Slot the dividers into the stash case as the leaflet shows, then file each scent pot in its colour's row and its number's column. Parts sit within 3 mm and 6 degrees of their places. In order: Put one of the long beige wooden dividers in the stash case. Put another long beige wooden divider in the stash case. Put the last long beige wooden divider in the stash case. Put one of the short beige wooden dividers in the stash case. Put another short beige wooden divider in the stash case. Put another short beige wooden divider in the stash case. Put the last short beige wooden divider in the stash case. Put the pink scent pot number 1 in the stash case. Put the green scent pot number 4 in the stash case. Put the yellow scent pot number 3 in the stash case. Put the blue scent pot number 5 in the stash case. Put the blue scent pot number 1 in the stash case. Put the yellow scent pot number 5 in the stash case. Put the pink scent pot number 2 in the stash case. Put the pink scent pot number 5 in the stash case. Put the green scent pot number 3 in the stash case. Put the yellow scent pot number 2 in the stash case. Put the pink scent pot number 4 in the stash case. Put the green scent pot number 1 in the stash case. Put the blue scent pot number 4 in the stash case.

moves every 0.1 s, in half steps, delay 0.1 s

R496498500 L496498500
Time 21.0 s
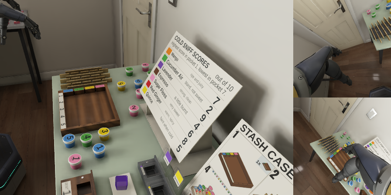C536 R382592465500600500577500564096t515488623i521606624m504606625r487607622l472604602e330594403 L329598549500600500423500436096t515512623i521394624m504394625r487393622l472396602e270598491

B502498496
B509494487
B518488474
B526481461
B532475450
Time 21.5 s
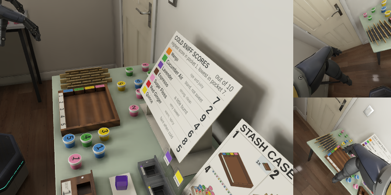C536 R384591460500600500579500561096t515488623i521606624m504606625r487607622l472604602e331594400 L334597545500600500421500439096t515512623i521394624m504394625r487393622l472396602e275598490

B538471440
L500500498 B543467433
B546465428
B547463425
B547463425
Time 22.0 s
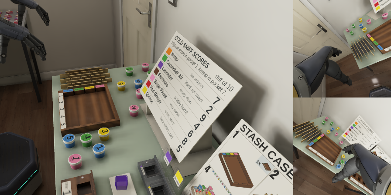C536 R402592422500600500592500538096t515488623i521606624m504606625r487607622l472604602e334594381 L376598518500600500408500462096t515512623i521394624m504394625r487393622l472396602e300598481

B546464428
B543467432
B538471439
B533475449
B526481460
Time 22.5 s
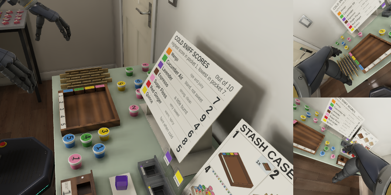C536 R409592381500600501599500514096t515488623i521606624m504606625r487607622l472604602e332594358 L408598481500600500401500486096t515512623i521394624m504394625r487393622l472396602e325598464

B518487472
B510493485
hold
hold
hold
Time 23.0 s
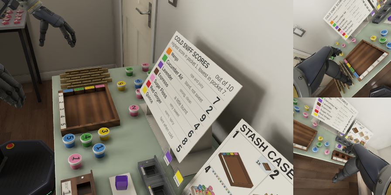C536 R408591370500600500600500507096t515488623i521606624m504606625r487607622l472604602e330594351 L415597469500600500400500494096t515512623i521394624m504394625r487393622l472396602e333598457

hold
hold
hold
hold
hold
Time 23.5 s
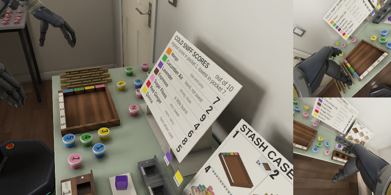C536 R409592370500600500600500507096t515488623i521606624m504606625r487607622l472604602e330594351 L415598469500600500400500493096t515512623i521394624m504394625r487393622l472396602e333598457

hold
Rr500499500
Ri501500500m501500500r500480501l501492504
Ri502500500m502500500r501448487l503463506
Rr502436457l507439486
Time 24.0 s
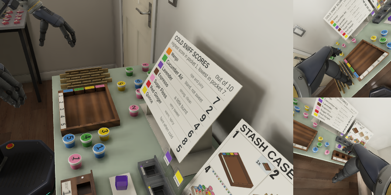C536 R409592370500600500600500507096t515488623i522605624m504606625r487595623l472600605e330594351 L415598469500600500400500493096t515512623i521394624m504394625r487393622l472396602e333598457

Ri502500500r502456447l507444457
Rr502484459l505472452
Rr501498485l501496470
Rr500500498l500501493
R498498504t500504501i500493501m500496500r500500497l500500498 L497498504
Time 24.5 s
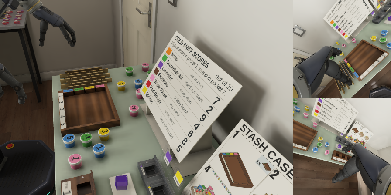C536 R409592370500600500600500507096t515488623i524605624m506606625r490539569l479539561e330594351 L415598469500600500400500493096t515512623i521394624m504394625r487393622l472396602e333598457

R500492520500496500500t500512501i500485501m500488500l500500498 L491492523500498500500
R501486544500492500500t500511501i500486501 L483484546500494500500
R503482574500484500500t500513500i500489500m500488500 L475484574500490500500
R504484598500476498500t500512500i500489500m500488500e540484499 L465486595500488500500e506484499
R505488610502474498500t500513500i500489500m500488500e547484503 L462490603500488500500e493468493
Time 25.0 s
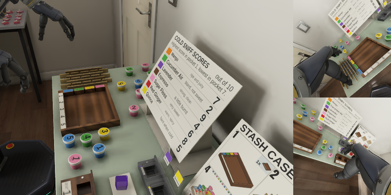C536 R410589381500600500599500516074t515502624i524589626m506592625r490540566l479539559e334592350 L411595481500600500401500488096t515512623i521394624m504394625r487393622l472396602e335597457

R505494612502474500500t500514500i500489500m500488500e553486506 L460496603500488500500e497466492
R507498610502472500500t500512500i500488500m501488500e559486509 L460500603500488500500e516474498
R507498612502472500500t500510500i500488500m501488500e564484513 L460500603500486500500e530476502
R507498612502472500500t500509500i500487500m500488500e566484516 L460500603500486502500e541472503
R505498612502472498500t500509500i500487500m500488500e569482522 L462504603502488502500e549468508
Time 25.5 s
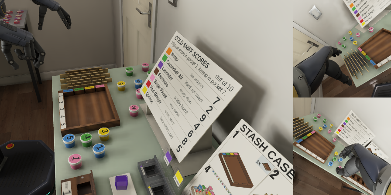C536 R412588412500600501591499540037t515520624i524570626m507573625r490540566l479539559e350587352 L400594509500600499403500476096t515512623i521394624m504394625r487393622l472396602e338589456

R505500612502472498500t500510500i500494500m500488500e572482528 L463520599502488500500e545476509
R507498610502474498500t500510500i500494500m500494500e577478535 L464540591500486500500
R507498610502474500500t500506500m500494500e577478541 L471564574500486500500
R505498612502472500500t500504500e576478547 L479584557502488500500
R505500610504472498500t500502499i500497499m500498499e573482556 L484598536502488500500
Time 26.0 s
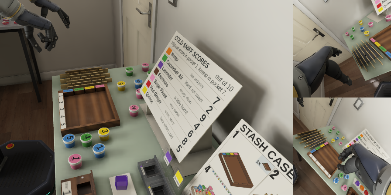C536 R414588442500600502578499563013t515532625i524559626m506560626r490540566l479539559e370580361 L392605532500600499406500465096t515512623i521394624m504394625r487393622l472396602e350584459

R507498610504474498500t501510497i499495498m500495498r500501498l500500499e570482560 L488604522500486500500
R505498610502474498500t500502499i500499499m500498499r500501500l501500500 L492606515500486500500
R505498610502472498500t500507498i499497499m500496499r500500498l500500499 L494602515500488500500
R505500612502472498500t501509497i499496498m499495498r500500497l500500497 L493584513500490500500
R507500612502474500500t501511496i499494498m499495498l500500497e552486580 L495560509500492498500
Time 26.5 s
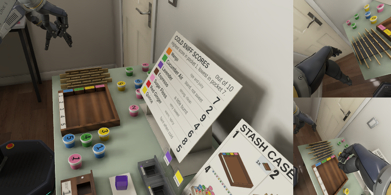C536 R416588472500600504559497581001t516539622i523555624m506555624r490540565l479539559e390575379 L390633538499600500411499454096t515512623i521394624m504394625r487393622l472396602e343605460

R507498610502474500500t501507498i499497499r500500497 L497532504
R505498610502472498500t499492503i501505502m501506502r500500502l500500502
R505500610504472498500r500500502l500500502
R507504610504474498500e527498589
R507514606502474498500r500500502l500500502
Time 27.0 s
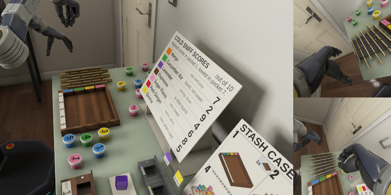C536 R418588502499600505536495593005t515538624i524557625m507557625r490540564l478539558e402573403 L389639538500600500412500452096t515512623i521394624m504394625r487393622l472396602e337611461

R506530600502472498500
R506558584502472498500
R505582562502474498500
R503598538504474500500e503560526
R500606520504474500500e499564510
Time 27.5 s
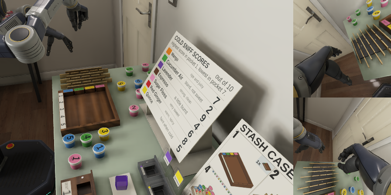C536 R420600524499600505514495599008t515536624i524558625m507558625r490540566l478539560e406580425 L389639538500600500412500452096t515512623i521394624m504394625r487393622l472396602e337611461

R499608510502472498500e495570505
R499608508502472498500e491570507
R499610508502474500500e489566511
R499610508502474500500e488558516
R499608508502474498500
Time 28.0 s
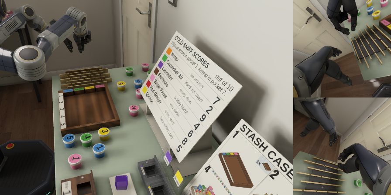C536 R421633528498600507485493599008t515536624i524558625m507558625r490540566l478539560e405598428 L389639538500600500412500452096t515512623i521394624m504394625r487393622l472396602e337611461

R499602508502474498500
R499582506502480498500
R498554504500488498500
R498524502
hold
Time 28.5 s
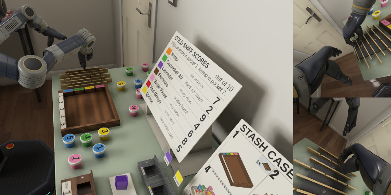C536 R421655530498600507468493594008t515536624i524558625m507558625r490540566l478539560e401610433 L389639538500600500412500452096t515512623i521394624m504394625r487393622l472396602e337611461

R498498500
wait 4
R498496500 L496498500
hold
hold
hold
R498514496
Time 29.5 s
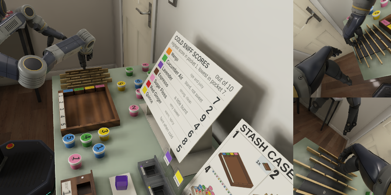C536 R421655530498600507468493594008t515536624i524558625m507558625r490540566l478539560e400610434 L389639538500600500412500452096t515512623i521394624m504394625r487393622l472396602e337611461

R497530492502500502500
R497532494
R498524498
R498518500
R498514500e500500502
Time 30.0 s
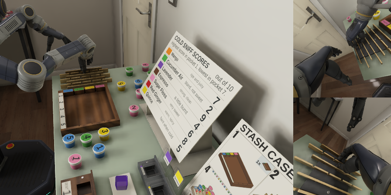C536 R420661529497600508468491594008t515536624i524558625m507558625r490540566l478539560e399613433 L389639538500600500412500452096t515512623i521394624m504394625r487393622l472396602e337610461

R498508500
hold
hold
Rt500504500i500496500m500497501
Ri500495500m500496501
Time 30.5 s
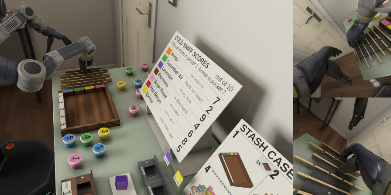C536 R420662529497600509468491594008t515536624i524558625m507558625r490540566l478539560e399613433 L389639538500600500412500452096t515512623i521394624m504394625r487393622l472396602e337611461

Rt500504500i500494500
Rt500501500i500495500m500498500
R498504498t501504499i499498499m499499499
Rt501509497i498497498m499497498r500500498l501500498
R498502498t501512495i498496497m499496497r500500497
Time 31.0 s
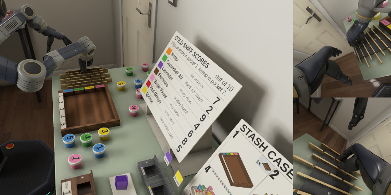C536 R420662530497600509468491594002t515538625i525554626m507555626r490540566l478539560e399613433 L389639538500600500412500452096t515512623i521394624m504394625r487393622l472396602e337611461

R498492498m500496498l501501497
R498476498t501511496i499494497m500495498r500500497l501500497
R498448500500506498500t501510497i499493498r500500497
R500428496500514498500l500500498
R508434479498524500500i499494498r500500497l500500498e511472460
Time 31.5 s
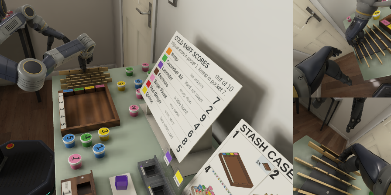C536 R420657529498600508470491595000t515540624i524554625m507554625r490540562l479539556e400611432 L389639538500600500412500452096t515512623i521394624m504394625r487393622l472396602e337611461

R515454460498532500500e510478446
R522474447500536500500r500501497l500501498e502492433
R525486443500538500500
R527492440500538498500
R527496438500536498500r499501498l500501498
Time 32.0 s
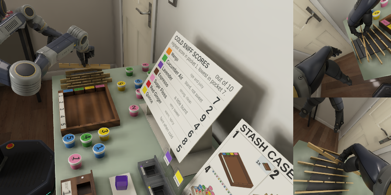C536 R425646519500600508499492600000t515539624i524553625m507554625r491541558l479540553e401607417 L389639538500600500412500452096t515512623i521394624m504394625r487393622l472396602e337611461

R525498439498536500500
R525498441498538500500e488494447
R527500440500538498500r500502499 L498500500
R527500438500536498500
R525500439498536498500
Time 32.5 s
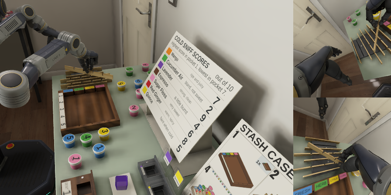C536 R433645502504600507534492594000t515539624i524553625m507554625r490542556l478541551e398608401 L389639538500600500412500452096t515512623i521394624m504394625r487393622l472396602e337610461

R527498440498538498500
R527498440498538500500e484498464
R525500441498536500500e484498466
R527500440500536498500e482502470
R527502440500538498500
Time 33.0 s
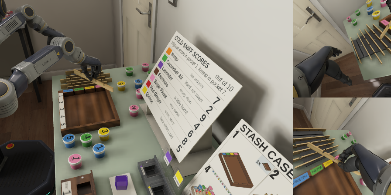C536 R441645485506600504564493577000t515539624i524553625m507554625r490543556l478541551e393608391 L389639538500600500412500452096t515512623i521394624m504394625r487393622l472396602e337611461

R527504440498538498500
R525508443498536498500
R525514443498536498500
R524520445498536498500e484512488
R521524453500532498500e487512491
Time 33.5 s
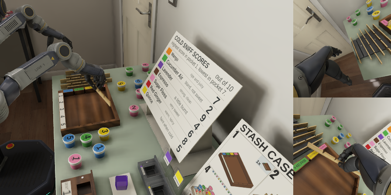C536 R448647470509600501585492553000t515539624i524553625m507554625r490543556l478541551e387611385 L389639538500600500412500452096t515512623i521394624m504394625r487393622l472396602e337610461

R516526464500526500500e489514495
R508518481498514500500
hold
hold
hold
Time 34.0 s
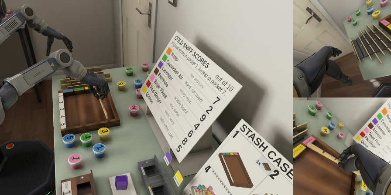C536 R453653460509600499594492533000t515539624i524553625m507554625r490543556l478541551e385614383 L389639538500600500412500452096t515512623i521394624m504394625r487393622l472396602e337611461

hold
hold
R498500502498504500500
R497504506494508499500
R497506506492508499500
R497506504
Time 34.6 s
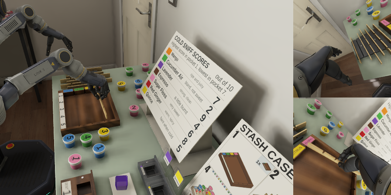C536 R453653460509600496595492530000t515539624i524553625m507554625r490543556l478541551e386614385 L389639538500600500412500452096t515512623i521394624m504394625r487393622l472396602e337611461

R496504502498502500500
R494504501
R492502499
R492500499
R492500499
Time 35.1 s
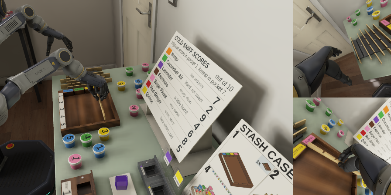C536 R452655460509599494596493528000t515539624i524553625m507554625r490543556l478541551e387614386 L389639538500600500412500452096t515512623i521394624m504394625r487393622l472396602e337611461

R492500499
R494504501502500500500
R498506502
R500506502502500502500
R500506504502500502500
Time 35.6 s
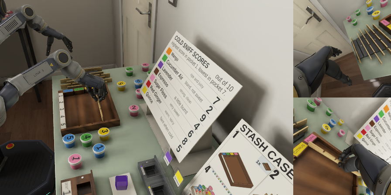C536 R451656460509599495596493528000t515539624i524554625m507554625r490543556l478541551e385615385 L389639538500600500412500452096t515512623i521394624m504394625r487393622l472396602e337611461

R500504504502500500500
R502502504502500500500
R502500504
R502500504
R500502502
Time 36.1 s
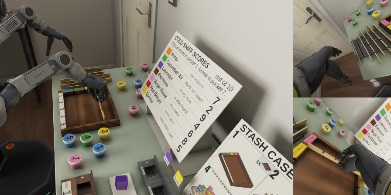C536 R452657461508600496596493528000t515539624i524554625m507554625r490543556l478541551e385616386 L389639538500600500412500452096t515512623i521394624m504394625r487393622l472396602e337611461

R498504500502500500500
R496508498
R496508498
R498508500502500500500
R498508500
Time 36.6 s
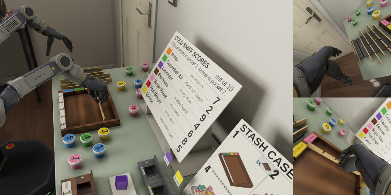C536 R452659460508600497596493528000t515539624i524553625m507554625r490543556l478541551e384617385 L389639538500600500412500452096t515512623i521394624m504394625r487393622l472396602e337611461

R498508500500500500500
R498508500
R498506502
Rt502511496m499494497
R498500500
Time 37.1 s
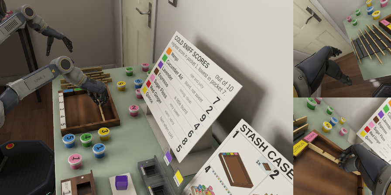C536 R452661460508600498596493528000t515539624i524553625m507554625r490543556l478541551e383619385 L389639538500600500412500452096t515512623i521394624m504394625r487393622l472396602e337611461

hold
hold
R498498502t501505498i499498499m500497498
Rt500500501i500500501m501500500
Rt500499500i500502500m500502500
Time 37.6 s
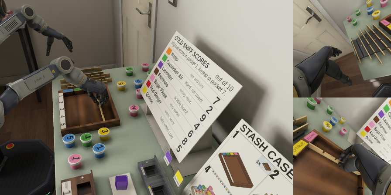C536 R452662460508600498596493528000t515539624i524554625m506554625r490543556l478541551e383619385 L389639538500600500412500452096t515512623i521394624m504394625r487393622l472396602e337611461

Rt500498500i500502500m500502500
hold
Rm500501500
R498490500i500502500m500501500r500499502l500499501e506488497
R498474500r500498504l500499503
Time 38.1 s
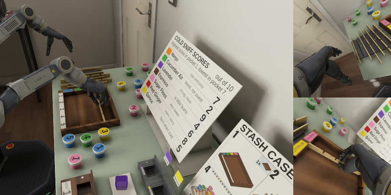C536 R452662460508600498596493528005t515537624i524556625m506557625r490543556l478541551e383619385 L389639538500600500412500452096t515512623i521394624m504394625r487393622l472396602e337611461

R495462509500492500500t500499500m500501500r500497505
R488458522500478500500r500499506l501499505
R484464532500468500500
R479480541500466502500r500500502l500500503
R477490545500464502500r500500502l500500502
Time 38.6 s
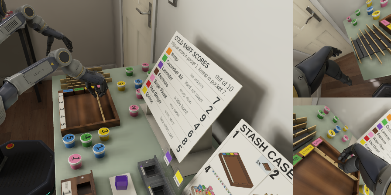C536 R450653465508600499590493544007t514536624i524558625m506558625r490541563l479540557e386614384 L389639538500600500412500452096t515512623i521394624m504394625r487393622l472396602e337610461

R477494547502464500500r500500502l500500502e511486505
R477496545502464500500l501499502
R475498545500464502500r500500502
R475498547500464502500
R477498547502464500500
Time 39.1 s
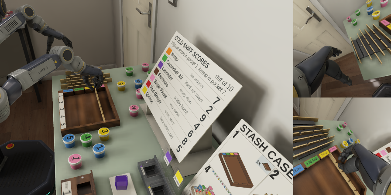C536 R443652478506600502570494572007t515536624i524558625m506558625r490541566l479539559e389610386 L389639538500600500412500452096t515512623i521394624m504394625r487393622l472396602e336610461

R477500547502464500500
R477500545500464502500
R477498547500464502500
R475498547502464500500e517494528
R475500545502462500500
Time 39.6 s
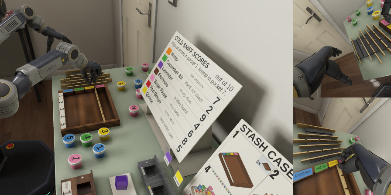C536 R438652490504600505541494591007t515536624i524558625m506558625r490540566l479539559e393609393 L389639538500600500412500452096t515512623i521394624m504394625r487393622l472396602e336610461

R477500545500464500500
R477500545500464502500
R477500547502464502500
R475502547502464500500
R475502545500464500500
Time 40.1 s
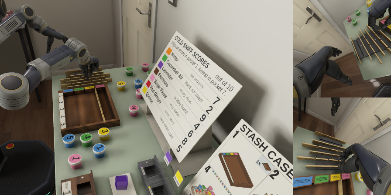C536 R432652502501600507511493599007t515536624i524558625m506558625r490540566l479539559e397609403 L389639538500600500412500452096t515512623i521394624m504394625r487393622l472396602e336610461

R477504545500464500500
R479506545500464500500e513496557
R479510543500466502500e511494555
R478512539502470500500e506500552
R483510528502478500500e503500540
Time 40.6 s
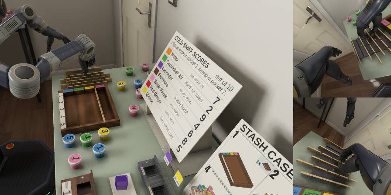C536 R426654514498600507478493597007t515536624i524558625m506558625r490540566l479539559e401609417 L389639538500600500412500452096t515512623i521394624m504394625r487393622l472396602e337611461

R491504513500490500500e500500520
hold
hold
hold
R500514498
R500528496
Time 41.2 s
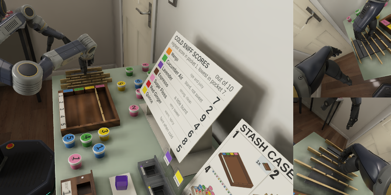C536 R424655517498600507468492594007t515536624i524558625m506558625r490541566l479539559e401609422 L389639538500600500412500452096t515512623i521394624m504394625r487393622l472396602e337610461

R500530498
R500522500
R498516500
R498512500
R498508498
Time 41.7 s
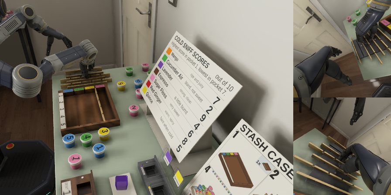C536 R425662517497600507468492594007t515536624i524558625m506558625r490541566l479539559e400613423 L389639538500600500412500452096t515512623i521394624m504394625r487393622l472396602e337610461

hold
Rm500501501
R498504500t500503500i500496500m500497501
Rt500504501i500495500m500496501
Ri500495500m500496500
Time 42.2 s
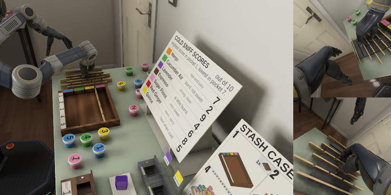C536 R425662517498600508468492594006t515536624i524557626m506557625r490541566l479539559e399613423 L389639538500600500412500452096t515512623i521394624m504394625r487393622l472396602e337610461

Rt501501500i500496500m500497500
Rt501505498i499498499m500499499r500500499
Rt501509496i499496498m500497498r500500497l500500498
R498502498t501513495i498496497m500496497
R498492498t501511496i499495498r500500497l501500497
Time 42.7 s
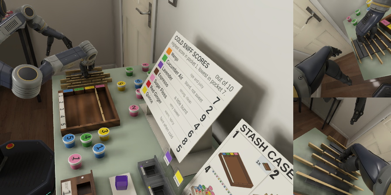C536 R425662517498600508468492594001t515538625i524554626m506554625r490541566l479539559e399613423 L389639538500600500412500452096t515512623i521394624m504394625r487393622l472396602e337611461

R498478498498502500500t501511496i499494498m499495498r500500497l501501497
R500452496500508500500e510474487
R501436492500514500500r500500497l500500498
R503450475500524498500r500500497l500500498
R507474459500532498500
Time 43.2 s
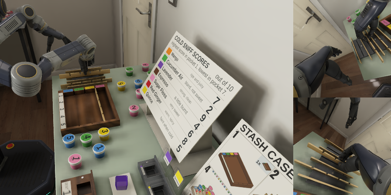C536 R425655517498600508472492596000t515539624i524553625m506554625r490540561l479540555e401609420 L389639538500600500412500452096t515512623i521394624m504394625r487393622l472396602e336610461

R510488450500536500500r500501497l500501498
R512492448500536500500
R512496448500536500500e487494441
R512498450498538498500r499501499l500501499
R510498450498538498500
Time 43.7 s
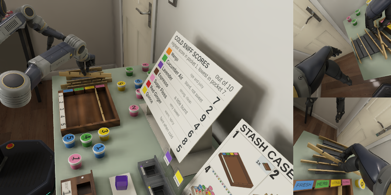C536 R428650503501600508506492600000t514539624i524553625m506554625r491541557l479540552e398608403 L389639538500600500412500452096t515512623i521394624m504394625r487393622l472396602e337611461

R510498450500536500500
R512500450500536500500r500501499l500501499
R512500450498536498500
R510498450498536498500
R510498450500538498500e478500464
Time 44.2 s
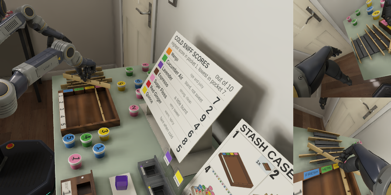C536 R432650491504600506537493593000t514539624i524553625m506554625r490542556l478542551e392608390 L389639538500600500412500452096t515512623i521394624m504394625r487393622l472396602e337611461

R512498450500538500500e478500468
R512498450498536500500e479506472
R510502450498536498500e479508478
R510502450498538498500e479510478
R512502450498538498500e482510482
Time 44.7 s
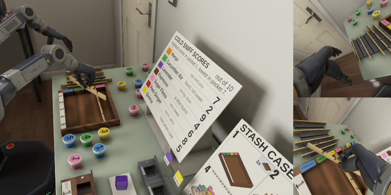C536 R436650476507600504566493574000t514539624i524553625m506554625r490543556l478542551e386609382 L389639538500600500412500452096t515512623i521394624m504394625r487393622l472396602e337610461

R512502452500536498500e482512486
R510504452500536500500e482512488
R510508452498536500500
R511512456498532498500
R510512463498528498500
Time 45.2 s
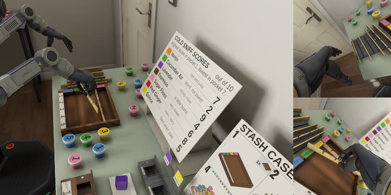C536 R440651461508600500590493544000t514539624i524553625m506554625r490543556l478542551e381613378 L389639538500600500412500452096t515512623i521394624m504394625r487393622l472396602e337611461

R504508479498516500500
R499502494
hold
R498498502500500498500
hold
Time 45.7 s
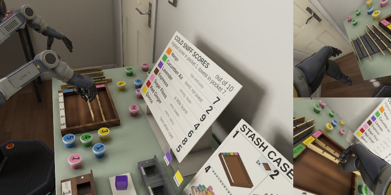C536 R441653456508600498594493532000t514539624i524553625m506554625r490543556l478542551e379615377 L389639538500600500412500452096t515512623i521394624m504394625r487393622l472396602e337611461

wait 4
R498500502
hold
hold
hold
R498500502500502500500t502511497i498494498
R498502504498506500500
R499504506496506500500
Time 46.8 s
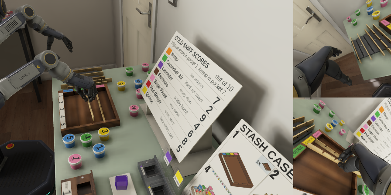C536 R441654456509600498595492531000t514539624i524553625m506554625r490543556l478542551e379616377 L389639538500600500412500452096t515512623i521394624m504394625r487393622l472396602e337611461

R498506504
R496506502
R494502499
R492500499
R492500499
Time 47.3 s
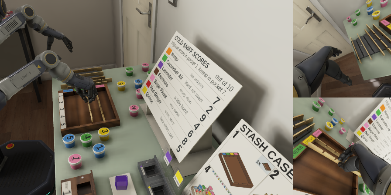C536 R441655456509600496595493529000t515539624i524553626m506554625r490543556l478542551e379616379 L389639538500600500412500452096t515512623i521394624m504394625r487393622l472396602e337611461

R492500501
R492500501
R492502501502500500500
R496506502502500502500
R500508502502500502500
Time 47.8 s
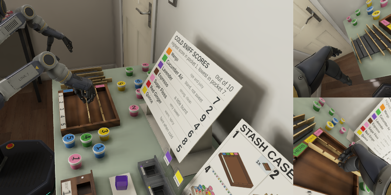C536 R439656456509600497595493529000t515539624i524553626m506554625r490543556l478542551e378617378 L389639538500600500412500452096t515512623i521394624m504394625r487393622l472396602e337611461

R500506504502500502500e500498500
R500504504e502496498
R502502504502500500500
R502500504
R502500504
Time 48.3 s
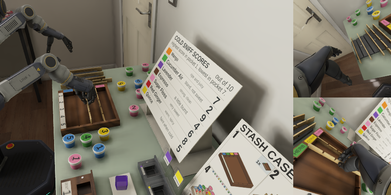C536 R440657457507600499596493529000t514539624i524553626m506554625r490543556l478542551e378617378 L389639538500600500412500452096t515512623i521394624m504394625r487393622l472396602e337611461

R502502502
R498506500
R496508498502500500500
R496508498
R498508500
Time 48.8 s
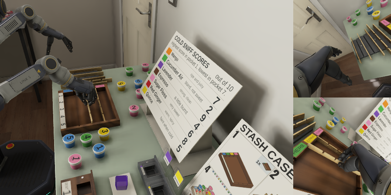C536 R440659456507600500596493529000t514539624i524553626m506554625r490543556l478542551e377618378 L389639538500600500412500452096t515512623i521394624m504394625r487393622l472396602e337611461

R498508502
R498508502
R498508500
R498506500
hold
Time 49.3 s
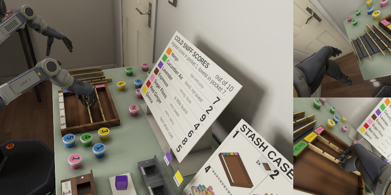C536 R440661456507600500596493529000t514539624i524553626m506554625r490543556l478542551e376620378 L389639538500600500412500452096t515512623i521394624m504394625r487393622l472396602e337611461

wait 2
Rt501506498i499497499m500498499
Rt501500500i500499500m500499500
Rt500498500i500502500m500502500
Rt500497500i500503500m500503500
Ri500503500m500503500
Rt500498500m500502500
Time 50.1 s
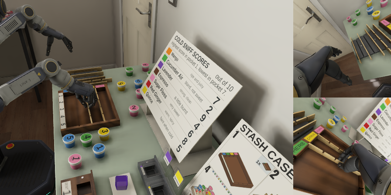C536 R440662456507600500596493529003t514537625i524554626m506555625r490543556l478542551e376620378 L389639538500600500412500452096t515512623i521394624m504394625r487393622l472396602e337611461

Rt500499500i500502500r500498503l500500502
Rr500498506l501498505
R498490502t501500500r500498506l500498503
R498474502r500500503l501498505
R497462506500492500500r500500502l500500503
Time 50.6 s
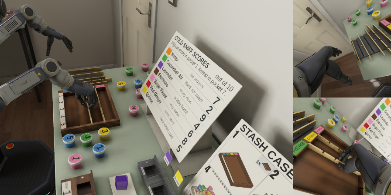C536 R440662456507600500596493529008t514535624i524558626m506558625r490541560l478541554e376620378 L389639538500600500412500452096t515512623i521394624m504394625r487393622l472396602e337611461

R494460517502480500500r500500502
R491470527502470500500r500499503l500500502e513470492
R492482533500466500500r500500502
R491492539500464502500r500500502
R491494541500464502500
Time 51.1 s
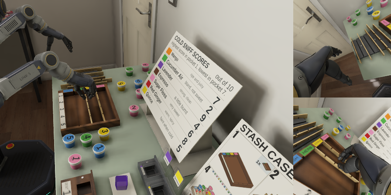C536 R439653461507600502588493547008t515535624i524558626m506558625r490540564l478540558e379613376 L389639538500600500412500452096t515512623i521394624m504394625r487393622l472396602e337611461

R491494539500464500500r500500501l501499501
R489496540502464500500
R489498540502464500500
R489498540500464500500e520484514
R491500539500464500500e522484517
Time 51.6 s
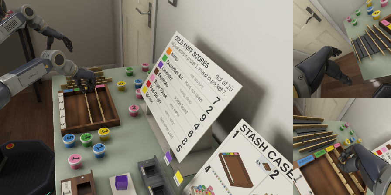C536 R436652472505600505567493574008t515535624i524558626m506558625r490540566l479539560e384610379 L389639538500600500412500452096t515512623i521394624m504394625r487393622l472396602e337611461

R489500540500464500500e523488521
R489498540502464500500
R491498539502464500500
R489500540500464500500
R489500540500464500500
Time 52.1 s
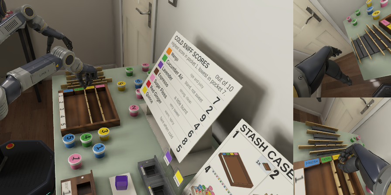C536 R434652482503600507541493591008t515535624i524558626m506558625r490540566l479539560e390607385 L389639538500600500412500452096t515512623i521394624m504394625r487393622l472396602e337611461

R489500540500464500500
R491502539500464500500
R491502539500464500500
R489502540500466500500e522496546
R489504540500466500500
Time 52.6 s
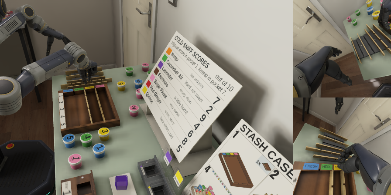C536 R432653493500600507505493600008t515535624i524558626m506558625r490540566l479539560e395609397 L389639538500600500412500452096t515512623i521394624m504394625r487393622l472396602e337611461

R490506537500464500500
R490508537500466500500
R490508537502468500500
R491508527502476500500
R495504513500490500500
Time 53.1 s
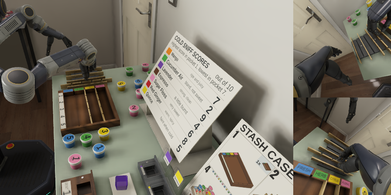C536 R429655503498600507476493597008t515535624i524558626m506558625r490540566l479539560e400608411 L389639538500600500412500452096t515512623i521394624m504394625r487393622l472396602e337611461

hold
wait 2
R498498500
hold
R500498498
hold
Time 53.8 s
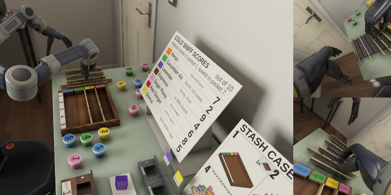C536 R429655505497600507469492595008t515535624i524558626m506558625r490540566l479539560e400609413 L389639538500600500412500452096t515512623i521394624m504394625r487393622l472396602e337611461

hold
hold
R496514500
R496528498
R498528498e498508504
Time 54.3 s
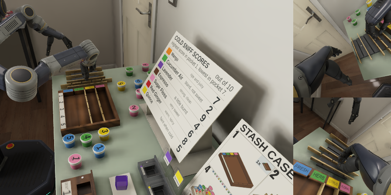C536 R429657505497600507469492595008t515535624i524558626m506558625r490540566l479539560e400609413 L389639538500600500412500452096t515512623i521394624m504394625r487393622l472396602e337611461

R498522500
R498516500
R498514500
hold
R498504500
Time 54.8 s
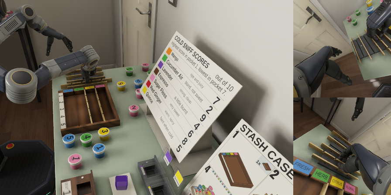C536 R429662505497600508469492595008t515535624i524558626m506557625r490540566l479539560e399611413 L389639538500600500412500452096t515512623i521394624m504394625r487393622l472396602e337610461

Rt500505500i500495500m500497501
Ri500494500m500496501
Rt500505500i500493500
Rt500502499i500498499m500499499
Rt500506498i499497498m500498498r500500499l500500499
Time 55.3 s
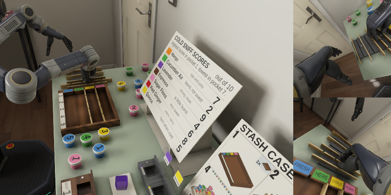C536 R429662505497600508469491595002t515538625i524554627m506555626r490540566l479539560e399612413 L389639538500600500412500452096t515512623i521394624m504394625r487393622l472396602e337611461

Rt501511496i498494497m500496497r500500497l500500497
R498502498t501513495i499496497m500495498
R500492498m500496498r500500497
R500478498i499495497m500497499r500500497l501501497
R498452496500506498500t501511496m500496498
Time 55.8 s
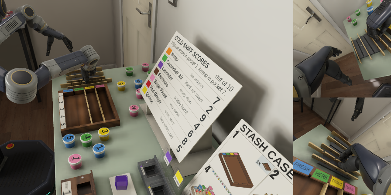C536 R429661505497600507469492595000t515539624i524554626m506554625r490540563l479539557e399611413 L389639538500600500412500452096t515512623i521394624m504394625r487393622l472396602e337611461

R497438492500512498500r500500497e507470475
R497452478500522498500r500500497l500500498
R498476466500532500500
R497490458500538500500m499495498r500501498l500500498
R497494456500538500500
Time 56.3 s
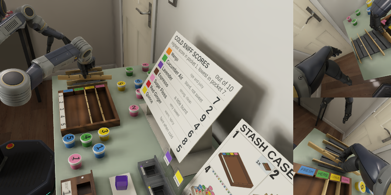C536 R429651500499600507484493599000t515540624i524554626m507554625r490540559l479540553e399607404 L389639538500600500412500452096t515512623i521394624m504394625r487393622l472396602e337611461

R497494456500536500500
R499496458500536498500t502510497r499501499l500501499e478492448
R499498458498536498500e478488450
R497498458498536498500e476490454
R497498458500536500500r500501499l500501499e475494459
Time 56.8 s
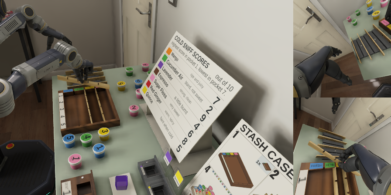C536 R429650487503600506523493597000t515539624i524554626m506554625r490541557l478541552e392606389 L389639538500600500412500452096t515512623i521394624m504394625r487393622l472396602e337610461

R497498458500536500500
R499500458498538498500
R497500458498538498500
R497500458500536500500
R497500458500536500500
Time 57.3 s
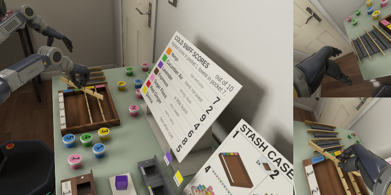C536 R429650475506600504555493583000t515539624i524554626m506554625r490542556l478542551e385606378 L389639538500600500412500452096t515512623i521394624m504394625r487393622l472396602e337610461

R499500458498538498500
R499500458498538498500e478510483
R497502460498536500500e480510484
R497504460498536500500e480514488
R499506460500536498500e479518490
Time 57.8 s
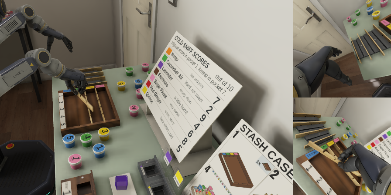C536 R429651463508600502580493560000t515539624i524554626m506554625r490542556l478542551e378609373 L389639538500600500412500452096t515512623i521394624m504394625r487393622l472396602e337611461

R499506460500536498500
R497508462498534498500
R498510466498528500500
R498506480498516500500
hold
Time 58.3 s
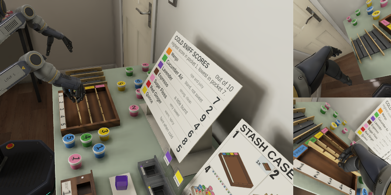C536 R429653453509600499593492535000t515539624i524554626m506554625r490542556l478542551e372614371 L389639538500600500412500452096t515512623i521394624m504394625r487393622l472396602e337611461

hold
R498498502500500500500
R498500502498502500500
R498502504492502499500
R501506508486502498500
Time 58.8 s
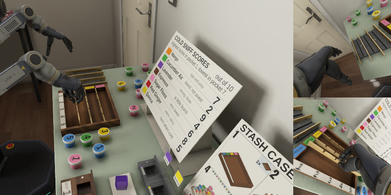C536 R429653452508600497595493532000t515539624i524554626m506554625r490542556l478542551e372615371 L389639538500600500412500452096t515512623i521394624m504394625r487393622l472396602e337611461

R501506508488502499500
R498506504
R494504501
R492502499
R492500499
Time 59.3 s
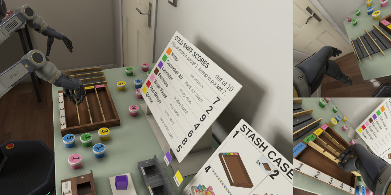C536 R429655453509599490595495531000t515539624i524554626m506554625r490542556l478542551e376614374 L389639538500600500412500452096t515512623i521394624m504394625r487393622l472396602e337611461

R492500499
R492500501
R492502501
R496506500502500500500
R498506502
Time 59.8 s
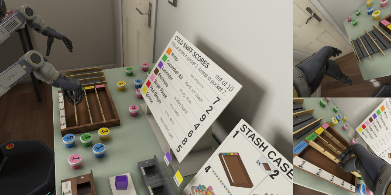C536 R427656452509599491595495531000t515539624i524554626m506554625r490542556l478542551e375615373 L389639538500600500412500452096t515512623i521394624m504394625r487393622l472396602e337611461

R500506504502500502500
R500506504502500502500
R502504504
R502500504e504494500
R502500504
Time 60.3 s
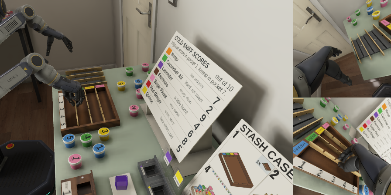C536 R428657453508599493595495531000t515539624i524554626m506554625r490542556l478542551e374616373 L389639538500600500412500452096t515512623i521394624m504394625r487393622l472396602e337611461

R502500504502500500500
R500504502
R496506500502500500500
R496508498
R498508500
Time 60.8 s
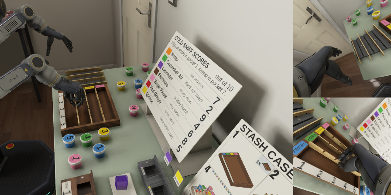C536 R428659453508600494595494531000t515539624i524553626m506554625r490542556l478542551e373616373 L389639538500600500412500452096t515512623i521394624m504394625r487393622l472396602e337611461

R498510500500500500500
R498510500
R498508500
R498506502
R498504502
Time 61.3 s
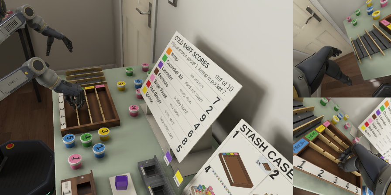C536 R428661452508600494595494531000t515539624i524553626m506554625r490542556l478542551e372618373 L389639538500600500412500452096t515512623i521394624m504394625r487393622l472396602e337611461

hold
hold
Rt501506498i499497499m500498499
Rt500499500i500499500m500499500
Rt500498500i500502500m500502500
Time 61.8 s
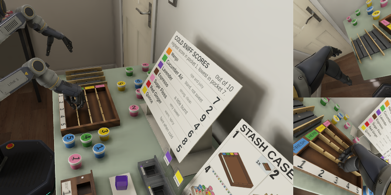C536 R428662452508600494595494531000t515539624i524554626m506554625r490542556l478542551e372618373 L389639538500600500412500452096t515512623i521394624m504394625r487393622l472396602e337611461

Rt500497500i500503500m500503500
Rt500497500i500504500m500505500
Rm500503500
Ri500504500m500502500r500499502l500499501
Rm500501500r500499506l501498505
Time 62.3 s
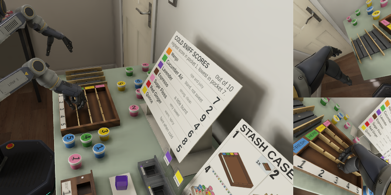C536 R428662452508600494595494531009t515535624i524558626m506559625r490542556l478542551e372618373 L389639538500600500412500452096t515512623i521394624m504394625r487393622l472396602e337611461

R498490500i499502500r500500505l500499504
R498474500r500499504l500499503
R497462512500492500500r500500502l500500502
R496456533502480502500r500500502e529468505
R496464551502470502500r500500502
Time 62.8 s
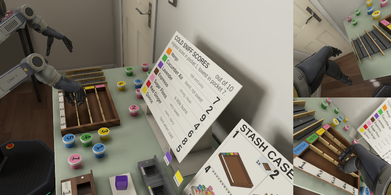C536 R428656454508600495593495535011t515534624i523560626m506559625r490541562l478540556e373616373 L389639538500600500412500452096t515512623i521394624m504394625r487393622l472396602e337611461

R497480561500466502500r500500502l500500502
R496492567500464502500r500500502
R494494571502464502500r500500502
R496496569502464500500l501500501e534486530
R496498569502464500500l501500501e534484530
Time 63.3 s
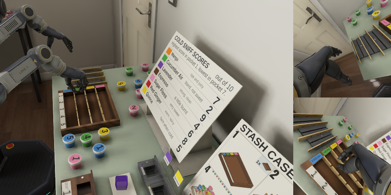C536 R427652471507600498577496563011t515534624i523560626m506559625r490541565l478540558e383611379 L389639538500600500412500452096t515512623i521394624m504394625r487393622l472396602e337611461

R494500569502464502500e534484534
R494498569502464502500l500499501
R496498569502464502500
R496500569502464502500
R496500569502464500500
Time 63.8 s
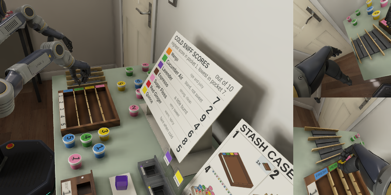C536 R427652490505600502551496586011t515534624i523560626m506559625r490541566l479539560e393606389 L389639538500600500412500452096t515512623i521394624m504394625r487393622l472396602e337611461

R496498569504464500500
R494498569502464502500e525492555
R494498569502464502500e523492562
R496498569502464502500
R496500567502464502500
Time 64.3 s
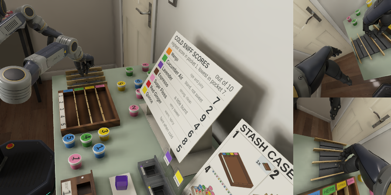C536 R426652509502600505519495598011t515534624i523560626m506559625r490541566l478539560e400604405 L389639538500600500412500452096t515512623i521394624m504394625r487393622l472396602e336610461

R496502567502464500500
R496502569502464500500
R496504569502464500500
R496508567502464502500
R495510561502468502500
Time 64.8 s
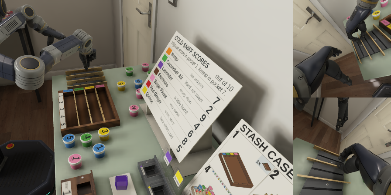C536 R425653528499600507485493599011t515534624i523560626m506559625r490541566l478539560e402606426 L389639538500600500412500452096t515512623i521394624m504394625r487393622l472396602e336610461

R496512555502472500500
R496512537502482498500
R496506517500492498500
Re501492506
hold
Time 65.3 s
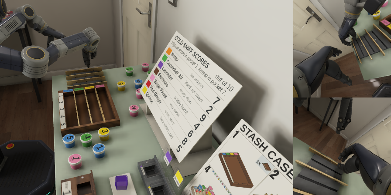C536 R424656538497600507468493594011t515534624i523560626m506559625r490541566l478539560e400605444 L389639539500600500412500452096t515512623i521394624m504394625r487393622l472396602e336610461

hold
hold
R500514496
R499526494502502500500
R500526496
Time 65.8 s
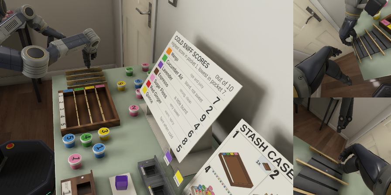C536 R424658538497600507468493595011t515534624i523560626m506559625r490541566l478539560e400605444 L389639538500600500412500452096t515512623i521394624m504394625r487393622l472396602e337610461

R500520498
R498518500
R498514500
hold
hold
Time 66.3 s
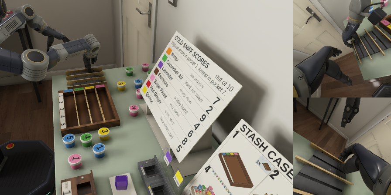C536 R425663538497600508469492595011t515534624i523560626m506559625r490541566l478539560e399608444 L389639538500600500412500452096t515512623i521394624m504394625r487393622l472396602e337610461

Rt500504500i500495500m500496500
Rt500505500i500494500m500495500
Rt500505500i500493500
Rt500505500i500494499m500495500
Rt500501500i500498499m500499500
R498490498t500506498i499497498m500498499
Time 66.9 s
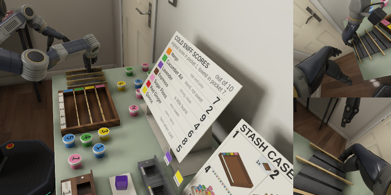C536 R425663538497600508469492595002t515538625i524554626m506555626r490541566l478539560e399608444 L389639538500600500412500452096t515512623i521394624m504394625r487393622l472396602e337610461

R498476498t501510496i499495498m500497498r500500497l501501498
R499452494t501512495i499494498m499495497
R504436481r500500497l501501497e515470476
R512450448t501511496i498493498m499494497r500500497l501500497e518478449
R518474415r500500497
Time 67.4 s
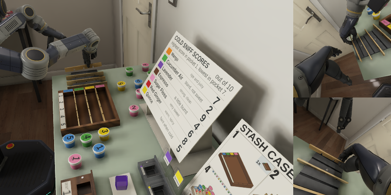C536 R425654536498600508469492595000t515539624i524554626m506554625r490541563l479540557e401605441 L389639538500600500412500452096t515512623i521394624m504394625r487393622l472396602e337610461

R522490399m500495498r500500497l500500498
R522496397r500500497l500500498
R522500399e495508424
R522500401r500501497l500501498e491504429
R522500401e488506435
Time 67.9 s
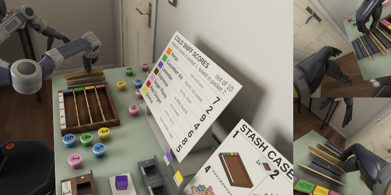C536 R431651510498600508469492595000t515539624i524553626m506554625r490540559l479540554e402607418 L389639538500600500412500452096t515512623i521394624m504394625r487393622l472396602e337610461

R522500401e484506437
R524504400t502511496r499501499l500501498e483506444
R523510405e482506450
R517514423
R511516444r500501499
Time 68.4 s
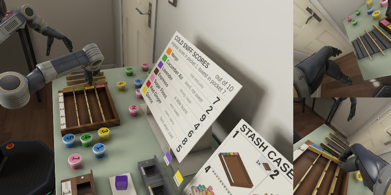C536 R438651486498600508469491595000t515539624i524553626m506554625r490542557l478541552e397608401 L389639538500600500412500452096t515512623i521394624m504394625r487393622l472396602e337611461

R505510471
hold
hold
hold
hold
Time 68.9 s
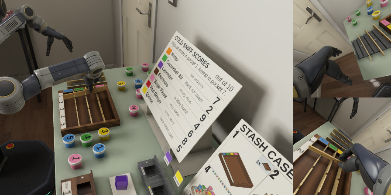C536 R440654475497600508469492595000t515539624i524553626m506554625r490543556l478541551e395610398 L389639538500600500412500452096t515512623i521394624m504394625r487393622l472396602e337611461

R498498502500500502500
R500502502499504506500
R502504504497506510500
R500506504497504508500
R498508502498502504500
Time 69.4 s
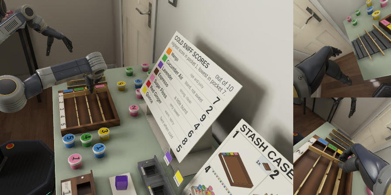C536 R440655476492599507472491596000t515539624i524553626m506554625r490543556l478541551e396610399 L389639538500600500412500452096t515512623i521394624m504394625r487393622l472396602e337611461

R498510500
R498510500
R498510500
R498510502
R498510502
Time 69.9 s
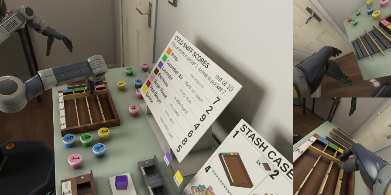C536 R440658476491599507473491596000t515539624i524553626m506554625r490543556l478541551e396611400 L389639538500600500412500452096t515512623i521394624m504394625r487393622l472396602e337611461

R498510500
R498510500
R498510502
R498510500
R498508500
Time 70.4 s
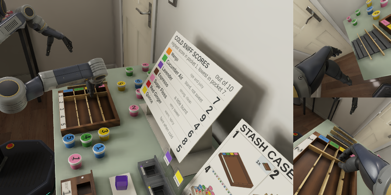C536 R440661476491599507473491596000t515539624i524553626m506554625r490543556l478541551e396612401 L389639538500600500412500452096t515512623i521394624m504394625r487393622l472396602e337611461

R498504500
hold
hold
Rt502508498i499495498m500496498
Rt501503499i500498499m500499499
Rt500499500i500501500m500501500
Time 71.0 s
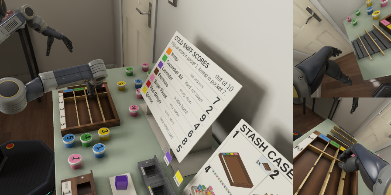C536 R440662476491599507472491596000t515539624i524553626m506554625r490543556l478541551e395613401 L389639538500600500412500452096t515512623i521394624m504394625r487393622l472396602e337611461

Rt500498500i500502500m500502500
Rt500497500i500503500m500503500
Rt500497500i500504500m500504500
Ri500505500r500500501l500500501
Rt500499500r500500503l500499503
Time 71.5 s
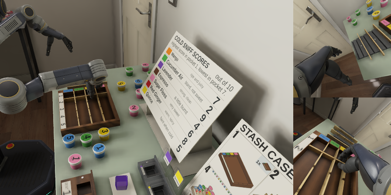C536 R440662476491599507473491596007t515536624i524556626m506558625r490543556l478541551e395613401 L389639538500600500412500452096t515512623i521394624m504394625r487393622l472396602e337611461

R498496502r500499503l501497504
R498482502r500498507l501498505e503488496
R497468506r500499504l500499503e505482495
R492462531502498498500t500499500r500500504l500500502e511482511
R487466564501498494500i500499500r500500502l500500502e515486528
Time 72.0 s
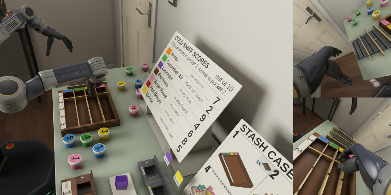C536 R440659476491599507473491596011t515535624i524560626m506559625r490541562l479539556e396611400 L389639538500600500412500452096t515512623i521394624m504394625r487393622l472396602e337611461

R486480586501496492500r500500502e520488546
R485496594501496494500r500500502
R486504582501496494500r500500502l501500502
R489508560r500499501
R494504531r500499501
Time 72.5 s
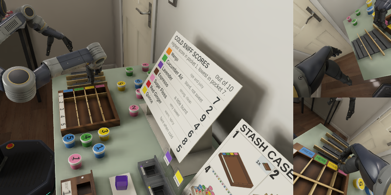C536 R437655497497600507469492595011t515534624i524559626m506559625r490541565l478539558e400608412 L389639538500600500412500452096t515512623i521394624m504394625r487393622l472396602e336610461

R495500511500500498500
R498498500
hold
hold
hold
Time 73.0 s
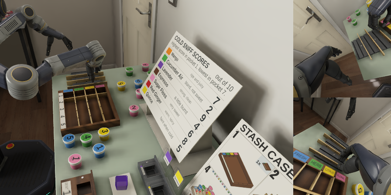C536 R437655501498600507468492595011t515534624i524559626m506559625r490540566l479539559e401608415 L389639538500600500412500452096t515512623i521394624m504394625r487393622l472396602e336610461

R498514500
R498528500
R498530500500500502500
R498522500
R498516500
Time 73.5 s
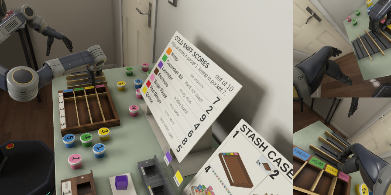C536 R437661501497600507468492595011t515534624i524559626m506559625r490540566l479539559e400611416 L389639538500600500412500452096t515512623i521394624m504394625r487393622l472396602e336610461

R498512500e500500500
R498508500
hold
hold
Rt500503500i500494499m500496500
Rt500504500m500495500
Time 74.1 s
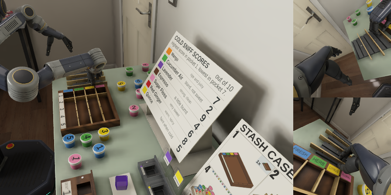C536 R437663501497600507468492595010t515534624i524559626m506559625r490540566l479539559e400611416 L389639538500600500412500452096t515512623i521394624m504394625r487393622l472396602e337611461

Ri500494500m500495500
R498498500t500504500i500495500m500495500
Rt500501500i499500500m500499500
Rt501505498i499498498m500498498r500500499l500500499
Rt501509497i498497498m500497498r500500497l500500498
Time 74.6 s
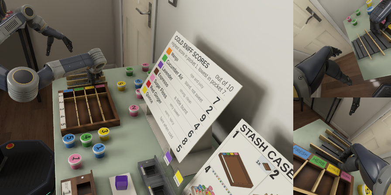C536 R437663501497600508468492595002t515537625i524554626m506554626r490540566l479539559e400612416 L389639538500600500412500452096t515512623i521394624m504394625r487393622l472396602e337611461

Rt501511496i499495498m500496498l501500497
R498496500r500500497
R498488500i499494498m499495498r500500497l501501497
R498474500r500500497
R498448500r500500497l500500498
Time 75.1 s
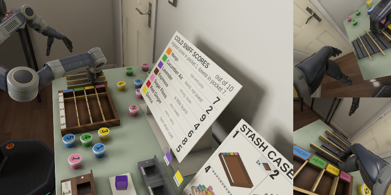C536 R437662501497600508468492595000t515539624i524554625m506554625r490540562l479539556e400611416 L389639538500600500412500452096t515512623i521394624m504394625r487393622l472396602e337611461

R499430492r500500497l500500498
R507440459e502474466
R513462424r500501497l500501498e494484446
R515482406e485496439
R516496401e481502442
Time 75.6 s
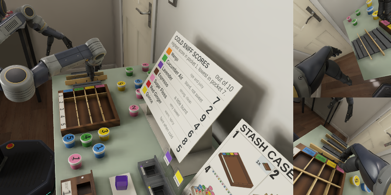C536 R439648490497600508468492595000t515539624i524553625m506554625r491540558l479540553e400606408 L389639538500600500412500452096t515512623i521394624m504394625r487393622l472396602e337611461

R516510401r499501499l500501499e480506448
R515518408e479508456
R513524426
R508526449r500501499l500501499
R503516473
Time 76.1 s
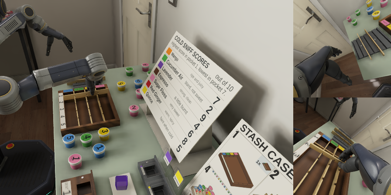C536 R444653466497600508468491595000t515539624i524553625m506554625r490541557l478541551e395608395 L389639538500600500412500452096t515512623i521394624m504394625r487393622l472396602e337610461

hold
hold
hold
hold
R498500502
R498504502498502498500
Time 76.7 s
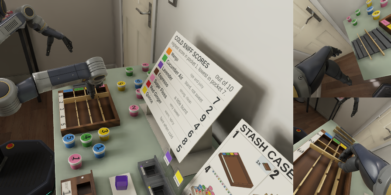C536 R444654464497600508468492595000t515539624i524553625m506554625r490542556l478542551e394609394 L389639538500600500412500452096t515512623i521394624m504394625r487393622l472396602e337611461

R496508502496504497500
R496508502
R498508502
R498510502
R498510502
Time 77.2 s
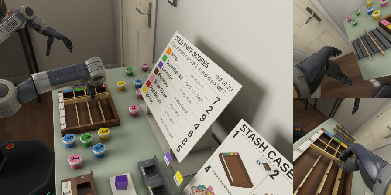C536 R444656464499600506470494595000t515539624i524553625m506554625r490542556l478542551e393610393 L389639538500600500412500452096t515512623i521394624m504394625r487393622l472396602e337611461

R498510500
R498508500
R498508500
R498510502
R498510502
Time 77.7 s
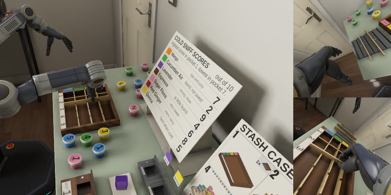C536 R444659464499600506470494595000t515539624i524553625m506554625r490542556l478542551e393611394 L389639538500600500412500452096t515512623i521394624m504394625r487393622l472396602e337611461

R496510502
R496510500
R498508500t500509498r500501500
hold
R498500502
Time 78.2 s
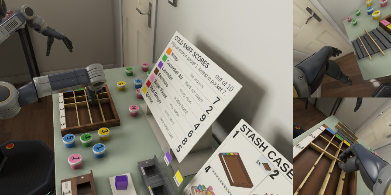C536 R444662464498600506470494595000t515539624i524553625m506554625r490542556l478542551e393612395 L389639538500600500412500452096t515512623i521394624m504394625r487393622l472396602e337611461

hold
hold
Rt500505498i499497499m500497499
Rt500500499i500499500m500499500
Rt500498500i500502500m500502500
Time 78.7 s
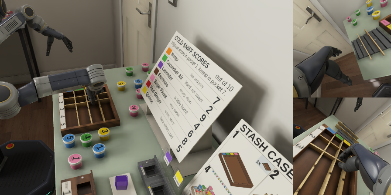C536 R444662464499600506470494595000t514539624i524554625m506554625r490543556l478542551e393613395 L389639538500600500412500452096t515512623i521394624m504394625r487393622l472396602e337611461

Rt500497500i500503500m500503500
Rt500497500i500504500m500504500
Rt500497500m500503500
Ri500503500m500503500r500498503l500498504
Rr500498507l500499503
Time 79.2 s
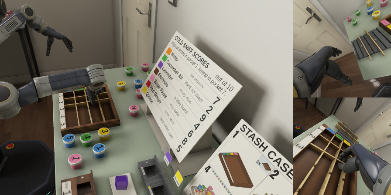C536 R444662464499600506470494595008t514535624i524557625m506558626r490543556l478542551e393613395 L389639538500600500412500452096t515512623i521394624m504394625r487393622l472396602e337611461

R498490500t501500500r500499505l501498506
R498472500r500500503l500499503e505482495
R494458519r500500502l500500503
R488454550l500500502
R481462579r500500502
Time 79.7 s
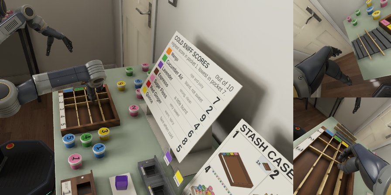C536 R444657465499600506470494595011t515534624i524559625m506560626r490541562l478540556e394610394 L389639538500600500412500452096t515512623i521394624m504394625r487393622l472396602e336610461

R475480598500498500500r500500502e524490546
R472494606502498500500r500500502l500500501e525494555
R475498608e521498562
R475500608502500500500r500499501e518498568
R474504606e515498573
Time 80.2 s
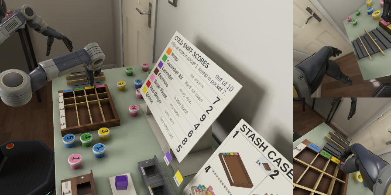C536 R438653490498600506469494595011t515534624i524559625m506560626r490541565l478540558e399608407 L389639538500600500412500452096t515512623i521394624m504394625r487393622l472396602e337611461

R477510595502498500500l501499501e510498567
R481514575
R488512548
hold
R496500502
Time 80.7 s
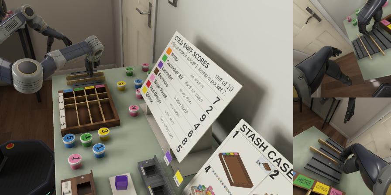C536 R433655512498600507468493594011t515534624i524559625m506560626r490540566l479539560e402607423 L389639538500600500412500452096t515512623i521394624m504394625r487393622l472396602e337611461

hold
hold
R498514498
R498528498
R498528498502502502500
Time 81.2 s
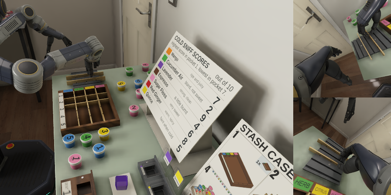C536 R433657513498600507468493594011t515534624i524559625m506560626r490540566l479539560e402608423 L389639538500600500412500452096t515512623i521394624m504394625r487393622l472396602e337611461

R498522500
R498516500500500500500
R498514500
hold
hold
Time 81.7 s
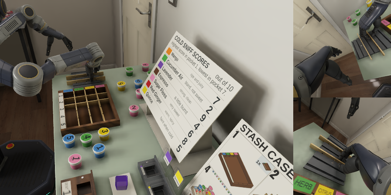C536 R433663513497600508469492595011t515534624i524559625m506560626r490540566l479539560e400611424 L389639538500600500412500452096t515512623i521394624m504394625r487393622l472396602e337611461

Rt500504500i500496500m500495500
Ri500495500
Rt500504500i500495500m500494500
Rt500504500i500494500m500494500
R498498500t500504500
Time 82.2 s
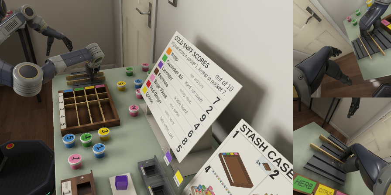C536 R433663513497600508469492595003t515537624i524555626m506555626r490540566l479539560e400611424 L389639538500600500412500452096t515512623i521394624m504394625r487393622l472396602e337611461

R498490500t500503499i499498499m500498499
R498476498t501508497i499497498m500497497r500501498l500501498
R499452494t501512495i498496497m500496496r500500497l501500497e509474489
R502436484
R510450450t501511496i499494498m500494497r500500497l501500497
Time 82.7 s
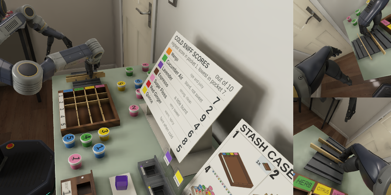C536 R433658513497600508468492595000t515539624i524554625m506554625r490540564l479539558e401609422 L389639538500600500412500452096t515512623i521394624m504394625r487393622l472396602e337611461

R518474417r500500497
R525490402t501510497i499493498l500500498e490500435
R524496400r500500497l500500498e489500441
R522498401e485500443
R520498401r500501497l500501498
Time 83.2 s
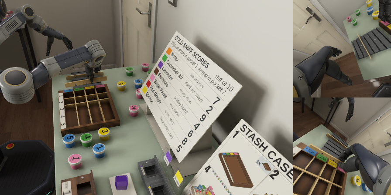C536 R439650489498600508469491595000t515539624i524553625m507553625r491540560l479539554e400607407 L389639538500600500412500452096t515512623i521394624m504394625r487393622l472396602e337611461

R522500401
R522502401
R525506402t501511496r499501499l500501499e486494463
R523510407e486492467
R517512423e491496479
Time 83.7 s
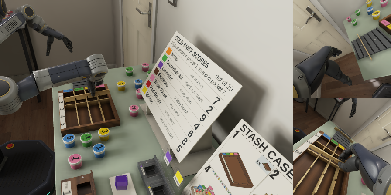C536 R446652462498600508469491595000t515539624i524553625m507553625r490541557l479541552e395608394 L389639538500600500412500452096t515512623i521394624m504394625r487393622l472396602e337611461

R510514446r500501499l500501499e495500489
R505508473
hold
R498498502
hold
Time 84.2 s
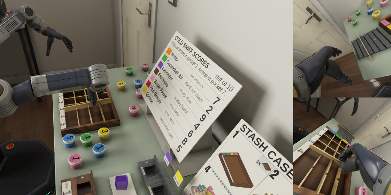C536 R448654452497600508468491595000t515539624i524553625m507553625r490542556l478542551e393607390 L389639538500600500412500452096t515512623i521394624m504394625r487393622l472396602e337611461

hold
hold
R500500504496500502500
R501504506493500507500
R501506506493500507500
R498508504
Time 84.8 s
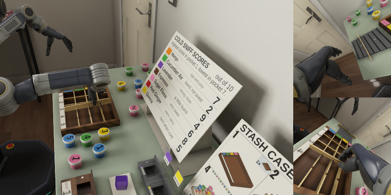C536 R448654452496600506468493595000t515539624i524553625m507553625r490542556l478542551e394606392 L389639538500600500412500452096t515512623i521394624m504394625r487393622l472396602e337611461

R498508500
R498510500
R498510500
R496510502
R498510502t502511497m499495498r500501499
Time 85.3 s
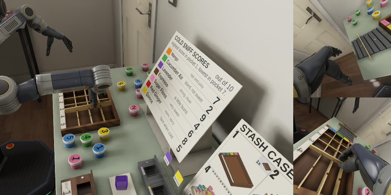C536 R448657452493600504469494595000t515539624i524553625m507553625r490542556l478542551e395607394 L389639538500600500412500452096t515512623i521394624m504394625r487393622l472396602e337611461

R498510502
R498510502
R498508500
R498508500
R498510502
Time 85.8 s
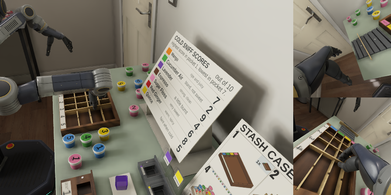C536 R448660452493600504469494595000t516539624i524553626m506554626r490543556l478542551e394608394 L389639538500600500412500452096t515512623i521394624m504394625r487393622l472396602e337611461

R498508502
hold
hold
hold
Rt501506498i499497499m500497499
Rt501500500i500499500m500499500
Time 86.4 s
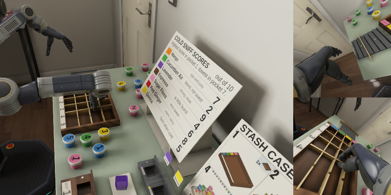C536 R448662452493600504469494595000t516539624i524553626m506554626r490543556l478542551e394609395 L389639538500600500412500452096t515512623i521394624m504394625r487393622l472396602e337611461

Rt500498500i500502500m500502500
Rt500497500i500503500m500503500
Rt500497500i500504500m500504500
Rt500497500i500504500m500504500
Ri500503500r500499502l500500502
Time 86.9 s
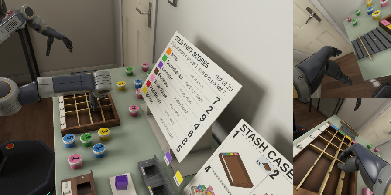C536 R448662452493600504469494595007t516535625i524557626m507557626r490543556l478542551e394609395 L389639538500600500412500452096t515512623i521394624m504394625r487393622l472396602e337611461

Rr500498506l501498505
Rr500499504l500498503
Rt499500500r500499507l501498505
R498490502l500500503
R498476502r500499505
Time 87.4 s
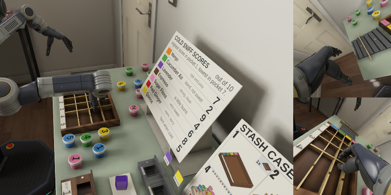C536 R448662452493600504469494595011t515534625i524559626m507559626r490541562l479540556e394609395 L389639538500600500412500452096t515512623i521394624m504394625r487393622l472396602e337611461

R493462513l500500502
R488452536e504482500
R481458561500500498500e509484507
R475476581502500498500e511498521
R473490594l500499501e512504531
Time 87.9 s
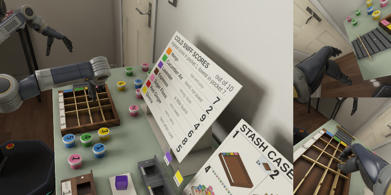C536 R446652461494600504469494595011t515534625i524559626m507559626r490540566l478540559e396606395 L389639538500600500412500452096t515512623i521394624m504394625r487393622l472396602e337611461

R473496598e513504539
R471498598502500498500e513504541
R471500596e513502545
R471500594502500498500
R473498596
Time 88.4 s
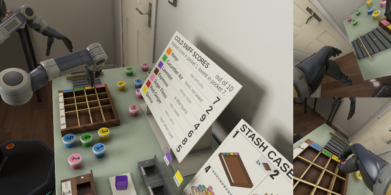C536 R439652485495600505469494595011t515534625i524559626m507559626r490540566l478539560e399607405 L389639538500600500412500452096t515512623i521394624m504394625r487393622l472396602e337611461

R473498596502500498500
R473500596e509494559
R471504596504500498500e507494560
R471508594
R475512581502500498500
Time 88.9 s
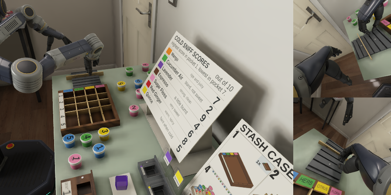C536 R432653514497600507468492595011t515534625i524559626m507559626r490540566l478539560e402606421 L389639538500600500412500452096t515512623i521394624m504394625r487393622l472396602e336611461

R481514563
R488512538502502498500
R494504515
hold
R498498498
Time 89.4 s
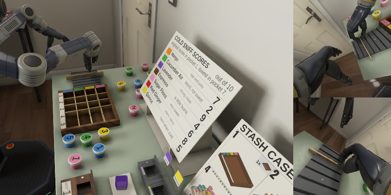C536 R428655526498600507469492595011t515534625i524559626m507559626r490540566l478539560e402607432 L389639538500600500412500452096t515512623i521394624m504394625r487393622l472396602e337611461

hold
hold
R498514498500498500500
R500528498
R498530498
R498522500
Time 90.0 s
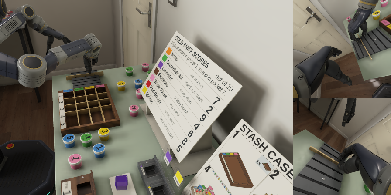C536 R428658525498600508468492594011t515534625i524559626m507559626r490540566l478539560e401608433 L389639538500600500412500452096t515512623i521394624m504394625r487393622l472396602e337611461

R498518500
R498514500
hold
hold
Rt500505500i500495500m500495500
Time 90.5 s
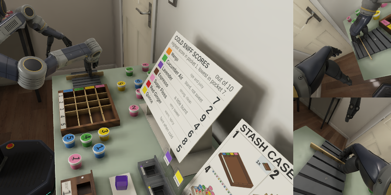C536 R428663525498600508468492594011t515534625i524559626m507559626r490540566l478539560e400611433 L389639538500600500412500452096t515512623i521394624m504394625r487393622l472396602e337611461

Rt500506500i500494500m500494500
Ri500493500m500494500
Rt500506499i499494499m500494499
R498502500t501504499i499497499m500498499
Rt501508497i499496498m499496498r500500499l501501499e502494502
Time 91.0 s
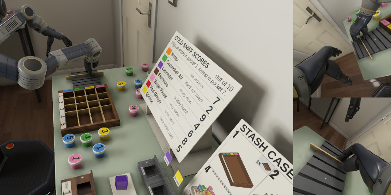C536 R428663525498600508468492594002t515537625i524554626m507554626r490540566l478539560e400610433 L389639538500600500412500452096t515512623i521394624m504394625r487393622l472396602e337611461

Rt502513496i498495498m499495497r500500497l501501497
Rt502513495
R498500500i498494498m500494497r500500497
R498490500t501512496r500500497l500500498
R498474498i499493497l500500498
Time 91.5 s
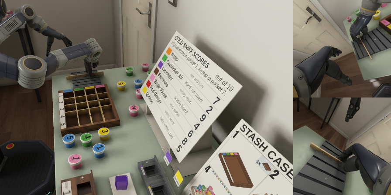C536 R428663526498600507468492594000t515539624i523554626m507554626r490540563l479540557e400610433 L389639538500600500412500452096t515512623i521394624m504394625r487393622l472396602e336611461

R501450492r500500497l500500498
R504436479r500500497l501501498
R512450448
R520474415i499494498r500501497l500501498e504494433
R526490398e499498424
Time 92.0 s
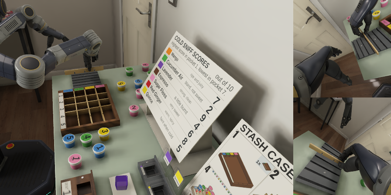C536 R431651518498600508468492594000t515539624i524553625m507554626r491540559l479541554e402606427 L389639539500600499412500452096t515512623i521394624m504394625r487393622l472396602e336610461

R528496396
R526500398m499493497r499501499l500501498
R524500398
R524500398e487500445
R526498400r500502499e488492449
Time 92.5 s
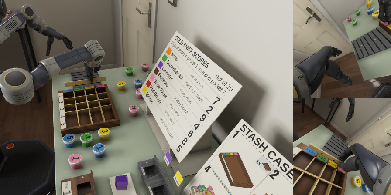C536 R438651492498600508468492594000t515539624i525553626m507553626r490541557l478542551e399608408 L389639538500600500412500452096t515512623i521394624m504394625r487393622l472396602e337611461

R528498400e487494455
R526500398e485496459
R526500398e486494463
R526500400e488492469
R524504400e491492475
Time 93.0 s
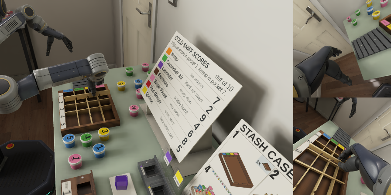C536 R446651461498600508468492594000t515539624i525553626m507553626r490543556l478542551e395607394 L389639538500600500412500452096t515512623i521394624m504394625r487393622l472396602e336610461

R525510404e496490482
R519514421498500500500
R512514446
R505508473
hold
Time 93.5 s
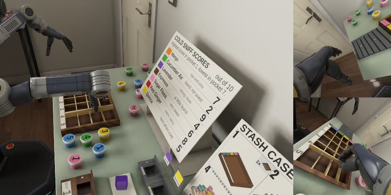C536 R452654440498600508468492594000t515539624i525553626m507553626r490543556l478542551e393605389 L389639538500600500412500452096t515512623i521394624m504394625r487393622l472396602e337611461

hold
R498498502
hold
hold
R496502502498504496500
R495506505497508492500
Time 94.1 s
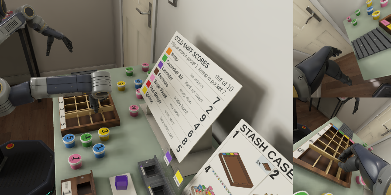C536 R452654440498600507468492595000t515539624i525553626m507553626r490543556l478542551e393605389 L389639538500600500412500452096t515512623i521394624m504394625r487393622l472396602e337611461

R497508504
R498508502
R498510502
R496510502
R496510502
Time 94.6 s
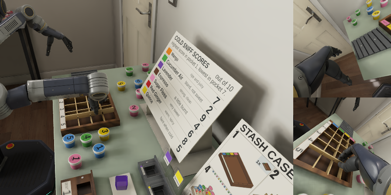C536 R452657440501600506471494596000t515539624i525553626m507553626r490543556l478542551e391607387 L389639538500600500412500452096t515512623i521394624m504394625r487393622l472396602e337611461

R498510502
R498508502t502512496m499493496
R498508500
R498510500
R498510502
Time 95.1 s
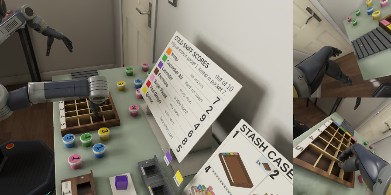C536 R452660440501600506471494596000t515539624i525553626m507553626r490543556l478542551e391609388 L389639538500600500412500452096t515512623i521394624m504394625r487393622l472396602e337611461

R498508502
R498508502
hold
hold
hold
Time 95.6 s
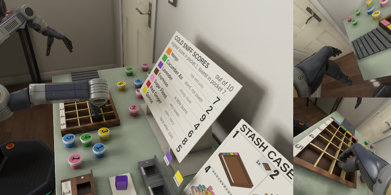C536 R452662440501600506471494596000t515539624i525553626m507553626r490543556l478542551e391610389 L389639538500600500412500452096t515512623i521394624m504394625r487393622l472396602e337611461

Rt501506498i499497499m499497498
Rt501500500i500499500m500499500
Rt500498500i500502500m500501500
Rt500497500i500503500m500503500
R496500500t500497500i500504500m500504500
Ri500503500m500503500
Rt500500499i500503500m500502500r500498504l500499503
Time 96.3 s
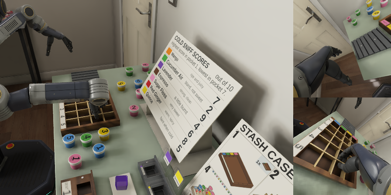C536 R452662440501600506471494596006t515535625i525556626m506556626r490543556l478542551e391610388 L389639538500600500412500452096t515512623i521394624m504394625r487393622l472396602e337611461

Rt500501500i499501500r500499504
R498492502r500498507l501498506
R498478502l500499503
R498458500r500500504e503478492
R498438496500502500500r500500502l500500502e504468485
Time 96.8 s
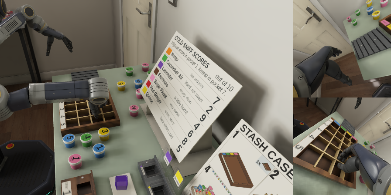C536 R452660440501600506471494596008t515535625i524558626m506558626r490541562l479540556e391609388 L389639538500600500412500452096t515512623i521394624m504394625r487393622l472396602e337611461

R495440476r500500502
R489462445
R488484433r500500502l500500502
R489498443r500499501
R494502464
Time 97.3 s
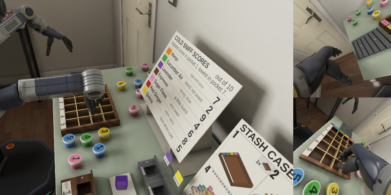C536 R450649430501600506472494596008t515536625i524558626m506558626r490541565l478540558e388604381 L389639538500600500412500452096t515512623i521394624m504394625r487393622l472396602e337611461

R497502488l501499501
hold
hold
hold
hold
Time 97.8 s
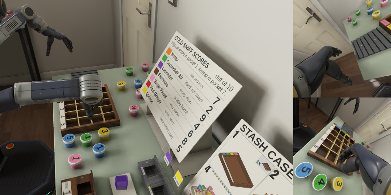C536 R450650426501600506472494596008t515536625i524558626m506558626r490540566l479539560e387605380 L389639538500600500412500452096t515512623i521394624m504394625r487393622l472396602e337611461

R498498500i500501500
Rt500495501i500507502m499497497
Rt500481502i499523503m499487485
Rt500464501i497536501m499483466
Rt500459498i493539497m499489456
Rt500469496i494527495m500497468
Ri494513496m501501485
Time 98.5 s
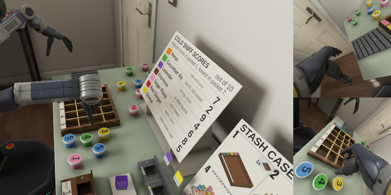C536 R450650425501600506472494596047t515504627i521592628m505541593r490540566l479539560e387605380 L389639538500600500412500452096t515512623i521394624m504394625r487393622l472396602e337611461

Rm501501495
Rm501501496
hold
hold
hold
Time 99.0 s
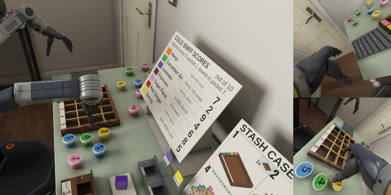C536 R450650425501600506472494596071t515488623i515605624m506543574r490540566l479539560e387605380 L389639538500600500412500452096t515512623i521394624m504394625r487393622l472396602e337611461

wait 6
R494492481500506500500t500510502i500490502
R491486455498514500500t500517502i500483502e478492470
R487486427496524500500t500516501i500484501e465492458
R485488409496528500500t500511500i500489500e454496455
R484492401496530502500t500510500i500491500e455498459
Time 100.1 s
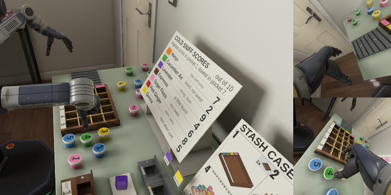C536 R448648413501600504485496599047t515504625i515588626m506543574r490540566l479539560e382604374 L389639538500600500412500452096t515512623i521394624m504394625r487393622l472396602e337611461

R484498403496532502500t500504500i500495500m500500499e455498463
R484506403496532502500t500503500i500498500m500501500
R485514407496530500500t500502500i500499500
R487520425496526500500t500506500i500494500m500500499r500501499l500500498
R490520449496518502500t500499500i500499500m500499500r500501500l500501500
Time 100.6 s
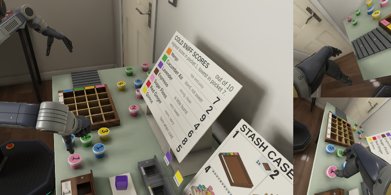C536 R444650387501600501514499599038t515511625i515582626m506544574r490540566l479539560e370604364 L389639538500600500412500452096t515512623i521394624m504394625r487393622l472396602e337611461

R495514474t500504499i500494499m500500499r500500499l500500499
R497504494498502500500t500499500i500502500m500500501r500500501l500500501
hold
hold
hold
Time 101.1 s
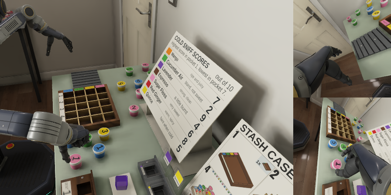C536 R444652382500600500520500598035t515512625i515581626m506543574r490540566l479539560e367605363 L389639538500600500412500452096t515512623i521394624m504394625r487393622l472396602e337611461

hold
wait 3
R500518500500500498500
R502536500e503510506
R500538500
R500526500
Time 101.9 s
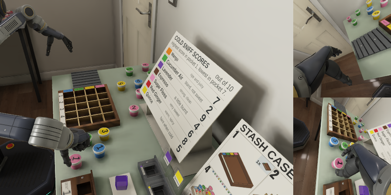C536 R444657381500600500519500598035t515512625i515581626m506543574r490540566l479539560e367607364 L389639538500600500412500452096t515512623i521394624m504394625r487393622l472396602e337611461

R498514502
hold
hold
Rt500504500i500496500
Rt500512500i500488500
Rt500505499i500496499m500500499r500500499l500500499
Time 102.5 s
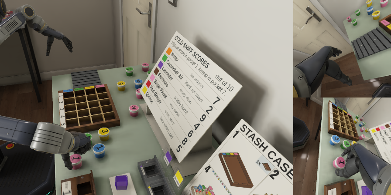C536 R444660381500600500519500598034t515513625i515580626m506543574r490540566l479539560e367608364 L389639538500600500412500452096t515512623i521394624m504394625r487393622l472396602e337611461

Rt500502500i500498500m500500499r499500500l501500500
Rt500502499i500496499
Rt501507499i501491499m500500498r500500499l500500499
R498494502t501510498i501488498m500500497r500500497l500500497
R498474502m500500497
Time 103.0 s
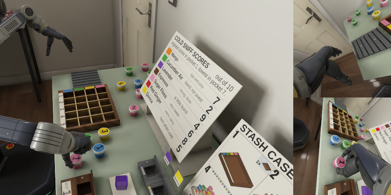C536 R444660381500600500519500598025t515519624i515573625m506543573r490540566l479539559e367608364 L389639538500600500412500452096t515512623i521394624m504394625r487393622l472396602e337611461

R498450504500502500500m500500497r500500497l501501497
R498432520500504500500m500500497r500500497l501501497
R499426542500506500500m500500497e499476490
R503444572500506500500m500500497r500500497l500500498e499482494
R503472596500506500500m500500497r500501497l500500498
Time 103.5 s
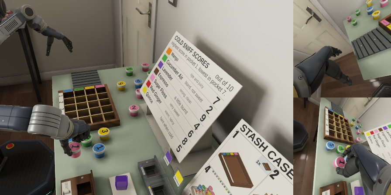C536 R444649384501600500521500598024t515519624i515572625m506544569r490540561l479540555e367604362 L389639538500600500412500452096t515512623i521394624m504394625r487393622l472396602e337611461

R505488608500508500500
R505494610502508500500t500509499m500500497r500501497l500501498
R503498610502508500500e520508516
R503498608500508500500e524502517
R503498608500508498500i501491499m500501499r500501499l500501499e531502523
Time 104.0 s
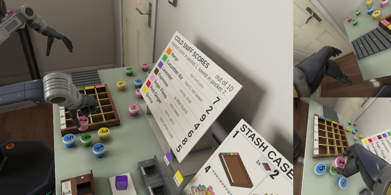C536 R446644414500600500529500596024t515519624i515572625m506544564r490541557l478541552e370606365 L389639538500600500412500452096t515512623i521394624m504394625r487393622l472396602e337611461

R503498610502506498500e536502528
R505498608500506500500e540498531
R505498608500508500500i501491498r499501499e545496537
R505498608500508498500e545496541
R503498608502508498500e546494545
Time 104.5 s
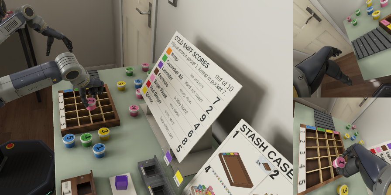C536 R448644443500600500535501593025t515519624i515572626m506545563r490542556l478542551e380605373 L389639538500600500412500452096t515512623i521394624m504394625r487393622l472396602e337611461

R503498608502508498500e546492551
R503500608500508500500e547492559
R505506608500508500500e548488565
R504510604500506498500
R502512584502504498500
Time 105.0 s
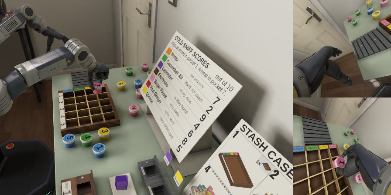C536 R449644472500600500542501591025t515519624i515572625m506545563r489543556l478542551e393602388 L389639538500600500412500452096t515512623i521394624m504394625r487393622l472396602e336611461

R499514559502504498500
R500508530
hold
R500498500500500500500
hold
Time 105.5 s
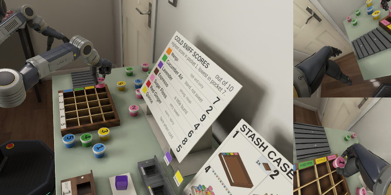C536 R450647486500600500545500589025t515519624i515572625m506545563r489543556l478542551e398603397 L389639538500600500412500452096t515512623i521394624m504394625r487393622l472396602e337611461

hold
R498514500
R496532498
R496542498e494518501
R498542500e494516501
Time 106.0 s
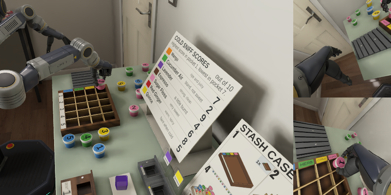C536 R450650486500600500545500589025t515519624i515572625m506545563r489543556l478542551e397605397 L389639538500600500412500452096t515512623i521394624m504394625r487393622l472396602e337611461

R498534500
R498522502
hold
R498502500
hold
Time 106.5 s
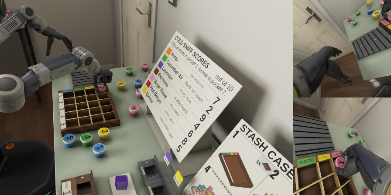C536 R450658486500600500545500589025t515519624i515572625m506545563r489543556l478542551e396608398 L389639538500600500412500452096t515512623i521394624m504394625r487393622l472396602e337611461

hold
Rt501507499i501493499
Rt500502500i500498500
Rt500499500i500501500
Rt500498500i500502500
Rt500497500i500503500
R498498502t500496500i500504500
Rt500495500i500506500m500499505r500500503l500498504
Ri500505500m500500506r500499504l500499503
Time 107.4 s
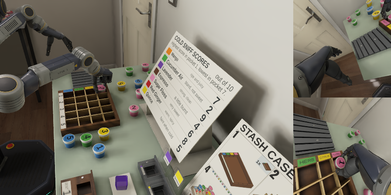C536 R450658486500600500545500589031t515515624i515577625m506545563r489543556l478542551e396608398 L389639538500600500412500452096t515512623i521394624m504394625r487393622l472396602e337611461

R498498500m500500506r500498507l501498506
Rm500500506r500499504l501500503
Ri500501500m500499505r500501504l500500503
Rr500500502l500500502
R498496500m500500502r500500502
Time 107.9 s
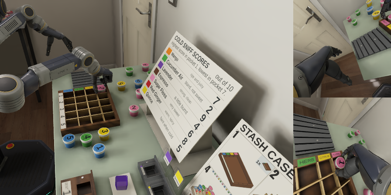C536 R450658486500600500545500589035t515512624i515581625m506544572r490541563l478540557e396608398 L389639538500600500412500452096t515512623i521394624m504394625r487393622l472396602e337611461

R498494500
R498492500r500500502l501500501
R498480502
R498468496r500499501
R496460470r500499501l500499501
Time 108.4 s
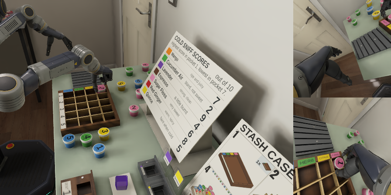C536 R450655486500600500545500590036t515512624i515581625m506544574r490541566l479540559e396607397 L389639538500600500412500452096t515512623i521394624m504394625r487393622l472396602e337611461

R497462440e485486456
R496474418e473492443
R497488406e463502440
R496496400e457510443
R496498400e455510447
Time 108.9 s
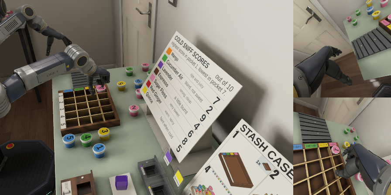C536 R450649466501600500545500589036t515512624i515581625m506544574r490540566l478539560e391605385 L389639538500600500412500452096t515512623i521394624m504394625r487393622l472396602e337611461

R496500400e456506451
R496500402
R496500402
R496498402
R496498400e462498468
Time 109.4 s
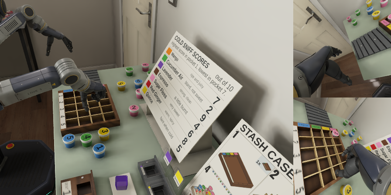C536 R449649441501600500545499589036t515512624i515581625m506544574r490540566l478539560e378608372 L389639538500600500412500452096t515512623i521394624m504394625r487393622l472396602e337611461

R496502400e464496472
R496506402e467500478
R497510406e474502483
R497512424
R498512448
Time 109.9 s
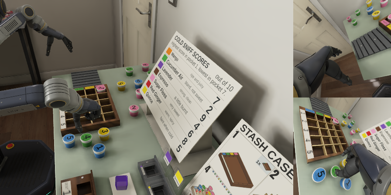C536 R449650413501600500545499589036t515512624i515581625m506544574r490540566l478539560e367608365 L389639538500600500412500452096t515512623i521394624m504394625r487393622l472396602e337611461

R497508474
hold
hold
R498498502
R498502502
R498520502500500502500
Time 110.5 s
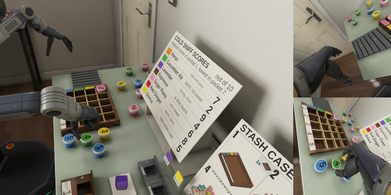C536 R449652406500600500545500590036t515512624i515581625m506544574r490540566l478539560e365609364 L389639538500600500412500452096t515512623i521394624m504394625r487393622l472396602e337611461

R498538502
R498538502498500500500
R496528502
R496514502
hold
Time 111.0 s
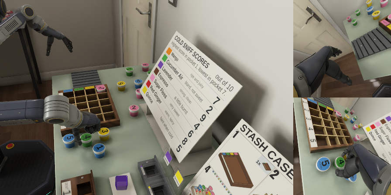C536 R448660406499600500545501590036t515512624i515581625m506544574r490540566l478539560e365613365 L389639538500600500412500452096t515512623i521394624m504394625r487393622l472396602e337611461

hold
Rt500504500i500496500
Rt500512500i500488500
hold
Rt501504500i501496500r500500499l501500499
Rt501507499i501493499m500500497r500500497l501500497
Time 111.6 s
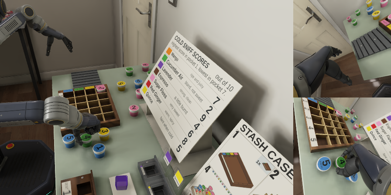C536 R448661406500600500545501589026t515518624i515575626m506544574r490540566l478539560e365613365 L389639538500600500412500452096t515512623i521394624m504394625r487393622l472396602e337611461

Rt501508498i501492498
R498494502t501510498i501490498m500500497r500500497
R498470502i501490498m500500497r500500497l501501497e505480493
R499446506t500510499m500500497
R491432525m500500497r500500497
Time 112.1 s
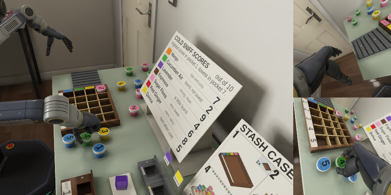C536 R448658406500600500545501590024t515519624i516573625m506544570r490540563l479539556e365612365 L389639538500600500412500452096t515512623i521394624m504394625r487393622l472396602e337611461

R482432552m500500497r500501497l500500498
R475452578e510484499
R471480598t501510498m500500497r500501497l500500498e513494505
R468498606e518502512
R468504605m500500497r500501498l500501498e520506516
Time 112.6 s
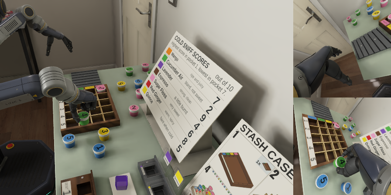C536 R444645422500600499545501589024t515520624i516573625m506544566r490541559l479540553e367607364 L389639538500600500412500452096t515512623i521394624m504394625r487393622l472396602e337611461

R472508586e520508516
R480510565e516508514
R488506536m500501499r500501499l500501499
hold
hold
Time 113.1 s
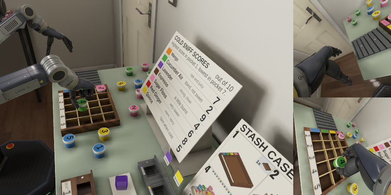C536 R438647442500600499545501589024t515520624i516573625m506544563r490542557l478541551e372608367 L389639538500600500412500452096t515512623i521394624m504394625r487393622l472396602e337610461

hold
R496514502502500500500
R497532504
R498542502
R498544502
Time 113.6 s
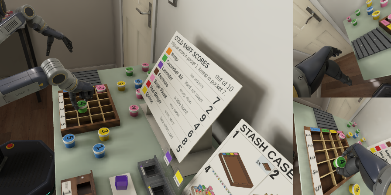C536 R438651442499600500545500589024t515520624i516573625m506545563r490542556l478541551e371610368 L389639538500600500412500452096t515512623i521394624m504394625r487393622l472396602e337611461

R498536500
R498522500
R498508500500500498500
Re502496498
R498502502
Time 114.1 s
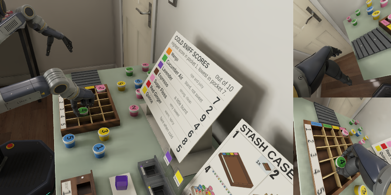C536 R438659442500600501545499589024t515520624i516573625m506545563r490542556l478541551e369615369 L389639538500600500412500452096t515512623i521394624m504394625r487393622l472396602e337610461

hold
hold
R498498502
hold
Rt502510499i500491499r499501500
hold
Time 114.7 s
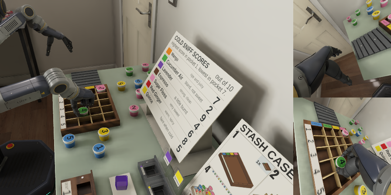C536 R438658442500600500545500590025t515519624i516573625m506545563r490542556l478541551e369614369 L389639538500600500412500452096t515512623i521394624m504394625r487393622l472396602e337611461

Rt502509499i500493499
R498500500t500504499i501497499r501500500
R498502500t499499500i501500500r501499500
Rt499498500i501502500
Rt499497500i500503500
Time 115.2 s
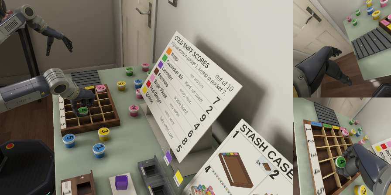C536 R438658442500600501545499590025t516519624i515574625m506545563r490543556l478541551e369614369 L389639538500600500412500452096t515512623i521394624m504394625r487393622l472396602e337611461

Rt499496500i500504500
Rt500494500i500507500m500499504r500499503l501498502
Rt500494500i500508500m500499506r500499504l501498505
Rt500494500i499507500r500497505l500499504
Rt501495500i500502500m500500506r499499506l500499506
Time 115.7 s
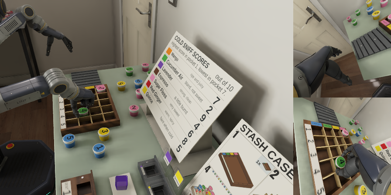C536 R438659442500600501545499589033t515514624i515580625m506544566r491541559l479540552e369614369 L389639538500600500412500452096t515512623i521394624m504394625r487393622l472396602e337611461

Ri500499500m500500506
R498500500t501497500r500501503
R498498500i500498500r500500502l500500502
Rm500500501
R498494502t500501500
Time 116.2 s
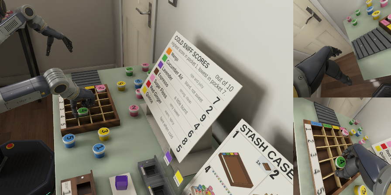C536 R438659442500600500545500590038t515510624i515582625m506544574r490540565l478539559e369614369 L389639538500600500412500452096t515512623i521394624m504394625r487393622l472396602e337611461

R498482502t500502500r500500501
R498468500t500503500
R516462480
R541466455
R559480437
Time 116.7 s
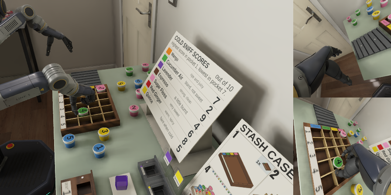C536 R439653440500600500545500589036t515512624i515581625m506543574r490540566l478539559e370612368 L389639538500600500412500452096t515512623i521394624m504394625r487393622l472396602e337611461

R564492430e523480507
R566500428e527480511
R566502428498500500500e532480516
R555506439
R541508453
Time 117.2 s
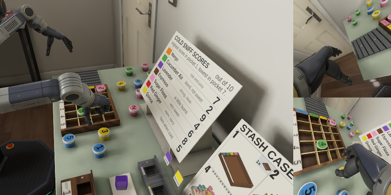C536 R455651423500600501544500590035t516512624i515581625m506543574r490540566l478539559e376607370 L389639538500600500412500452096t515512623i521394624m504394625r487393622l472396602e337611461

R521508473
R507502491
hold
hold
R498518502
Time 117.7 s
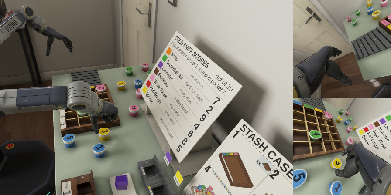C536 R463653414499600500544500590035t515512624i515581625m506543574r490540566l478539559e380606373 L389639538500600500412500452096t515512623i521394624m504394625r487393622l472396602e337611461

R500536502
R500536504
R498524502
R496512502
hold
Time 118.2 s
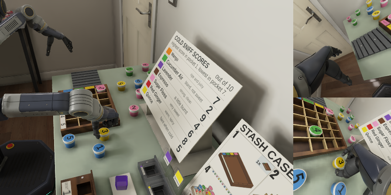C536 R464660415500600500544500590035t515512624i515581625m506543574r490540566l478539559e380609374 L389639538500600500412500452096t515512623i521394624m504394625r487393622l472396602e337611461

hold
Rt500504500i500496500
Rt500511500i500488500
Rt500511500
Rt500503500i500497500r500500499
Rt500505499i501495499m500500498r500500498l501501498
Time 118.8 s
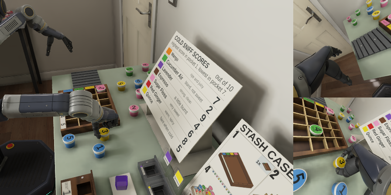C536 R463660415500600500545500590025t516519624i515574625m506543574r490540566l478539559e380610375 L389639538500600500412500452096t515512623i521394624m504394625r487393622l472396602e337611461

Rt500507498i501492498m500500497r500500497
R498494500t500510498i501490498m500500497r500500497l501501497
R498472500t500509499m500500497r500500497
R497448504m500500497r500500497l500500498e503474490
R491432523m500500497r500500497l500500498e503468488
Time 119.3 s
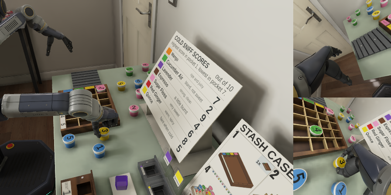C536 R463658414500600500545500590024t515519624i515573625m506544571r490540563l479540557e380609374 L389639538500600500412500452096t515512623i521394624m504394625r487393622l472396602e337611461

R481430547i501492499m500500497r500500497l500500498e501472490
R470450572e502484496
R463476591m500500497r500501497l500501498e502498502
R459492599e505506507
R458498602t501509499m500500497l500501498e509506511
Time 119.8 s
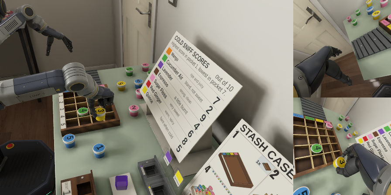C536 R458645429500600500545501590024t515520624i516573625m506544566r490540559l479540554e380603372 L389639538500600500412500452096t515512623i521394624m504394625r487393622l472396602e337611461

R458502602e514504516
R461506597m500501498r500501499l500501498e518502520
R467510580
R475512559
R486508532r499501499
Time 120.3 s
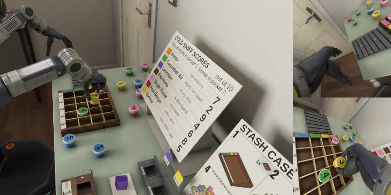C536 R448646454500600499545501590024t515520624i516573625m506544563r490541557l478542551e384604376 L389639538500600500412500452096t515512623i521394624m504394625r487393622l472396602e337611461

R493502511
hold
hold
R498498500500500498500
hold
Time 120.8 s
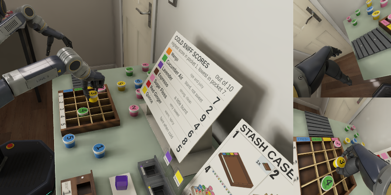C536 R446647458500600500545500590024t515520624i516573625m506545563r490542556l478542551e385605378 L389639538500600500412500452096t515512623i521394624m504394625r487393622l472396602e337611461

R498506502
R498522502
R498536502
R498542500
R498536500
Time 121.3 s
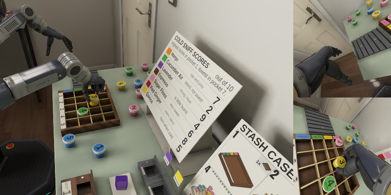C536 R446653458500600500545500590024t515520624i516573625m506545563r490542556l478542551e384608378 L389639538500600500412500452096t515512623i521394624m504394625r487393622l472396602e337611461

R498526502e496510500
R496514502e498502500
Re500502502
R498500502
hold
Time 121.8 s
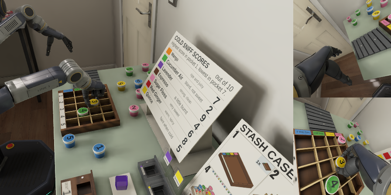C536 R446658458500600500545500590024t515520624i516573625m506545563r490542556l478542551e383611378 L389639538500600500412500452096t515512623i521394624m504394625r487393622l472396602e337611461

hold
Rt501504499i500496499
Rt499500500i500500501
Rt500498500i500502500
Rt500497500i500503500
Rt500496500i500504500
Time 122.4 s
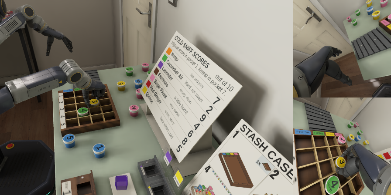C536 R446658458500600500545500590026t515519624i515575626m506545563r490542556l478542551e383611378 L389639538500600500412500452096t515512623i521394624m504394625r487393622l472396602e337611461

Rt500494500i500506500m500499503r500499502l500499501
Ri500504500m500499506r501497503l501497503
Rt500497500r500499506l500499504
Ri500501500m500500506r500499504l500499503
Rm500500506r500500503l501499506
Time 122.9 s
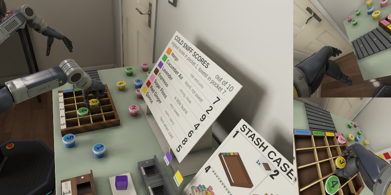C536 R446658458500600500545500590035t515512624i515581626m506543568r490540559l478540553e383611378 L389639538500600500412500452096t515512623i521394624m504394625r487393622l472396602e337611461

R498496502r500500502
Rr500500502
R498494502r500500502
R498494500m500500501r500500502
R498488500r500500502
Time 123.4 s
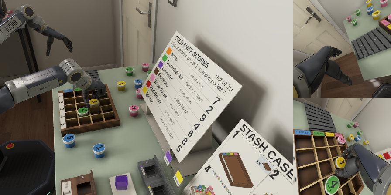C536 R446658458500600500545500590036t515512624i515581626m506543574r490540564l479539559e383611378 L389639538500600500412500452096t515512623i521394624m504394625r487393622l472396602e337611461

R498476502r500500502
R492466487
R487460459e480482470
R482466434e465486458
R478482418e450498456
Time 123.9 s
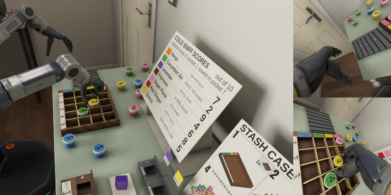C536 R445651454501600500545500589036t515512624i515581626m506543574r490540566l479539559e381608375 L389639538500600500412500452096t515512623i521394624m504394625r487393622l472396602e337611461

R475494408e442506457
R475498406e439510461
R475500408e442508467
R475500408e444504470
R475504408e445506474
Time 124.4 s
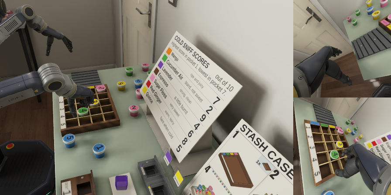C536 R439649429501600500545500590036t515512624i515581626m506543574r490540566l479539559e365609364 L389639538500600500412500452096t515512623i521394624m504394625r487393622l472396602e337611461

R475508408e447506480
R478510420e456506487
R484512437e469506492
R490510463e483504496
R494504487
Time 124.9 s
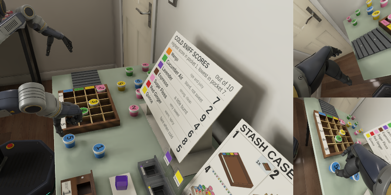C536 R433651407501600500545499590036t515512624i515581626m506543574r490540566l479539559e352611359 L389639538500600500412500452096t515512623i521394624m504394625r487393622l472396602e337611461

R498500498500500500500
hold
R498498502
R498510502
R498530502
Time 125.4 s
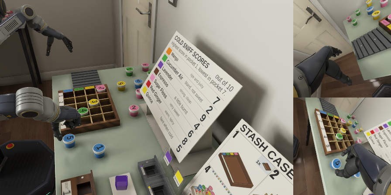C536 R433652405501600500545499590036t515512624i515581626m506543574r490540566l479539559e351611358 L389639538500600500412500452096t515512623i521394624m504394625r487393622l472396602e337611461

R498540502498500502500
R498534502
R498520502
hold
hold
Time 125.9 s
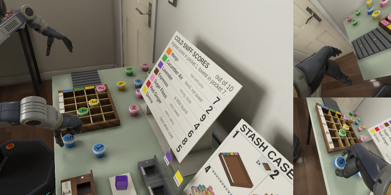C536 R433660405499600500545501590036t515512624i515581626m506543574r490540566l479539559e351615360 L389639538500600500412500452096t515512623i521394624m504394625r487393622l472396602e337611461

Rt500504500i500496500
Rt500512500i500488500
Rt500508500i500491500
Ri500496499m500500499r500500499
Rt501508498i501493498m500500497r500500497l500500498
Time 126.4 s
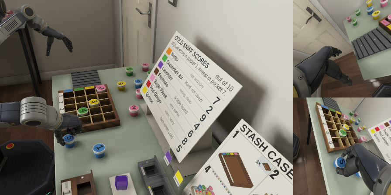C536 R433661405500600500545501590025t515519625i515574626m506543574r490540566l479539559e351615360 L389639538500600500412500452096t515512623i521394624m504394625r487393622l472396602e337611461

Ri501492498l501500497
R498496502t500509499i501491499m500500497r500500497
R498476502t500509499m500500497r500500497l501501497e503486494
R498452504m500500497r500500497e507474489
R496434519m500500497r500500497l500500498e509470489
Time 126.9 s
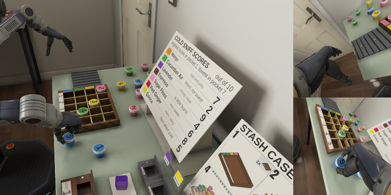C536 R433657405500600500544500590024t515520624i515574625m506544570r490540562l479539555e351614360 L389639538500600500412500452096t515512623i521394624m504394625r487393622l472396602e337611461

R493430541m500500497r500500497l500500498e515470492
R490454570e522482499
R488484588m500500497r500501498l500501498e525498507
R488502582e524506511
R491506561502500500500m500500497e517506510
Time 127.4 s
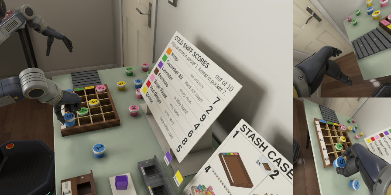C536 R431646420500600499544501590024t515520624i515574625m506544566r490540558l479540553e356608359 L389639538500600500412500452096t515512623i521394624m504394625r487393622l472396602e337611461

R494504533m500501498r499501499l500501499
R495500511
hold
Rm500501499r500501499l500501499
R498502502
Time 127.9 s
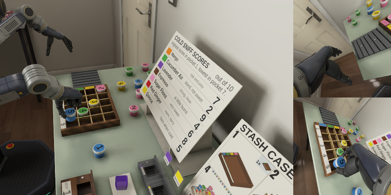C536 R430647426500600500544500590024t515520624i515574625m506545563r490541557l478541552e358609360 L389639538500600500412500452096t515512623i521394624m504394625r487393622l472396602e337611461

R498516502
R498530502500500498500r500502499
R498540502
R498542502
R498534500
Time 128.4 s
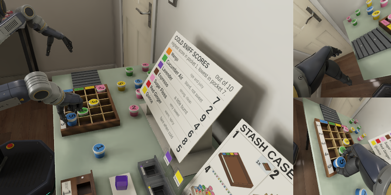C536 R430655427500600500544500590025t515520624i515574625m506545562r490543556l478542551e357613361 L389639538500600500412500452096t515512623i521394624m504394625r487393622l472396602e337611461

R498520500e498504500
R498510502
hold
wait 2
Rt501504499i500496499
R498500502t500501500i500501500
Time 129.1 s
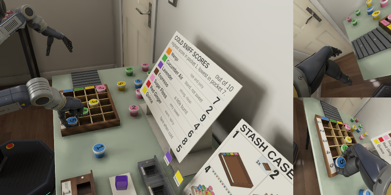C536 R430658426500600500545500590025t515520624i515573625m506545562r490543556l478542551e356615362 L389639538500600500412500452096t515512623i521394624m504394625r487393622l472396602e337611461

Rt500498500i500502500
Rt500497500i500503500
Rt500496500i500504500
Rt500493500i500506500m500499503r500499502l500499501
Rt500493500i500507500m500499506r500496504l501497503
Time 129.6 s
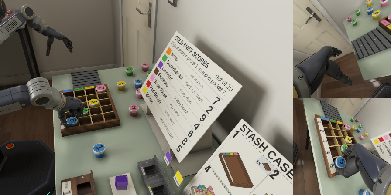C536 R430658427500600500544500590029t515517624i515577625m506545562r490543556l478542551e356615362 L389639538500600500412500452096t515512623i521394624m504394625r487393622l472396602e337611461

Rt500494500i500506500r500499505l500499504
Rt500496500i500502500m500500506r500499503l500499503
Rm500500506r500500506l500499506
R498498500
Ri499501500m500499503r500499505
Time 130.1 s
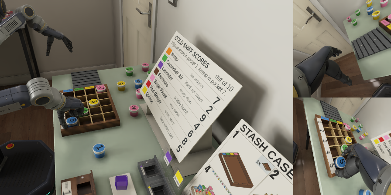C536 R430659426500600500544500590038t515511624i515582625m506544572r490541563l478539557e356615362 L389639538500600500412500452096t515512623i521394624m504394625r487393622l472396602e337611461

R498496502t500500501i499500500r500500502
R498494502t500502500m500500501
R498486502i500499500
R498474502
R511464489t500501500
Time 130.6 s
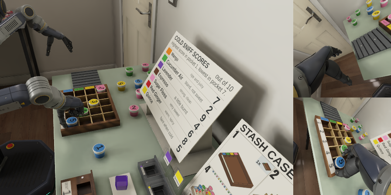C536 R430657426500600500544500590036t515512624i515582625m506544574r490540566l478539559e356614362 L389639538500600500412500452096t515512623i521394624m504394625r487393622l472396602e337611461

R530462468498500500500
R548470450
R561484436
R566494432e537478510
R566498432e542476513
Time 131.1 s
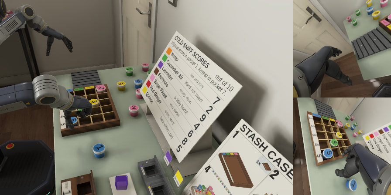C536 R442650414500600500544500590036t515512624i515581625m506544574r490540566l478539559e361609362 L389639538500600500412500452096t515512623i521394624m504394625r487393622l472396602e337611461

R566502430e544478517
R564506430
R557508439
R545510454
R529508470498500500500
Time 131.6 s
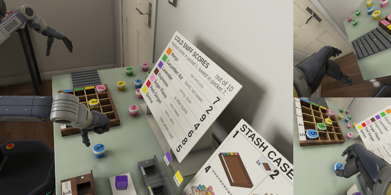C536 R460651396500600500544500590035t515512624i515581625m506544574r490540566l478539559e374604367 L389639538500600500412500452096t515512623i521394624m504394625r487393622l472396602e337611461

R511502489
hold
hold
hold
hold
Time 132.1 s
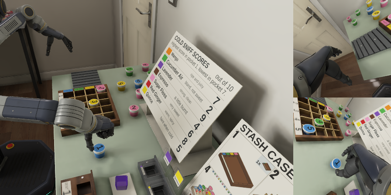C536 R462652393500600500544500590035t515512624i515581625m506544574r490540566l478539559e377603370 L389639538500600500412500452096t515512623i521394624m504394625r487393622l472396602e337611461

R498520502
R498538502
R498538502
R498526502
R496512502
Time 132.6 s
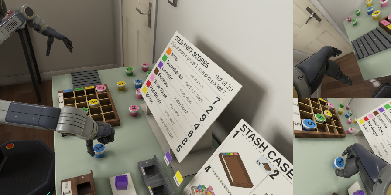C536 R462660394500600500544501590035t515512624i515581625m506544574r490540566l478539559e377606371 L389639538500600500412500452096t515512623i521394624m504394625r487393622l472396602e337611461

hold
hold
Rt500504500i500496500
Rt500511500i500488500
Rt500511500
Rt500503500i501496500
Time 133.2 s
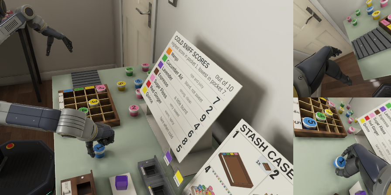C536 R462661394500600500544501590030t515516625i515577625m506544574r490540566l478539559e377607371 L389639538500600500412500452096t515512623i521394624m504394625r487393622l472396602e337611461

Rt500506499i501494499m500500497r500500498l501501498
Rt500508498i501492498r500500497l501501497
R498494502t501510498i501490498m500500497
R498474502t501510498m500500497r500500497l501500498
R497450504m500500497r500500497l501500498e501476490
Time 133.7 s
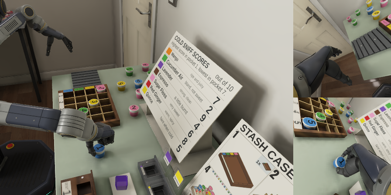C536 R462660394500600500544501590024t515520624i515573625m507544571r490540563l479540557e377607371 L389639538500600500412500452096t515512623i521394624m504394625r487393622l472396602e337611461

R488430518m500500497l500500498e492472483
R476424535m500500497r500500497l500500498e483474478
R461444563e475492479
R450472585m500500497r500501497l500501498e470506481
R445490593e472512485
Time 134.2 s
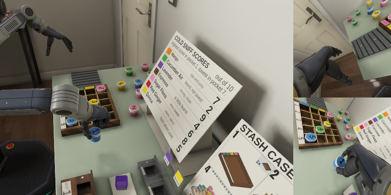C536 R458645401500600499544501590024t515520624i515573625m507544567r490540559l479540554e373601366 L389639538500600500412500452096t515512623i521394624m504394625r487393622l472396602e337611461

R443496593502500500500m500500497l500501498e479514490
R443498593m500501498r499501498e485514496
R443498593e492510499
R443498595e500506502
R443498595m500500499r500502499l500501499e507504505
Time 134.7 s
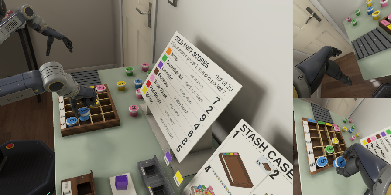C536 R443644426500600500544500590024t515520624i515573625m507545563r490542556l478541551e368604363 L389639538500600500412500452096t515512623i521394624m504394625r487393622l472396602e337611461

R443498593e513502509
R443498593e520500514
R443498595e528498519
R443500595e535500524
R445504593e540502531
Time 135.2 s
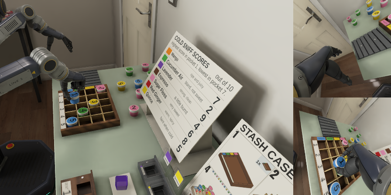C536 R429644449500600500544500590024t515520624i515573625m507545563r490543556l478542551e372604366 L389639538500600500412500452096t515512623i521394624m504394625r487393622l472396602e337611461

R446510589e543504539
R454514574e534508534
R466514552
R483508526
R493502509
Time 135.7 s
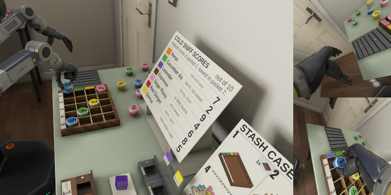C536 R415647473500600500544500590024t515520624i515573625m507545562r490543556l478542551e382606375 L389639538500600500412500452096t515512623i521394624m504394625r487393622l472396602e337611461

hold
hold
R498516502
R498532502
R498542500
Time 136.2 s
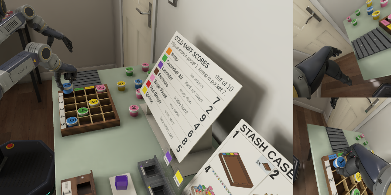C536 R414650474500600500544500590024t515520624i515573625m507545562r490543556l478542551e382607376 L389639538500600500412500452096t515512623i521394624m504394625r487393622l472396602e337611461

R498544500
R498534500
R498520500
R498510500
R498502502e502496500
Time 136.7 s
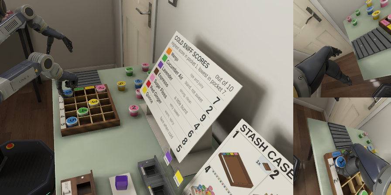C536 R414659473500600500544500590024t515520624i515573625m507545562r490543556l478542551e379612376 L389639538500600500412500452096t515512623i521394624m504394625r487393622l472396602e337611461

Re504494500
hold
Rt501507499i501493499
Rt500502500i500498500
Rt500499500i500501500
Rt500498500i500502500
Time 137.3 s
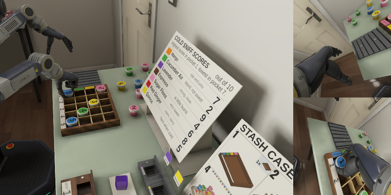C536 R414659474500600500544500590025t515520624i515574625m507545562r490543556l478542551e380612376 L389639538500600500412500452096t515512623i521394624m504394625r487393622l472396602e337611461

Rt500497500i500503500
Rt500496500i500505500
Rt500494500i500507500m500499505r500498504l500498504
R498498502i500508500m500499506l500499503
Rt500497500i500509500m500501507r500498507l501498506
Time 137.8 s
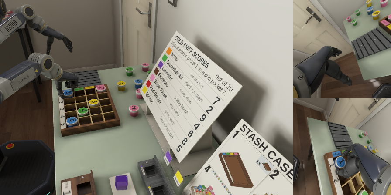C536 R414659473500600500544500590032t515514624i515577625m507544565r490542557l478541552e380612376 L389639538500600500412500452096t515512623i521394624m504394625r487393622l472396602e337611461

Ri500504500m500500506l501499503
Ri500499500m500500505l500500502
Rm500499504r500500502l500500502
R498496500r500500502l501499502
Rr500500502l501499503
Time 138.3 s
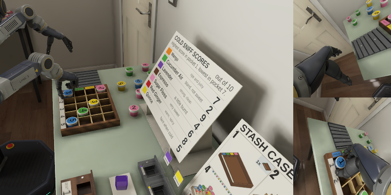C536 R414658474500600500544500590036t515512624i515582625m507544573r490541564l478540557e380612376 L389639538500600500412500452096t515512623i521394624m504394625r487393622l472396602e337611461

R498492502r500500502
R498478502r500499501
R504462503
R532458516500506500500
R564464533500510500500e547474539
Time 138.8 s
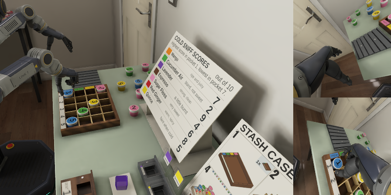C536 R415654474500600500544500590036t515512624i515582625m507544574r490540566l479539559e381610376 L389639538500600500412500452096t515512623i521394624m504394625r487393622l472396602e337611461

R586478542500512500500e553476552
R596490545500512498500e550482561
R598496547500512498500e546486565
R598498547500514498500e543488571
R598500547500514498500e539488576
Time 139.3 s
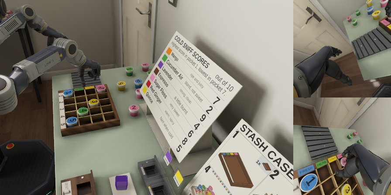C536 R438649484500600500553500585036t515512624i515581625m507544574r490540566l479539559e394604390 L389639538500600500412500452096t515512623i521394624m504394625r487393622l472396602e336611461

R600500546502512498500e536484580
R600504544502512498500
R596510543500512498500
R579516537500512498500
R557516525500508496500
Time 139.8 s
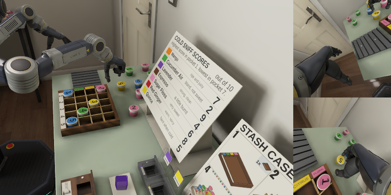C536 R467650498499600500564501577036t515512624i515581625m507544574r490540566l479539559e403601413 L389639538500600500412500452096t515512623i521394624m504394625r487393622l472396602e336611461

R530510513500504496500
hold
hold
R498500498
hold
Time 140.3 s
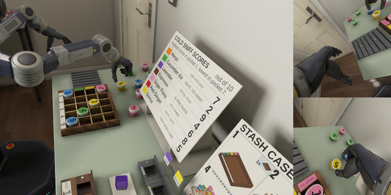C536 R473652500500600500566500575036t515512624i515581625m507544574r490540566l479539559e404600422 L389639538500600500412500452096t515512623i521394624m504394625r487393622l472396602e336611461

hold
R498500500
hold
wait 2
R498520498
R496540497
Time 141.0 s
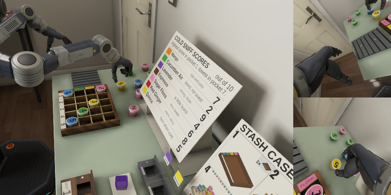C536 R473652500500600500566500575036t515512624i515581625m507544574r490540566l479539559e404600422 L389639538500600500412500452096t515512623i521394624m504394625r487393622l472396602e337611461

R496540498500500502500
R498528498
R498512500
hold
R498498500
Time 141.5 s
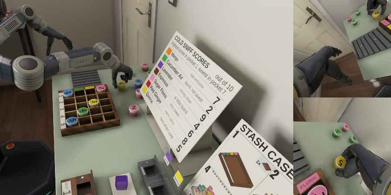C536 R473661500499600500566500575036t515512624i515581625m507544574r490540566l479539559e403605423 L389639538500600500412500452096t515512623i521394624m504394625r487393622l472396602e337611461

Rt500504500i500496500
Rt500512500i500488500
hold
Rt500503500i500497500
Rt500505499i501494499m500500498r500501498l500501498
Rt500508498i501492498m500500497r500500497l501500497
R498496500t501510498i501490498m500500497
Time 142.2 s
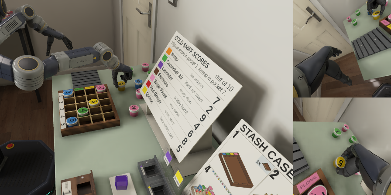C536 R473661500499600500566500575025t515519624i515574625m507544573r490540565l479539558e403605423 L389639538500600500412500452096t515512623i521394624m504394625r487393622l472396602e337611461

R498474500m500500497r500500497l501500497e503484496
R496450497m500500497r500500497e507472487
R492430483500496500500m500500497l500500498e505472473
R488424463500492500500t500509499m500500497r500500497l500500498e503474457
R480444434500490500500e494486430
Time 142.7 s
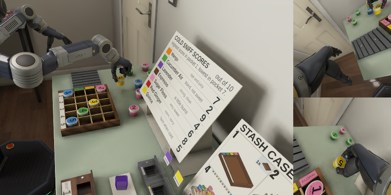C536 R472649497500600500565500576024t515520624i515573625m507544568r490540561l479539555e404600420 L389639538500600500412500452096t515512623i521394624m504394625r487393622l472396602e337611461

R471470411500488500500m500500497r500501497l500501498e484502413
R470490399500488500500e473514409
R468496397500490502500m500500497l500501498e466518413
R468500399500490502500m500501498r499501499l500501499e462520422
R468500399500488502500e457520427
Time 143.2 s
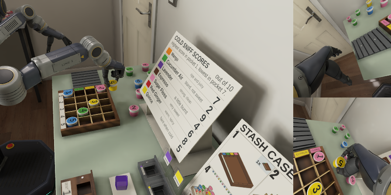C536 R465643472500600500557500582024t515520624i515573625m507544564r490541557l479540552e398601397 L389639538500600500412500452096t515512623i521394624m504394625r487393622l472396602e337611461

R470500399500488502500e456516433
R470502399500488500500m500501499r500501499l500501499e454514439
R468506401498488500500
R469510405498490502500
R475514422500492502500
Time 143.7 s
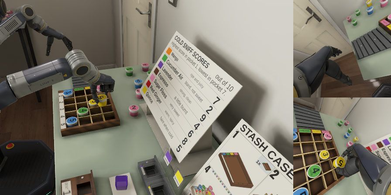C536 R457645444500600500547500588025t515520624i515573625m507545563r490542556l478542551e385605378 L389639538500600500412500452096t515512623i521394624m504394625r487393622l472396602e337611461

R481514446500494500500
R491508473
R497502492
hold
hold
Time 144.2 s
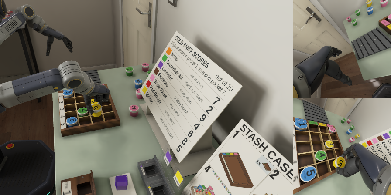C536 R454647434500600500544499590025t515520624i515573625m507545562r490542556l478542551e378609373 L389639538500600500412500452096t515512623i521394624m504394625r487393622l472396602e337611461

hold
hold
R498514502e502500502
R498530504
R496542502
R498542502498498500500
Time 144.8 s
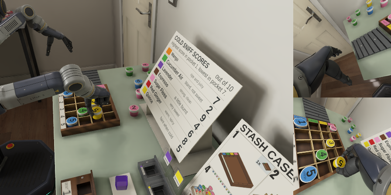C536 R454651434500600500545500590025t515520624i515573625m507545562r490542556l478542551e378610373 L389639538500600500412500452096t515512623i521394624m504394625r487393622l472396602e337611461

R498532500
R498520502500500500500
R498510502
hold
hold
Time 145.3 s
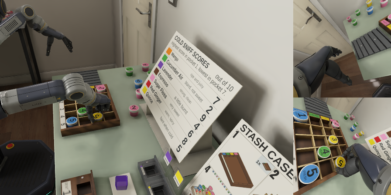C536 R454659434500600500544500590025t515520624i515573625m507545562r490542556l478542551e377614375 L389639538500600500412500452096t515512623i521394624m504394625r487393622l472396602e337611461

hold
hold
hold
R496496502
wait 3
Rt500505499i500496499
Rt500499500i500499500
Rt500498500i500501500
Rt500497500i500503500
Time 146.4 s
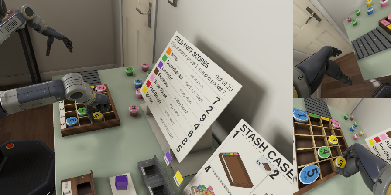C536 R454658434500600500544500590026t515519624i515574625m507545562r490542556l478542551e377614375 L389639538500600500412500452096t515512623i521394624m504394625r487393622l472396602e337611461

Rt500497500i500504500
Rt500495500i500506500m500499503r500499502l500499501
Rm500499506r500497503l501497503
Rr500499506l501498505
Rm500500506r500499504
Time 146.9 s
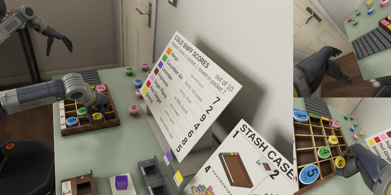C536 R454658434500600500544500590034t515514624i515580625m507544565r490541558l478541552e377614375 L389639538500600500412500452096t515512623i521394624m504394625r487393622l472396602e337611461

Ri500501500m500500506r500500503l500500502
Rm500499505r500500502l500500503
R498496502r500500502
R498494502r500500502l500500503
R498494502m500500501r500500502
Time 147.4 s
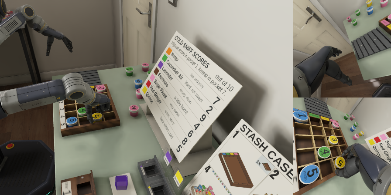C536 R454658434500600500544500590035t515512624i515581625m507544573r490540563l478539557e377614375 L389639538500600500412500452096t515512623i521394624m504394625r487393622l472396602e337611461

R498486500r500500502
R498470500r500500502l501500501
R517462510500506500500e521472504
R552464528500518500500
R579476541500526500500
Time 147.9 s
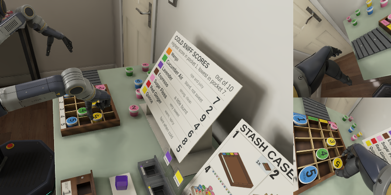C536 R455653435500600500546500589035t515512624i515581625m507543574r490540566l479539559e379610374 L389639538500600500412500452096t515512623i521394624m504394625r487393622l472396602e337611461

R592490547500530500500
R596498547498530498500e561472571
R596502547498530498500e558470582
R584506542500528498500e550476583
R567510534500522498500
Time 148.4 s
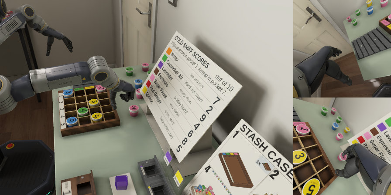C536 R480650447499600500567501574035t515512624i515581625m507544574r490540566l479539560e395602392 L389639538500600500412500452096t515512623i521394624m504394625r487393622l472396602e337611461

R543508521500516496500
R517504510
hold
R498500498
hold
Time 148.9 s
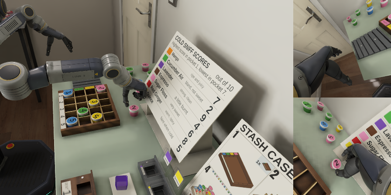C536 R490652452500600500576500565035t515512624i515581625m507544574r490540566l479539560e401600403 L389639538500600500412500452096t515512623i521394624m504394625r487393622l472396602e337611461

R498512500
R498532500
R498540500
R498534500
R498522500i500501501
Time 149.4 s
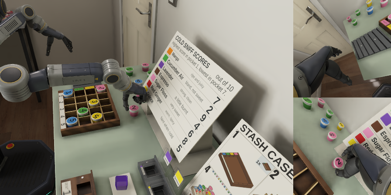C536 R490658451500600500576500565035t515512624i515581625m507544574r490540566l479539560e400603404 L389639538500600500412500452096t515512623i521394624m504394625r487393622l472396602e337611461

hold
hold
Rt500504500i500496500
Rt500512500i500489499
Ri500489499
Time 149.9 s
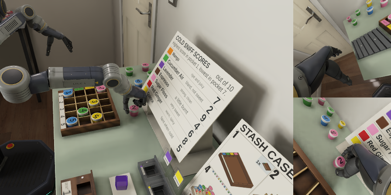C536 R491661451500600500576500565035t515513624i515581626m507544574r490540566l479539560e400604405 L389639538500600500412500452096t515512623i521394624m504394625r487393622l472396602e337611461

Rt500504500i500497500
Rt501506499i501494499m500500497r500500498l500500498
Rt500508498i501491498r500500497
R496494502t500509498i501489498m500500497l501500497
R496476502m500500497r500500497
R496454502498498500500t501509499i501491499m500500497r500500497l501500497
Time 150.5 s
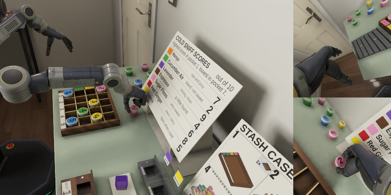C536 R491661451500600500576500565024t515520624i515574625m507544572r490540564l479539558e400604405 L389639538500600500412500452096t515512623i521394624m504394625r487393622l472396602e337611461

R483434510500490500500m500500497e506468485
R466428520500482500500m500500497r500500497l500500498
R442446533500478500500m500500497r500500497l500500498
R421472548500478500500
R414490553500476502500m500500497r500501498l500501498
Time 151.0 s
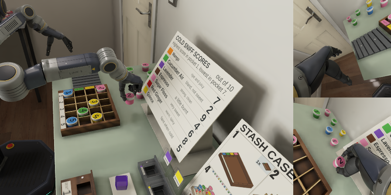C536 R484646456501600500568500574024t515520624i515574625m507544567r490540560l479539554e399599398 L389639538500600500412500452096t515512623i521394624m504394625r487393622l472396602e337611461

R414498553500476502500
R414504553500476502500e488512481
R416508552500478500500m500501498r499501499l500501499
R431510543500482500500
R449510532500486502500
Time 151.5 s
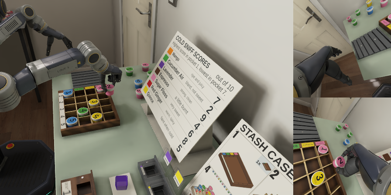C536 R461646469501600500550500586024t515520624i515574625m507544564r490541558l479540552e395603391 L389639538500600500412500452096t515512623i521394624m504394625r487393622l472396602e337611461

R472506517r500501499l500501499
hold
hold
Rr500502499
R498500502
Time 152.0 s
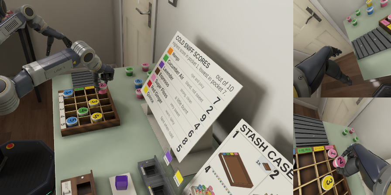C536 R454647474500600500545500589024t515520624i515574625m507545563r490542556l478542551e394605391 L389639538500600500412500452096t515512623i521394624m504394625r487393622l472396602e337611461

R500514502
R500530500
R500540500
R498542500e495518505
R496534502e496510502
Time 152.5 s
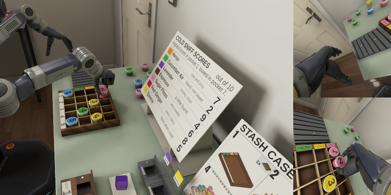C536 R454654473500600500545500589024t515520624i515574625m507545563r490543556l478542551e393608392 L389639538500600500412500452096t515512623i521394624m504394625r487393622l472396602e337611461

R498522500
R498508500
hold
hold
R498500502
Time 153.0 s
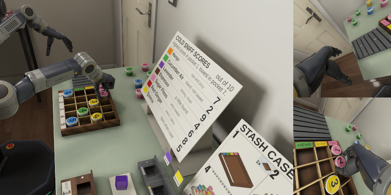C536 R454659473500600500545500589024t515520624i515574625m507545563r490543556l478542551e393610392 L389639538500600500412500452096t515512623i521394624m504394625r487393622l472396602e337611461

Rt500507499i501493499
Rt500502500i500498500
R498498500t500499500i500501500
Rt500498500i500502500
Rt500496500i500503500
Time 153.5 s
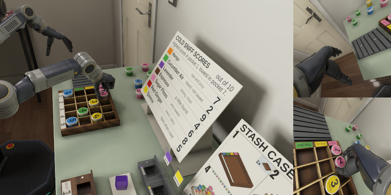C536 R454658473500600500545500589026t515519624i515575626m507545563r490543556l478542551e393610392 L389639538500600500412500452096t515512623i521394624m504394625r487393622l472396602e337611461

Rt500496500i500504500
Rt500494500i500507500m500499505r500498504l500498504
Ri500505500m500499506l500499503
Rm500501507r500498507l501498506
Rm500500506l500500503
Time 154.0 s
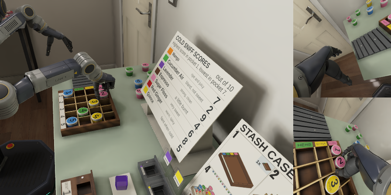C536 R454658473500600500545500589035t515513624i515582625m507544567r490541559l478541554e393610392 L389639538500600500412500452096t515512623i521394624m504394625r487393622l472396602e337611461

Rm500500505r500500502l500500503
R498498502m500499504r500500502l500500502
R498496502r500500502
hold
R498492500r500500502l501500501
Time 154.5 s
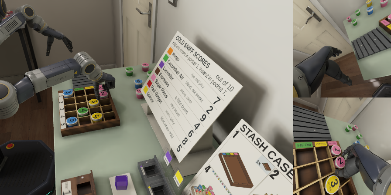C536 R454658473500600500545500589036t515512624i515582625m507543574r490541564l478540558e393610392 L389639538500600500412500452096t515512623i521394624m504394625r487393622l472396602e337611461

R498484500
R498474502i500499500r500499501
R498456502l500499501
R498442502
R498446500
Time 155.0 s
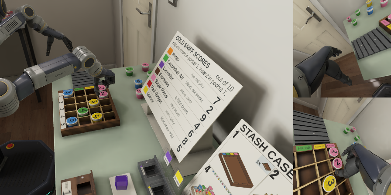C536 R454651474500600500545500589036t515512624i515581625m507543574r490540566l479539559e394608392 L389639538500600500412500452096t515512623i521394624m504394625r487393622l472396602e337611461

R496458500e508474497
R498476500
hold
hold
B500500499
R498498502 B501498493
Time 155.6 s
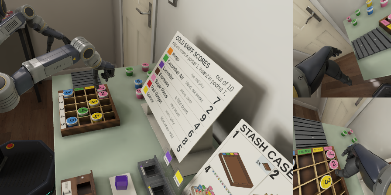C536 R454644473500600500545500589035t515512624i515581626m507543574r490540566l479539560e395603391 L389639538500600500412500452096t515512623i521394624m504394625r487393622l472396602e337611461

B503495480
B506491465
B507487452
B509484442
B510483434
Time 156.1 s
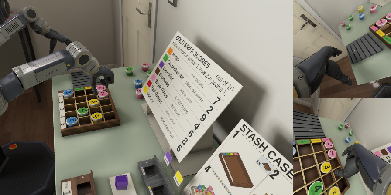C536 R455643460500600499551501586035t515512624i515581626m507543574r490540566l479539560e389603380 L395639530500600499409500459096t515512623i521394624m504394625r487393622l472396602e337611455

B510481429
B510480428
B510481429
B510483433
B509484440
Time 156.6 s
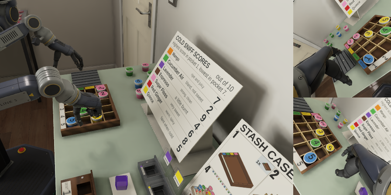C536 R451644408500600500574500568035t515512624i515581626m507543574r490540566l479539560e366603352 L413639491500600500401500486096t515512623i521394624m504394625r487393622l472396602e336611438

L498500504500500500500 B508487450
B506490462
B503494476
B501498490
hold
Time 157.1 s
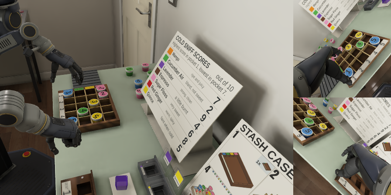C536 R441644378500600500584500554035t515512624i515581626m507543574r490540566l479539560e348603337 L417639466500600500400500503096t515512623i521394624m504394625r487393622l472396602e333611427

hold
hold
hold
hold
hold
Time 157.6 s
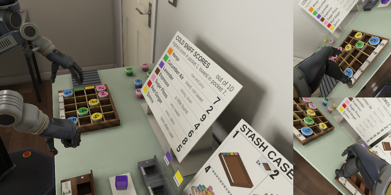C536 R441644378500600500584500554035t515512624i515581626m507543574r490540566l479539560e348603337 L418639467500600500400500503096t515512623i521394624m504394625r487393622l472396602e333611427

hold
hold
Li499500500m500507500r500502500
Li497500500m500533494r500520501l501508504
Li495500500m501556473r501552487l503537506
Li495500500m502552456r502563458l507561486
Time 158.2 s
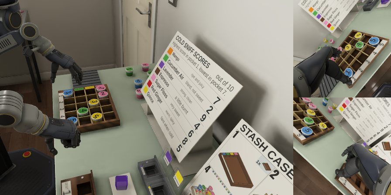C536 R441644378500600500584500554035t515512624i515581626m507543574r490540566l479539560e348603337 L418639467500600500400500503093t515512623i519394624m504414623r488405623l472400605e333611427

Lm502530460r502544447l507556457
Lm501509477r502516459l505528452
Lm501503491r501502485l501504470
Lm500500494r500500498l500499493
Lm500500496r500500498l500500498
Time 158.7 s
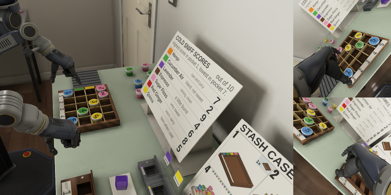C536 R441644378500600500584500554035t515512624i515581626m507543574r490540566l479539560e348603337 L418639467500600500400500503071t515512623i515395624m506457578r490460570l479461561e333611427

Lr500500498l500500498
Lr500500498l500500498
Lr500500498
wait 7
L519492506t500497501i500508502
L542486511500502500500t500489502i500517502
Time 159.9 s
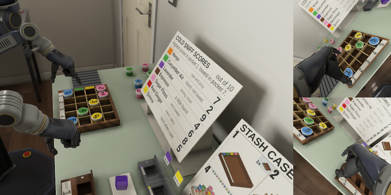C536 R441644378500600500584500554035t515512624i515581626m507543574r490540566l479539560e348603337 L418639467500600500400500503072t515512623i515395624m506457575r490460566l479461560e333611427

L569486518500504500500t500489501i500516501
L589486522500506500500t500488500i500512500
L598490527500506500500t500490500i500509500e636482490
L598494527498506498500t500489500i500505500
L596498525498506498500t500494500i500505500
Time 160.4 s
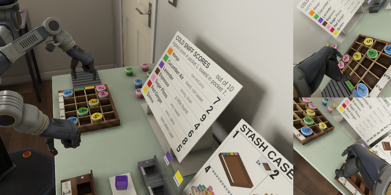C536 R441644378500600500584500554035t515512624i515581626m507543574r490540566l479539560e348603337 L440636472499600500400499508045t515496625i515416626m506457575r490460566l479461560e364608422

L596500525500506498500t500496500i500502500
L598500525500504498500t500497500e588486526
L597498523500504498500t500501500e582482530
L597500523500506498500t500494500i500507500m500500499r500500499l500500499e576482533
L595504523500506498500t500498500i499500500m500500499l500499500e573488542
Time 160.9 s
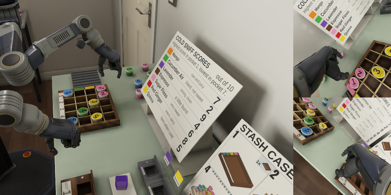C536 R441644378500600500584500554035t515512624i515581626m507543574r490540566l479539560e348603337 L467636478499600500401499513038t515490625i515419626m506457574r490460566l479461560e391604429

L595514521500504498500t500494500i500505500l500500499e566496545
L591526521500504498500t499500500i500496500m500500501l500500501e558502547
L581546519500506498500t500501500m500500501e548510547
L568562514e537516544
L547560508500504498500t500501500
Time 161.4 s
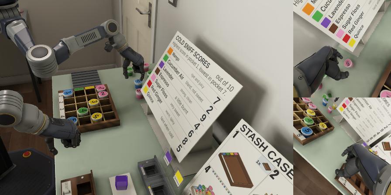C536 R441644378500600500584500554035t515512624i515581626m507543574r490540566l479539560e348603337 L491644484499600500402499519034t515487625i515419626m506457574r490460566l478461560e409602441

L527548503
L510528501
hold
L498500500500500498500
hold
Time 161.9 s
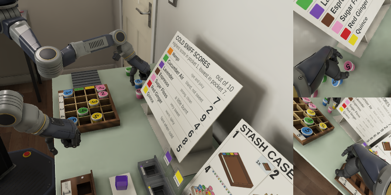C536 R441644378500600500584500554035t515512624i515581626m507543574r490540566l479539560e347603337 L497652485499600500402499520035t515488625i515419626m506457575r490460566l478461560e412606447

L496502498
L496520498
L496538498
L498538498
L498528500500500498500
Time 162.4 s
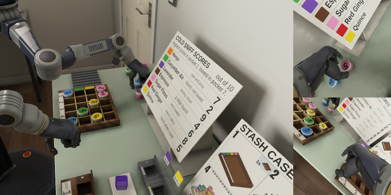C536 R441644378500600500584500554035t515512624i515581626m507543574r490540566l479539560e348603337 L497656485500600500402500520035t515488625i515419626m506457575r490460566l478461560e411609447

L498512500
hold
L498498500
Lt500496500i500504500
Lt500488500i500512500
Lt500496500i500506500
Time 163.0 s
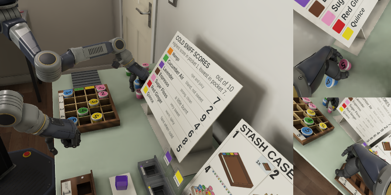C536 R441644378500600500584500554035t515512624i515581626m507543574r490540566l479539560e348603337 L497660485501600500402501520033t515486625i515420626m506457575r490460566l478461560e410611447

Lt500494499i500505499m500500499l500500499
Lt501491498i501508498m500500497r500500497l501500497
Lt501490498
L498494500i501509499m500500497r500500497
L498474500t500491499m500500497r500500497l501499497
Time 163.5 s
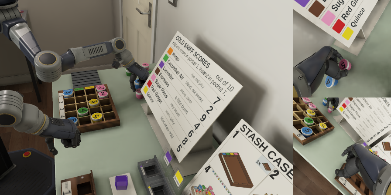C536 R441644378500600500584500554035t515512624i515581626m507543574r490540566l479539560e348603337 L496660485501600500402500520023t515480624i515426625m506456572r490460563l479461557e410611447

L496452498m500500497e507474493
L488432485500506500500m500500497r500500497e502466484
L476426467498510500500m500500497r500500497l500500498e493466475
L461446444500512500500e471482461
L449472424500512500500m500500497r500499497l500500498e450498452
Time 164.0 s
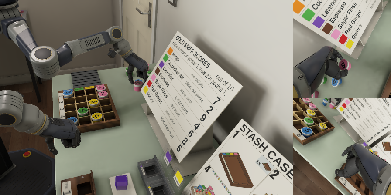C536 R441644378500600500584500554035t515512624i515581626m507543574r490540566l479539560e348603337 L493646480501600499403501525023t515480624i515426625m506456567r490460559l479460554e410605443

L441490414500512502500e438506451
L439496415500512502500m500500497l500499498e432508454
L440500417500514500500e429510458
L441502414500514500500m500499498r499499499e429510464
L441506414500512502500e428510470
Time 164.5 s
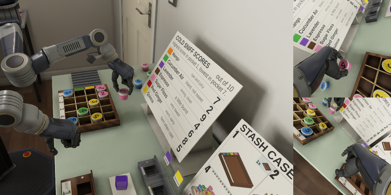C536 R441644378500600500584500554035t515512624i515581626m507543574r490540566l479539560e348603337 L478644456501600500407501537023t515480624i515426625m506456564r490459557l478459552e392606430

L444510418500512502500e429510476
L454512435498510500500t502492498r500498499l500499499
L466514454498508500500
L481510478
L495502495
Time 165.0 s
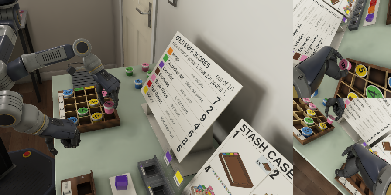C536 R441644378500600500584500554035t515512624i515581626m507543574r490540566l479539560e348603337 L466647438501600500411501545024t516480624i515426625m506455563r490457556l478458551e375609424

hold
hold
L498498502
Lt500491499
L498508502
L502524504
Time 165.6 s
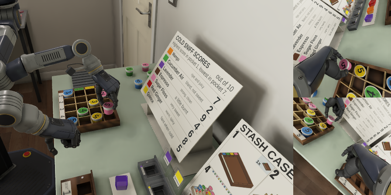C536 R441644378500600500584500554035t515512624i515581626m507543574r490540566l479539560e348603337 L466647438500600500411501545024t516480624i515426625m506455563r490457555l478458550e374609424

L503536506
L500544504e499516506
L498540502
L498528500
L498514502
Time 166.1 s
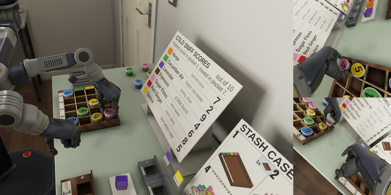C536 R441644378500600500584500554035t515512624i515581626m507543574r490540566l479539560e348603337 L466657438500600500411500545024t515480624i515426625m506455563r490457555l478458550e373613426

hold
L498500502
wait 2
Lt500496499i500505499
Lt500501500i500501500
Lt500502500i500498500
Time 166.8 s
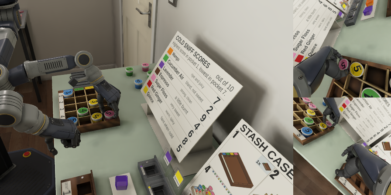C536 R441644378500600500584500554035t515512624i515581626m507543574r490540566l479539560e348603337 L466658438500600500411500545024t515480624i515426625m506455563r490457555l478458550e373614426

Lt500503500i500497500
Lt500503500i500495500
Lt500506500i500493500m500501503r500501502l500501501
Li500492500m500500506r500502506l501502505
Li500492500m500500507r500501504l500502504
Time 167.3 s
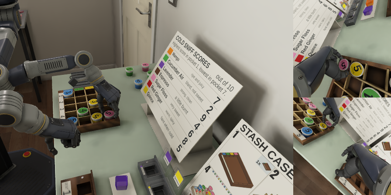C536 R441644378500600500584500554035t515512624i515581626m507543574r490540566l479539560e348603337 L466658439500600500411500545028t515483624i515424625m506455563r490457555l478458550e373614426

Lt500501500m500500506r500502504l501502506
Lm500500505r500501505
L500498502m500501504l501500504
L500496502i500501500r500500504l500500502
Li500502500l500500502
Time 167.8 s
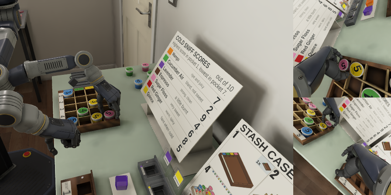C536 R441644378500600500584500554035t515512624i515581626m507543574r490540566l479539560e348603337 L466658438500600500411500545036t515488624i515416625m506456573r490460564l479461558e373614426

L498496502m500500501
L498488502
L498474502i500501500
L506464515500498500500
L519458540500496500500
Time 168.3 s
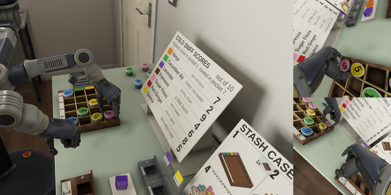C536 R441644378500600500584500554035t515512624i515581626m507543574r490540566l479539560e348603337 L466656438500600500411500545035t515488624i515418625m506457574r490460566l478461560e373613426

L530466565500494502500e559478509
L538482582500492502500e571482518
L543494592500492500500e576488527
L545498593500494498500
L543498592500494500500
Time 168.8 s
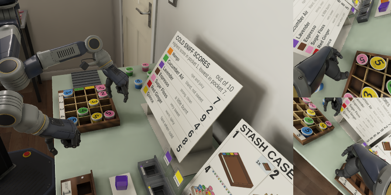C536 R441644378500600500584500554035t515512624i515581626m507543574r490540566l479539560e348603337 L473649453499600500408499540035t515488624i515419625m506457574r490460566l479461560e388609429

L541498594500492500500e572494546
L543498594500492500500e568490548
L543500592500492500500e567488554
L543500592500492498500e561492559
L543498592500492498500e558490564
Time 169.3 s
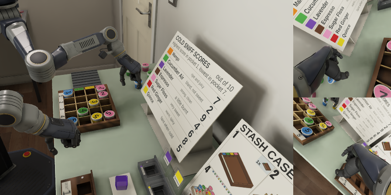C536 R441643378500600500584500554035t515512624i515581626m507543574r490540566l479539560e348603337 L486649478499600500406499534035t515488624i515419625m506457574r490460566l478461560e408607442

L543498592500492500500e554488568
L543498592502492500500e551488570
L541498592502492498500e547486575
L541498590500492498500
L543502590500492498500
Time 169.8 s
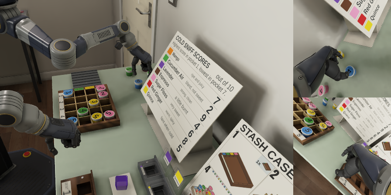C536 R441644378500600500584500554035t515512624i515581626m507543574r490540566l479539560e348603337 L499649506499600500404499526035t515488624i515419625m506457574r490460566l479461560e423603462

L543506590500492498500
L536510578500494498500
L525514559502496498500
L516510534502496498500
L505504511
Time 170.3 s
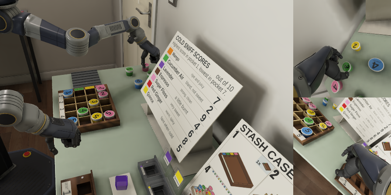C536 R441644378500600500584500554035t515512624i515581626m507543574r490540566l479539560e347603337 L509651527499600500402499521035t515488624i515419625m506457574r490460566l478461560e430601484

hold
hold
hold
hold
hold
L498496498
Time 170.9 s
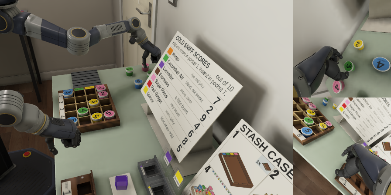C536 R441644378500600500584500554035t515512624i515581626m507543574r490540566l479539560e348603337 L511653530500600500402499520035t515488624i515419625m506457574r490460566l478461560e430601486

hold
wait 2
L494518497e500502496
L490538497498500498500
L492538497
L496526500500500500500
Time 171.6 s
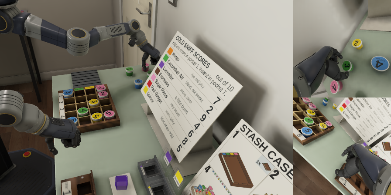C536 R441644378500600500584500554035t515512624i515581626m507543574r490540566l479539560e348603337 L510657529500600500402500520035t515488624i515419625m506457574r490460566l478461560e429602485

L498512498
hold
hold
L496498500t500496500i500504500
Lt500488500i500512500
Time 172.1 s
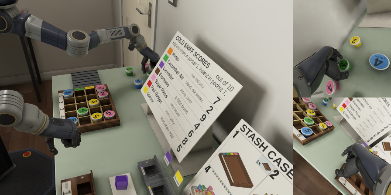C536 R441644378500600500584500554035t515512624i515581626m507543574r490540566l479539560e348603337 L510660529500600500402500520035t515488624i515419625m506457574r490460566l478461560e429604485

Lt500499500i500503500
Lt500495500i500505500m500500499r500500499l500500499
Lt500492499i501508499m500500497r500500497l501500497
Lt501490499
Lt501490499i501509499m500500497r500500497l501499497
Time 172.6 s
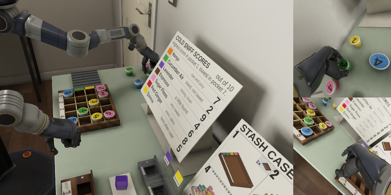C536 R441644378500600500584500554035t515512624i515581626m507543574r490540566l479539560e348603337 L510660529500600500402500520024t515481624i515427625m506457573r490460564l479461558e429604485

Li501509498m500500497r500500497l501499497
L498494498m500500497
L498474498m500500497r500500497l500500498
L496450497t500490498m500500497r500500497l500500498
L482430486500504500500
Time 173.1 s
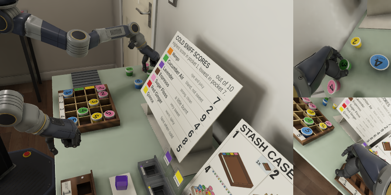C536 R441644378500600500584500554035t515512624i515581626m507543574r490540566l479539560e348603337 L510658529500600500402500520023t515480625i515427625m506457569r490460560l479460555e429604485

L466422470500506500500m500500497r500499498l500499498
L447444448500508500500e490486431
L429470430500508500500e475500408
L420490423500508502500t501491499m500499498r499499499l500499499e465514408
L418498421498508502500e457520412
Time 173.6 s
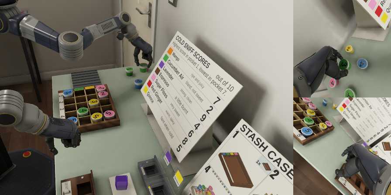C536 R441644378500600500584500554035t515512624i515581626m507543574r490540566l479539560e348603337 L497643516501600500403501525023t515480624i515427625m506457565r490459557l479459552e427600470

L418500421498508502500e452518417
L418500423500508502500m500499499r500499499
L420500423500508502500
L420502423498508502500e433520429
L418500423498508502500e430512434
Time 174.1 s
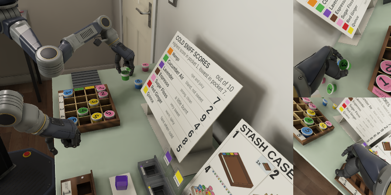C536 R441644378500600500584500554035t515512624i515581626m507543574r490540566l479539560e348603337 L478643498501600500405501531024t515480624i515427625m506455563r490458556l478458551e413606447

L418500423500508502500e422512437
L418500423500508502500e415514442
L418502423500508502500e407512449
L420502423498508502500e400510454
L420502423498508502500t502490498r500499499e393508460
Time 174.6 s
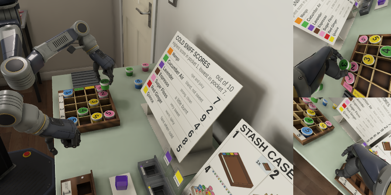C536 R441643378500600500584500554035t515512624i515581626m507543574r490540566l479539560e348603337 L455643474500600500408500539024t515480624i515427625m506455563r490458556l478458551e390609430

L421506425500508502500e384508470
L423510429500508500500e379508480
L439514443e396506492
L457516461500504502500
L478510481
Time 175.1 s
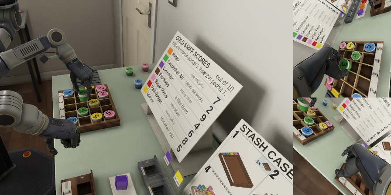C536 R441643378500600500584500554035t515512624i515581626m507543574r490540566l479539560e348603337 L436646456501600500410501544024t516480624i515427625m506455563r490457556l478458551e359612423

hold
hold
hold
L498500502
hold
L498508502
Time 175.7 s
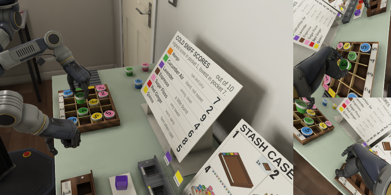C536 R441644378500600500584500554035t515512624i515581626m507543574r490540566l479539560e348603337 L434647454500600500411500545024t516480624i515427625m506455563r490457556l478458551e354612424

L500524502
L500536502
L500544502498498498500
L498540502
L498528502500500500500e495508505
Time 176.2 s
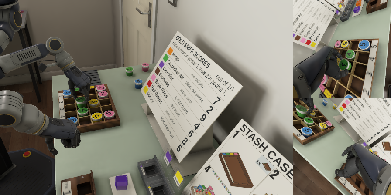C536 R441644378500600500584500554035t515512624i515581626m507543574r490540566l479539560e348603337 L434654454500600500410500545024t516480624i515427625m506455563r490457556l478458551e352616425

L500514500e498500500
hold
L498500502
hold
hold
hold
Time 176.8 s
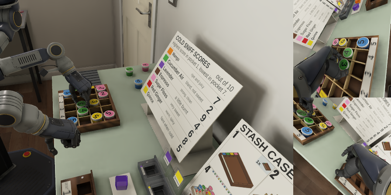C536 R441644378500600500584500554035t515512624i515581626m507543574r490540566l479539560e348603337 L434658454500600500410500545024t516480624i515427625m506455563r490457556l478458551e350617426

hold
L500500504
hold
hold
Lt499491499
hold
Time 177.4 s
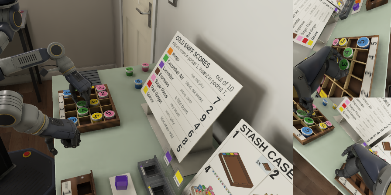C536 R441644378500600500584500554035t515512624i515581626m507543574r490540566l479539560e348603337 L435658454500600500410500545024t516480624i515427625m506455563r490457556l478458551e351617426

Lt499493499i500507499
Lt500497500i500502500
Lt501500500i500499500
Lt501502500i501498500
Lt500503500i500497500
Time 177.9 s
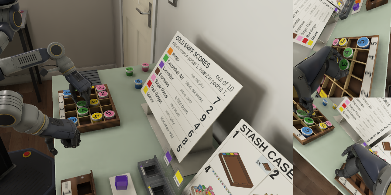C536 R441644378500600500584500554035t515512624i515581626m507543574r490540566l479539560e348603337 L435658454500600500410500545026t516481625i515425625m506455563r490457556l478458551e351617426

Lt500505500i500496500
Lt499507500i499494500m500501505r500502504l500501501
Li500494500m500502507l501502505
Lt499505500i500494500m500501508r500502507l500501504
Lt499501500m500500506r500501505l500501503
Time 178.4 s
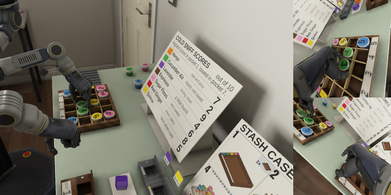C536 R441644378500600500584500554035t515512624i515581626m507543574r490540566l479539560e348603337 L435658454500600500410500545035t516488625i515419625m506456568r490459559l479460554e351617426

Lm500500505r500500504l500500502
L500498502t500499500r500500502
L500496502i500501500r500500502l500500502
L498496502r500500502
L498492502i500502500l500500502
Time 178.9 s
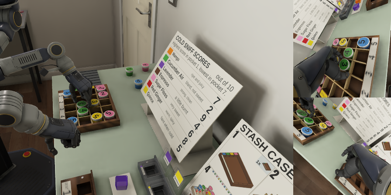C536 R441644378500600500584500554035t515512624i515581626m507543574r490540566l479539560e348603337 L435658454500600500410500545036t515488625i515417625m506457574r490460564l478460557e351617426

L498482502
L502470504
L524462515500498500500
L548462531500494500500e579484491
L569474542500494500500l501501501e602486498
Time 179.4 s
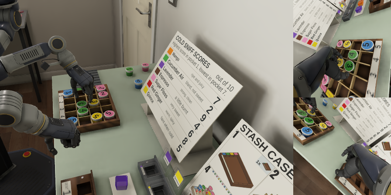C536 R441643378500600500584500554035t515512624i515581626m507543574r490540566l479539560e348603337 L438651456500600500410500543035t515488625i515419625m506457574r490459566l478460559e356615425

L582488549500494500500e608490511
L587496554500492500500e605492522
L587498554500492498500e598492529
L585498552500492498500e591492534
L585498550500492498500e585488538
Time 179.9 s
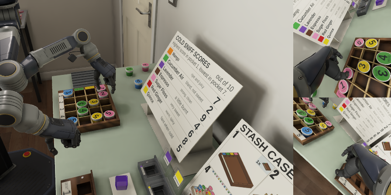C536 R441644378500600500584500554035t515512624i515581626m507543574r490540566l479539560e348603337 L461649469499600500407500537035t515488625i515419625m506457574r490459566l479461560e384612429

L587500550500492498500e579486541
L587500550500492498500e574486546
L587498552500492498500e570484550
L587498550500492498500e567484554
L585500550500492498500e561484557
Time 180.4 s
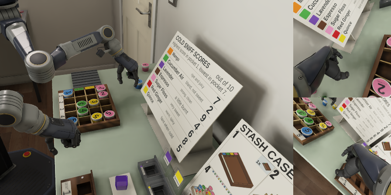C536 R441644378500600500584500554035t515512624i515581626m507543574r490540566l479539560e348603337 L485649484499600500405499531035t515488625i515419625m506457574r490459566l479461560e406608441

L585498550500492498500e558480562
L586498548500492498500
L586500548500492496500
L586506548500492496500
L582510545500492498500
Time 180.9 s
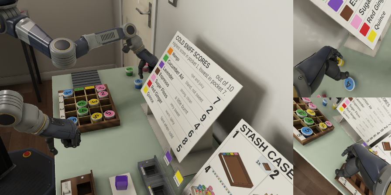C536 R441644378500600500584500554035t515512624i515581626m507543574r490540566l479539560e348603337 L509649498499600500403499524035t515488625i515419625m506457574r490459566l479461560e422603459

L565512535500494498500
L545512523500496496500
L521508510
hold
hold
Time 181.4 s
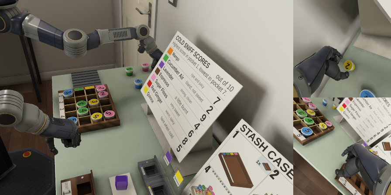C536 R441644378500600500584500554035t515512624i515581626m507543574r490540566l479539560e348603337 L522652505500600500402500520035t515488625i515419625m506457574r490459566l479461560e429600477

L498498496
L498502498
L498518496
L497534494502500500500
L497536494e501512506
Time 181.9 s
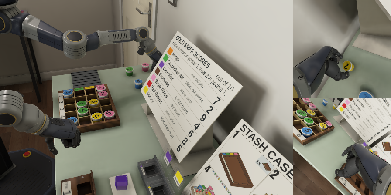C536 R441644378500600500584500554035t515512624i515581626m507543574r490540566l479539560e348603337 L522655504500600500402500520035t515488625i515419625m506457574r490459566l479461560e429601477

L498526496500500500500e501504506
L498512500
hold
hold
Lt500496500i500504500
Lt500488500i500512500
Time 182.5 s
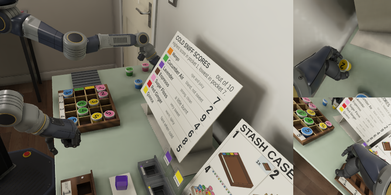C536 R441644378500600500584500554035t515512624i515581626m507543574r490540566l479539560e348603337 L522660504500600500402500520035t515488625i515419625m506457574r490459566l479461560e428603478

hold
Lt500497500i500503500
Lt500495499i500505499m500500497r500500498l500499498
Lt501493498i501508498r500500497l501500497
L498494500t501490498i501510498m500500497
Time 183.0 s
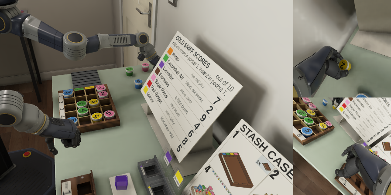C536 R441644378500600500584500554035t515512624i515581626m507543574r490540566l479539560e348603337 L522660504500600500402500520024t515481625i515426625m506457573r490459565l479461559e428603478

L498476500m500500497r500500497l501500497
L494454499i501509499m500500497r500500497
L483432492500504500500t500491499m500500497l500500498
L466424486500506500500m500500497r500500497l500500498
L441440475500508500500
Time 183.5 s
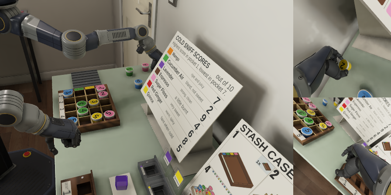C536 R441644378500600500584500554035t515512624i515581626m507543574r490540566l479539560e348603337 L520650503501600500402501522023t515480624i515427625m506456568r490460561l479461555e428600475

L415468466500508502500m500500497r500499497l500499498e468504419
L404488459500508502500e460512418
L402498459500508502500m500500497l500499498e455518425
L402502459500510502500m500499498r499499498e452520433
L403502461500510502500e449522440
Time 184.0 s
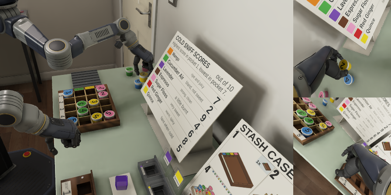C536 R441644378500600500584500554035t515512624i515581626m507543574r490540566l479539560e348603337 L500643494501600500404501528024t515480624i515427625m506456565r491459558l479460552e419601454

L403500461500508502500e447520446
L404500459500508502500r500498499l500499499e443518448
L404502459500510502500e442516453
L403502461500510502500e438516455
L403502461498508502500
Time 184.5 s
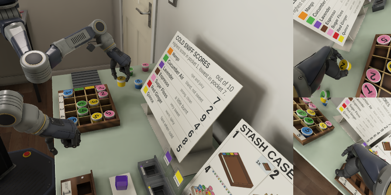C536 R441644378500600500584500554035t515512624i515581626m507543574r490540566l479539560e348603337 L472643482501600501407501536024t515480624i515427625m506455563r490457556l478459551e403607438

L403504461498508504500
L405508461500510504500
L409512463500508502500e418516470
L426514471500506502500e429510476
L447516480500504502500e446510486
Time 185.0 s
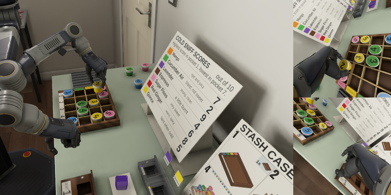C536 R441643378500600500584500554035t515512624i515581626m507543574r490540566l479539560e348603337 L449645472501600500409501542024t515480624i515427625m506455563r490457556l478458551e383612428

L473512491
hold
L498500502
hold
L498502502
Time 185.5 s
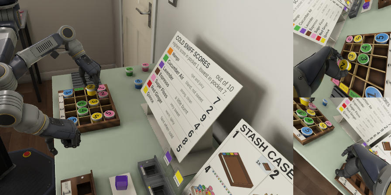C536 R441644378500600500584500554035t515512624i515581626m507543574r490540566l479539560e348603337 L442647469500600500410500544024t515480624i515427625m506455563r490457556l478458551e375613426

L498516502500502500500
L498530502
L498540502498502500500
L498544502
L500536502e492508503
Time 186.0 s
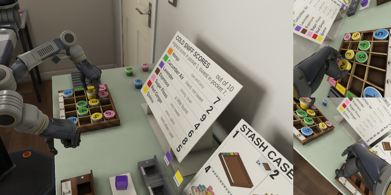C536 R441644378500600500584500554035t515512624i515581626m507543574r490540566l479539560e348603337 L442654469500600500411500545024t515480624i515427625m506455563r490457556l478458551e374616427

L498522500
hold
L498502502
hold
Lt502491498
Lt501493499i500507499
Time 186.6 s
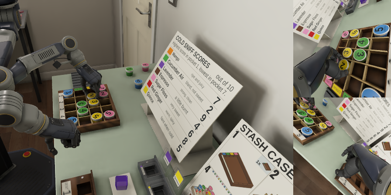C536 R441644378500600500584500554035t515512624i515581626m507543574r490540566l479539560e348603337 L442658469500600500411500545024t515480624i515427625m506455563r490457556l478458551e372618428

Lt500498500i500502500
Lt499501500i500499500
Lt499502500i500498500
Lt499503500i500497500
Lt500504500i500495500
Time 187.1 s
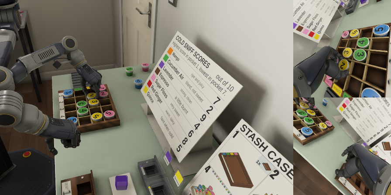C536 R441644378500600500584500554035t515512624i515581626m507543574r490540566l479539560e348603337 L442658470500600500411500545026t515482624i515426625m506455563r490457556l478458551e372618428

L500498500t500506500i500494500m500501505r500502504l500501503
Lt500504500i500494500m500500506
Lm500500506r500502507l501502506
L498500502i500499500m500500506r500500504l500501503
Lm500501505r500500502
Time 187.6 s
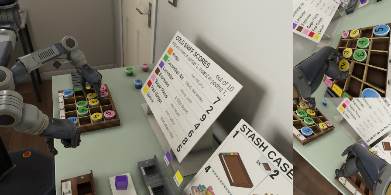C536 R441644378500600500584500554035t515512624i515581626m507543574r490540566l479539560e348603337 L442658469500600500411500545035t515488624i515419625m506456569r490459560l478460554e372618428

L498498502r500500502l500500502
L498496502m500500502
L498496502
L498492500r500500502l501500502
L500482500
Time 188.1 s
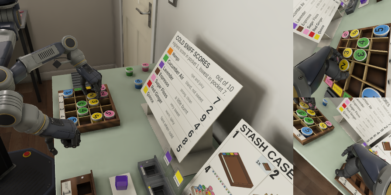C536 R441644378500600500584500554035t515512624i515581626m507543574r490540566l479539560e348603337 L442658470500600500411500545035t515488624i515419625m506457574r490459564l478461558e372617428

L503470506500498500500
L515462526500494500500r500501501
L534460548500490500500e570484514
L548474569500488500500e590484528
L556490580500486500500e593490539
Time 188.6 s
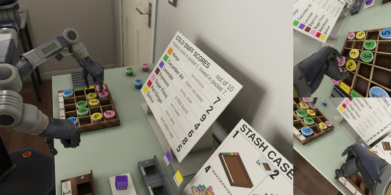C536 R441643378500600500584500554035t515512624i515581626m507543574r490540566l479539560e348603337 L445651473500600500409500542035t515488624i515419625m506456574r490459566l479461559e381615429

L558498584500484500500e586494546
L560498581500484498500e579492551
L560498581500484498500e573490554
L558498582500484498500e567490556
L558498582502486498500e561488559
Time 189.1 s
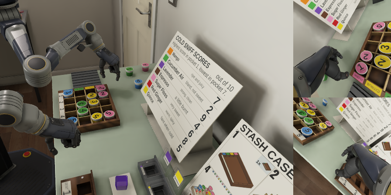C536 R441644378500600500584500554035t515512624i515581626m507543574r490540566l479539560e348603337 L461649494500600500404500530035t515488624i515419625m506456574r490460566l479461559e405612442

L558498582502486500500e556486562
L558498582500484500500e550488565
L558500582500484498500e546486565
L558500582502484498500e540486566
L558498582502484498500e536484568
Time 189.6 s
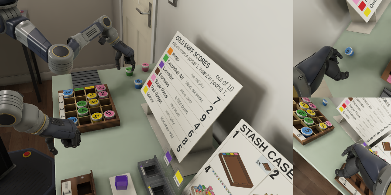C536 R441644378500600500584500554035t515512624i515581626m507543574r490540566l479539560e348603337 L479649519499600499401499514035t515488624i515419625m506456574r490460566l479461559e420608460

L558498580502484498500e533482573
L558500580502484498500e529482577
L560504579502484498500e524484580
L557510576500486498500e516488581
L545512559500488498500e508494568
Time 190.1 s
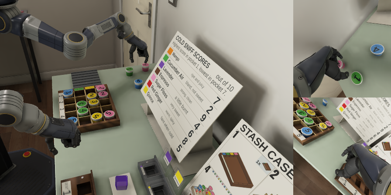C536 R441643378500600500584500554035t515512624i515581626m507543574r490540566l479539560e348603337 L494649539499600500400499501035t515488624i515419625m506456574r490460566l479461559e429603481

L529512541502492498500e504498548
L514508518
hold
hold
hold
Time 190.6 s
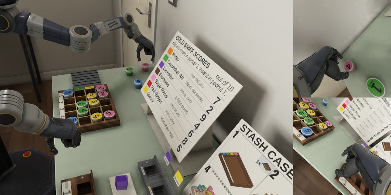C536 R441644378500600500584500554035t515512624i515581626m507543574r490540566l479539560e348603337 L503652552499600500400499494035t515488624i515419625m506456574r490460566l479461559e430602492

hold
hold
hold
L498496496
hold
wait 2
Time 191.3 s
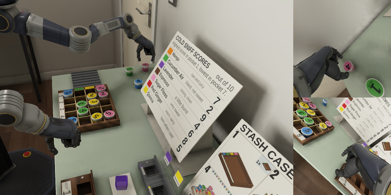C536 R441644378500600500584500554035t515512624i515581626m507543574r490540566l479539560e348603337 L503652551500600500400500494035t515488624i515419625m506456574r490460566l479461559e430602492

L496518500
L494538499
L496538498
L498526500
L498512500
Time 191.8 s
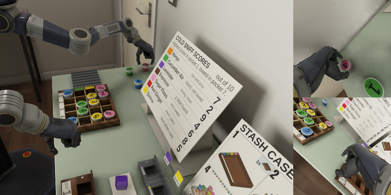C536 R441644378500600500584500554035t515512624i515581626m507543574r490540566l479539560e348603337 L502658551500600500400500494035t515488624i515419625m506456574r490460566l479461559e429605492

hold
hold
L496498498t500496500i500504500
Lt500488500i500512500
L498498498
Lt500496500i500504500
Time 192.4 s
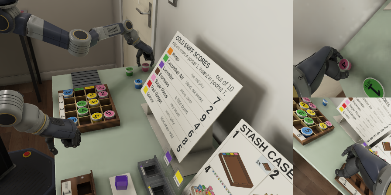C536 R441644378500600500584500554035t515512624i515581626m507543574r490540566l479539560e348603337 L502660551500600500400500494030t515484625i515423626m506456574r490460566l479461559e429606492

Lt501494499i501507499m500500497r500500497l500500498
Lt501492498i501508498
L498494500t501489498i501511498m500500497r500500497l501500497
L498476500m500500497r500500497
L496454497m500500497r500500497l501499498
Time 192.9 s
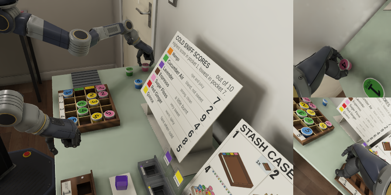C536 R441644378500600500584500554035t515512624i515581626m507543574r490540566l479539560e348603337 L502660551500600500400500494024t515480624i515427625m506456571r490460563l479461557e429606492

L492432485500504498500m500500497r500500497l500500498e510470483
L486424469500510498500m500500497r500500497l500500498e509466471
L475442443500512500500e502482447
L464468418500514502500m500500497r500499497l500499498e491500425
L461486406498514502500e482510418
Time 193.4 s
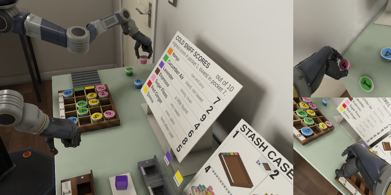C536 R441644378500600500584501554035t515512624i515581626m507543574r490540566l479539560e348603337 L499645542501600500400501501024t515480624i515427625m506456567r490460559l479460554e430600485

L460494404498514500500m500500497l500499498e474514416
L458498404500514500500e470516421
L458500404500514502500m500499498r499499499l500499499e465516424
L459500406498514502500e461514428
L459502406498514502500e455514429
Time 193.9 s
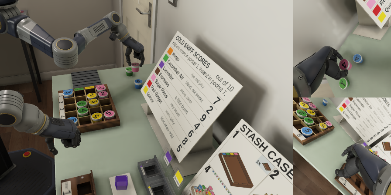C536 R441644378500600500584500554035t515512624i515581626m507543574r490540566l479539560e348603337 L490643519501600500401501512024t515480624i515427625m506456563r490459557l479459552e423604462

L461502406500514502500r500498499e452514431
L461498406500514500500e448512436
L461498406500514500500e445510440
L461500406498514500500e441510445
L461500406498512502500e437508447
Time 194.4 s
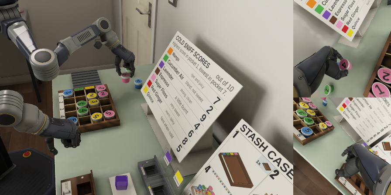C536 R441643378500600500584500554035t515512624i515581626m507543574r490540566l479539560e348603337 L478643490501600500404501527024t515480624i515427625m506455563r490457556l478458551e409607444

L461500406500512502500e434508451
L461500406500514500500e433508458
L461500408500514500500e431508462
L461504408500514500500e430508468
L461510412498514502500e432510474
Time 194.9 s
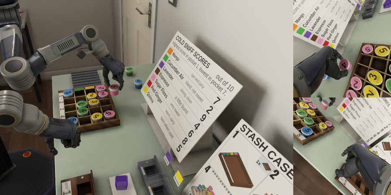C536 R441644378500600500584500554035t515512624i515581626m507543574r490540566l479539560e348603337 L468644464501600500408501538024t515480624i515427625m506455563r490457556l478458551e390610430

L470514431498510502500e446508482
L478514454500506500500e461508491
L489510477
hold
hold
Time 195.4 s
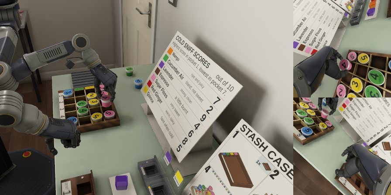C536 R441644378500600500584500554035t515512624i515581626m507543574r490540566l479539560e348603337 L462647450500600500410500544024t515480624i515427625m506455563r490457556l478458551e376612426

hold
hold
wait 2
L500498504
hold
hold
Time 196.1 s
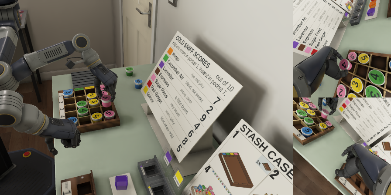C536 R441644378500600500584500554035t515512624i515581626m507543574r490540566l479539560e348603337 L462647450500600500410500544024t515480624i515427625m506455563r490457556l478458551e377612426

hold
L498516502
L498532502
L498542502
L500544502t499490498
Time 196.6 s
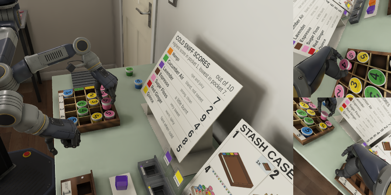C536 R441644378500600500584500554035t515512624i515581626m507543574r490540566l479539560e348603337 L462652450500600500410500544024t515480624i515427625m506455563r490457556l478458551e376614427

L498536502e497512506
L498522502
L498508500498500500500
hold
hold
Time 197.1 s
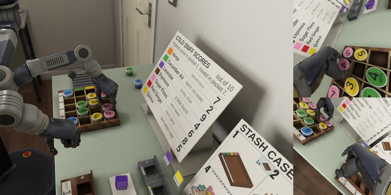C536 R441644378500600500584500554035t515512624i515581626m507543574r490540566l479539560e348603337 L462658450500600499410500544024t513480624i515427625m506455563r490457556l478458551e374617428

Lt502490499
Lt502493499i501508499
Lt500497500i500503500
Lt500501500i500499500
Lt499502500i500498500
Lt500503500i500497500
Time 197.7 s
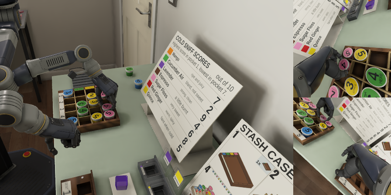C536 R441644378500600500584500554035t515512624i515581626m507543574r490540566l479539560e348603337 L462658450500600499410500544025t514481624i515426626m506455563r490457556l478458551e374617428

Lt500504500i500496500
Lt501506500i500494500m500501505r500502504l500501501
Lt501504500m500502507r500501503l501502505
Lm500502508r500502507l500501504
Lt501500500m500500506r500500504l500501503
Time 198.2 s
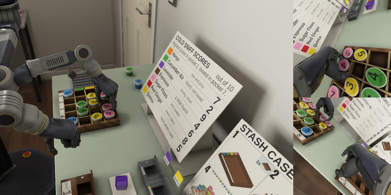C536 R441644378500600500584500554035t515512624i515581626m507543574r490540566l479539560e348603337 L462658450500600499410500544033t514487624i515420626m506456565r490458558l478459552e374617428

Lt501500500m500499505r500500504l500500502
L500498502r500500502
L500496502r500500502l500500502
L498494502r500500502
L498492502r500500502l500500502
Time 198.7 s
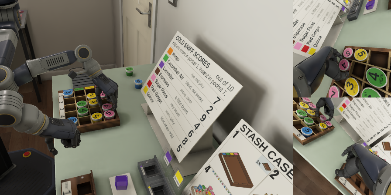C536 R441644378500600500584500554035t515512624i515581626m507543574r490540566l479539560e348603337 L462658450500600499410500545035t515488624i515419625m506456574r490459564l478460557e375617428

L498480502r500501501
L501466508r500501501
L506460537
L515464573l501501501e564482513
L520478596e579486525
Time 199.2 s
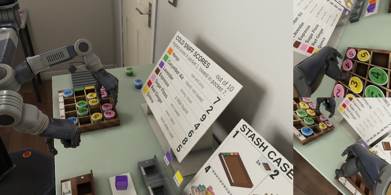C536 R441644378500600500584500554035t515512624i515581626m507543574r490540566l479539560e348603337 L463652454500600499410500544035t515488624i515419625m506456574r490460566l478460559e378615428

L521490606500502500500e585494540
L521498610e587498550
L521500610e583498557
L523498610e580498565
L523498610e575496570
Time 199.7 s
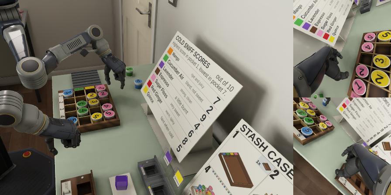C536 R441644378500600500584500554035t515512624i515581626m507543574r490540566l479539560e348603337 L469649482500600500411500545035t515488624i515419625m506456574r490460566l479461560e401613439

L521500608e569492574
L521500608e562492579
L521498608e556490584
L521500608e549488589
L521504608e541488592
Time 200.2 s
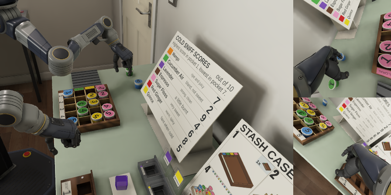C536 R441643378500600500584500554035t515512624i515581626m507543574r490540566l479539560e348603337 L475649508500600500411500545035t515488624i515419625m506456574r490460566l479461560e420611461

L520508604502500498500e531492591
L516512585e521492574
L511514559
L504508530
L499502508
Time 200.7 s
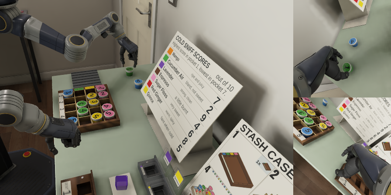C536 R441644378500600500584500554035t515512624i515581626m507543574r490540566l479539560e348603337 L481652536500600500411500545035t515488624i515419625m506456574r490460566l479461560e428608483

L498498500
hold
L498500500
L498518498
L498536496
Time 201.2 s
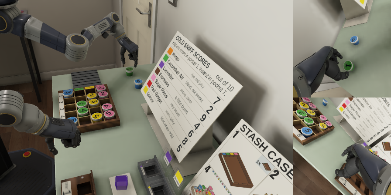C536 R441644378500600500584500554035t515512624i515581626m507543574r490540566l479539560e348603337 L481653537500600500411500545035t515488624i515419625m506456574r490460566l479461560e428608485

L498536498
L498526498
L496514500
hold
hold
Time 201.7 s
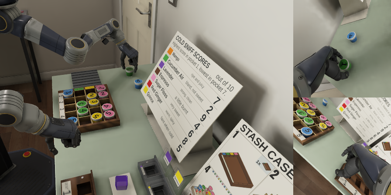C536 R441644378500600500584500554035t515512624i515581626m507543574r490540566l479539560e348603337 L481661537500600500411500545035t515488624i515419625m506456574r490460566l479461560e426612485

Lt500496500i500504500
Lt500488500i500512500
Lt501496500i501504500l500500499
Lt500499500i500503500l500499500
Lt500500499i500504500
Lt500494499i500509499m500500499r500500498l500500499
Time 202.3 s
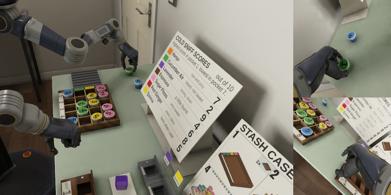C536 R441644378500600500584500554035t515512624i515581626m507543574r490540566l479539560e348603337 L481660537500600500411500545027t515482624i515425626m506456574r490460566l479461559e426612485

L498498498t500490499i501511498m500500497r500500497l500500497
Ll501500497
L498494498t501490499i502510498m500500497r500500497
L498474500i501509498m500500497r500500497l501499498
L496450498m500500497l500500498
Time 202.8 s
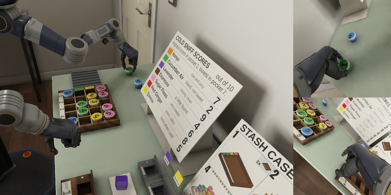C536 R441644378500600500584500554035t515512624i515581626m507543574r490540566l479539560e348603337 L481660537500600500411500545024t515481624i515428625m506456571r490460563l479460557e426612484

L486430486m500500497r500500497l500500498e508472481
L470424469m500500497r500500497l500500498e503474461
L451444447e493490440
L435472429m500500497r500499497l500499498e477512422
L426490422e466520417
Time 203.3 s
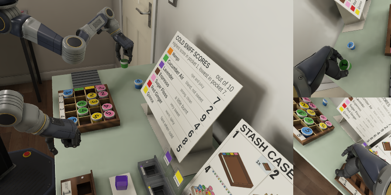C536 R441644378500600500584501554035t515512624i515581626m507543574r490540566l479539560e348603337 L475645531501600500411500545024t515481624i515428625m507456566r490460559l479460554e427607477

L424498422e458522418
L424500422m500499498r499499499l500499499e452522421
L424500422498500502500e446522422
L426500420e439520425
L426500420t500489498r500498499l500500499e432514423
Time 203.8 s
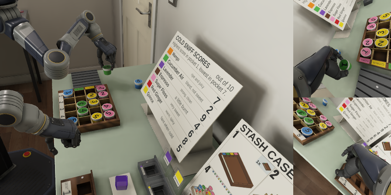C536 R441644378500600500584500554035t515512624i515581626m507543574r490540566l479539560e348603337 L455643509501600500411501545024t515481624i515428625m507455563r490459557l478458552e415613455

L426500422500500502500e432482416
L424504422e425454408
L424508422e407462414
L429510426e391484428
L443514440
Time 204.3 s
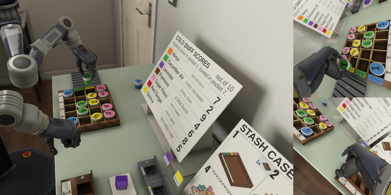C536 R441643378500600500584500554035t515512624i515581626m507543574r490540566l479539560e348603337 L436644488501600501411500545024t515481624i515428625m507455563r490457556l478458551e394608432

L459516459
L478510481
L493502495
hold
L500500502
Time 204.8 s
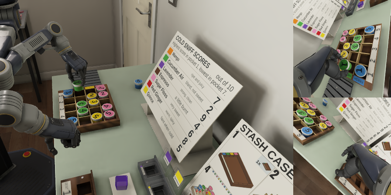C536 R441644378500600500584500554035t515512624i515581626m507543574r490540566l479539560e348603337 L426647478500600501411500545024t515481624i515428625m507455563r490457556l478458551e376608424

hold
hold
L500516502
L500532502498498500500
L500542502
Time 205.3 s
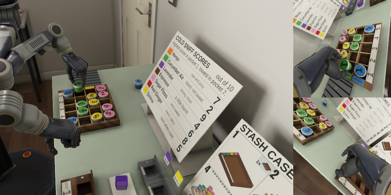C536 R441644378500600500584500554035t515512624i515581626m507543574r490540566l479539560e348603337 L427649478500600500411500545024t515481624i515428625m507455563r490457556l478458551e376608424

L498544502e490508501
L498534502
L498520502
L498510502
hold
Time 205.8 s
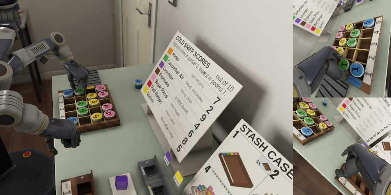C536 R441644378500600500584500554035t515512624i515581626m507543574r490540566l479539560e348603337 L427658478500600500410500544024t515481624i515428625m507455563r490457556l478458551e374611425

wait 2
Lt501495499i501505499
L498498500t500501500i500501500
Lt500502500i500499500
Lt500503500i500497500
Lt500503500i500496500
Lt500505500i500493500m500501503r500501502l500501501
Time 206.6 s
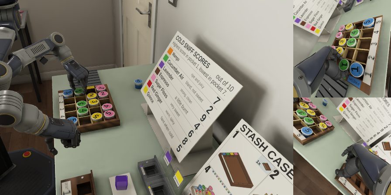C536 R441644378500600500584500554035t515512624i515581626m507543574r490540566l479539560e348603337 L427658478500600500410500544027t515483624i515426625m507455563r490457556l478458551e373611425

Lt500504500m500501506r500503504l501503503
Lr500501505l501502505
Lm500500506r500501503
Lm500500506r500499504
Lr500500503l500499503
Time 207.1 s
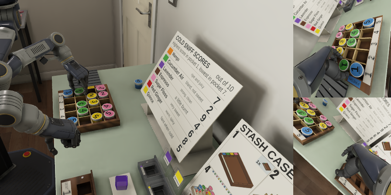C536 R441644378500600500584500554035t515512624i515581626m507543574r490540566l479539560e348603337 L427658478500600500410500544035t515488624i515419625m507456569r490459560l479461555e373611425

L500498502r500499503
L500496502r500500502l500500503
L498494502r500500502
L498488502r500501501
L498476502r500501501
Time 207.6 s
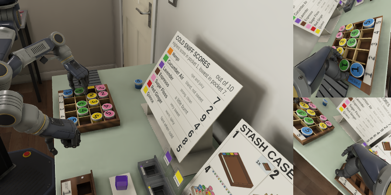C536 R441644378500600500584500554035t515512624i515581626m507543574r490540566l479539560e348603337 L427658478500600500410500544035t515488624i515419625m507456574r490458564l478460559e374611425

L498456502r500501501
L500430502500502500500e526478499
L516424502e540472501
L543432503e554472510
L567454504
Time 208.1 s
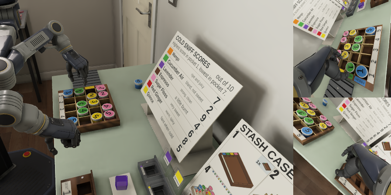C536 R441643378500600500584500554035t515512624i515581626m507543574r490540566l479539560e348603337 L428644478500600500411500545035t515488624i515419625m506456574r490460566l478461559e379606425

L583482506
L579500507500502500500
L563506507
L541506503e519494508
hold
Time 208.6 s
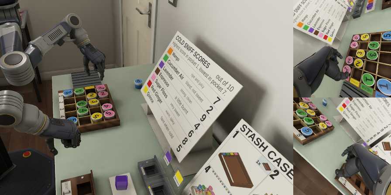C536 R441644378500600500584500554035t515512624i515581626m507543574r490540566l479539560e348603337 L447639479499600500411499546035t515488624i515419625m506456574r490460566l478461559e392604429

hold
L498500502500500498500
hold
hold
hold
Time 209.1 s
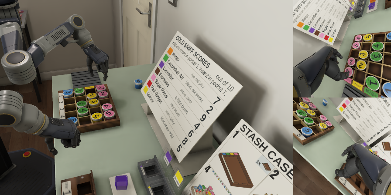C536 R441644378500600500584500554035t515512624i515581626m507543574r490540566l479539560e348603337 L450639479500600500411500546035t515488624i515419625m506456574r490460566l478461559e393603430

hold
B501501502
B501502504
hold
hold
hold
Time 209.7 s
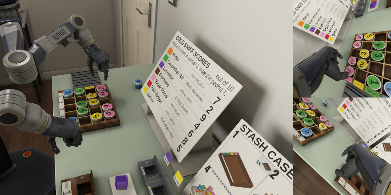C536 R442644379500600500584500555035t515512624i515581626m507543574r490540566l479539560e349603338 L450639480500600500411500545035t515488624i515419625m507456574r490460566l478461559e394603431

hold
hold
hold
L513494510500488500500
L526488517500476500500
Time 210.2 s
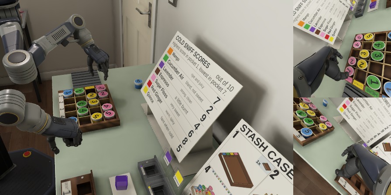C536 R442644379500600500584500555035t515512624i515581626m507543574r490540566l479539560e349603338 L450639480500600500410500544035t515488624i515419625m507456574r490460566l478461559e394603431

L533488520500468500500
L535490524500466500500
L537492524500464498500
L537494524500464498500e504490500
L537496524500464500500e506490501
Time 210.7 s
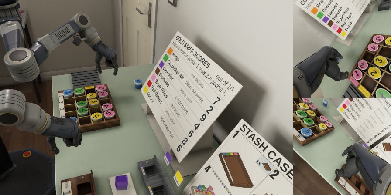C536 R442644379500600500584500555035t515512624i515581626m507543574r490540566l479539560e349603338 L459637486500600500402500518035t515488624i515419625m507456574r490460566l478461559e395601431

L537496524502464500500e506492503
L539496524502464498500
L537498524500464498500
L537500524500466500500
L537500524502466500500
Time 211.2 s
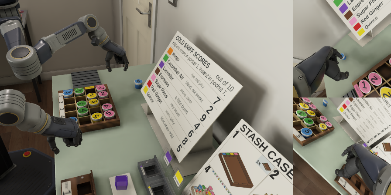C536 R442644379500600500584500555035t515512624i515581626m507543574r490540566l479539560e349603338 L471636493500600499402500480035t515488624i515419625m507456574r490460566l478461559e398599432

L537502524502464500500
L537506524500464500500
L535508524500464498500
L535512522500464498500e518506516
L535516522500464500500e518504516
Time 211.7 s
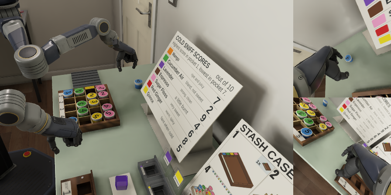C536 R442644379500600500584500555035t515512624i515581626m507543574r490540566l479539560e349603338 L481638499500600500414500449035t515488624i515419625m507456574r490460566l478461559e402600435

L533520520500464500500e520508520
L528524519502464500500e519516522
L526528517502464500500
L524532517500464498500
L520534516500464498500
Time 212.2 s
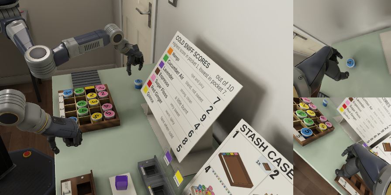C536 R442644379500600500584500555035t515512624i515581626m507543574r490540566l479539560e349603338 L490645504500600500436500423035t515488624i515419625m507456574r490460566l478461559e407603441

L516536512500466500500
L513532509500472500500
L507518505500484498500
L500506502
hold
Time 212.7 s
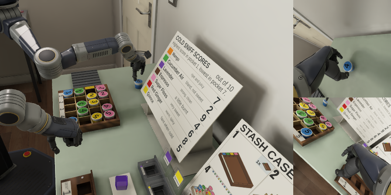C536 R442644379500600500584500555035t515512624i515581626m507543574r490540566l479539560e349603338 L494652506500600500455500410035t515488624i515419625m507456574r490460566l478461559e411607447

hold
hold
hold
L498518500
L498536498498500502500e501510506
L496538498e501510506
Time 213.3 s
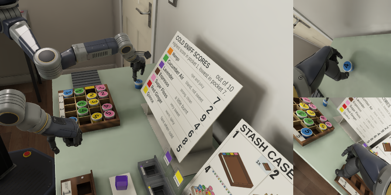C536 R442644379500600500584500555035t515512624i515581626m507543574r490540566l479539560e349603338 L494654506501600500455500411035t515488624i515419625m507456574r490460566l478461559e411608447

L498526500
L498512500
hold
hold
Lt500491500i500509500
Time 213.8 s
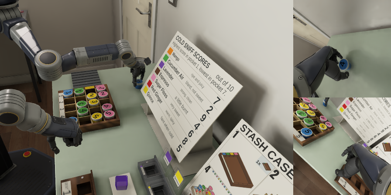C536 R442644379500600500584500555035t515512624i515581626m507543574r490540566l479539560e349603338 L494660506499600500455499411035t515488624i515419625m507456574r490460566l478461559e411610448

Lt500498500i500502500
Lt501494500i501506500m500500499r500500499l501500499
Lt500496500i500505500m500500501r500500501l501500500
Lt500496500i500505500
Lt500501500i500501500r500500501
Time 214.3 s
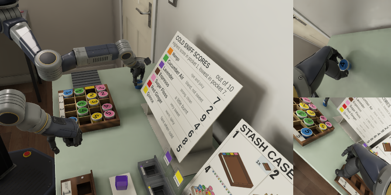C536 R442644379500600500584500555035t515512624i515581626m507543574r490540566l479539560e349603338 L494660506499600500455499411025t515482624i515426625m507456574r490460566l479461559e411610448

Lt500497499i500504499m500500499r500500499
Lt500492499i501508499m500500497r500500497l500500498
L498488500t501490499i501509499
L498466502t501490499i501509499m500500497r500500497l500500497
L491440495t501490499i501510498m500500497r500500497
L478422484m500500497r500500497l501500498e493466475
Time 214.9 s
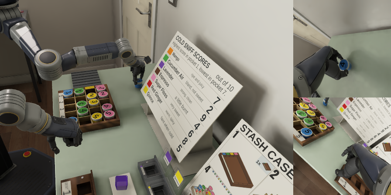C536 R442644379500600500584500555035t515512624i515581626m507543574r490540566l479539560e349603338 L494657506499600500455499411024t515481624i515427626m507456571r490460564l479460557e411609448

L460430467m500500497r500500497l501499498e473472459
L437458447e447494448
L422484437t500490498m500500497r500500497l500500498e427512442
L416498436e417518447
L412502438m500500497r500499497l500500498e412520454
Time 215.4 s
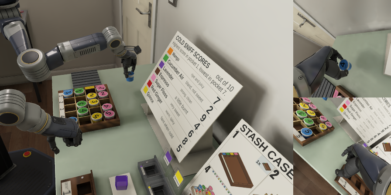C536 R442644379500600500584500555035t515512624i515581626m507543574r490540566l479539560e349603338 L481643495500600500455500411024t515481624i515428625m507456567r490460560l479460554e400605436

L409504442500502500500e407520461
L420506453500512500500m500499498e414518470
L440506467500524502500m500499498r499499499l500499499
L455506479500532502500
L464504484500536502500
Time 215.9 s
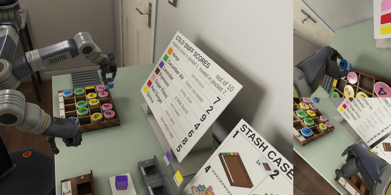C536 R442644379500600500584500555035t515512624i515581626m507543574r490540566l479539560e349603338 L460644481500600500447500415024t515481624i515428625m507456564r490459557l479459552e376610426

L468504486500536502500r500498499l500499499
L468502486498536500500
L468502488498536500500e463502496
L468502488500536500500e464502498
L468502486500536500500e466506500
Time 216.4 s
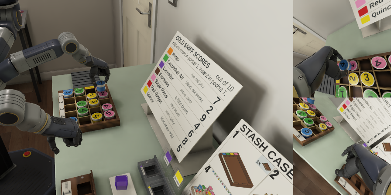C536 R442643379500600500584500555035t515512624i515581626m507543574r490540566l479539560e349603338 L451645476500600500422499438024t515481624i515428625m507455563r490457556l478458551e364612425

L470500483500536500500e468508502
L472500481500536500500
L472500481500536500500
L472502481498536500500
L473500479498536500500
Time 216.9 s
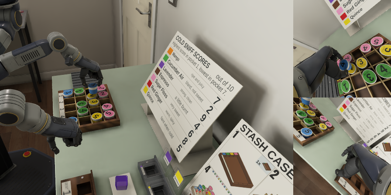C536 R442644379500600500584500555035t515512624i515581626m507543574r490540566l479539560e349603338 L444646472500600500406500465024t515481624i515428625m507455563r490457556l478458551e355615426

L475498477500538500500
L477498475500538500500
L479500474498536500500e492504503
L481498474498536502500e498502498
L483496472500536500500e500506502
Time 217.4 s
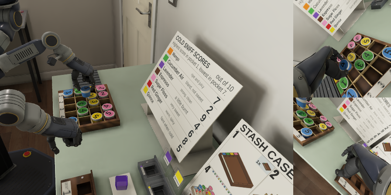C536 R442644379500600500584500555035t515512624i515581626m507543574r490540566l479539560e349603338 L438646465500600500400500499024t515481624i515428625m507455563r490457556l478458551e350618428

L486496469500536500500e502508504
L488496467498536500500e506506501
L488494465498536500500e506502499
L484496452500528500500
L475498426500518500500
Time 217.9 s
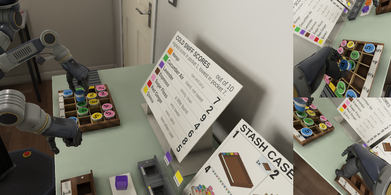C536 R442644379500600500584500555035t515512624i515581626m507543574r490540566l479539560e349603338 L434645456500600500406500533024t515481624i515428625m507455563r490457556l478458551e351620428

L468504421498510500500
L469512441
L476514467500500500500e455498513
hold
hold
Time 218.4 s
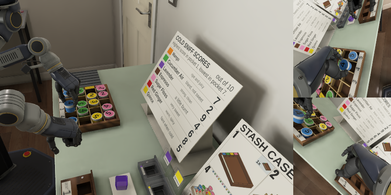C536 R442644379500600500584500555035t515512624i515581626m507543574r490540566l479539560e349603338 L427647439500600500410500545024t515481624i515428625m507455563r490457556l478458551e335620432

hold
hold
L500514500
L504530500
L502540502
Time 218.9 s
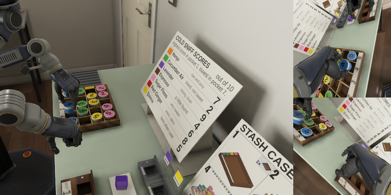C536 R442644379500600500584500555035t515512624i515581626m507543574r490540566l479539560e349603338 L427647438500600500410500544024t515481624i515428625m507455563r490457556l478458551e335620432

L500542502
L498534502
L498520502
L498510502
hold
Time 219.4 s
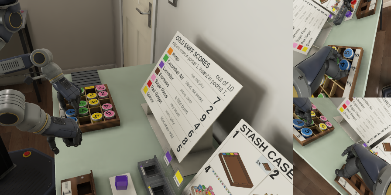C536 R442644379500600500584500555035t515512624i515581626m507543574r490540566l479539560e349603338 L427658438500600500410500544024t515481624i515428625m507455563r490457556l478458551e332624436

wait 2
Lt500495499i500505499
Lt500501500i500501500
Lt500502500i500499500
Lt500503500i500497500
Lt500503500i500496500
Lt500506500i500492500m500501503r500501502l500501501
Lt500504500i500494500m500501506r500504504l501503503
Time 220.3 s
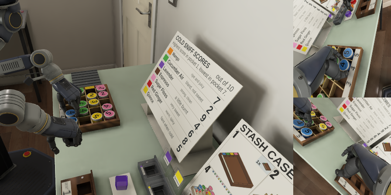C536 R442644379500600500584500555035t515512624i515581626m507543574r490540566l479539560e349603338 L427658438500600500410500544029t515484624i515425625m507455563r490457556l478458551e332625436

Lr500501505l500501504
Lm500500506r500501503l500501503
Lm500500506r500499505l500501506
L500498502
L500496502
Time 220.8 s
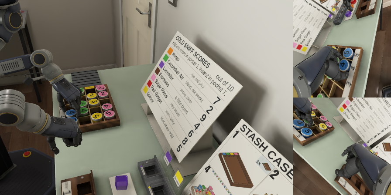C536 R442644379500600500584500555035t515512624i515581626m507543574r490540566l479539560e349603338 L427658438500600500410500544035t515488624i515419625m507457572r490459562l478461557e332625436

L498496500r500500502
L498496500
L498488502r500501501
L498476502r500501501
L500454502500504500500e519478478
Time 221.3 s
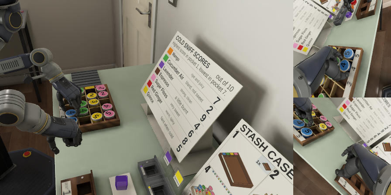C536 R442644379500600500584500555035t515512624i515581626m507543574r490540566l479539560e349603338 L427657438500600500410500544035t515488624i515419625m507457574r490459565l478461559e333624436

L500428502500512500500e536470465
L500412502500518500500e552464460
L500406502498520500500e562456458
L504404502498522500500e567446458
L510406497500522500500e572438463
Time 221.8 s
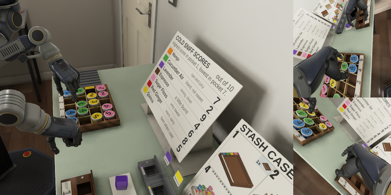C536 R442644379500600500584500555035t515512624i515581626m507543574r490540566l479539560e349603338 L427637438500600500416500554035t515488624i515419625m507456574r490460566l478461559e343616427

L526418485500522502500
L549436472500522502500
L566460464500522500500
L575486457498522500500e568468496
L570502459498518500500e557478501
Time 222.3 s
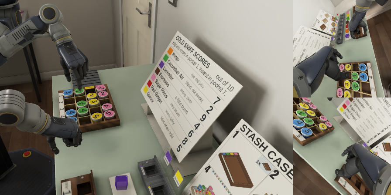C536 R442644379500600500584500555035t515512624i515581626m507543574r490540566l479539560e349603338 L439618431500600501431499572035t515488624i515419625m507457574r490460566l478461559e363601421

L555508467498514498500e541486503
L534508480498508498500e525494503
L513504492498504498500e508502501
Le504502502
hold
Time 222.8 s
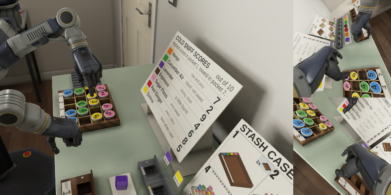C536 R442644379500600500584500555035t515512624i515581626m507543574r490540566l479539560e349603338 L450619424500600500438500579035t515488624i515419625m507456574r490460566l478461559e372598421

hold
hold
hold
hold
hold
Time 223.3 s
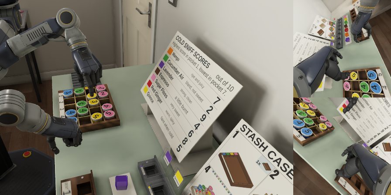C536 R442644379500600500584500555035t515512624i515581626m507543574r490540566l479539560e349603338 L450619424500600500438500579035t515488624i515419625m507456574r490460566l478461559e372598421

hold
hold
hold
hold
hold
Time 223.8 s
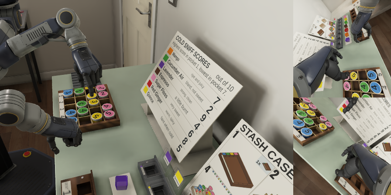C536 R442644379500600500584500555035t515512624i515581626m507543574r490540566l479539560e349603338 L450619424500600500438500579035t515488624i515419625m507456574r490460566l478461559e372598421

done
